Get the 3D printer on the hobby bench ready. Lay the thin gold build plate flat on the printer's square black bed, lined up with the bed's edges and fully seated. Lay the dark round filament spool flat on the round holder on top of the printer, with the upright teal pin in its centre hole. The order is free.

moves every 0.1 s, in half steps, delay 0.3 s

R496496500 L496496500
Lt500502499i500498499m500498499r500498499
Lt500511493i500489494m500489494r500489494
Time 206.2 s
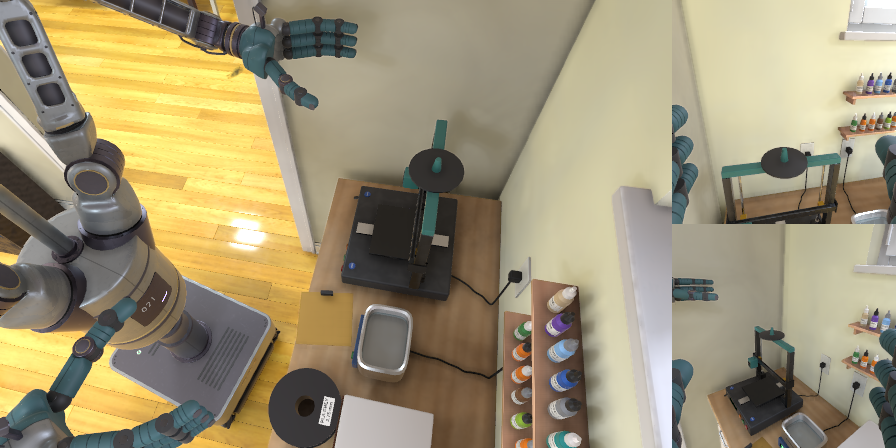C559 R420669292575507566566497425202t500381732i537616735m500616735r463616735e278608294 L489675468591506460460499408202t500620732i537383734m500383734r463383734e328603468

Lt500521485i500481489m500481489r500481489
Lt500525481i500473483m500473483r500473483
Lt500524482i500478485m500478485r500478485
Lt500515489i500486490m500486490r500486490
Lt500507494
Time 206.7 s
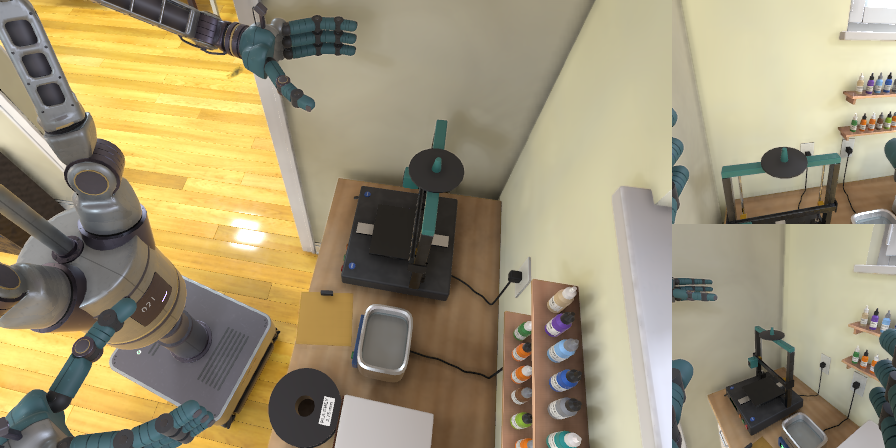C559 R419669291575507566566497425202t500381732i537616735m500616735r463616735e278608294 L489675468591507460460499408202t500635721i537366725m500366725r463366725e327603468

Lt500502497
Lt500497502i500500499m500500499r500500499
L494504496500500502500t500494506i500507503m500507503r500507503
L492514490502500508500t500495505
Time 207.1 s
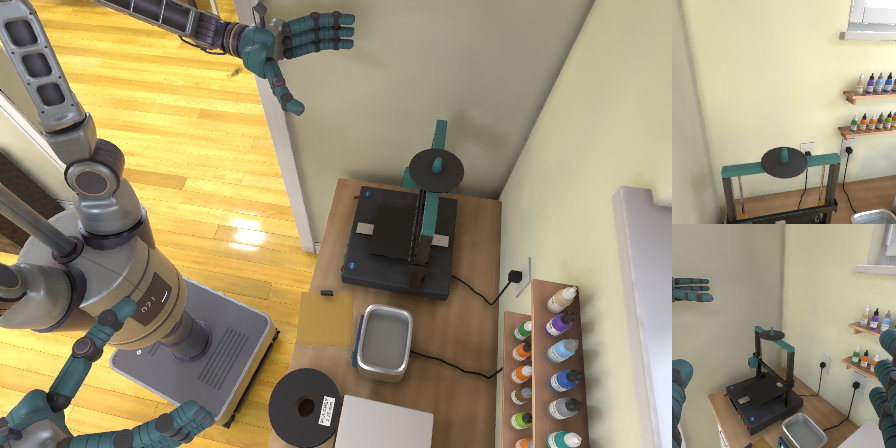C559 R419669291575507566566497425202t500381732i537616735m500616735r463616735e278608294 L489675468591507460460499408202t500649709i537352715m500352715r463352715e327603468

L486526480504502516500t500494505i500506503m500506503r500506503
L482536470504504522500t500494505i500505503m500505503r500505503
L476548460506504528500i500504503m500504503r500504503
L472562450508504534500t500498501i500502501m500502501r500502501
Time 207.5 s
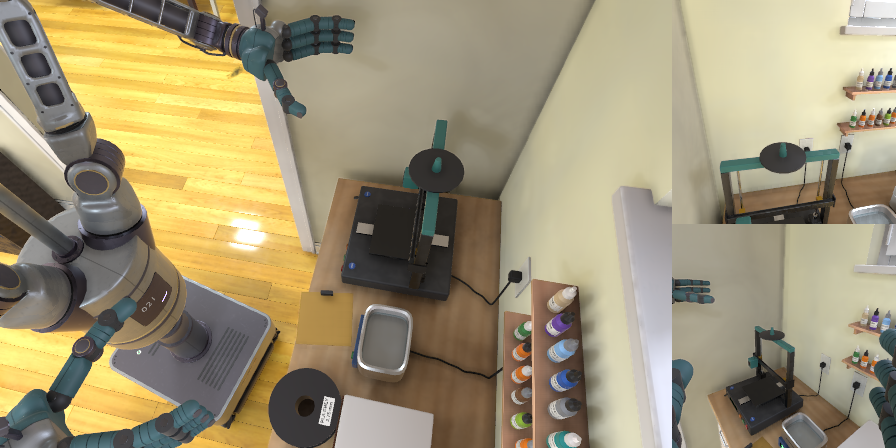C559 R420669292575507566566497425202t500381732i537616735m500616735r463616735e278608294 L488679466591512460460497409202t500644714i537359718m500359718r463359718e326603468

R498498500 L470568438510504536500t500491504i500506503m500506503r500506503
L468572432510506536500t500497502i500502501m500502501r500502501
L470570426508506534500t500492504i500504502m500504502r500504502
L474570424508508532500t500488506i500506503m500506503r500506503
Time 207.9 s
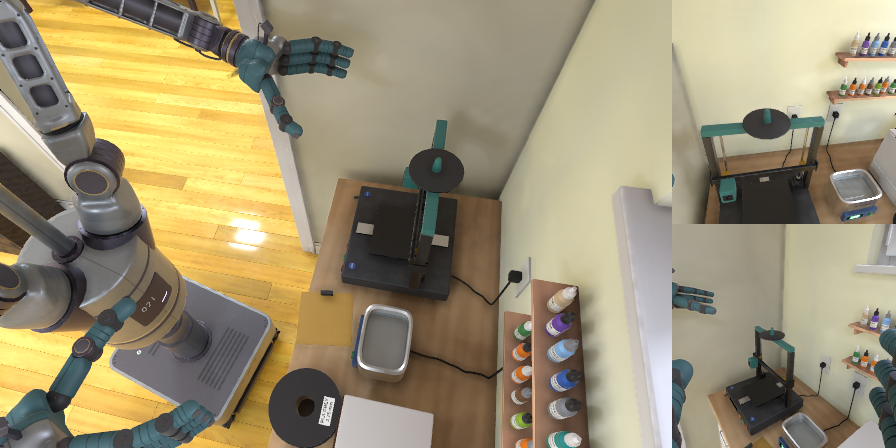C559 R419669292575507566566497425202t500381732i537616735m500616735r463616735e278608294 L483692456585533458458492409202t500639718i537363720m500363720r463363720e321602466

L476568418508508530500t500486506i500507503m500507503r500507503
L480566416508508526500t500491504i500505502m500505502r500505502
L484564412506508524500i500501501m500501501r500501501
L487560410504510522500t500500501
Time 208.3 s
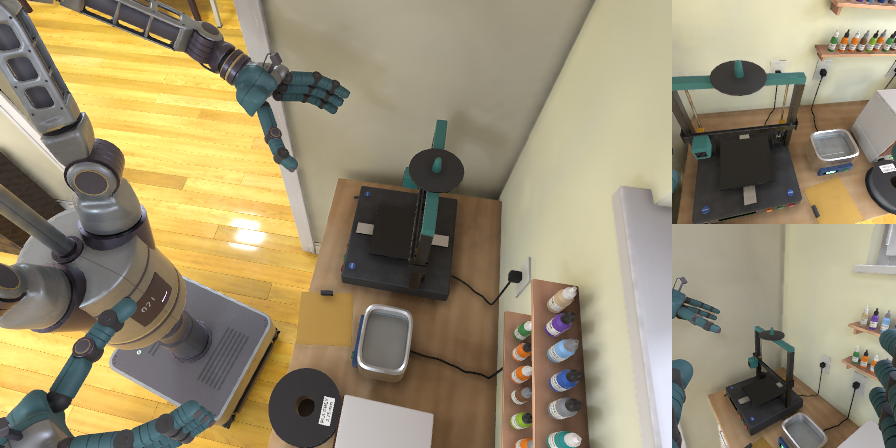C559 R420670291575507566566497425202t500381732i537616735m500616735r463616735e278608294 L478708440573553457457487411202t500627724i537369723m500369723r463369723e322602464

L489560408504510520500t500501500
L493558406504508518500t500515493i500493497m500493497r500493497
L493558406504508514500
L495556406504508512500t500513494
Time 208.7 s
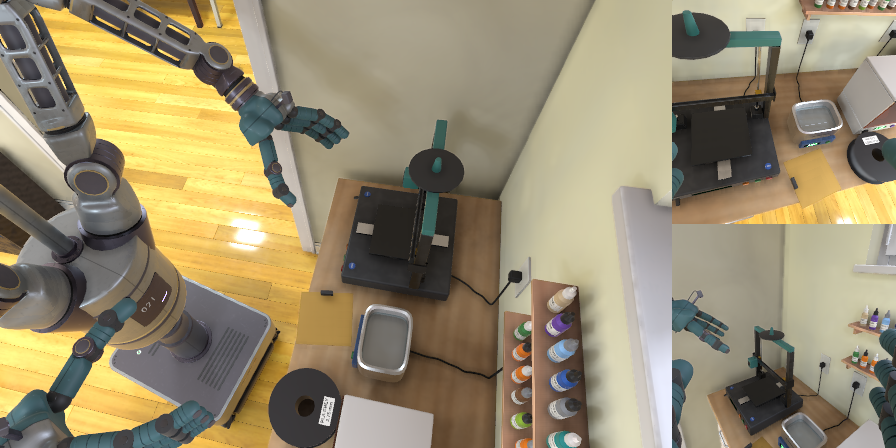C559 R420670291575507566566497425202t500381732i537616735m500616735r463616735e278608294 L475722421562565456455483412202t500624725i537370724m500370724r463370724e331602464

L493556404502508510500
L493554404502506510500
L491556404502506508500
L489554406502506506500
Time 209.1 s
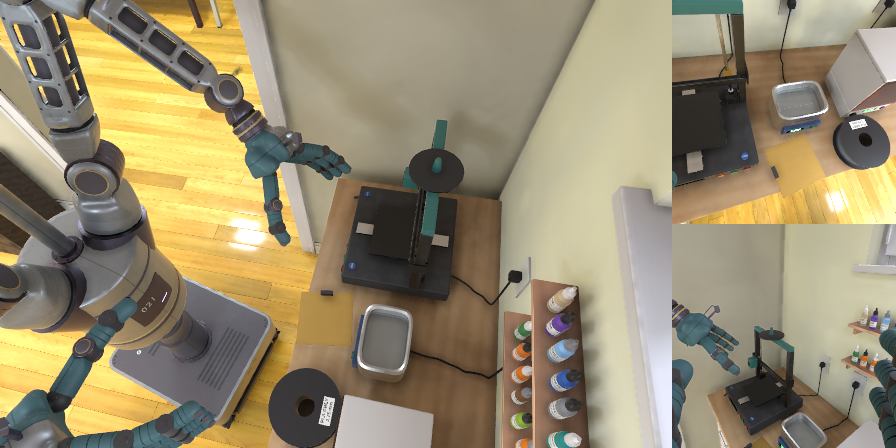C559 R420670291575507566566497425202t500381732i537616735m500616735r463616735e278608294 L475735401553572455453481414202t500639719i537364721m500364721r463364721e345604466

L488548418500506504500
L490532438500506502500
L490524456
L490520460500502502500
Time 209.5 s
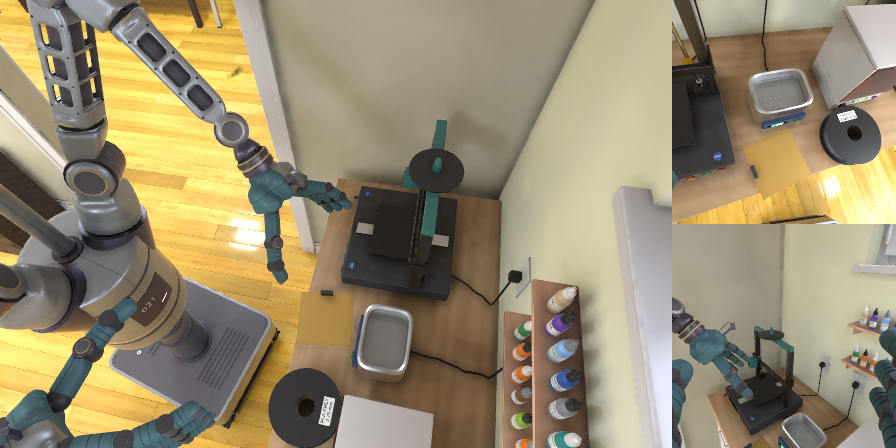C559 R420670291575507566566497425202t500381732i537616735m500616735r463616735e278608294 L473748382547576455451481415202t500639718i537364721m500364721r463364721e362607466

L490524462502502502500
L492528452502504502500
L486538444
L486544442502502500500e556516458
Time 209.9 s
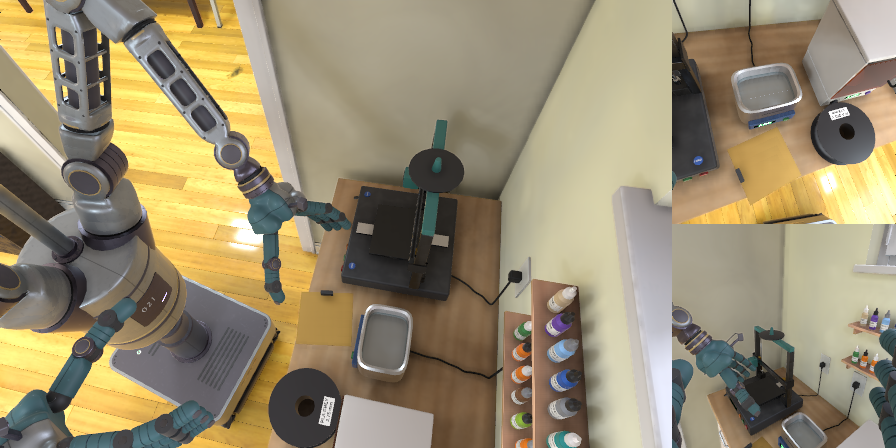C559 R419669291575507566566497425202t500381732i537616735m500616735r463616735e278608294 L472753373546576454449480416202t500639718i537364721m500364721r463364721e370609462

L480548430502504500500e562518446
L474556418502506500500e570524436
L470564414502506498500e576530430
L466566414502506498500e576534426
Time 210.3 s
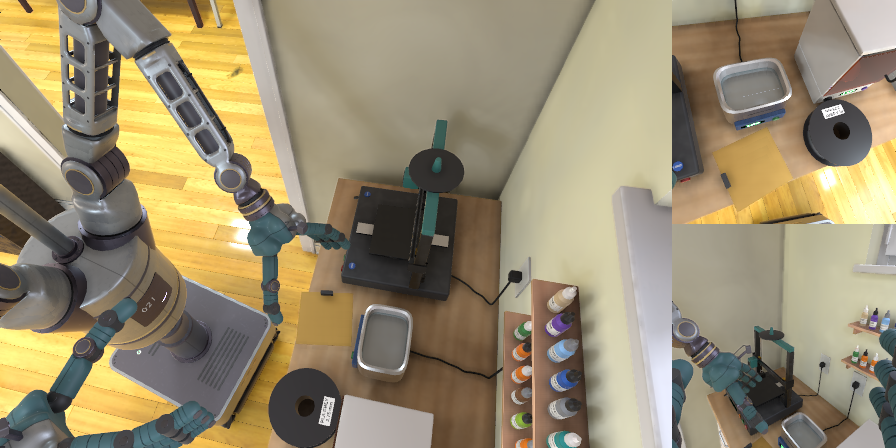C559 R420670291575507566566497425202t500381732i537616735m500616735r463616735e278608294 L469762360543578454447481417202t500639718i537364721m500364721r463364721e381612454

L462566416502506496500
L460568420502506494500
L456572422502506494500
L456572424502506494500
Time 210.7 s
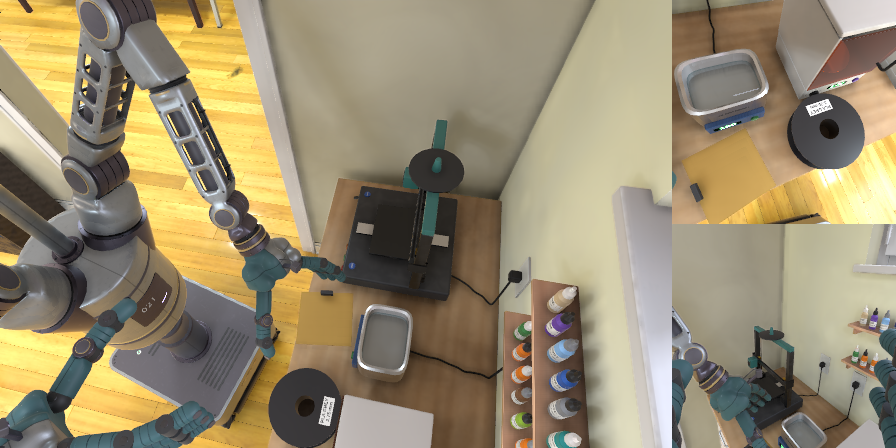C559 R420669291575507566566497425202t500381732i537616735m500616735r463616735e278607294 L464776342543578454444483419202t500639718i537364721m500364721r463364721e395618439

L456574428502506490500
L454576432502508488500
L456574438502508486500
L462570444502506486500
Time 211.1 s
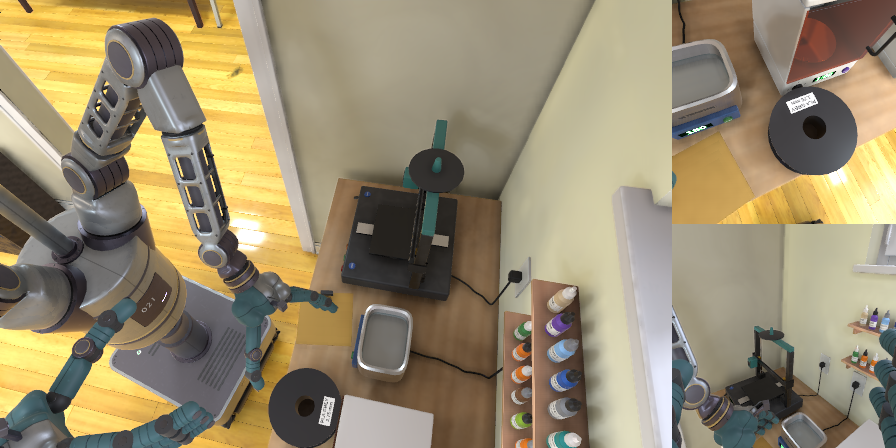C559 R419670291575507566566497425202t500381732i537616735m500616735r463616735e278607294 L456792326545577455440489421202t500639718i537364721m500364721r463364721e408628420

L472566450502506484500
L480560458502506484500
L488552466502506486500
L492544474502504486500
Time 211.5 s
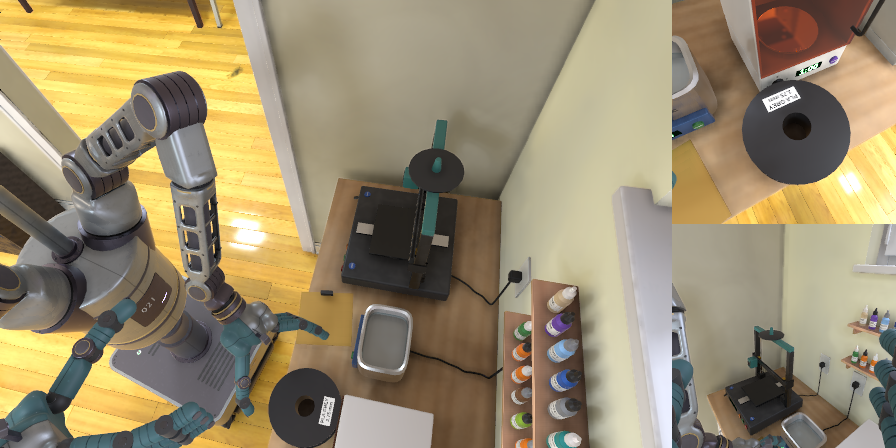C559 R419670291575507566566497425202t500381732i537616735m500616735r463616735e278607294 L449807313550573454435497424202t500639718i537364721m500364721r463364721e417643400

L496534480502504488500
L498526486502502492500
L498512494500502496500
L498502500
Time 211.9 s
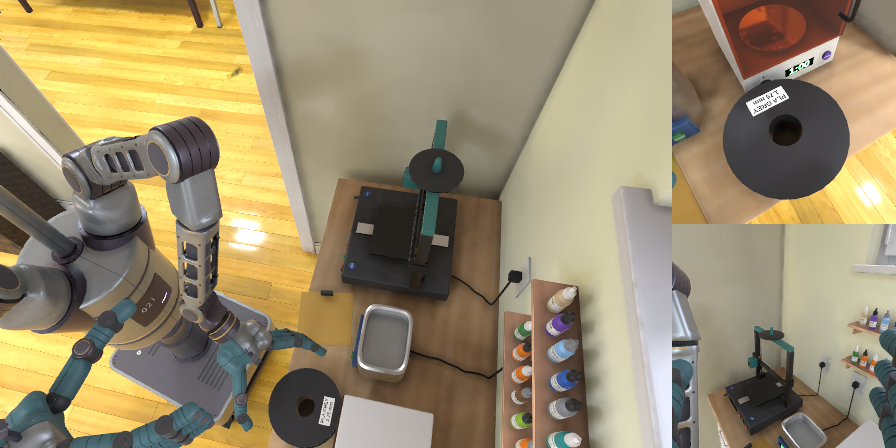C559 R419670291575507566566497425202t500381732i537616735m500616735r463616735e278607294 L448816306556569454433506426202t500639718i537364721m500364721r463364721e420655386

L500496504
hold
hold
hold
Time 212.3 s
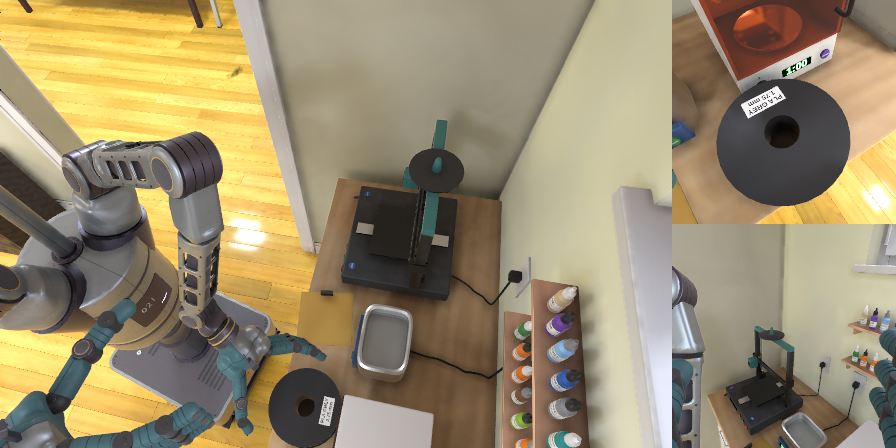C559 R419670291575507566566497425202t500381732i537616735m500616735r463616735e278607294 L448818305557568454432507427202t500639718i537364721m500364721r463364721e421658384

hold
L500492504
hold
hold
hold
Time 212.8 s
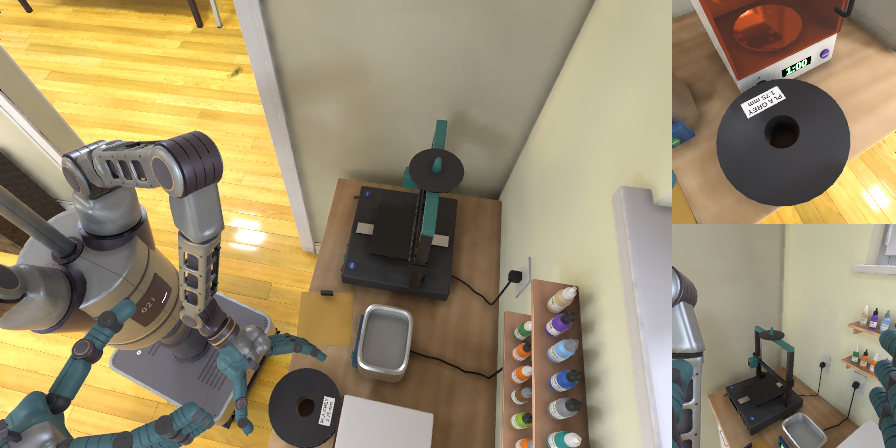C559 R419670291575507566566497425202t500381732i537616735m500616735r463616735e278607294 L448818305557568454432507427202t500639718i537364721m500364721r463364721e421657384

hold
L502510500
L508526496
L514544492
L516554490e516556472
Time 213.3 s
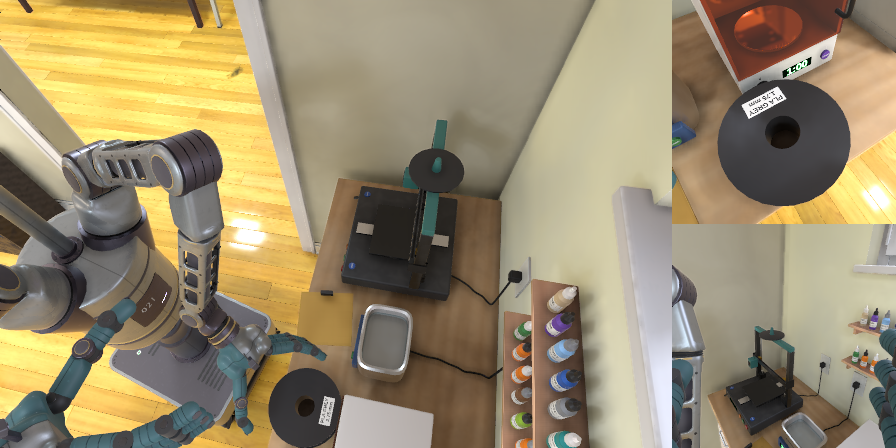C559 R419670291575507566566497425202t500381732i537616735m500616735r463616735e278607294 L448818305557568454432507427202t500639718i537364721m500364721r463364721e421658384

L518560490e516562470
L518562488e518566474
L518558490e518564480
L514552492e516560484
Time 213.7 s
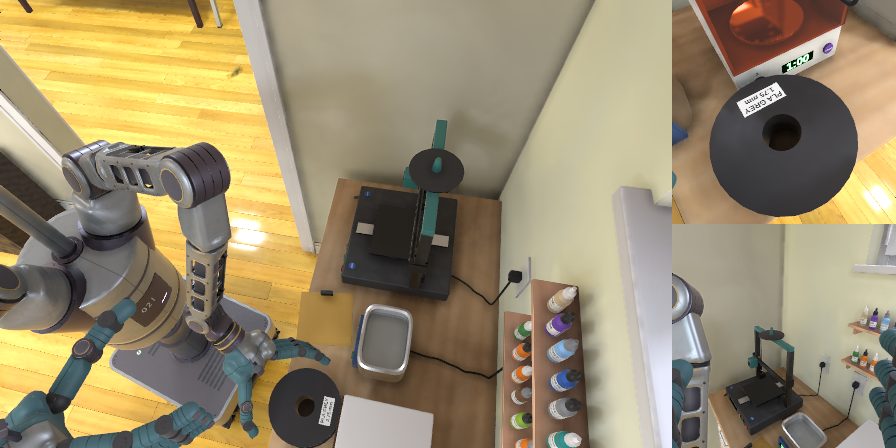C559 R420670291575507566566497425202t500381732i537616735m500616735r463616735e278608294 L451828303557568454432507427202t500639718i537364721m500364721r463364721e424668379

L512542494500500500500e514550490
L510534494
L506526496
L504518498
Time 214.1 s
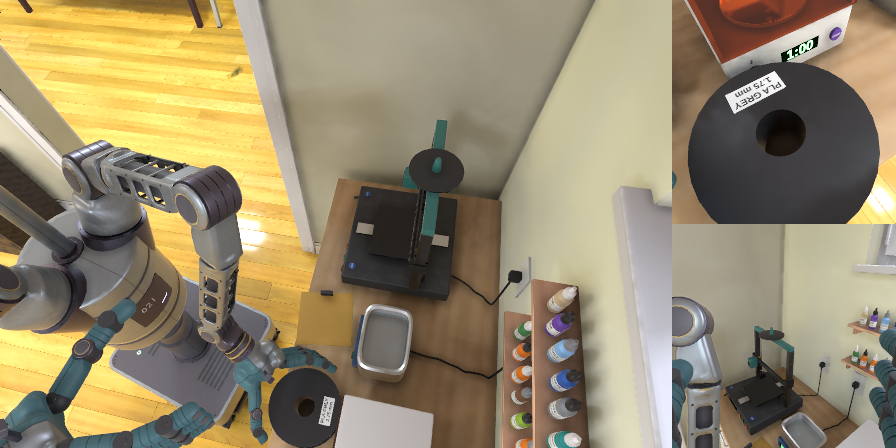C559 R419670291575507566566497425202t500381732i537616735m500616735r463616735e278607294 L455840300557568454432507427202t500639718i537364721m500364721r463364721e427680376

L502508500
hold
hold
hold
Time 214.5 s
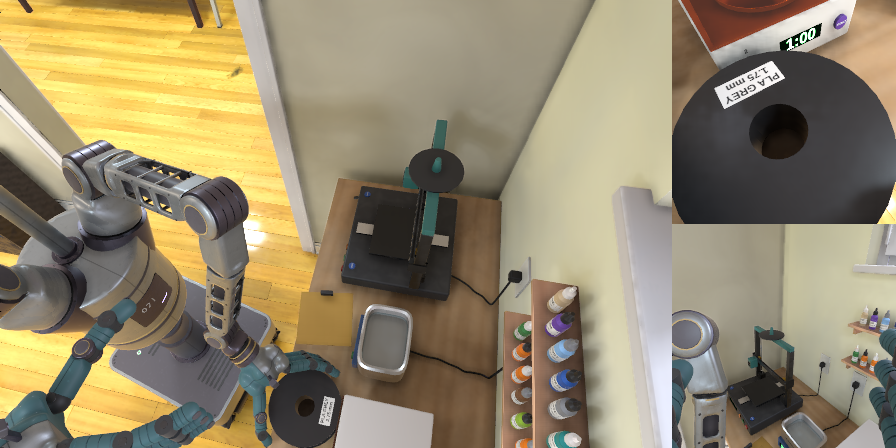C559 R419670291575507566566497425202t500381732i537616735m500616735r463616735e278608294 L457846299557568454432507427202t500639718i537364721m500364721r463364721e428684375

hold
Lt500496503i500503502m500503502r500503502
Lt500491507i500508506m500508506r500508506
Lt500487509i500512509m500512509r500512509
Lt500487508i500511508m500511508r500511508
Lt500487508i500512508m500512508r500512508
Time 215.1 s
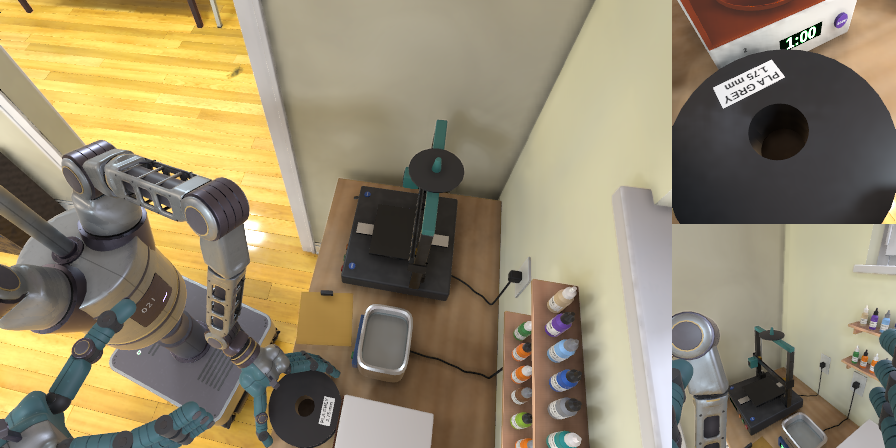C559 R419670291575507566566497425202t500381732i537616735m500616735r463616735e278608294 L457846299557568454432507427202t500638720i537365722m500365722r463365722e428684375

Lt500490506i500505503m500512506r500512506
Lt500492504i500499499m500499499r500512504
Lt500500499i500505502m500504501r500502500
Lt500490503i500512505m500510504r500503501
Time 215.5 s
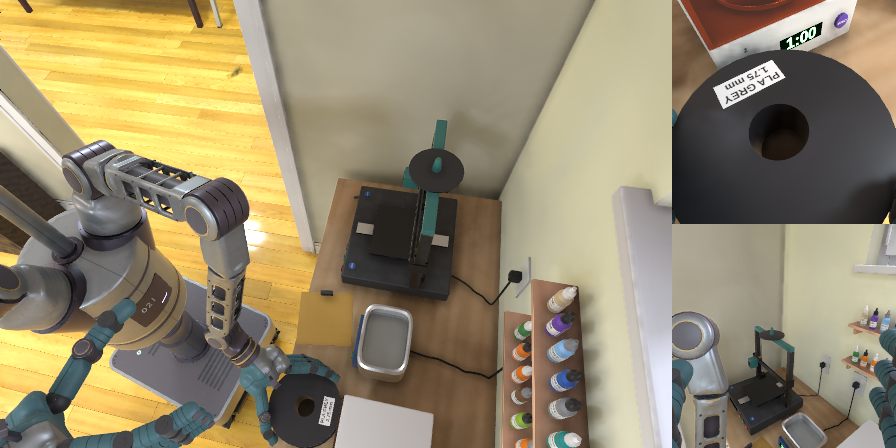C559 R419670291575507566566497425202t500381732i537616735m500616735r463616735e278608294 L457846299557568454433507427202t500624729i537376731m500376731r463378732e428684374

Lt500481506i500520508m500518507r500508503
Lt500476508i500520507m500518507r500511504
Lt500475508i500521507m500518507r500511504
L498496500t500474508i500521507
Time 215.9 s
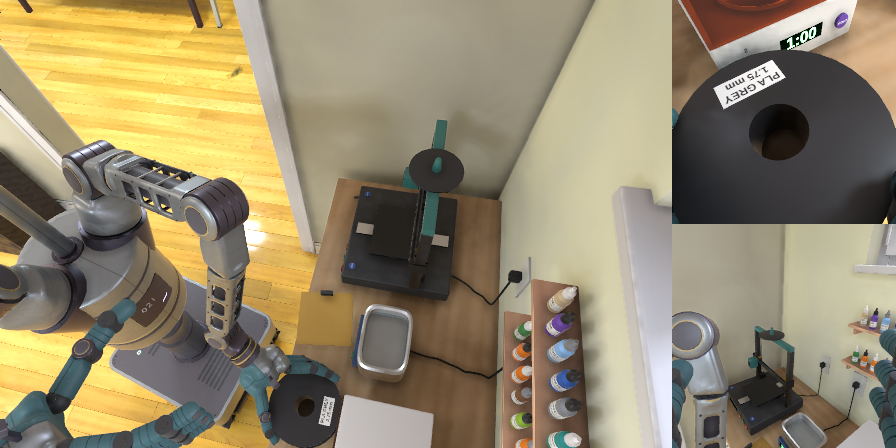C559 R419670291575507566566497425202t500381732i537616735m500616735r463616735e278608294 L457846299557568454433507426202t500621730i537377731m500378732r463385734e428684374

L494488502i500520507
L492478502r500508503
L488460504
L486444506
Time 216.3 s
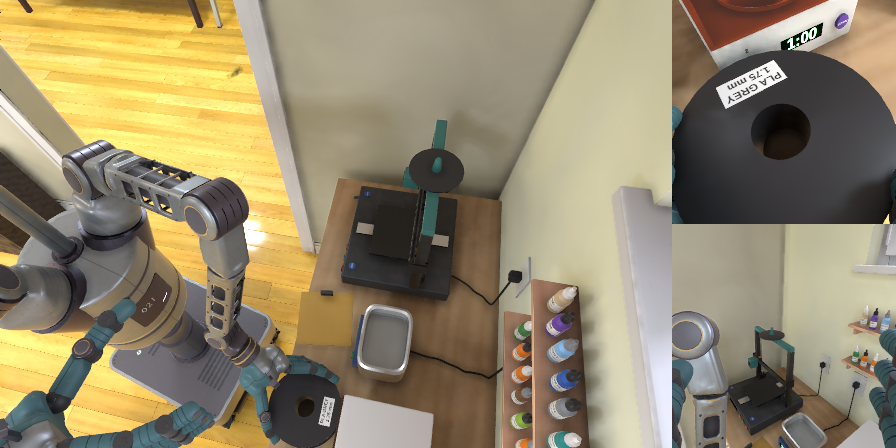C559 R419670291575507566566497425202t500381732i537616735m500616735r463616735e278608294 L456846299557568454432507427202t500622730i537379732m500381733r463389736e428684374

L482434508t500474508i500509503r500510503
L482430506t500474508i500496499m500519507r500512504
L484434504i500493498r500513504
L486440504
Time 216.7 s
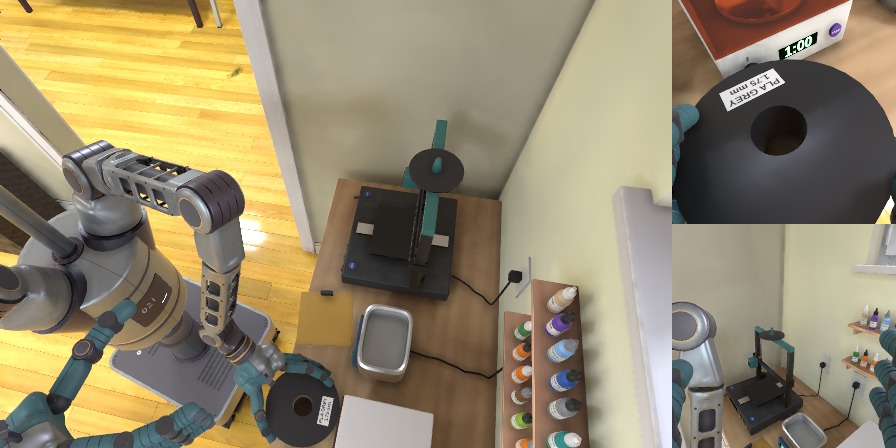C559 R419670291575507566566497425202t500381732i537616735m500616735r463616735e278608294 L453837300557568454432507427202t500620731i537395738m500380733r463388736e426675376

L488448504t500475507i500507502m500518506r500511503
L488458506
L492472504
hold
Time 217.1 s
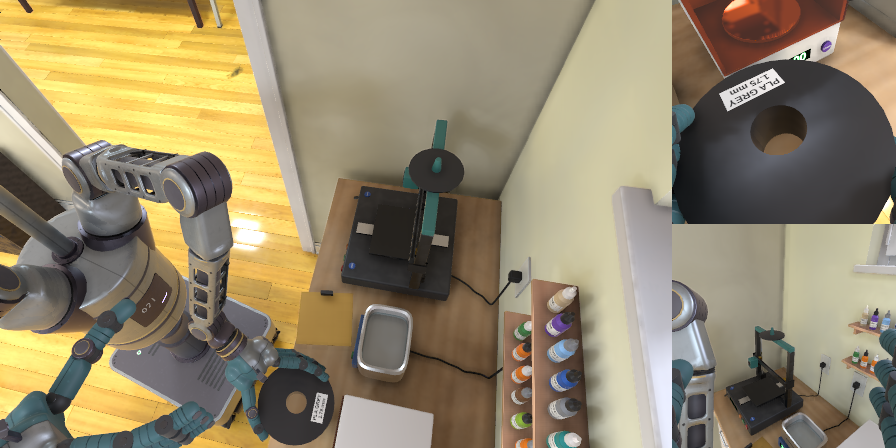C559 R419670291575507566566497425202t500381732i537616735m500616735r463616735e278608294 L450826300556569454432507427202t500620731i537390737m500380733r463388736e422665379

Li500501500m500519506r500512504
hold
L498490504
L500474510498496498500
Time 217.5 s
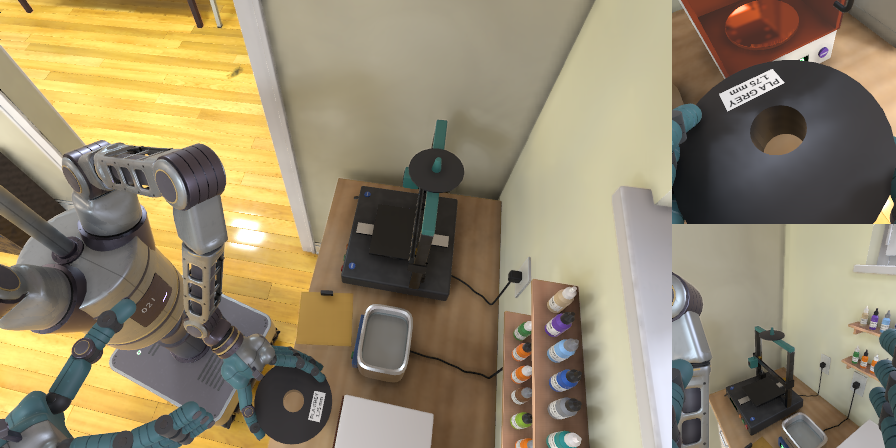C559 R419670291575507566566497425202t500381732i537616735m500616735r463616735e278608294 L450824300556569454432507427202t500619731i537396738m500380733r463388736e421662380

L502454518500494498500
L506434526500492500500
L510420532502490500500
L514406538502488500500
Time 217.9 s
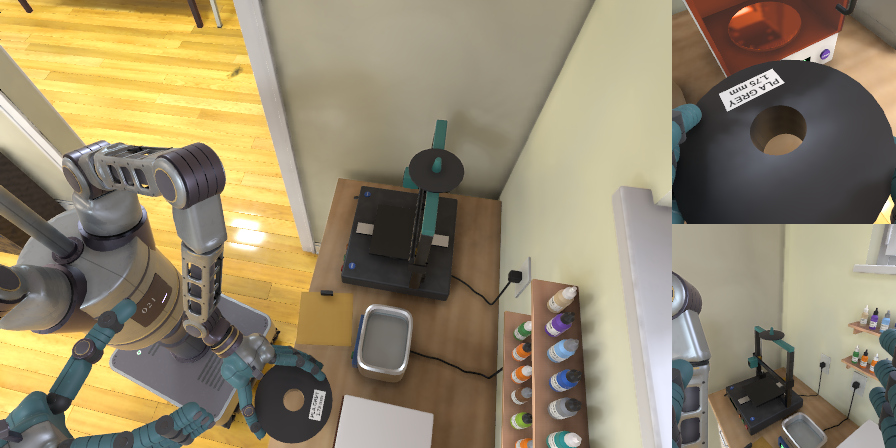C559 R420670291575507566566497425202t500381732i537616735m500616735r463616735e278608294 L450820302558568455434507425202t500619731i537396738m500380733r463387736e420659381

L518396544500486500500
L522394550500486500500
L526396552502486500500
L530396554502486500500
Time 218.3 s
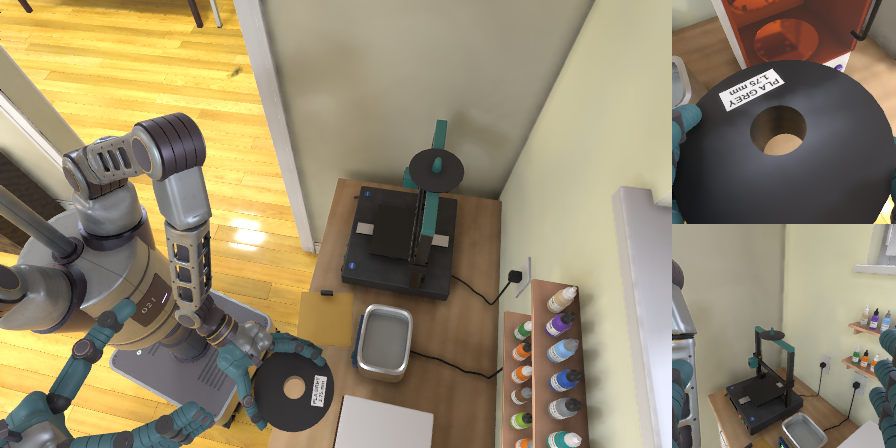C559 R419670291575507566566497425202t500381732i537616735m500616735r463616735e278608294 L453803309560569460440507420202t500619731i537396738m500380733r463387736e412643390

L532398554500486500500
L538400558500486498500
L540402558500488498500
L542404560502488498500
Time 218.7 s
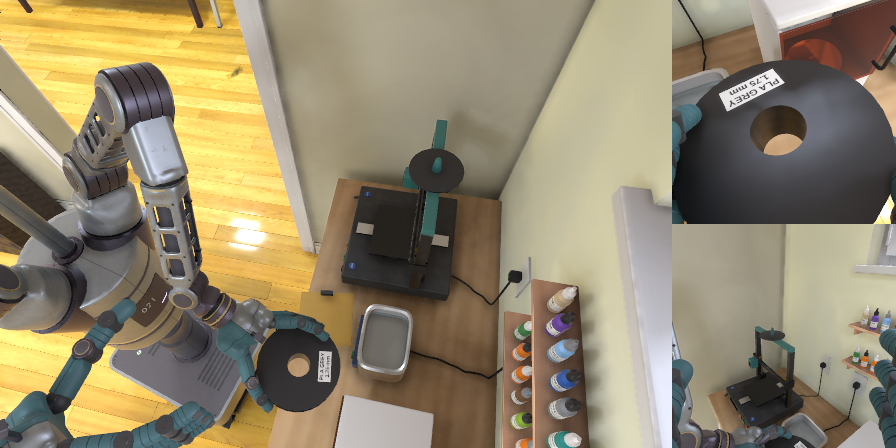C559 R419670291575507566566497425202t500381732i537616735m500616735r463616735e278608294 L458784320562571467447506415202t500619731i537396738m500380733r463387736e401626404

L544408564502488498500
L546410564500488496500t500477507i500501501r500513504
L548410564500488496500
L550412566500488496500
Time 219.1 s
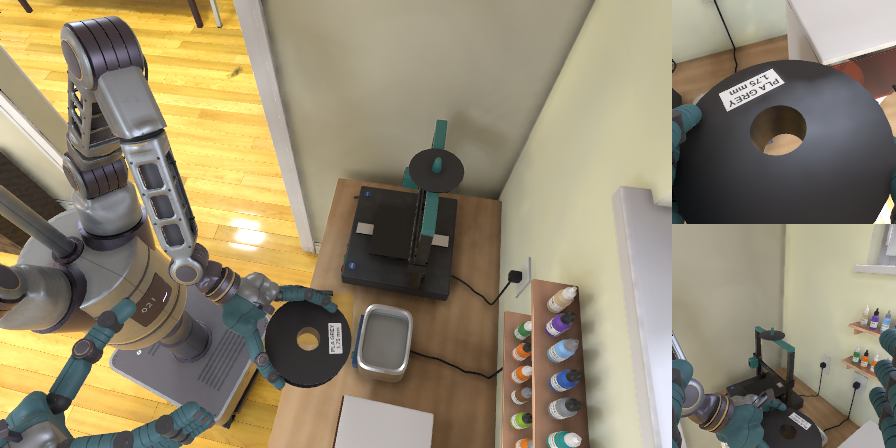C559 R419670291575507566566497425202t500381732i537616735m500616735r463616735e278608294 L467766332564571472454507412202t500619731i537396738m500380733r463387736e389615419

L552414566500488496500
L552418570500488496500
L554420570500488496500
L554424570500490496500
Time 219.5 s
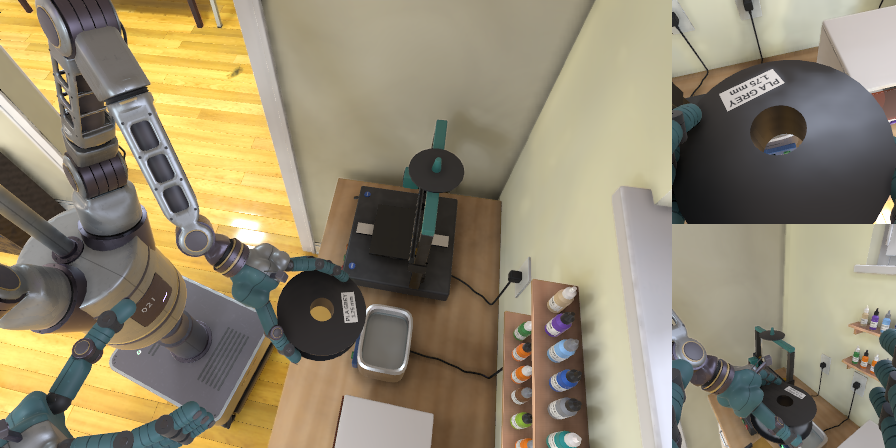C559 R419670291575507566566497425202t500381732i537616735m500616735r463616735e278608294 L477749344567571476460507409202t500619731i537396739m500380733r463388736e379609432

L556424572500490496500
L556426574500488496500
L558428574500488496500
L558434574500488496500
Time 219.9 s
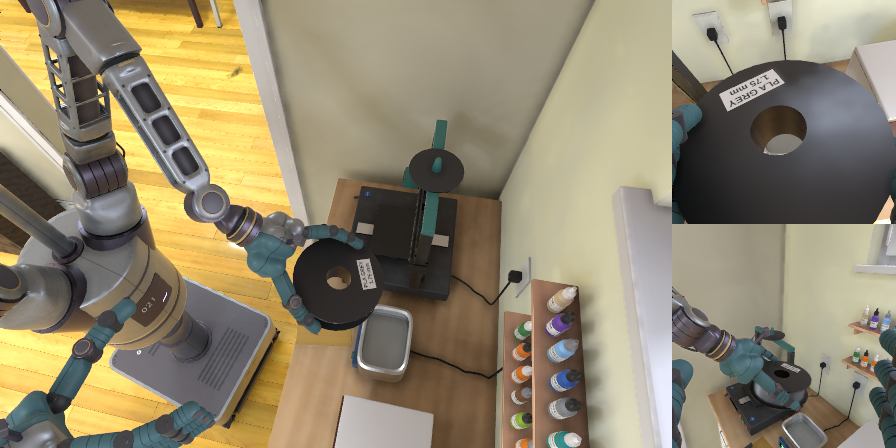C559 R420670291575507566566497425202t500381732i537616735m500616735r463616735e278608294 L488735359568570480466507406202t500619731i537396739m500380733r463388736e372606443

L560436576500490494500
L562440576500490494500
L562442578500488494500
L562446578500488494500
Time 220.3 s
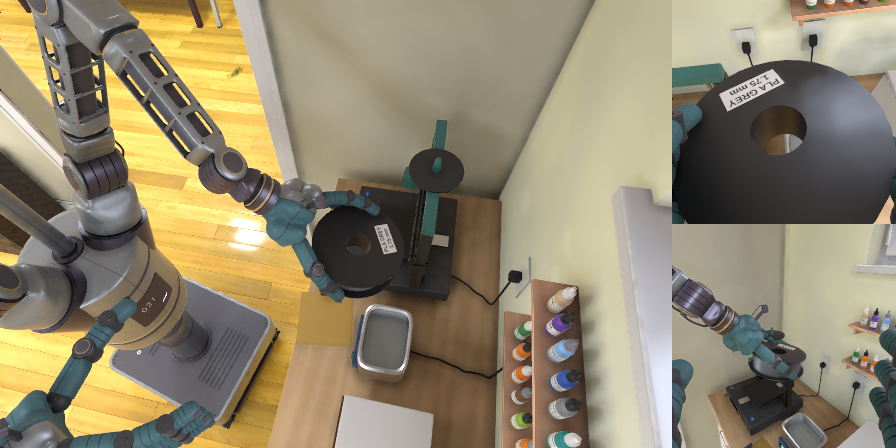C559 R420670291575507566566497425202t500381732i537616735m500616735r463616735e278608294 L501723374570570485473507404202t500619731i537396739m500380733r463388736e368606451

L564448580500488494500
L564452582500488494500
L566458584500488494500
L566466584500488494500
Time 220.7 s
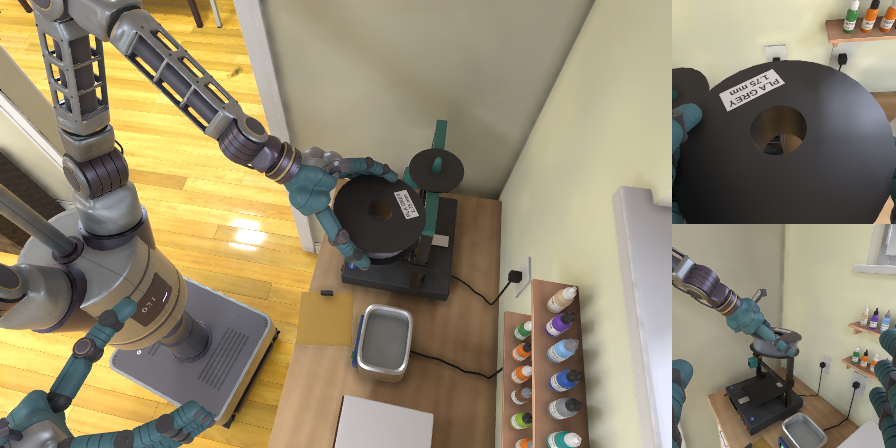C559 R420670291575507566566497425202t500381732i537616735m500616735r463616735e278608294 L514713390572568490480507402202t500619731i537396739m500380733r463388736e367606454

L566470584500488494500
L566476584500488494500
L566482584500488494500
L562490580500488494500
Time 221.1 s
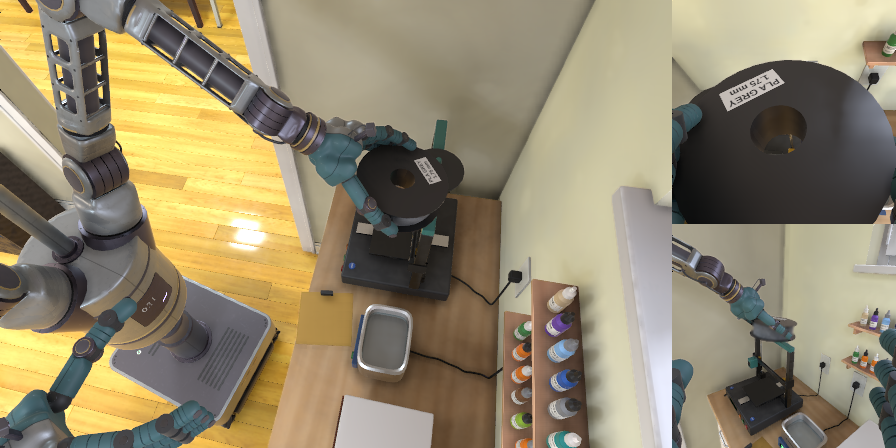C559 R420670291575507566566497425202t500381732i537616735m500616735r463616735e278608294 L529707407574567496488507401202t500619731i537396739m500380733r463388736e370607455

L556496574500490494500
L548500564502490494500e538514482
L542502556502492494500e536512480
L534504544500492494500
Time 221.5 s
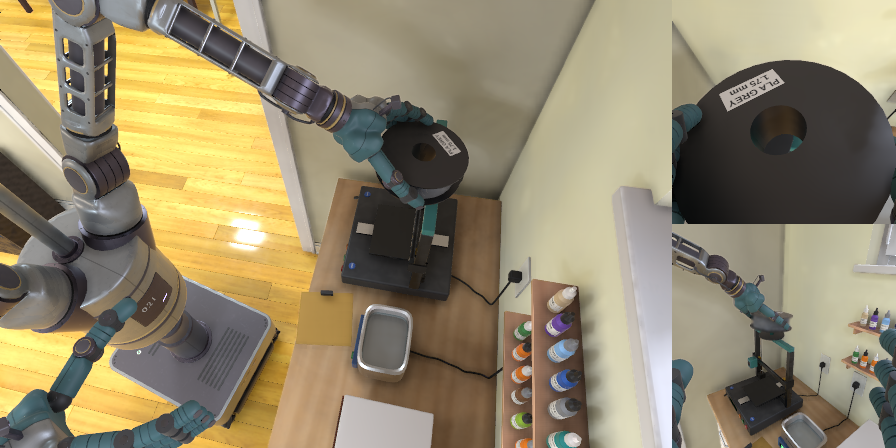C559 R420670291575507566566497425202t500381732i537616735m500616735r463616735e278608294 L542706424575566501495506400202t500619731i537396739m500380733r463388736e377610454

L528502540
L520500528500496496500
L514496522502496496500
L504494508
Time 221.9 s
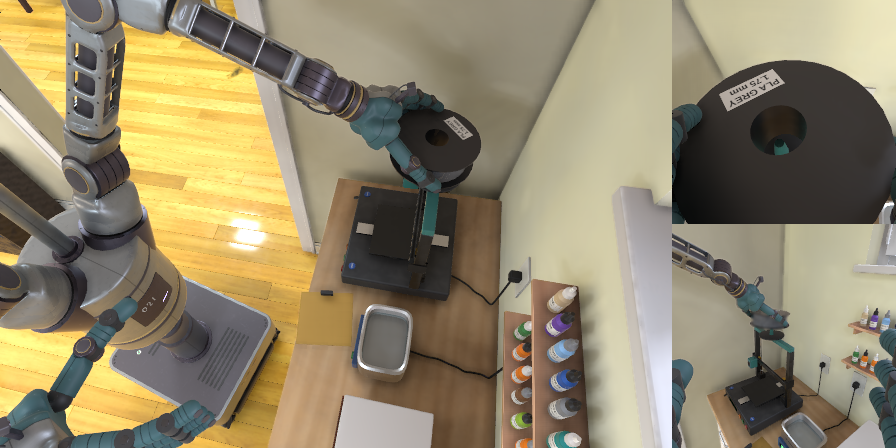C559 R420670292575507566566497425202t500381732i537616735m500616735r463616735e278607294 L551709434576565504500506400202t500619731i537396739m500380733r463388736e383612453

L498494500
hold
hold
hold
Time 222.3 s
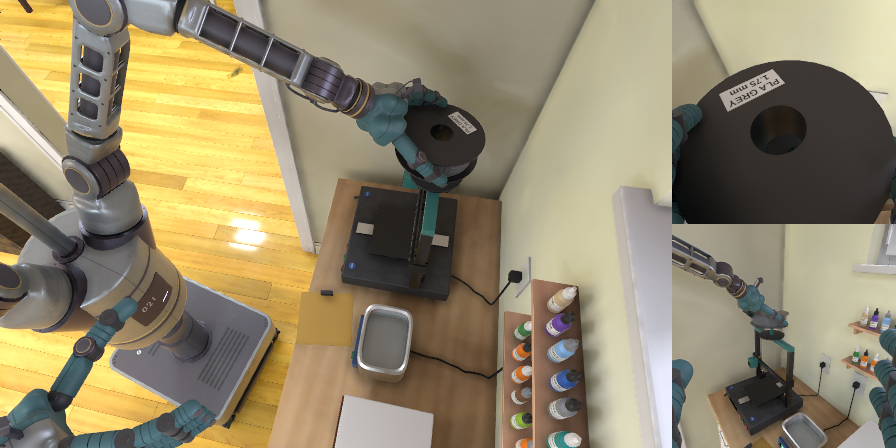C559 R420670292575507566566497425202t500381732i537616735m500616735r463616735e278607294 L553709437576564506502507400202t500619731i537396739m500380733r463388736e385613452

Lt500478506i500501500r500514504
L494492498
L492490498
hold
L492490500
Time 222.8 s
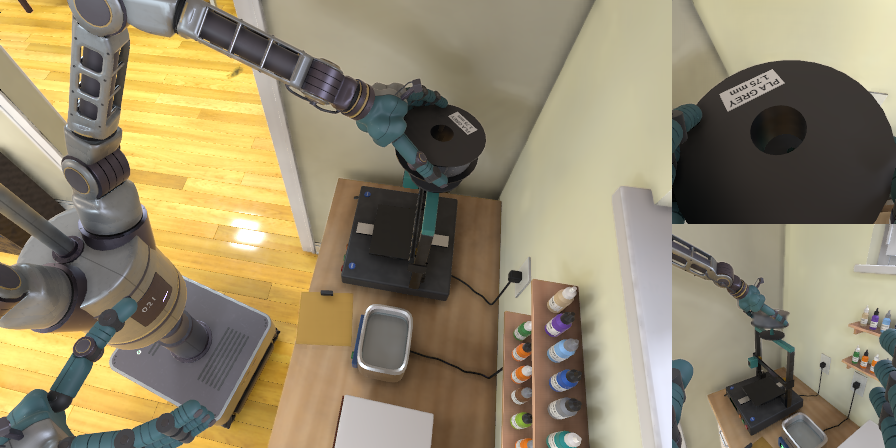C559 R420670292575507566566497425202t500381732i537616735m500616735r463616735e278607294 L553709437577564506502507400202t500620731i537397739m500380733r463388736e385613452

hold
hold
L498500496502500494500
L500510490504500490500
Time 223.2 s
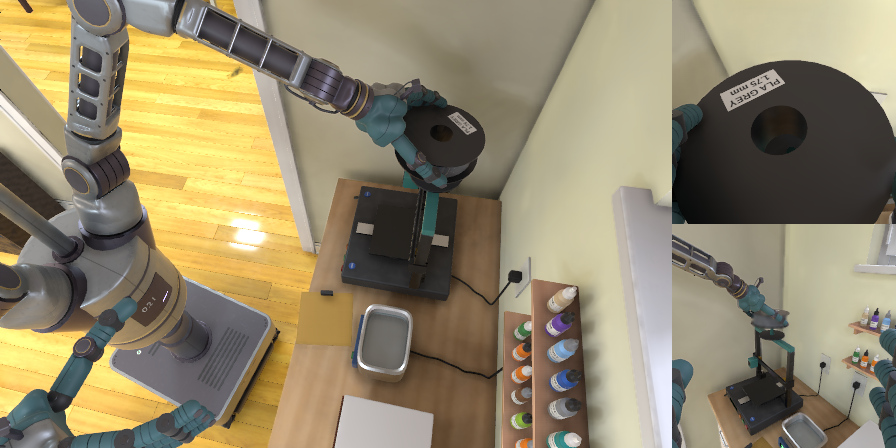C559 R420670292575507566566497425202t500381732i537616735m500616735r463616735e278607294 L553709437577564506502507400202t500620731i537397739m500380733r463388736e384613452

L500522484506500490500
L500526484506500490500
L498532490
L494534496
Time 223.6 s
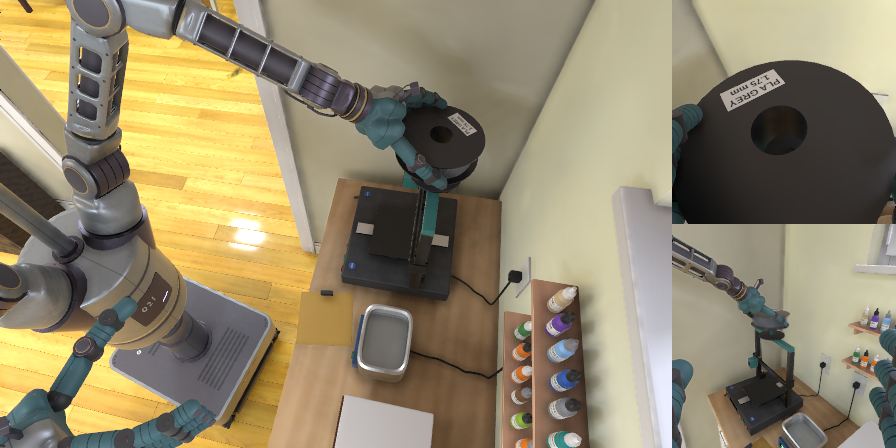C559 R420670292575507566566497425202t500381732i537616735m500616735r463616735e278607294 L554712436579561507502508400202t500620731i537397739m500380733r463388736e385613447

L494530502e522510474
L494528500e520510478
L494522502
L494518500
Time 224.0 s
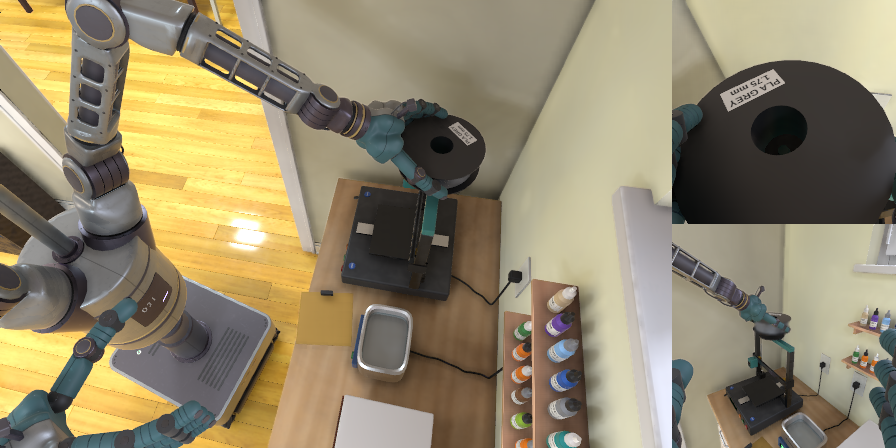C559 R420670291575507566566497425202t500381732i537616735m500616735r463616735e278607294 L554720434581558508502510401202t500620731i537397739m500381733r463388736e388614441

L494510502
L494504500
Lt500477507m500517506
hold
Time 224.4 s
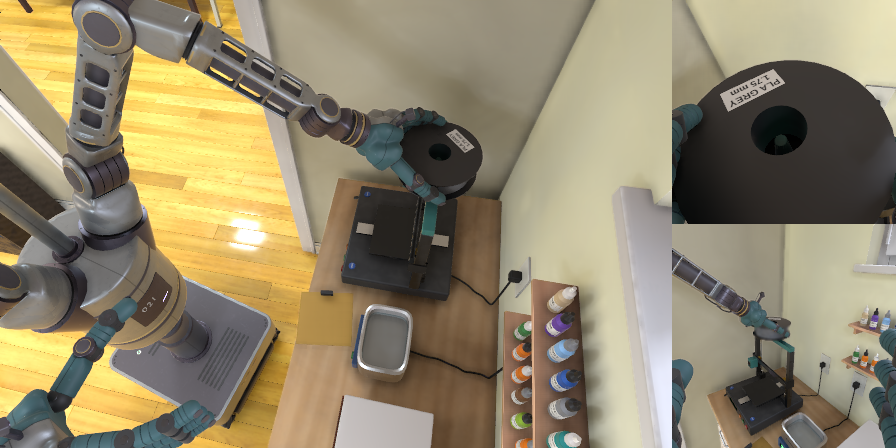C559 R420670291575507566566497425202t500381732i537616735m500616735r463616735e278607294 L554725434581558508503511401202t500620731i537397739m500381733r463388736e391615440

hold
L496498500
L496504500
hold
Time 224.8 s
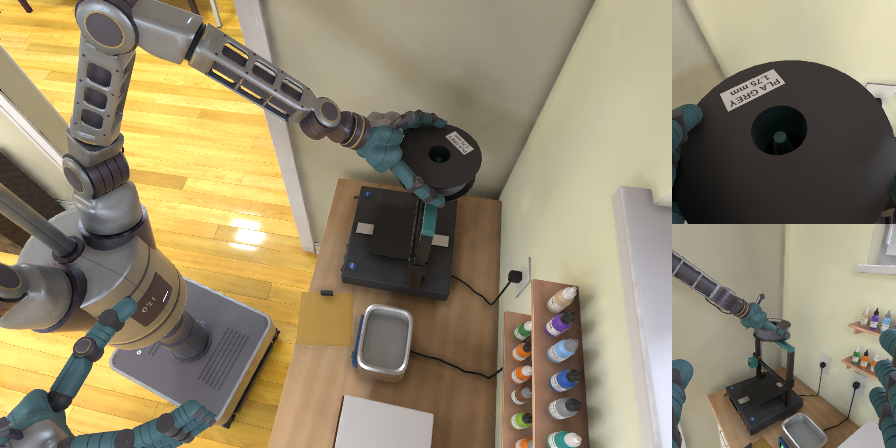C559 R420670292575507566566497425202t500381732i537616735m500616735r463616735e278607294 L554726434581558508503511401202t500620731i537397739m500380733r463388736e391615441

hold
hold
L498502502500500502500t500489504m500508503r500506502
L498498502t500501500m500500501r500500501
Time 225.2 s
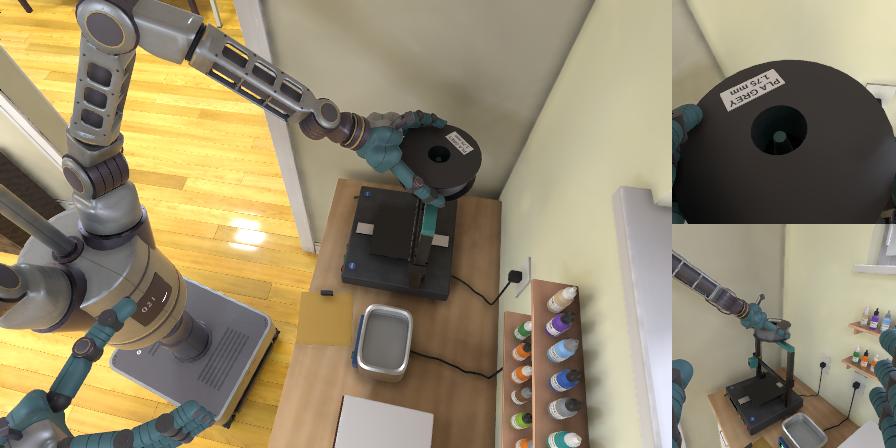C559 R419669291575507566566497425202t500381732i537616735m500616735r463616735e278607294 L554727434581558508503510401202t500620731i537397739m500380733r463388736e391616441

Li500499500m500499499r500499500
Lt500501500i500498500m500499499r500499500
L496498500t500501500i500496499m500499498r500498499
Lt500502500i500496499m500497498r500498499
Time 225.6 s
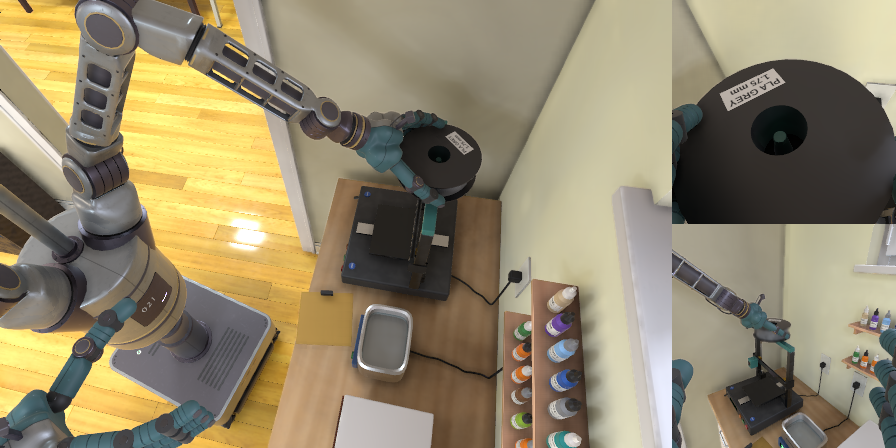C559 R420670291575507566566497425202t500381732i537616735m500616735r463616735e278607294 L554727434581559508503510401202t500622730i537397739m500379733r463387736e391616440

Lt500508495i500484493m500492494r500489494
L496494502t500511493i500476488m500487491r500484491
L490484502t500515489i500471483m500483488r500482489
L480472500i500480487m500488491r500486490
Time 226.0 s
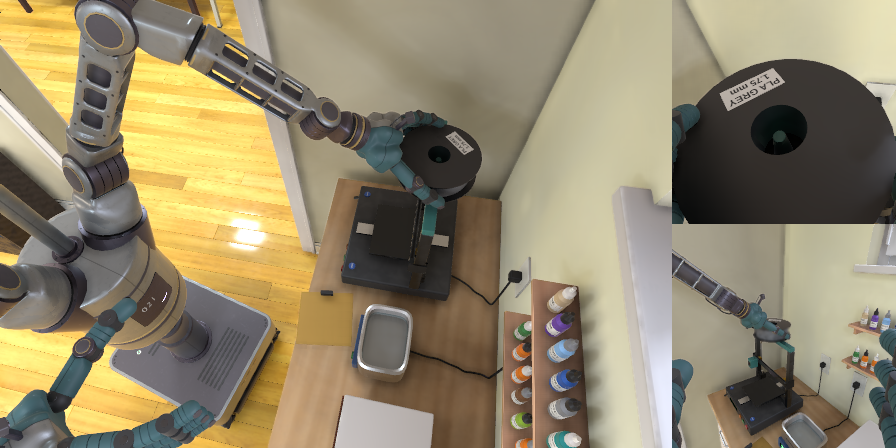C559 R420670291575507566566497425202t500381732i537616735m500616735r463616735e278607294 L554727434581559508503511401202t500625729i537391737m500376730r463383734e391616440

L466458498i500490493m500495496
L452450496m500501501
L434442494t500501499
L420442494
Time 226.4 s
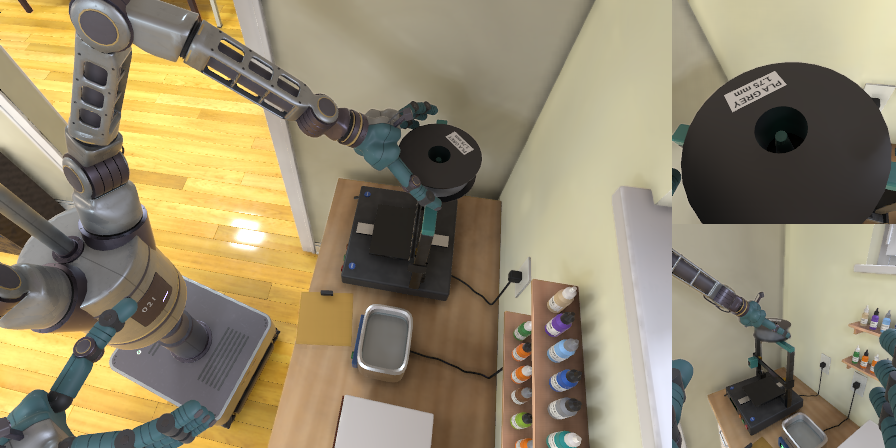C559 R420670292575507566566497425202t500381732i537616735m500616735r463616735e278607294 L551722434581559508503510401202t500638719i537364721m500361719r463365722e387613442

L414446492
L416454492
L424460494
L434466494
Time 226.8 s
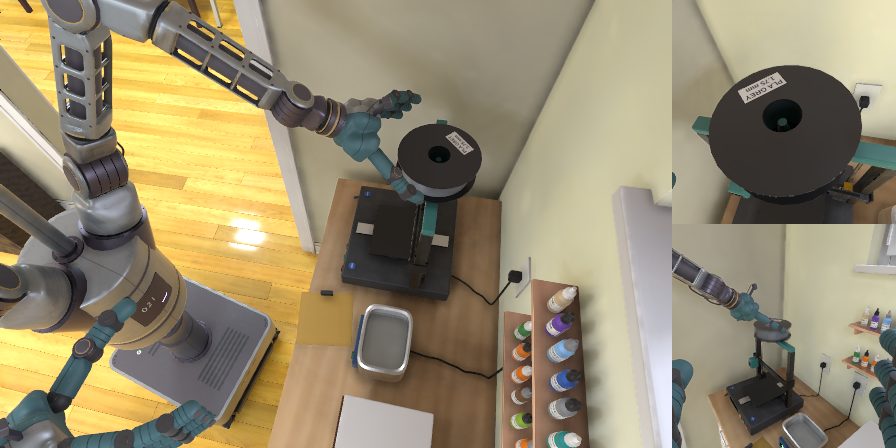C559 R419669291575507566566497425202t500381732i537616735m500616735r463616735e278608294 L536711433581558508503510401202t500639718i537364721m500363721r463364721e371607452

L444470496
L454474496
L464478496
L472482498
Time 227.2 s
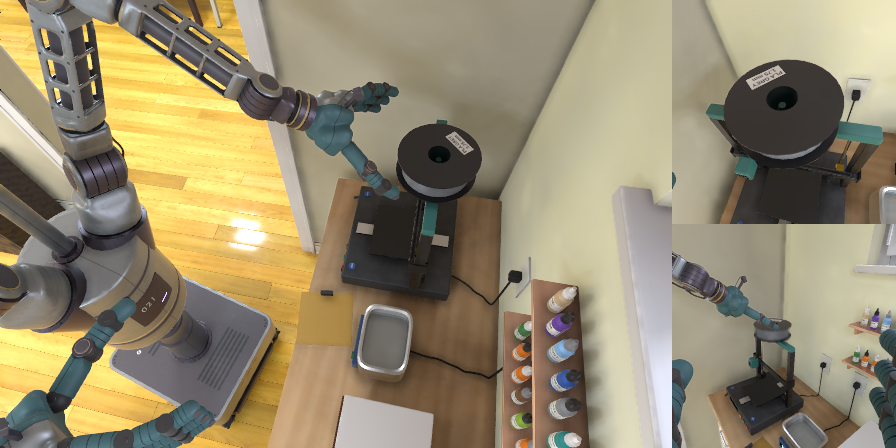C559 R420670291575507566566497425202t500381732i537616735m500616735r463616735e278608294 L522704431581558508503510401202t500639718i537364721m500363721r463363721e359605462

L484488500
L492494500500500500500
hold
L498498500
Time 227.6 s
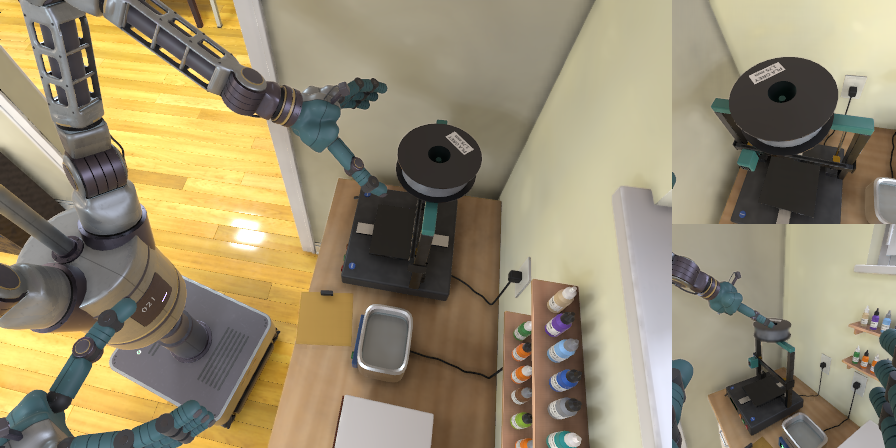C559 R419670291575507566566497425202t500381732i537616735m500616735r463616735e278608294 L517701431581559508503510401202t500639718i537364721m500363721r463363721e354606467

Li500499500
Lt500497502i500495498m500503502r500495499
Lt500491507i500488496m500510507r500486495
Lt500484511i500478489m500516511r500483493
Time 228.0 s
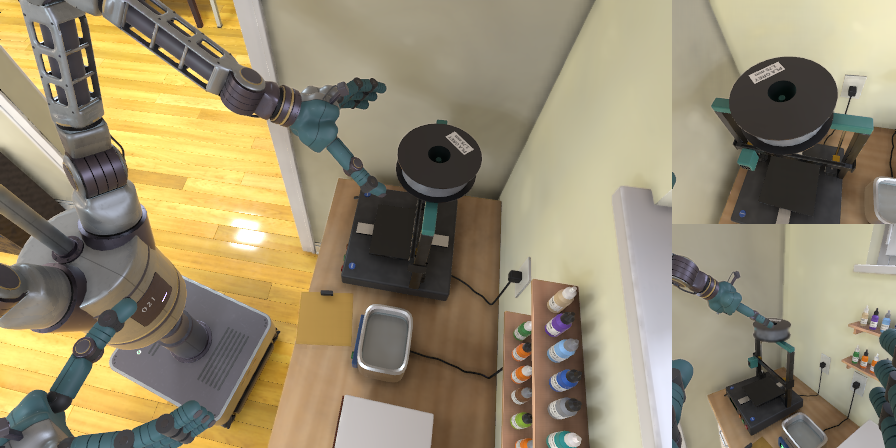C559 R420670291575507566566497425202t500381732i537616735m500616735r463616735e278608294 L517701431581558508503510401202t500639718i537363721m500363721r463363721e354605467

Lt500481512i500478488m500517512r500484492
hold
Lt500492504i500494495m500507504r500493495
Li500499499r500494495
hold
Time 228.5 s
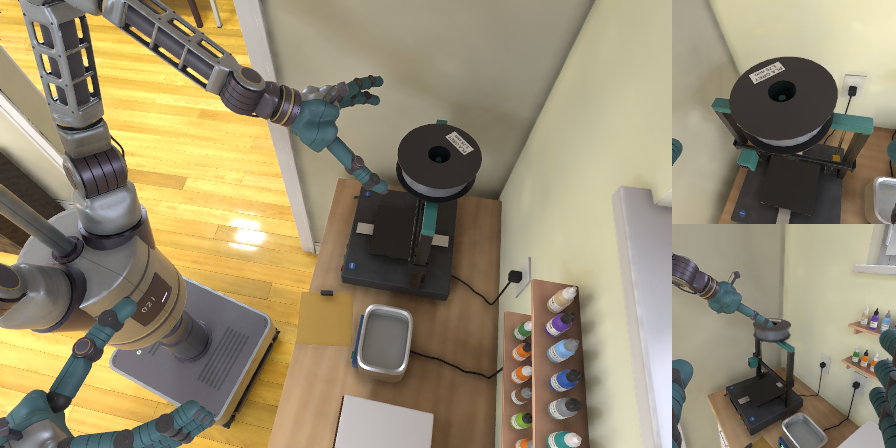C559 R420670291575507566566497425202t500381732i537616735m500616735r463616735e278608294 L517701431581558508503510401202t500624729i537338709m500378732r463343712e354605467

L496498500t500498500m500503500
L494510496496498500500t500492500m500508500
L490528490490496500500t500488500m500512500
L486548484484492500500t500489500m500511500
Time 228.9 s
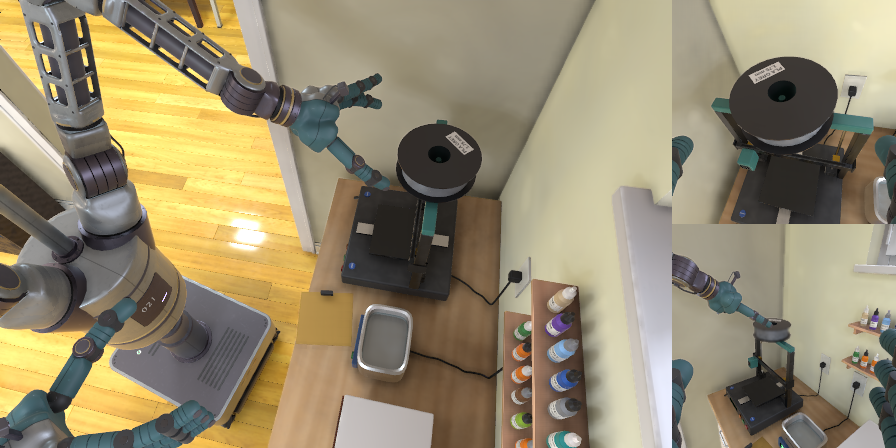C559 R420670291575507566566497425202t500381732i537616735m500616735r463616735e278608294 L517701431581558508503510401202t500619732i537339710m500383735r463337707e354605467

L482562478480490500500t500491500m500511500
L476576474476488502500t500493500m500511500
L470588470474488504500t500494500m500511500
L464594468472488506500t500494500m500511500
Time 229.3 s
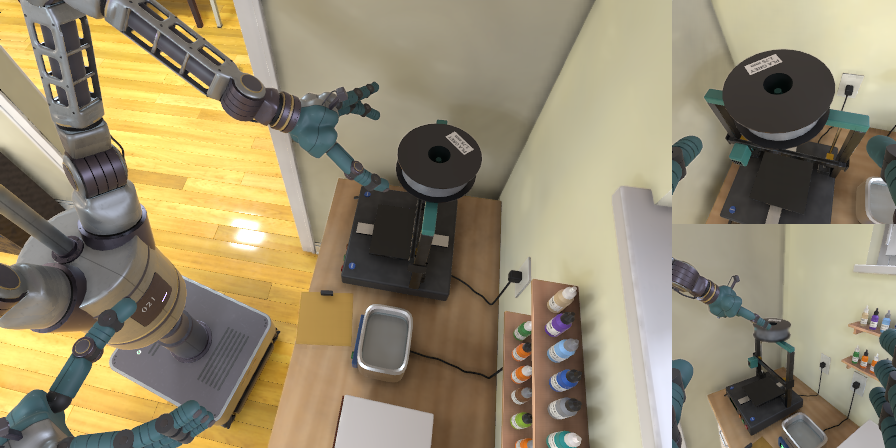C559 R420670291575507566566497425202t500381732i537616735m500616735r463616735e278608294 L515708428580559507507502400182t500607732i537339709m500397735r463336707e357605464

L462596464472486508500t500493500m500511500
L460594464470486510500t500492500m500511500
L460594464472486512500t500492500m500511500
L458594464472486516500t500492500m500511500
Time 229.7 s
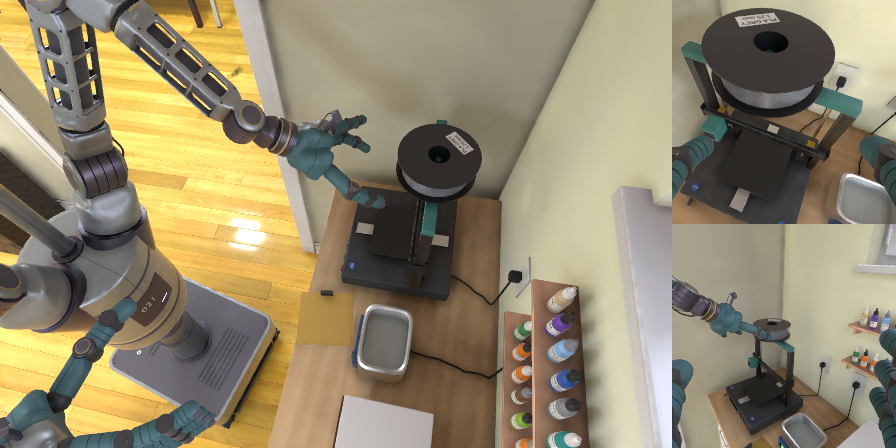C559 R420670291575507566566497425202t500381732i537616735m500616735r463616735e278608294 L510727421578562502516483403161t500599732i537339709m500410735r463336707e363606458

L458594464474484518500t500492500m500511500
L456592466474484518500t500491500m500512500
L456592466474484518500t500491500m500512500
L454592468476484522500t500490500m500512500e552520464
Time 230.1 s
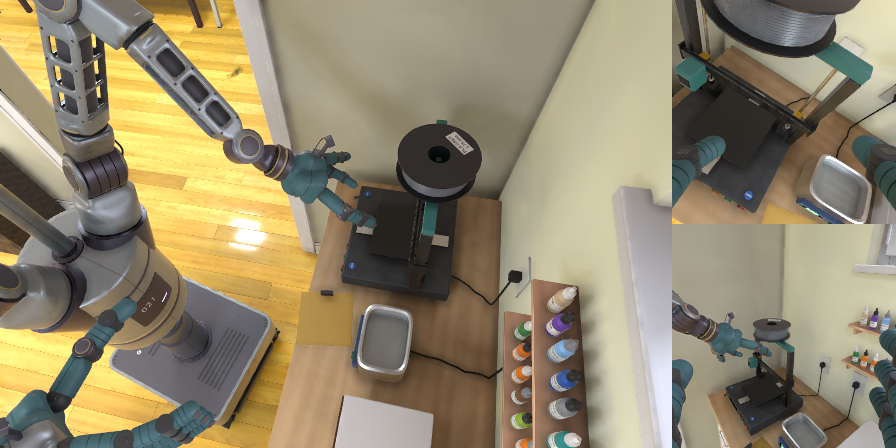C559 R420670291575507566566497425202t500381732i537616735m500616735r463616735e278607294 L501749412572570497531464412136t500590732i537339709m500425735r463336707e372607451

L454592468476482522500t500490500m500512500e554522464
L456590468476482524500t500490500m500512500
L456592472478482526500t500490499m500512499
L458590474480482526500t500490499m500512492
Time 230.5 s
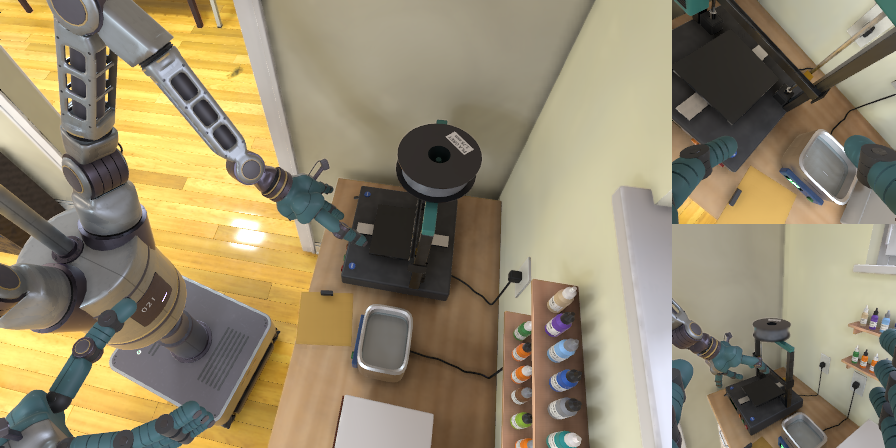C559 R420670291575507566566497425202t500381732i537616735m500616735r463616735e278608294 L493767405564577493545456423115t500581732i537339709m500437735r463336707e383611445

L460590476480482526500t500490499m500512485
L462588478482482528500t500488500m500511480
L466586480482482528500t500488500m500504490
L470584480484482528500t500488500m500503491
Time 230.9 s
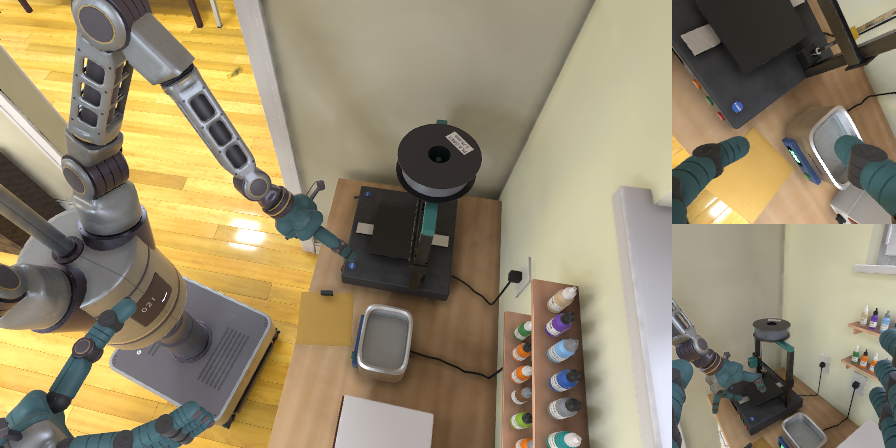C559 R420670291575507566566497425202t500381732i537616735m500616735r463616735e278608294 L484787399551585489564454438088t500569732i537339709m500453730r463336707e395618441

L470586486484482530500t500488496
L476582486486482530500t500488490m500502496
L480582488488482530500t500489485
L484582488490482528500t500490484e553562394
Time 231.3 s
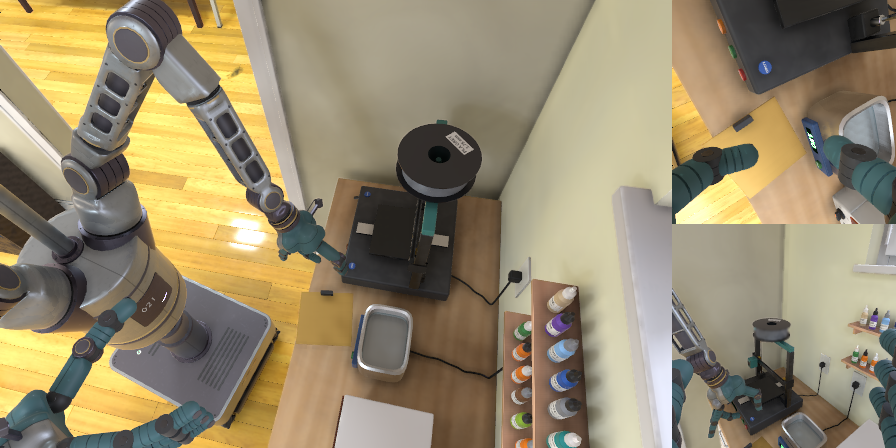C559 R419670291575507566566497425202t500381732i537616735m500616735r463616735e278608294 L477806394535592484580462454066t500556732i537339709m500462714r463336707e407627434

L486580492492482528500t500496490e553572402
L490574496494482528500t500498493e549576414
L496568500494484526500t500499496e544578430
L498560500496488522500t500500504i500499499m500505498r500502502e540574446
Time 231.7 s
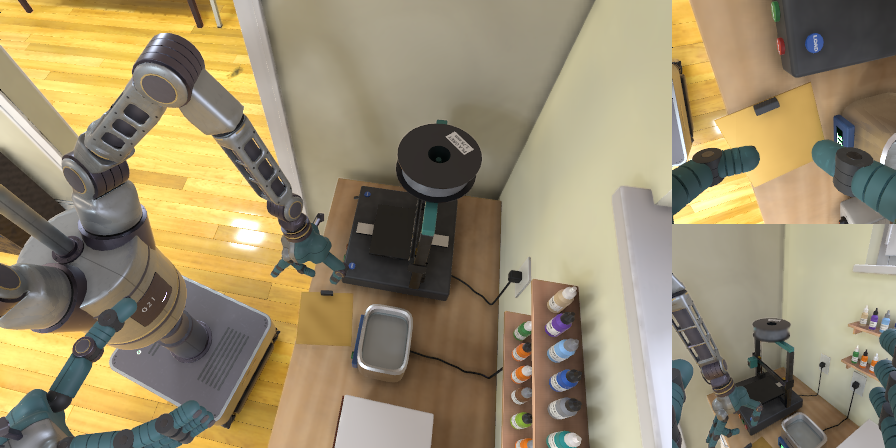C559 R420670291575507566566497425202t500381732i537616735m500616735r463616735e278607294 L473824391517596479592477469050t500541716i537339709m500463712r463336707e418639415

L498552500496490518500t500502504i500497497m500500499r500499500e536568462
L498542498496490516500t500500499m500501500e530558474
L498534500498490512500i500495496m500498501
L500526500498494508500t500499496i500495495
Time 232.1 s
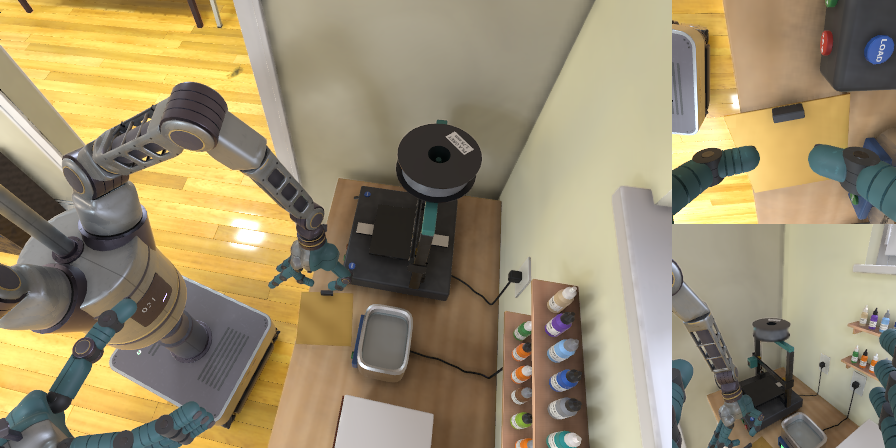C559 R420670291575507566566497425202t500381732i537616735m500616735r463616735e278607294 L472838390500597476598495480047t500540712i537339710m500465711r463337707e426654403

L500518502498496506500i500497497
L498508502m500499500
L498500502
hold
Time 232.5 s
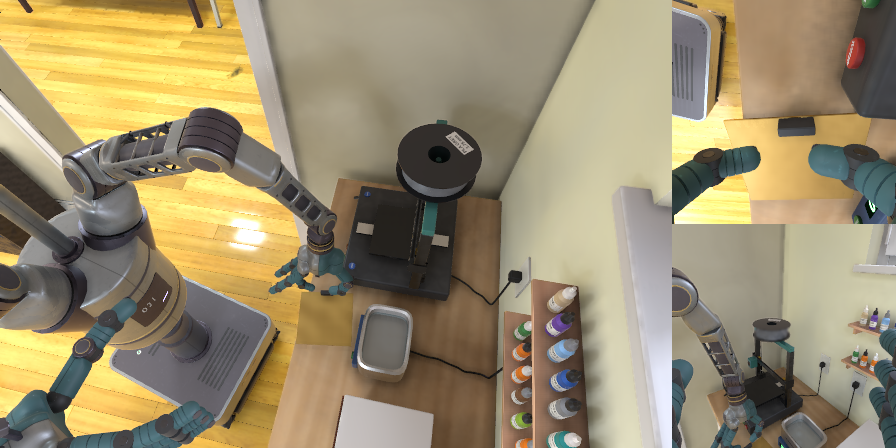C559 R420670291575507566566497425202t500381732i537616735m500616735r463616735e278608294 L472845389493596474599504486048t500540710i537336707m500464711r463337707e430663400

hold
L500498502500500500500
L500498502
L504500498500498500500
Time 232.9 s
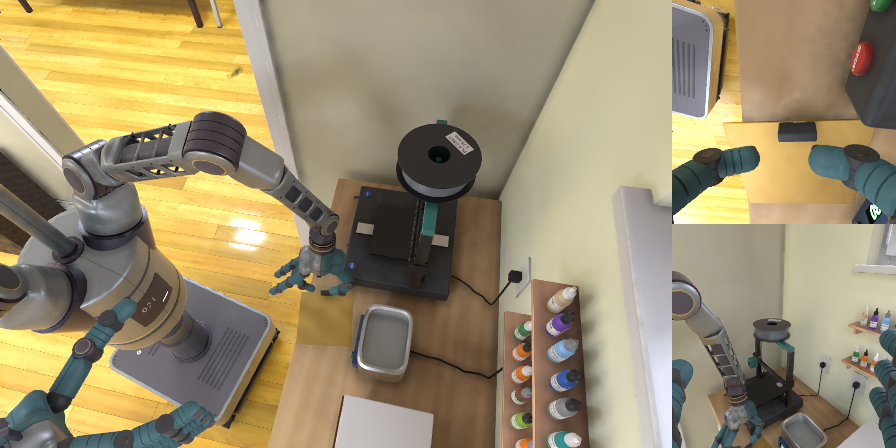C559 R419670291575507566566497425202t500381732i537616735m500616735r463616735e278608294 L471846389492596473599504487048t500540709i537336706m500463711r463337707e430663401

L512502492500494500500
L518510490500492500500
L518522490500492500500
L510530494500494500500
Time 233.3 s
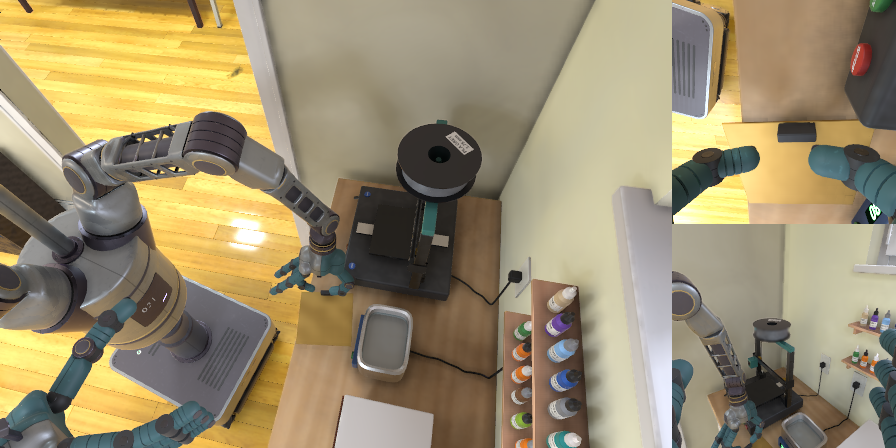C559 R420670291575507566566497425202t500381732i537616735m500616735r463616735e278608294 L472847389492596473599505488048t500540709i537336706m500463711r463337707e431664400

L504528498
L500522502
L498516502
L498510502
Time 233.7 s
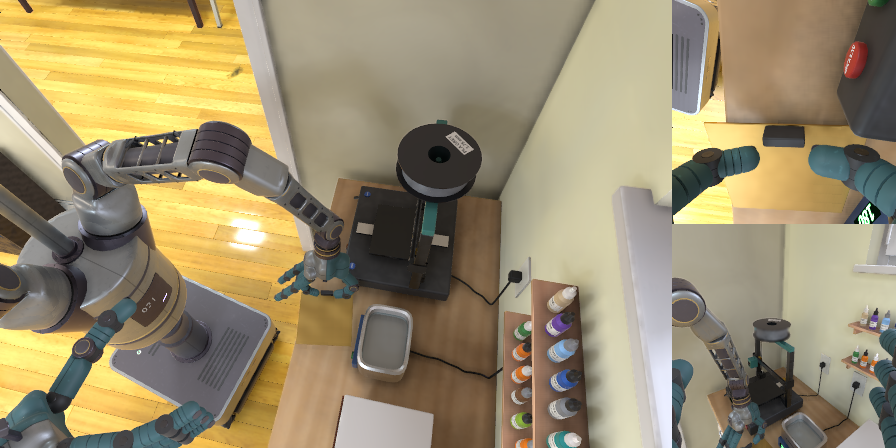C559 R420670291575507566566497425202t500381732i537616735m500616735r463616735e278608294 L476852387493596473600506493048t500540709i537336706m500463711r463337707e433670398

L498504502
hold
hold
Lt500497500
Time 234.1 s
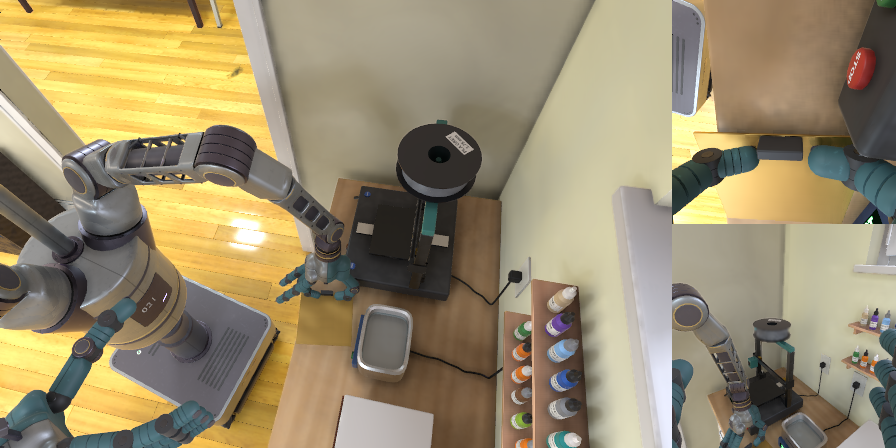C559 R419669291575507566566497425202t500381732i537616735m500616735r463616735e278608294 L476855387494596473600505493048t500539708i537336706m500463711r463337707e434671399

L496500502t500495500
hold
hold
Lt500497501
hold
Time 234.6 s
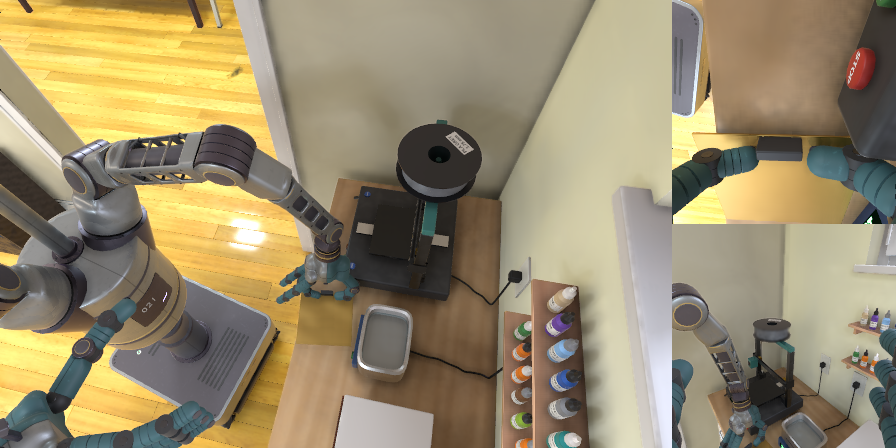C559 R420670291575507566566497425202t500381732i537616735m500616735r463616735e278608294 L476855387494596473600504493045t500535707i537336706m500463711r463337707e434671399

hold
L498498502t500498500
L498490502
L496478502t500498500
L498462502t500500499i500501501m500505498
L498450502t500494496i500508507m500515494r500504503
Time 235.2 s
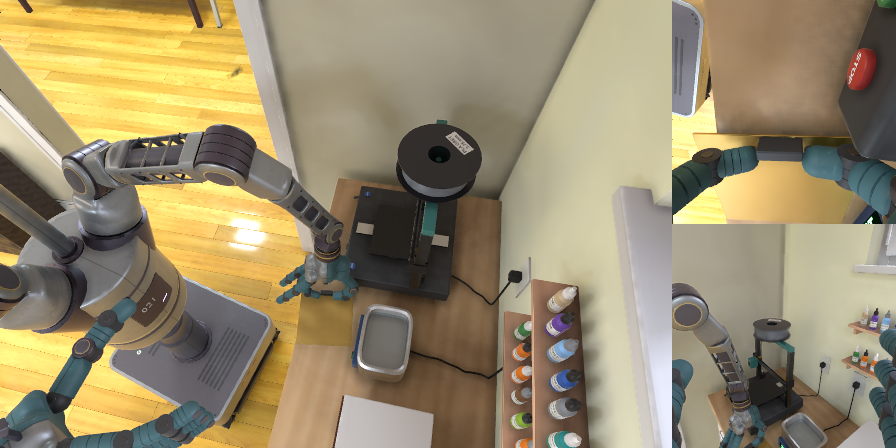C559 R419670291575507566566497425202t500381732i537616735m500616735r463616735e278608294 L476855387494596473600505493042t500532708i537336706m500462711r463337707e434671399

L498440502t500489494i500510508m500524489r500509507
L498430500t500486494i500510508m500524489r500513510
L496422502500500502500t500502503i500494495m500496505r500492493
L496426502t500504505m500493509
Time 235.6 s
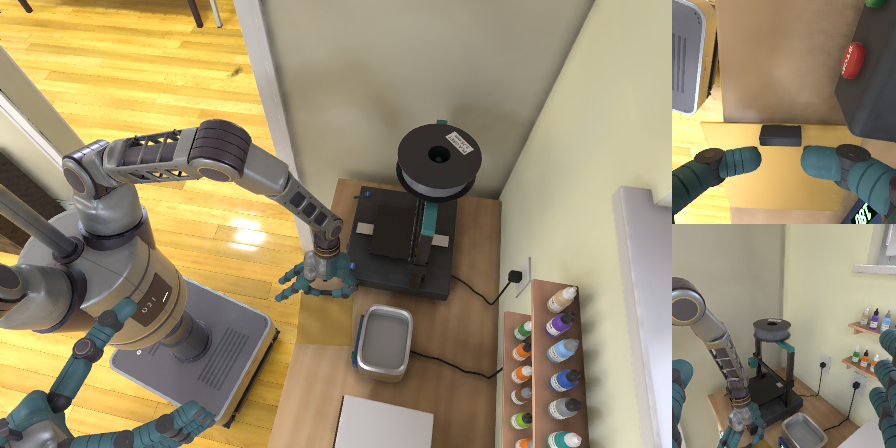C559 R419669291575507566566497425202t500381732i537616735m500616735r463616735e278608294 L476847387494596473600504493030t500530706i537339710m500471708r463340711e430664399

L496454502t500503505m500495509
Lt500497502m500502503
Lt500494500m500505500
Lt500493500m500505500
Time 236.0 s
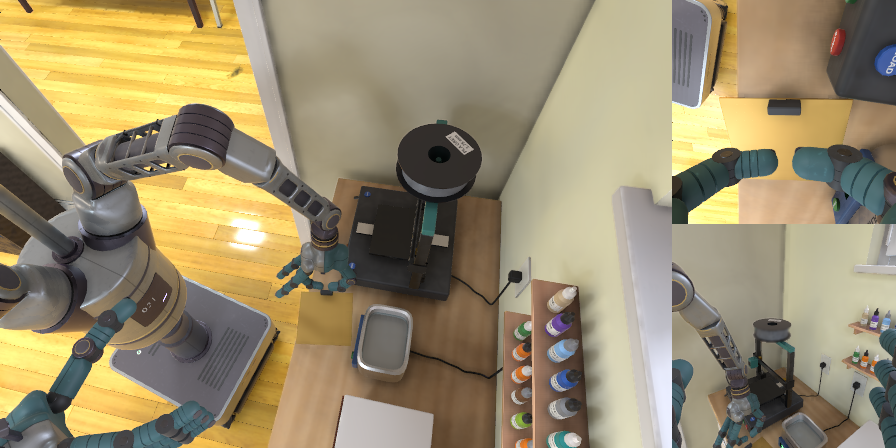C559 R419669291575507566566497425202t500381732i537616735m500616735r463616735e278608294 L475833387494596472600504493021t500526707i537337708m500477710r463342712e424653399

Lm500505500
L498496502t500496500m500505500
Lt500496500m500505500
Lt500496500m500505500
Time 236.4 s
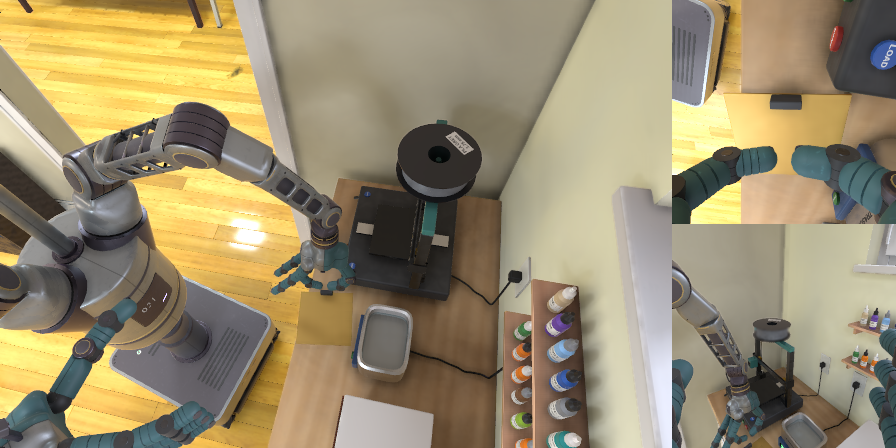C559 R420670291575507566566497425202t500381732i537616735m500616735r463616735e278608294 L475833387493596473600505493010t500520708i537336707m500482711r463338709e424654398

Lt500496500m500505500
Lt500506500m500493500r500497497
Lt500512500m500486500
Lt500518501m500481500
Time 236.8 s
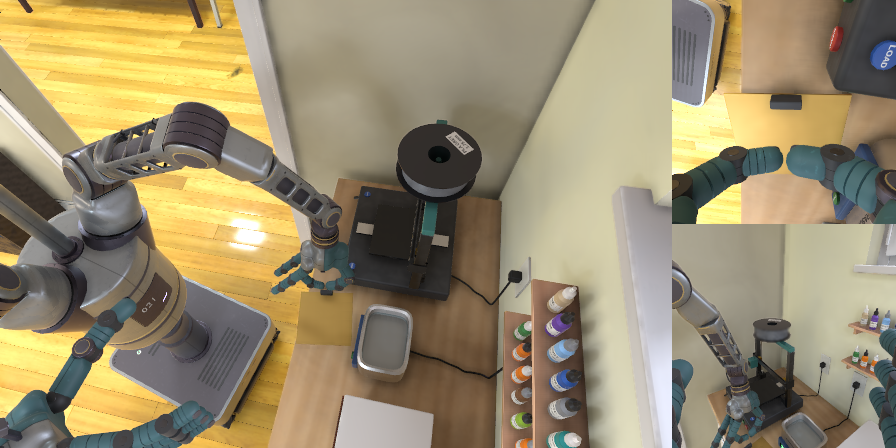C559 R419670291575507566566497425202t500381732i537616735m500616735r463616735e278608294 L475832387493596473600505493000t500516708i537336707m500488711r463338709e424654398

Lt500519500m500480500r500496496
Lt500515501m500486501
Lt500509500
hold
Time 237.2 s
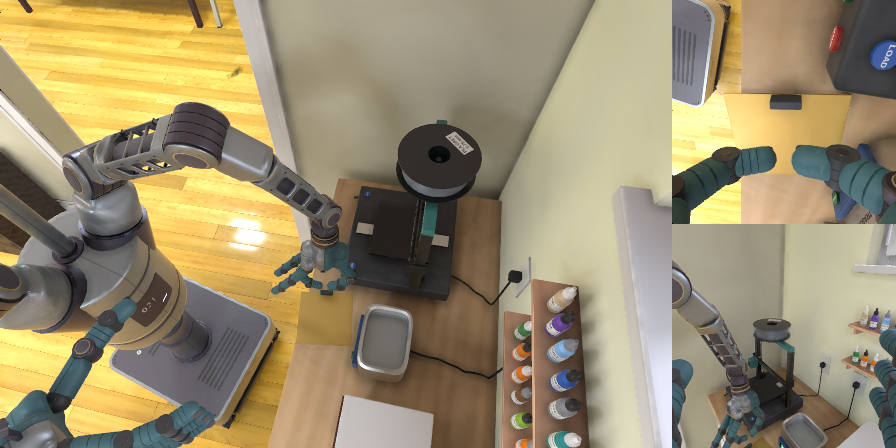C559 R419670291575507566566497425202t500381732i537616735m500616735r463616735e278608294 L475832387493596473600505493026t500528709i537336707m500474711r463339710e424654398

hold
Lm500499500
hold
hold
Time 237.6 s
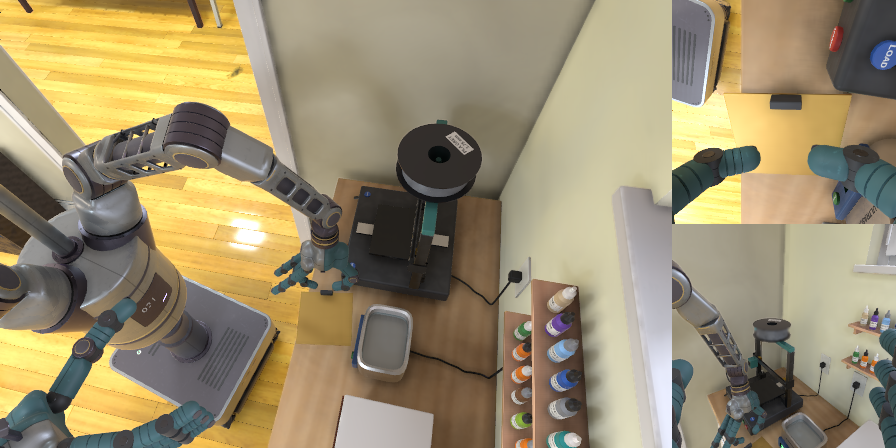C559 R419670291575507566566497425202t500381732i537616735m500616735r463616735e278608294 L475832387493596473600505493049t500540709i537336707m500463712r463339710e424654398

hold
hold
L500498502
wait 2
L498498502
hold
L498498502
L498506504
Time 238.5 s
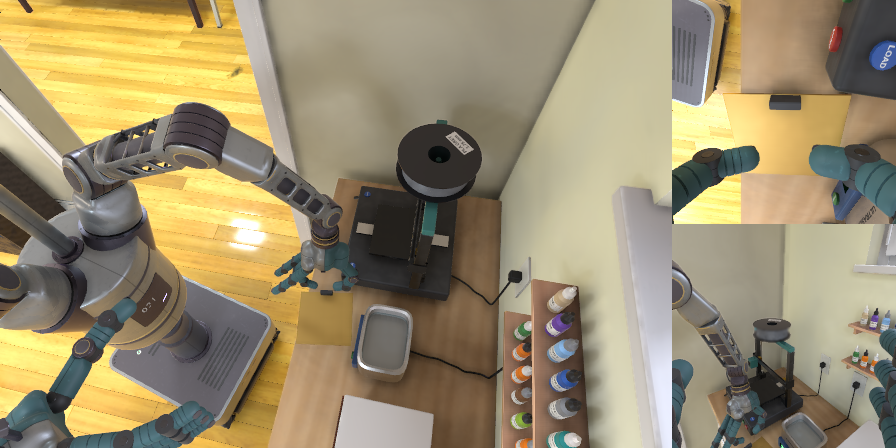C559 R419670291575507566566497425202t500381732i537616735m500616735r463616735e278608294 L475833387493596473600505493049t500540709i537336707m500463712r463339710e425654398

L498518506502502498500
L498534508504504498500
L496542508506506498500
L496548508506506498500
L498548508506504498500
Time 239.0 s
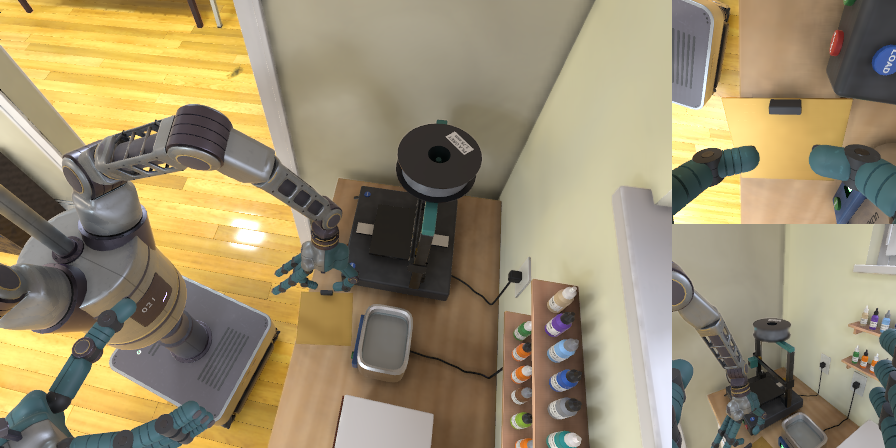C559 R419670291575507566566497425202t500381732i537616735m500616735r463616735e278608294 L475837388493596474600505492049t500540709i537336707m500463712r463339710e426657398

L498546508506504498500
L496542506
L498536504
L498530504
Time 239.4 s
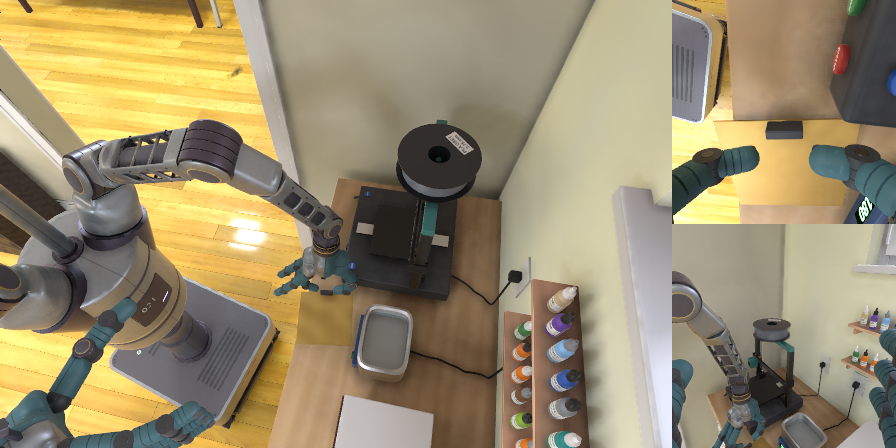C559 R420670291575507566566497425202t500381732i537616735m500616735r463616735e278608294 L475847390492597479599505488049t500540709i537336707m500463712r463339710e430665395

L498522502500500498500
L498514500
L498508502
L496504502
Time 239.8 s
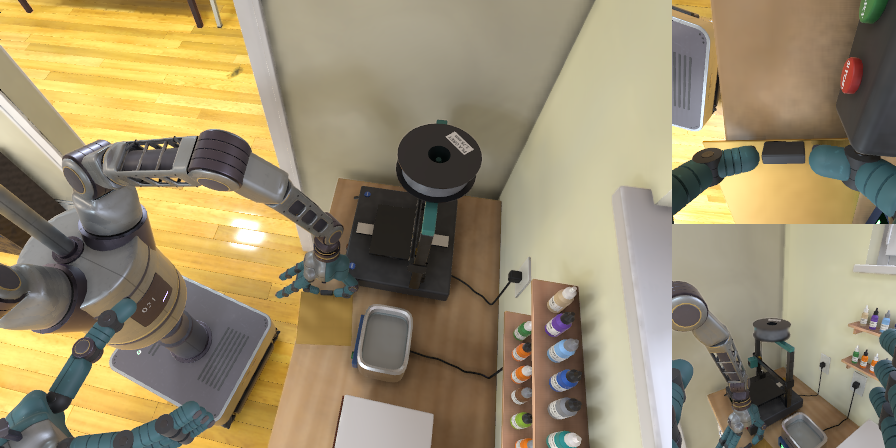C559 R420670291575507566566497425202t500381732i537616735m500616735r463616735e278608294 L475855390493598479599505487049t500540709i537336707m500463712r463339710e432671395

hold
hold
Lt500495501m500505499r500497497
L496500502
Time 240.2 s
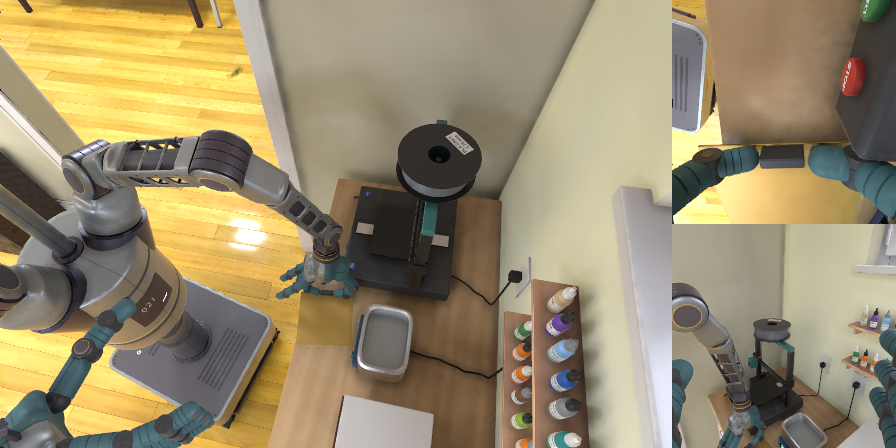C559 R419670291575507566566497425202t500381732i537616735m500616735r463616735e278608294 L475855390494598480599503487048t500539707i537336707m500463712r463339710e432671395

hold
Lt500497501m500498500
Lt500499499i500501500m500506497
Lt500494497i500505504m500516493r500500499
Lt500488494i500509508m500526488r500505504
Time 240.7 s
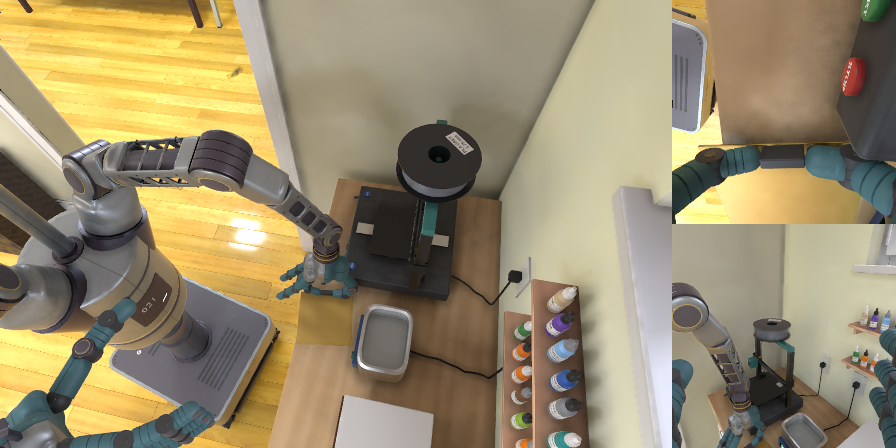C559 R419670291575507566566497425202t500381732i537616735m500616735r463616735e278608294 L475855390494598480599503487042t500535708i537336707m500465711r463341711e432671395

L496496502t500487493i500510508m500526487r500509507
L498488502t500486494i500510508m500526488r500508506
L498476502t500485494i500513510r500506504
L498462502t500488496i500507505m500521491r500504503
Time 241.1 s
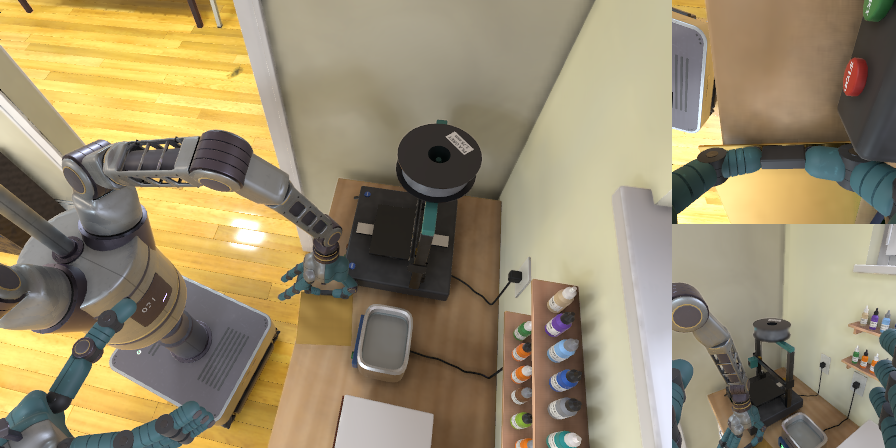C559 R419670291575507566566497425202t500381732i537616735m500616735r463616735e278608294 L475855390494598480599504488038t500534707i537343713m500468710r463349718e432671395

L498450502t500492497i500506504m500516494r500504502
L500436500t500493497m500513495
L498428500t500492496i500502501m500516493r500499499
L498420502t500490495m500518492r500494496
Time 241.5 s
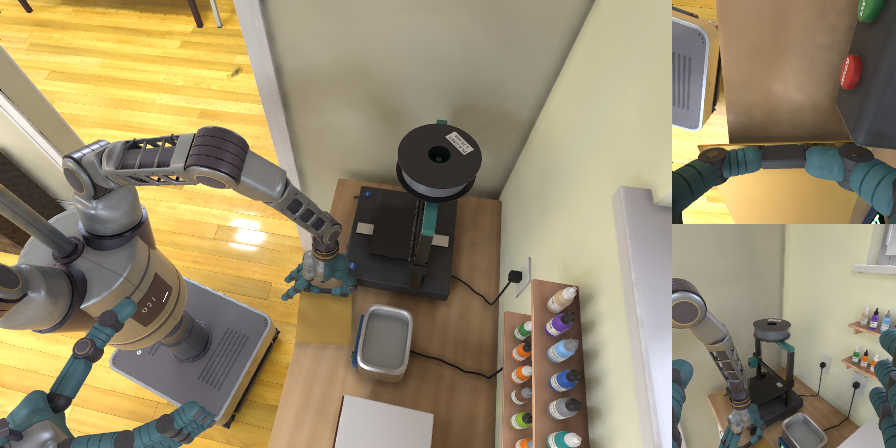C559 R420670291575507566566497425202t500381732i537616735m500616735r463616735e278608294 L475849390494598480599504488038t500534707i537358724m500468710r463360726e430666395

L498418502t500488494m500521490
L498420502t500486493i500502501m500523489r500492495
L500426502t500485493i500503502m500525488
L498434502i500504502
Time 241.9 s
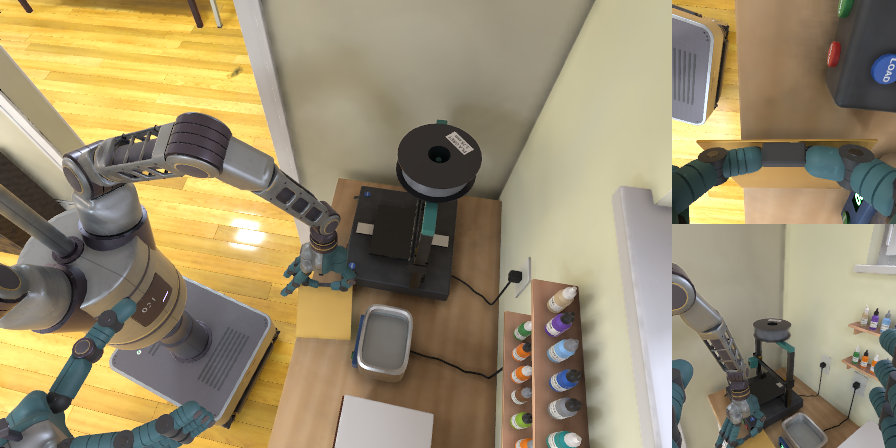C559 R420670291575507566566497425202t500381732i537616735m500616735r463616735e278608294 L474834390494598479599503488038t500534707i537360725m500468710r463366729e423654394

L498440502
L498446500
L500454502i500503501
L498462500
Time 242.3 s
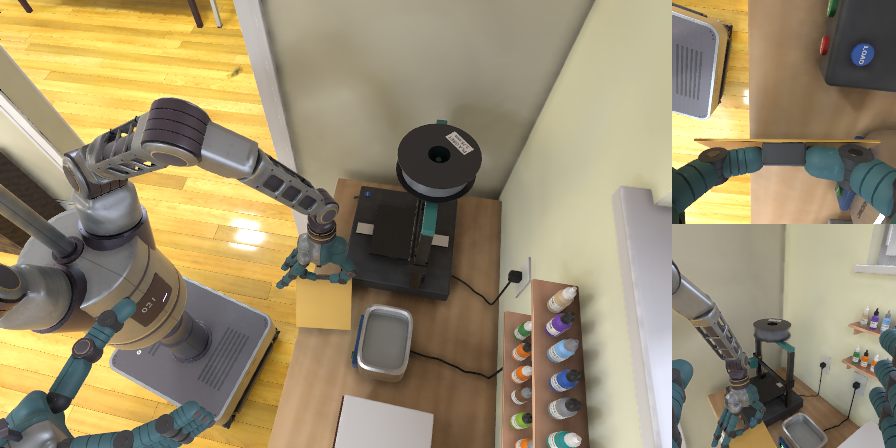C559 R420670291575507566566497425202t500381732i537616735m500616735r463616735e278608294 L474820390494598479599504488037t500534707i537365728m500468710r463362727e416645394

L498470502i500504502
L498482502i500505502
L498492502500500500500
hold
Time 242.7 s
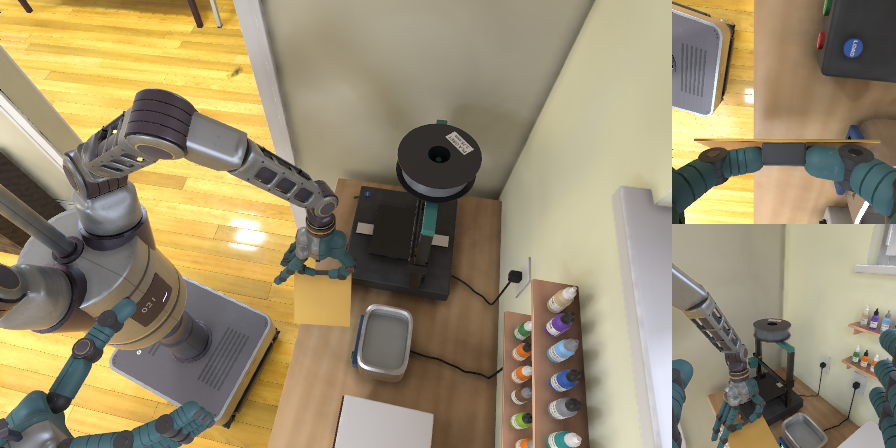C559 R419670291575507566566497425202t500381732i537616735m500616735r463616735e278608294 L474813390494598479599504488037t500534707i537368729m500468710r463362727e412640394

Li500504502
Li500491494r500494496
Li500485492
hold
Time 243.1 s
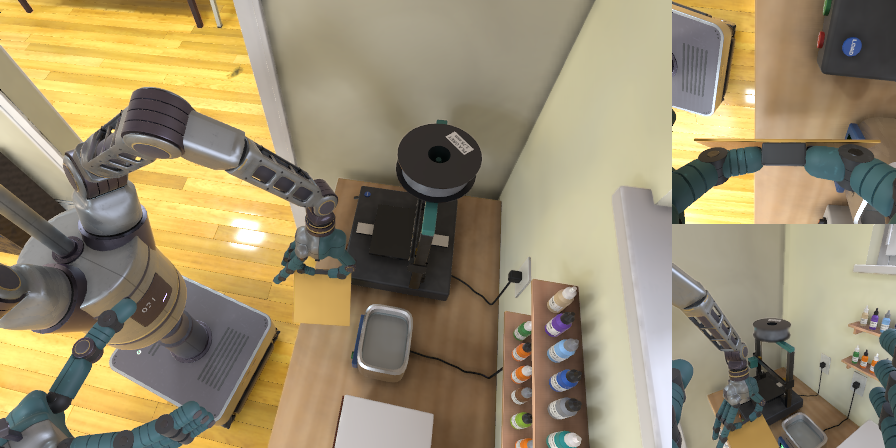C559 R420670291575507566566497425202t500381732i537616735m500616735r463616735e278608294 L474812390494598480599504488037t500534707i537372731m500468710r463362727e412640394

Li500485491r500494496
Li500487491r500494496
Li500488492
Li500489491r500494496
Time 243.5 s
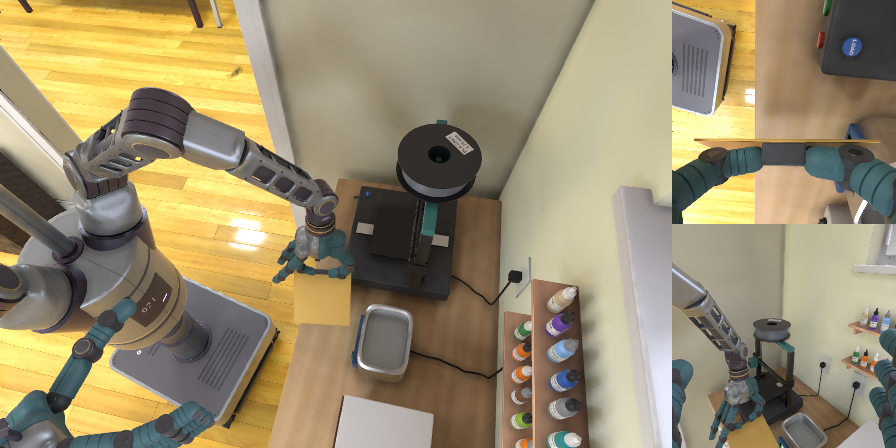C559 R419670291575507566566497425202t500381732i537616735m500616735r463616735e278608294 L474812390494598480599504488037t500534707i537357723m500468710r463360725e412640394

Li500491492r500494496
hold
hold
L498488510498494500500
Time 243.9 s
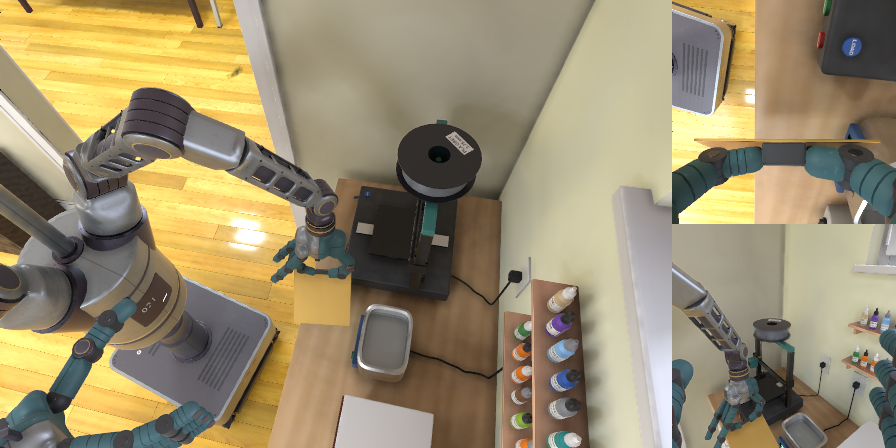C559 R419670291575507566566497425202t500381732i537616735m500616735r463616735e278608294 L474812390494598480599504488037t500534707i537343712m500468710r463353721e412640394

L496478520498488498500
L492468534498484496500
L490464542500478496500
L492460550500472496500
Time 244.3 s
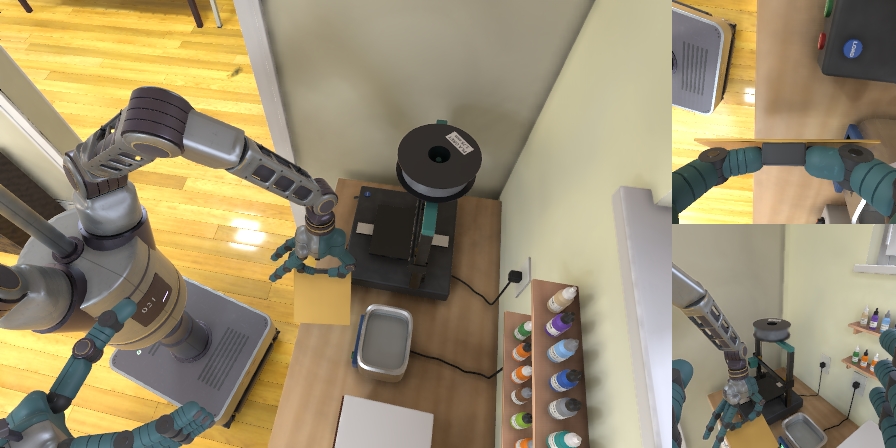C559 R420670291575507566566497425202t500381732i537616735m500616735r463616735e278608294 L474810392495598479600503492037t500534707i537340709m500468710r463350719e411638395

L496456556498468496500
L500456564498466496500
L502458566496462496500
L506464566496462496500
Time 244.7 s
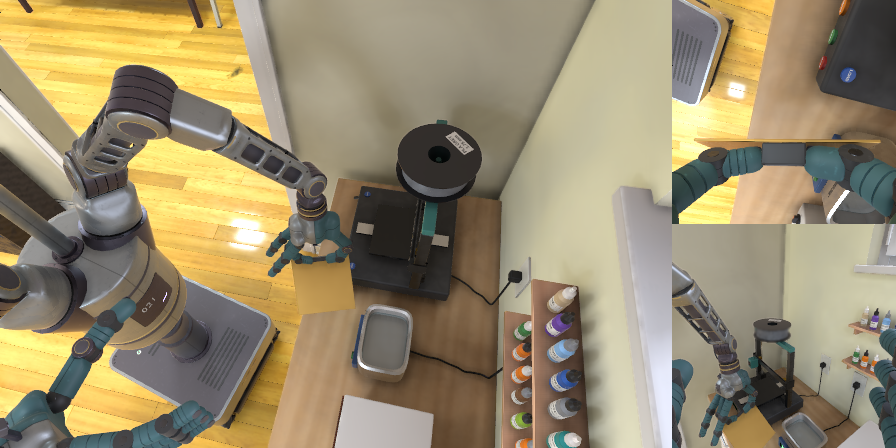C559 R419670291575507566566497425202t500381732i537616735m500616735r463616735e278608294 L473803401503598478599500511037t500534707i537340709m500468710r463350719e405630402

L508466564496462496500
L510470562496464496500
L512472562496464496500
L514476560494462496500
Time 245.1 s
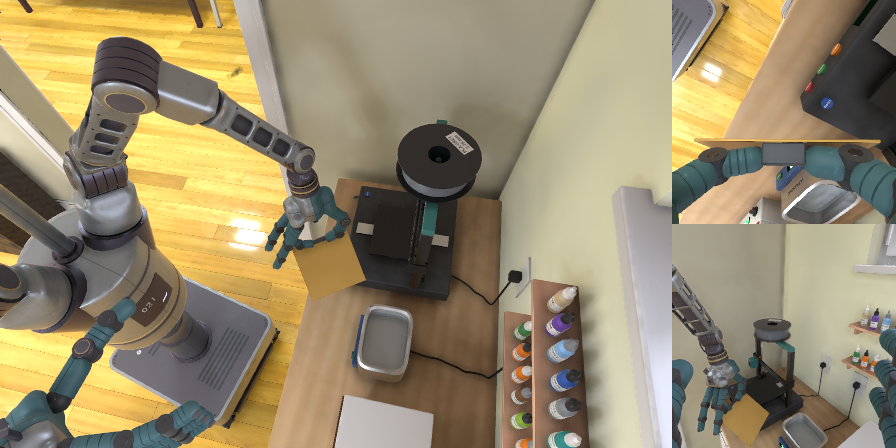C559 R419670291575507566566497425202t500381732i537616735m500616735r463616735e278608294 L474796414512597477593497538037t500534707i537340709m500468710r463350719e400624411

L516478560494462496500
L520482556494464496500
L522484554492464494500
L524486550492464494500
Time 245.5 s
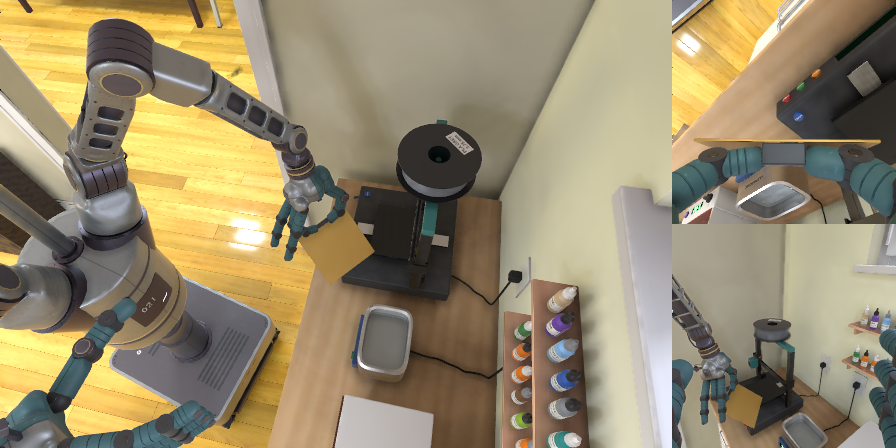C559 R420670291575507566566497425202t500381732i537616735m500616735r463616735e278608294 L478791427521595477579497562037t500534707i537340709m500468710r463350719e398621418

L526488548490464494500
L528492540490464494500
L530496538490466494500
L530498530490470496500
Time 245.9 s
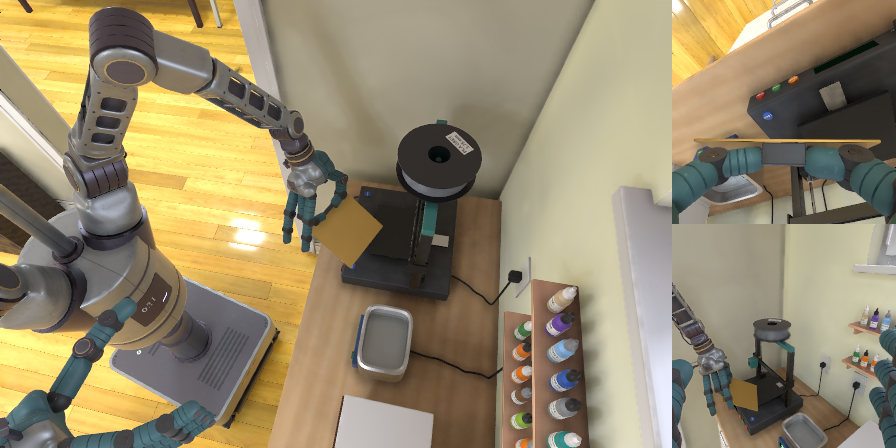C559 R420669291575507566566497425202t500381732i537616735m500616735r463616735e278608294 L484789437530593478559500580037t500534707i537340709m500468710r463350719e398620424

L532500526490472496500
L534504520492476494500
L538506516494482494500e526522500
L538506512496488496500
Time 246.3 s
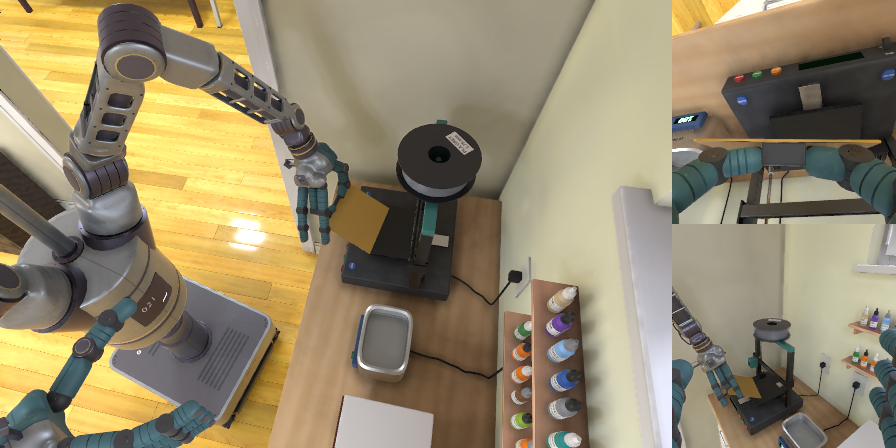C559 R420670291575507566566497425202t500381732i537616735m500616735r463616735e278608294 L491790444537591479539506592037t500534707i537340709m500468710r463350719e401622428

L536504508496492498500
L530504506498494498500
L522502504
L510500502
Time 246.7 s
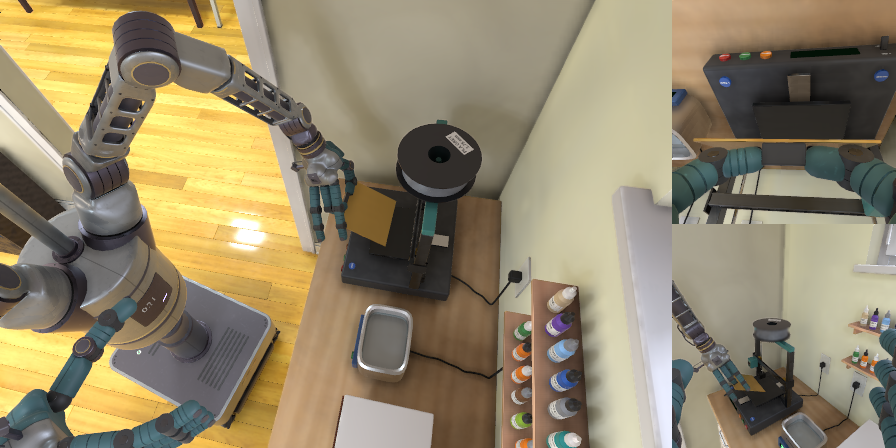C559 R420670291575507566566497425202t500381732i537616735m500616735r463616735e278608294 L499792447540589479529509595037t500534707i537340709m500468710r463350719e406627427

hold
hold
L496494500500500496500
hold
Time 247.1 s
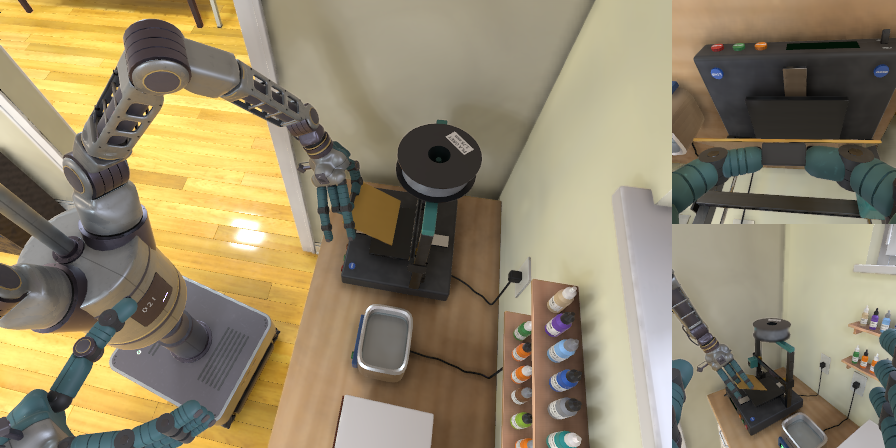C559 R420670292575507566566497425202t500381732i537616735m500616735r463616735e278608294 L502793448541589480528509596037t500534707i537340709m500468710r463350719e409629426

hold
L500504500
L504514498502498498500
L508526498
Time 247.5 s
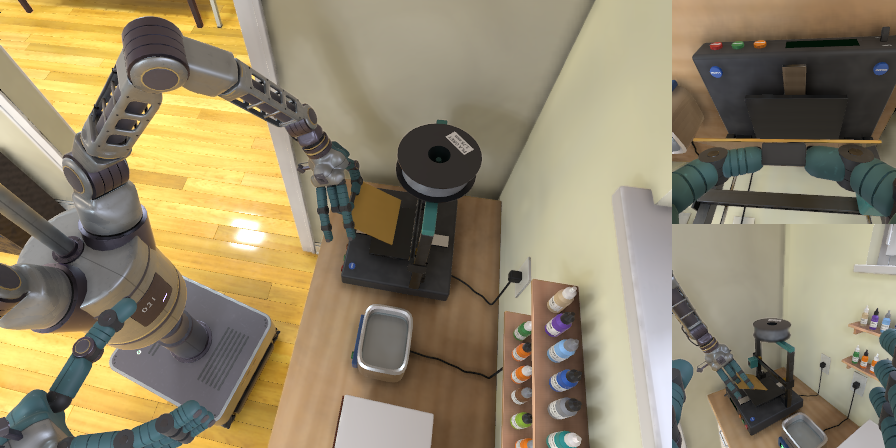C559 R420670291575507566566497425202t500381732i537616735m500616735r463616735e278608294 L502793448542588480528509596037t500534707i537340709m500468710r463350719e408628427

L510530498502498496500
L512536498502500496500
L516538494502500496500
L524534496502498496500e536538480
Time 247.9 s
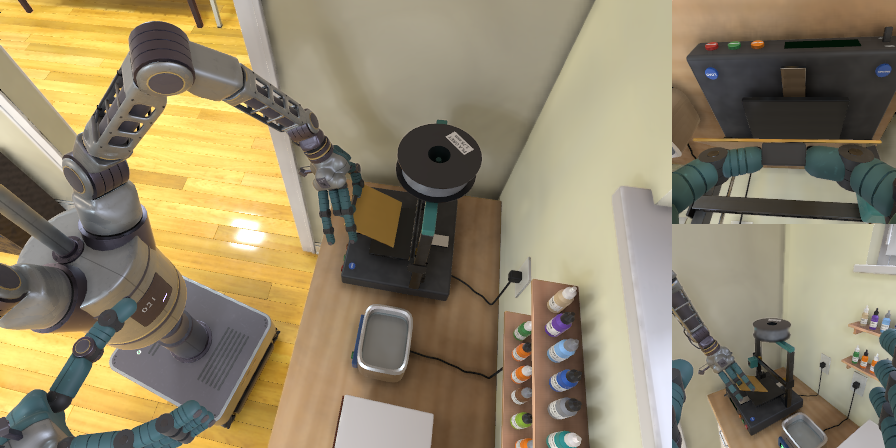C559 R420670291575507566566497425202t500381732i537616735m500616735r463616735e278608294 L504798447543588481527507596037t500534707i537340709m500468710r463350719e412632427

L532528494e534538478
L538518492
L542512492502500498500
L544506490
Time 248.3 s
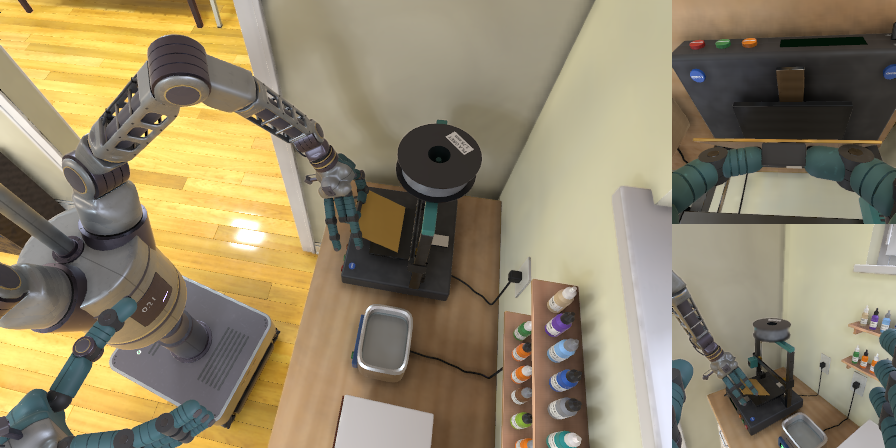C559 R420669292575507566566497425202t500381732i537616735m500616735r463616735e278607294 L510806446544588483527506596037t500534707i537340709m500468710r463350719e419639424

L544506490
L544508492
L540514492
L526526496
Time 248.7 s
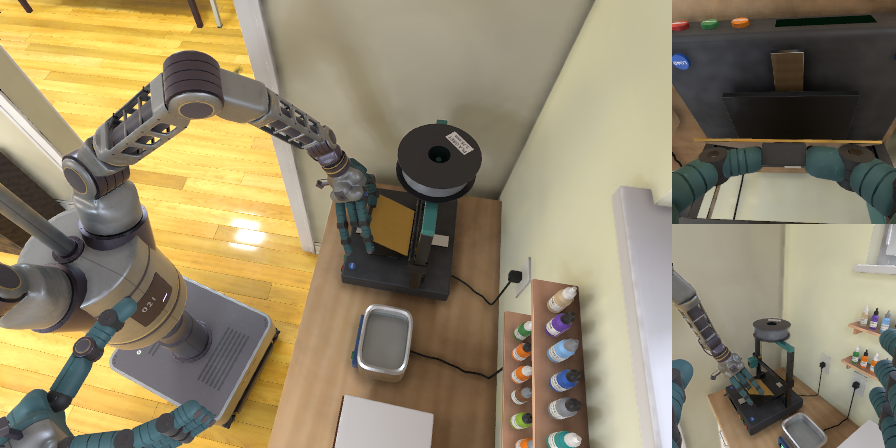C559 R420669291575507566566497425202t500381732i537616735m500616735r463616735e278608294 L519809444544588483527505596037t500534707i537340709m500468710r463350719e423645421

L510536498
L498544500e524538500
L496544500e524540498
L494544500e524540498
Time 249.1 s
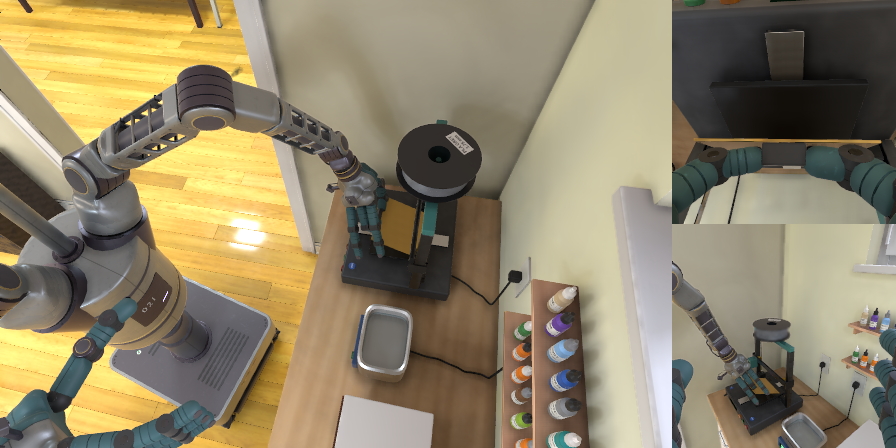C559 R420670291575507566566497425202t500381732i537616735m500616735r463616735e278608294 L526815443544588483527505596037t500534707i537340709m500468710r463350719e428652420

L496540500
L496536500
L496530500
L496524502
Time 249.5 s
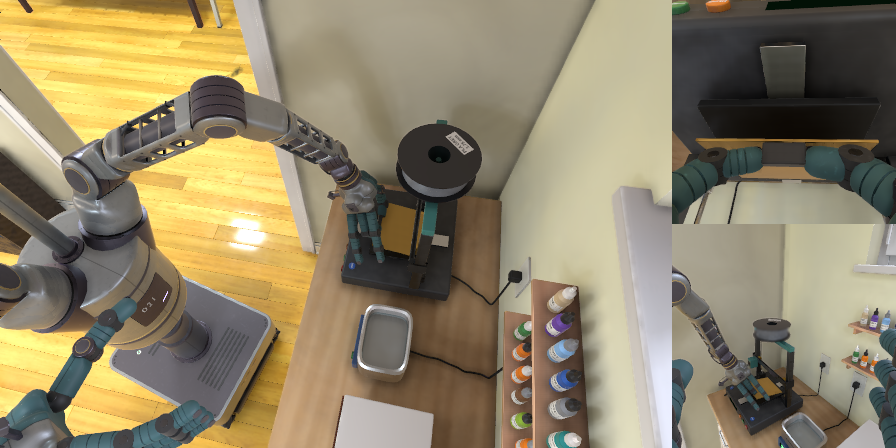C559 R420669291575507566566497425202t500381732i537616735m500616735r463616735e278608294 L525825443545588483527505596037t500534707i537340709m500468710r463350719e432659420

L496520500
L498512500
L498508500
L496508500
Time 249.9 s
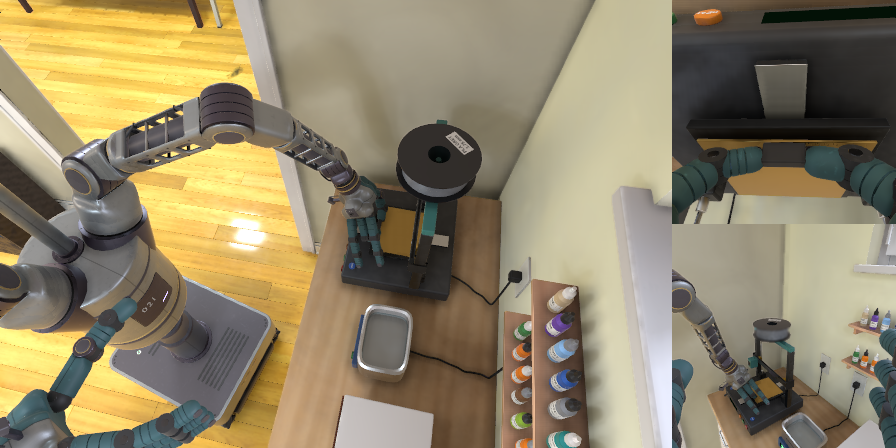C559 R420670292575507566566497425202t500381732i537616735m500616735r463616735e278608294 L525831443545588483527504596037t500534707i537340709m500468710r463350719e435663421

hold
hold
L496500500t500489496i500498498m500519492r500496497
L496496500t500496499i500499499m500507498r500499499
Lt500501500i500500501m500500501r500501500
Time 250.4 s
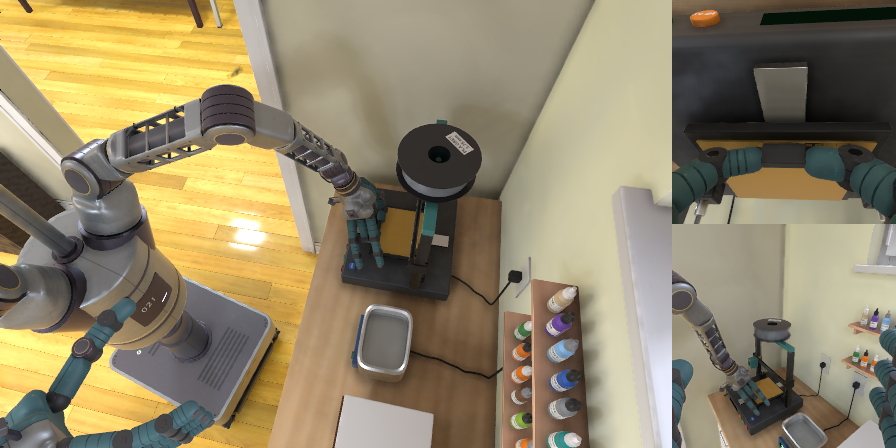C559 R419670291575507566566497425202t500381732i537616735m500616735r463616735e278608294 L526831443545588484527504596037t500534706i537340709m500468710r463350719e435664421

L498496500i500501501m500499500
Lt500502500m500499500
Lt500502499m500499499
Lt500503501m500498499r500500501
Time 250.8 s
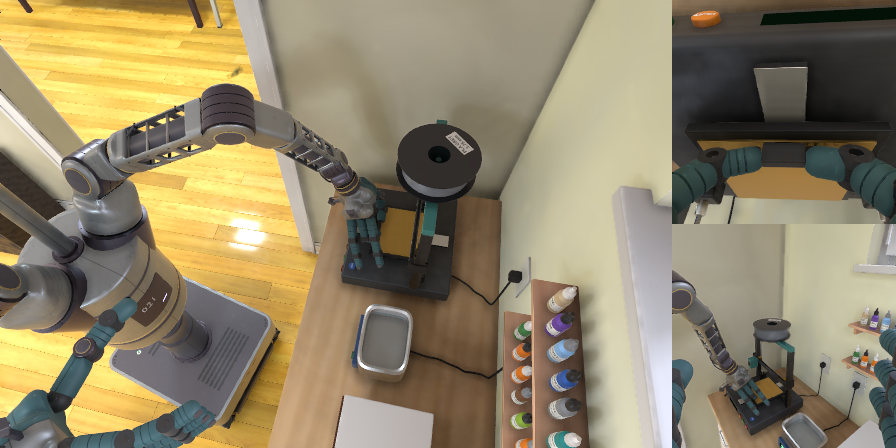C559 R420670291575507566566497425202t500381732i537616735m500616735r463616735e278608294 L525831443545588483527504596040t500535707i537338708m500467711r463350718e435663421

L496494502m500497499
L496482502t500502501r500500501e496496494
L492466502t500502502m500499500e490482494
L478450504t500501501i500498499m500499502r500493495e480464498
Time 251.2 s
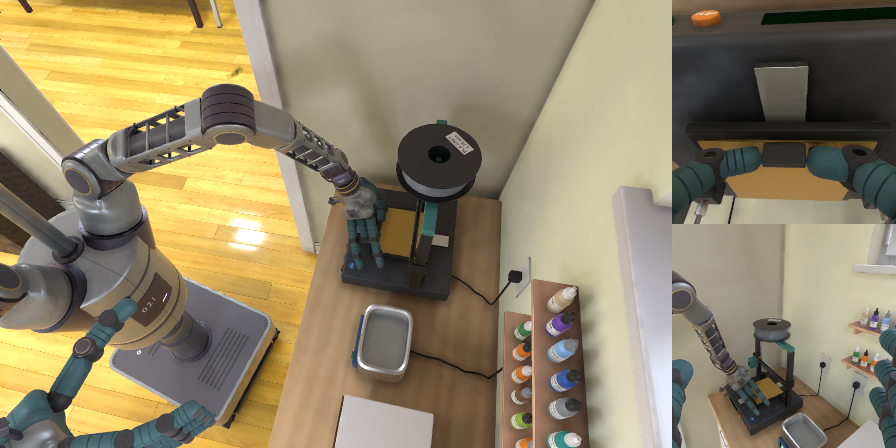C559 R420670291575507566566497425202t500381732i537616735m500616735r463616735e278608294 L525831443545588483527504596045t500538707i537340709m500464710r463350718e435663421

L458442508t500501501i500497498r500489491e472448506
L432442514498500494500r500488490e464440516
L416442518496500488500r500489491e460438518
L406450521496500486500i500499500r500494494e464448516
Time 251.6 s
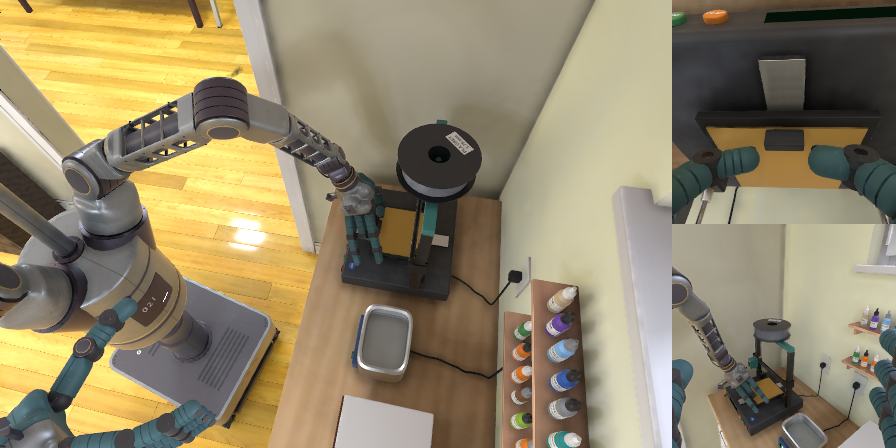C559 R420670292575507566566497425202t500381732i537616735m500616735r463616735e278608294 L521823444545588484527504596049t500539709i537337708m500462711r463347717e430655421

L408458519496502486500r500494494e472460512
L416466518496502488500r500494494e478470512
L426470516496502490500r500493494e484478514
L438474514496500492500r500493494e486482514
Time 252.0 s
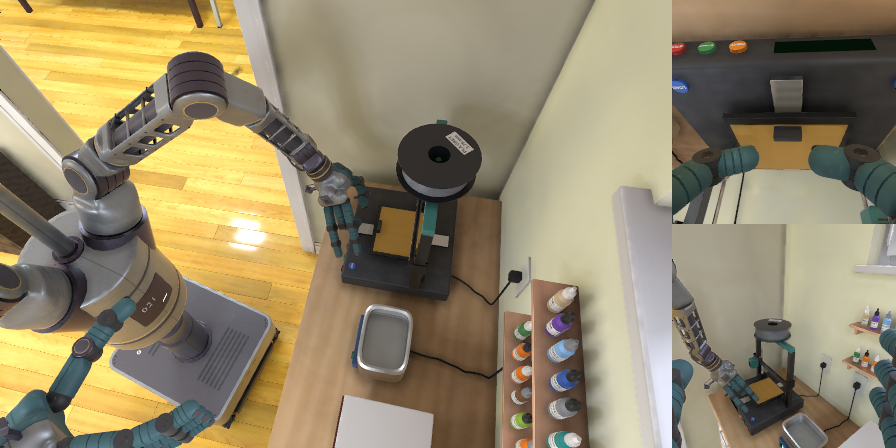C559 R419669291575507566566497425202t500381732i537616735m500616735r463616735e278608294 L504812448554582482527503596049t500540709i537335706m500462712r463344713e422643424

L448476512496500492500r500494494e490486514
L460482508496500494500r500495495e492492512
L470484506498500496500r500494495
L482490504r500494494
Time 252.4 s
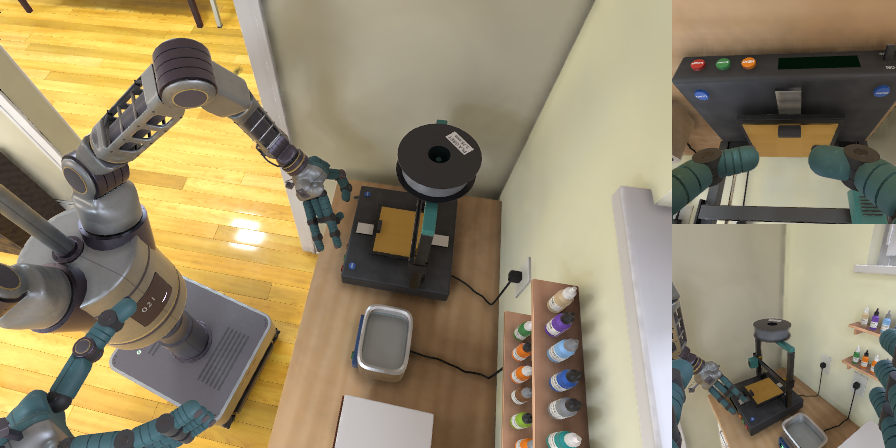C559 R420670291575507566566497425202t500381732i537616735m500616735r463616735e278608294 L491807451560578481527503596049t500540709i537336707m500462712r463340711e418638426

Lr500494495
L498498500500502500500r500499498
hold
hold
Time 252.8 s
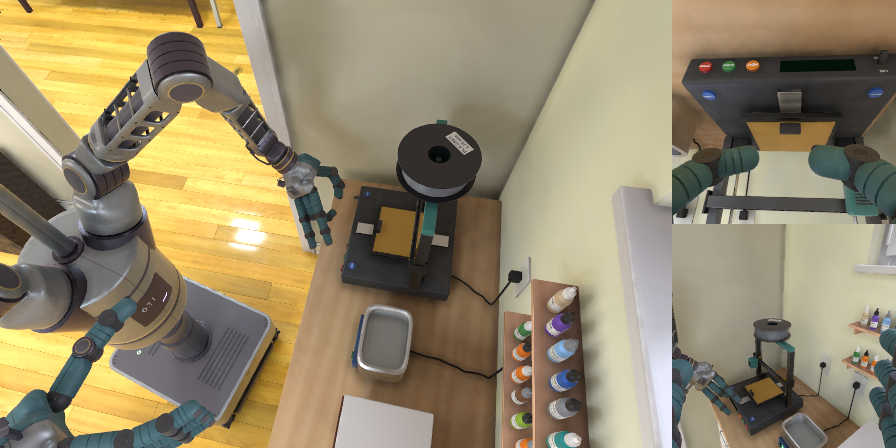C559 R420670291575507566566497425202t500381732i537616735m500616735r463616735e278608294 L487805452562576480527503596049t500540709i537336707m500462712r463335706e417637428

L508500498500500502500r500499500
L520506496500500504500
L536512492502500506500
L546518490502500508500
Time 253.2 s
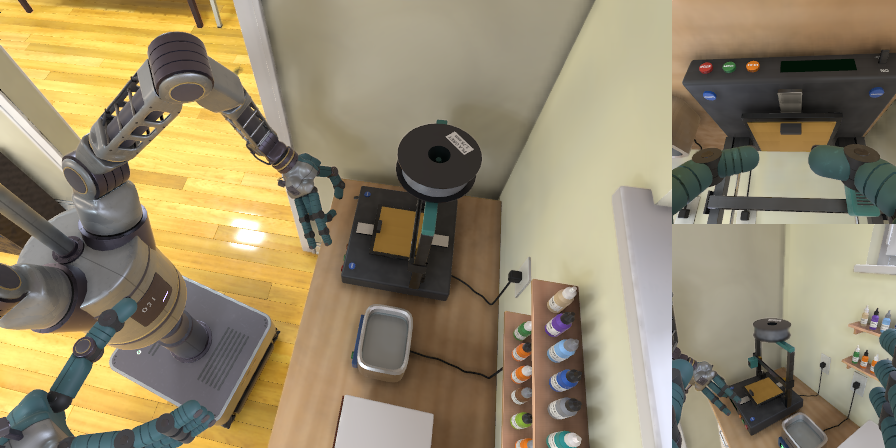C559 R420669292575507566566497425202t500381732i537616735m500616735r463616735e278608294 L488805451561576480528503596049t500540709i537336707m500462712r463336706e417637428

L558520486502498508500e522526480
L564524486502498510500e524530480
L570526482504500510500
L572526484504500510500
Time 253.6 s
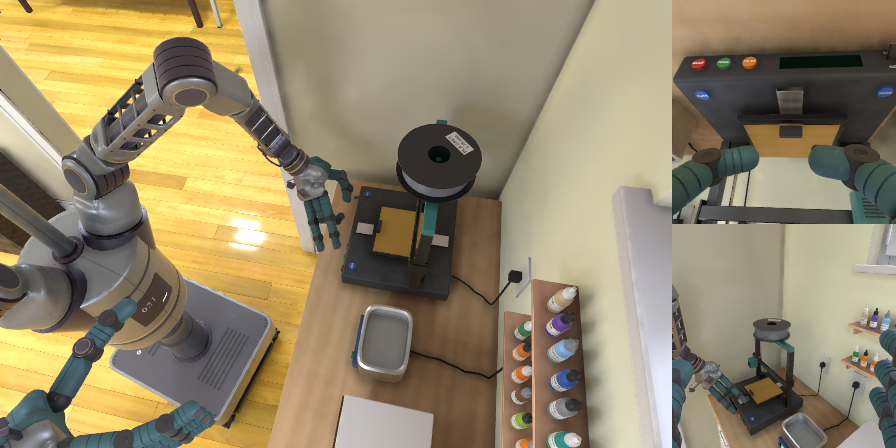C559 R420670291575507566566497425202t500381732i537616735m500616735r463616735e278608294 L498810450557580480527504596049t500540709i537336707m500462712r463336706e420641426

L570524484504500510500
L568524486504498510500e528540488
L560526486504498508500e530546484
L550530488502500506500e530548484
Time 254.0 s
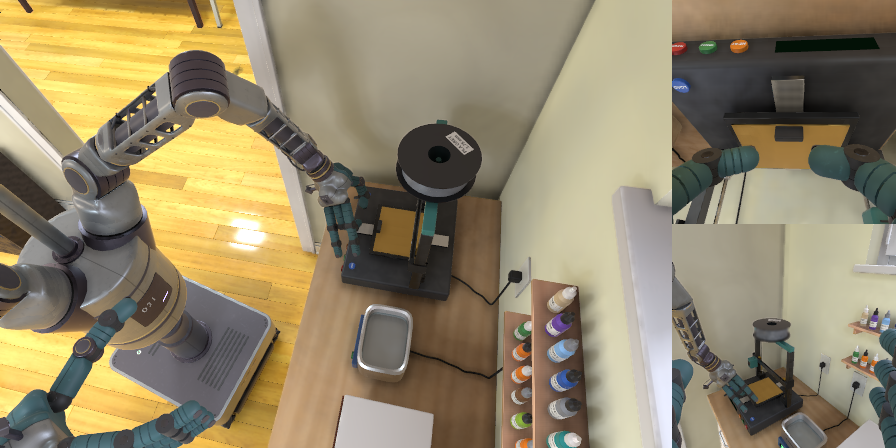C559 R420670291575507566566497425202t500381732i537616735m500616735r463616735e278608294 L512816446550585482527505596049t500540709i537336707m500462712r463336707e425647425

L534534492502500502500
L520536494
L508534498
L504526500
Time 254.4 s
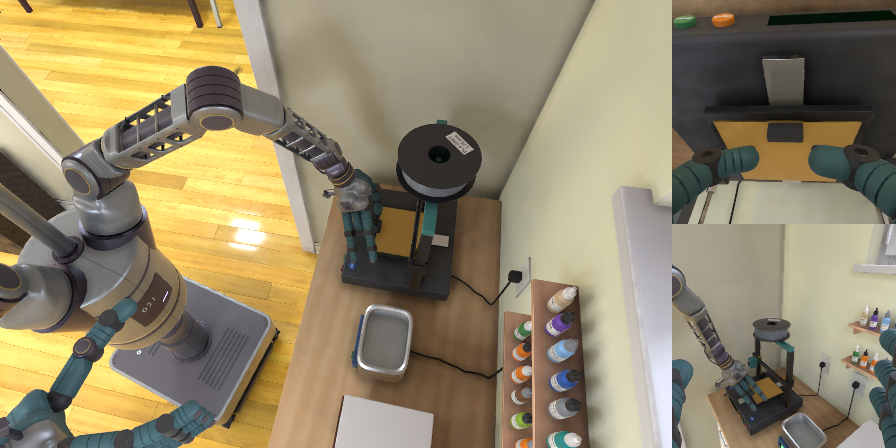C559 R420670291575507566566497425202t500381732i537616735m500616735r463616735e278608294 L524823444545588483527505596049t500540709i537336707m500462712r463336707e431656423

L500520498
L500514498
L498506500
Lt500501501
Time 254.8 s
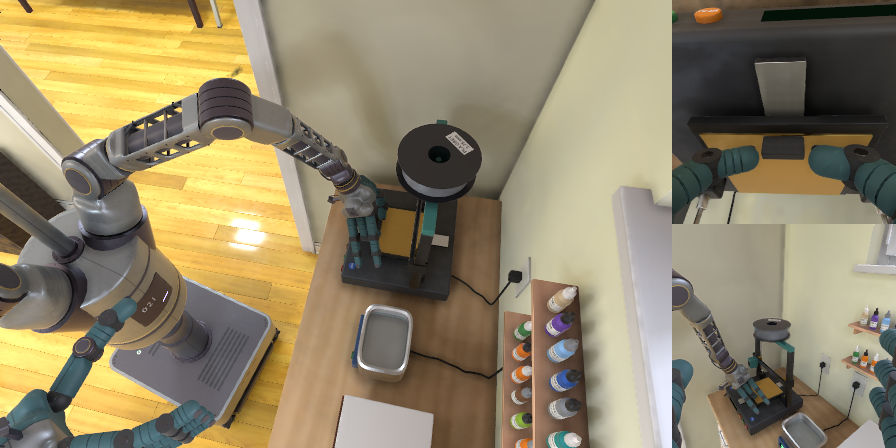C559 R420669292575507566566497425202t500381732i537616735m500616735r463616735e278608294 L526830443545588483527504596049t500540709i537336707m500462712r463336707e434662423

hold
hold
L498500500t500495500m500505499
hold
Lt500495500
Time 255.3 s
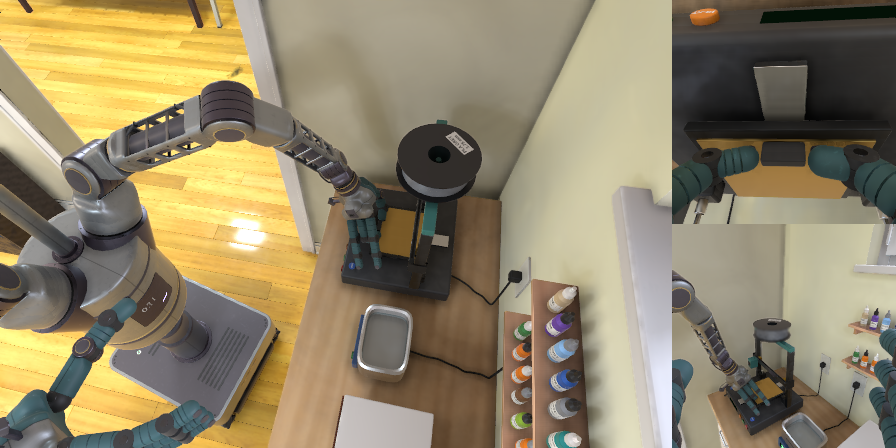C559 R420670291575507566566497425202t500381732i537616735m500616735r463616735e278608294 L526831443546587484527504596048t500539708i537336707m500462712r463336707e434663422

Lt500497500m500498500
Lt500499499i500501501m500506497r500501501
Lt500494497i500505504m500516493r500505504
Lt500488494i500510508m500526488r500510508
Lt500486494i500510509m500526488r500511509
Lt500485494i500510508m500526488r500510508
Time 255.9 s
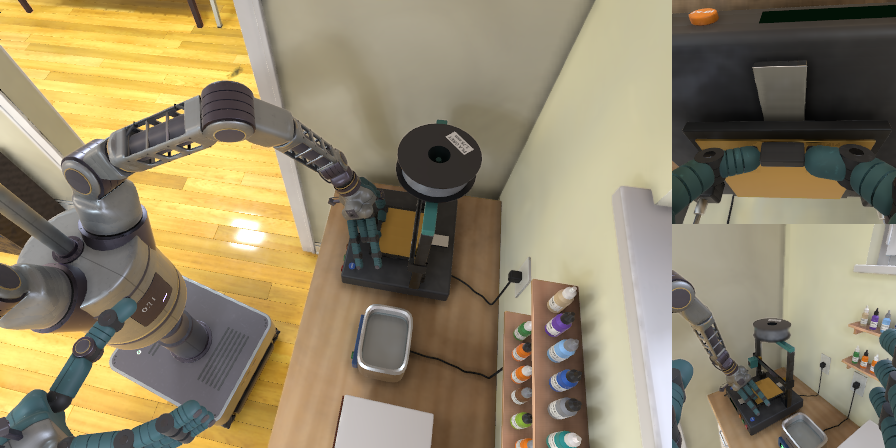C559 R420670291575507566566497425202t500381732i537616735m500616735r463616735e278608294 L526831443546587484527504596041t500535707i537336707m500466711r463336707e435663422

Li500510507r500510507
Li500510507r500511507
Li500511507r500511507
Li500511507r500511507
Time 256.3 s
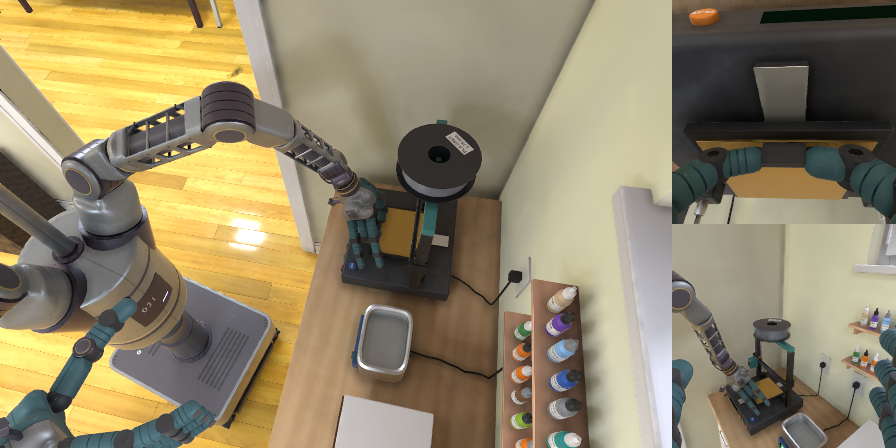C559 R420670291575507566566497425202t500381732i537616735m500616735r463616735e278608294 L526831443546587484527504596037t500534707i537348717m500468710r463349717e435663422

Li500511506r500511506
L496498500i500509505r500511506
L494498502i500507504r500508504
L492498502i500507503r500508504
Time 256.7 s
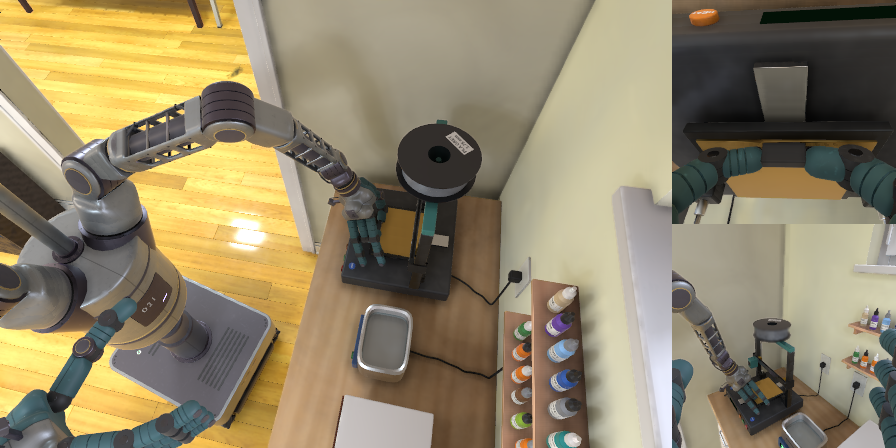C559 R420670291575507566566497425202t500381732i537616735m500616735r463616735e278608294 L526831443546587484527504596037t500534707i537361726m500468710r463362726e435663422

L490498502
L492498502
Li500503501r500502501
hold
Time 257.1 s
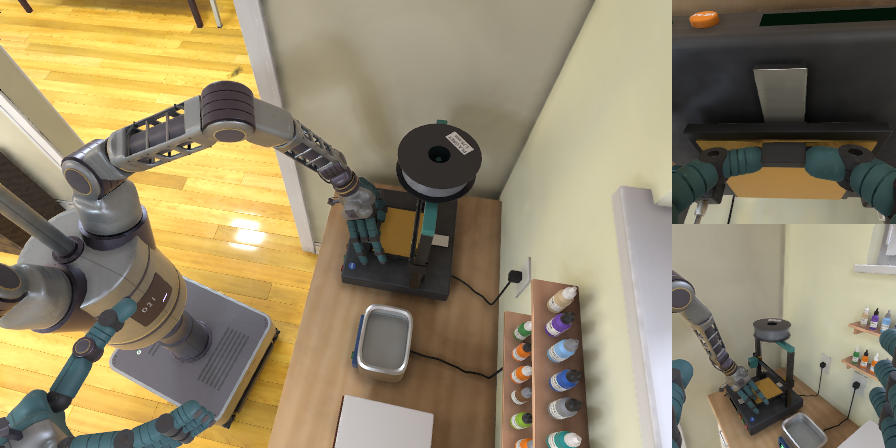C559 R420670291575507566566497425202t500381732i537616735m500616735r463616735e278608294 L525831444546587484527504596037t500534707i537371731m500468710r463373731e434663423

hold
L496496500t500493497i500501500m500514495
Lt500499500i500499500m500501500r500499500
Lt500501500m500499500
L498496500t500502500
Lm500499499
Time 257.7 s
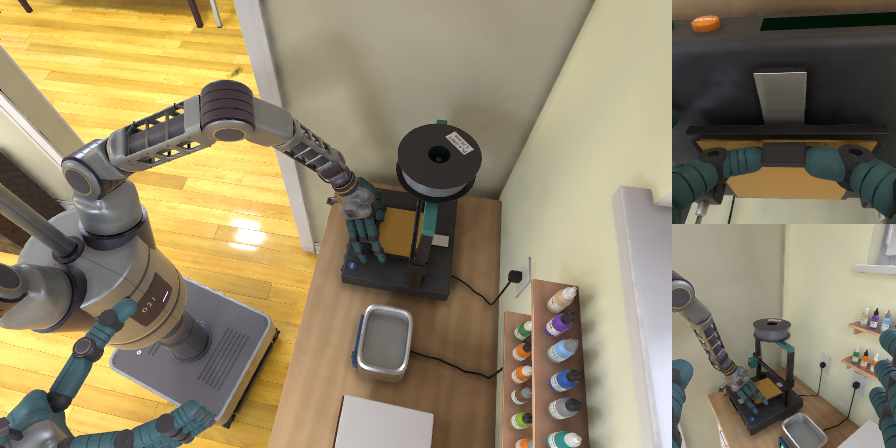C559 R420670291575507566566497425202t500381732i537616735m500616735r463616735e278608294 L524831444546587484527504596038t500534707i537375732m500468711r463375732e434662423

Lt500503500m500498500
Lt500503501m500497499
L498494500m500497500
L496482500t500503502m500499500e498496494
L494468502t500502502i500498499m500499501r500498499e490482494
L478452504t500501501i500481489r500481489e480464500
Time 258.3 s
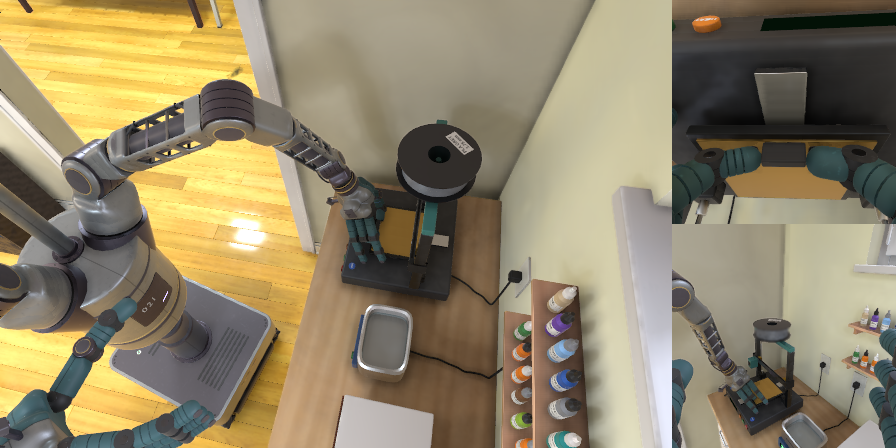C559 R420670291575507566566497425202t500381732i537616735m500616735r463616735e278608294 L524831444546587484527504596045t500538707i537374732m500464710r463374732e434662423

L460442510i500478487r500478487e470450508
L434438516498500494500i500478487r500478487e464440514
L416442520496500490500i500481487r500479485e462440514
L406450519496500486500i500484488r500484487e466450510
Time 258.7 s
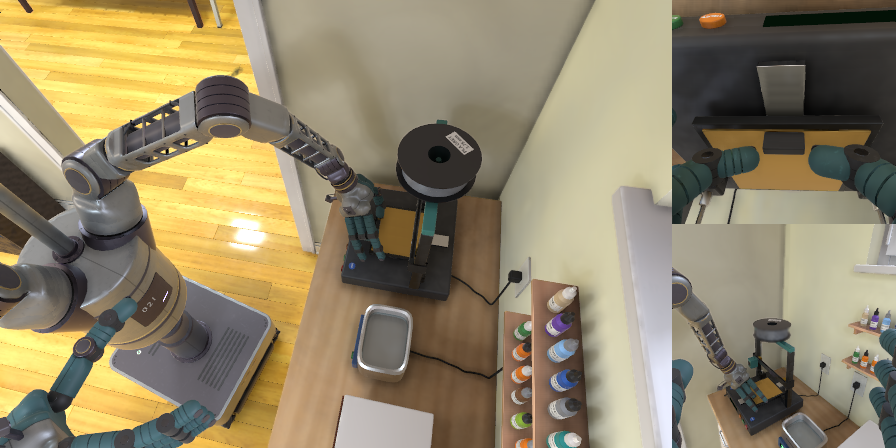C559 R420670292575507566566497425202t500381732i537616735m500616735r463616735e278608294 L522825444546587484526504596049t500540709i537364727m500463711r463365728e430654423

L408458519496500486500i500489491r500489490e472462510
L416466518496502486500i500494494e478472510
L426470518496502488500i500497497r500497497e484480512
L440474514496502490500r500498499
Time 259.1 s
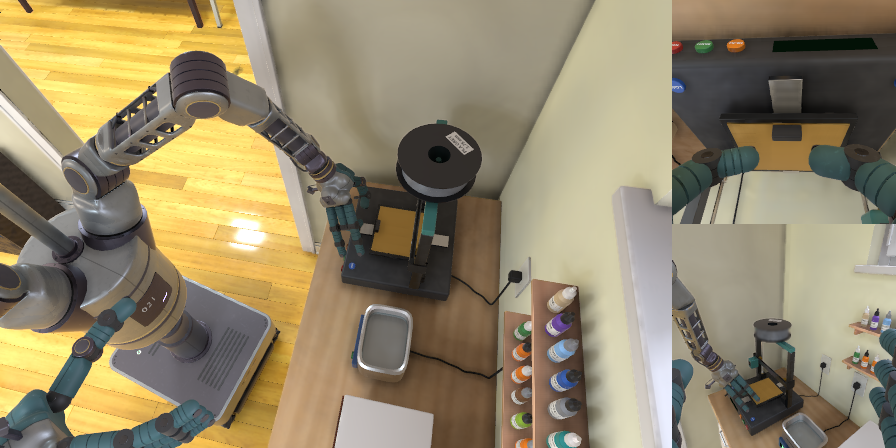C559 R419669292575507566566497425202t500381732i537616735m500616735r463616735e278608294 L505813448553583482526504596049t500540709i537340711m500463711r463341711e422643425

L450476512496500492500
L460480510498500494500
L470484506
L482490502
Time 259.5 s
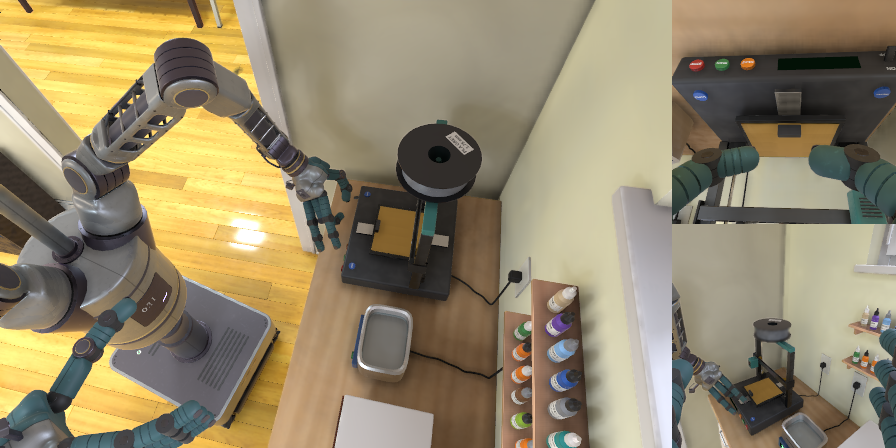C559 R420669291575507566566497425202t500381732i537616735m500616735r463616735e278608294 L491807451560577480527503596049t500540709i537336706m500463711r463335706e418639428

L492494502500500500500
hold
hold
hold
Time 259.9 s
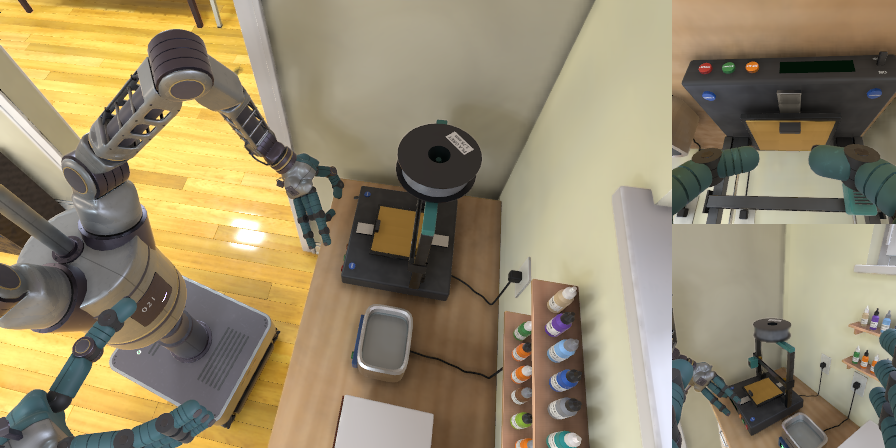C559 R420670291575507566566497425202t500381732i537616735m500616735r463616735e278608294 L486805452562576480527503596049t500540709i537336706m500462711r463336707e417637429

hold
hold
hold
hold
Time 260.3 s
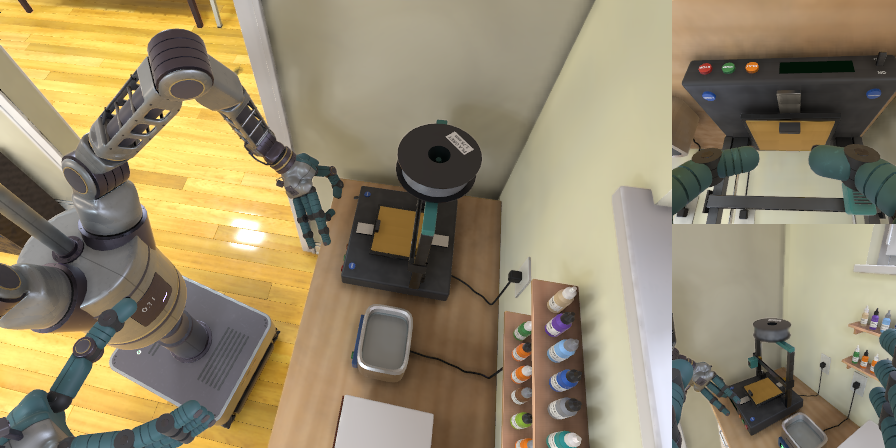C559 R420670291575507566566497425202t500381732i537616735m500616735r463616735e278608294 L486805452562576480527503596049t500540709i537336706m500462711r463336707e417637430

hold
hold
hold
hold
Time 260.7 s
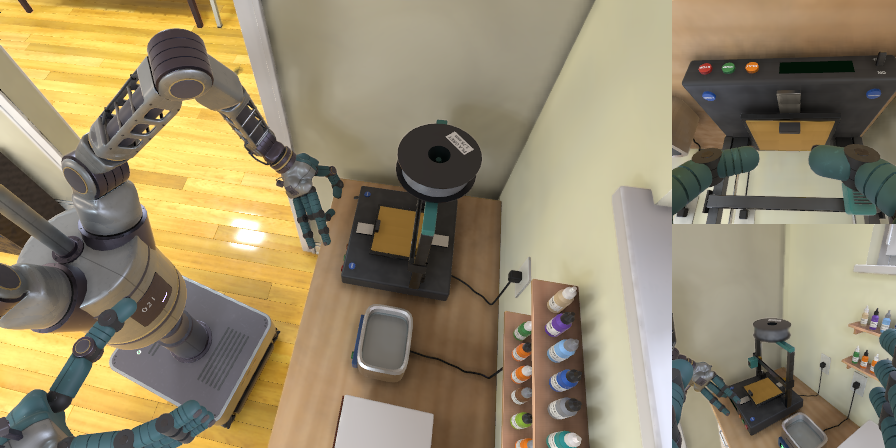C559 R420670291575507566566497425202t500381732i537616735m500616735r463616735e278608294 L486805452562576480527503596049t500540709i537336706m500462711r463336707e417637430

done
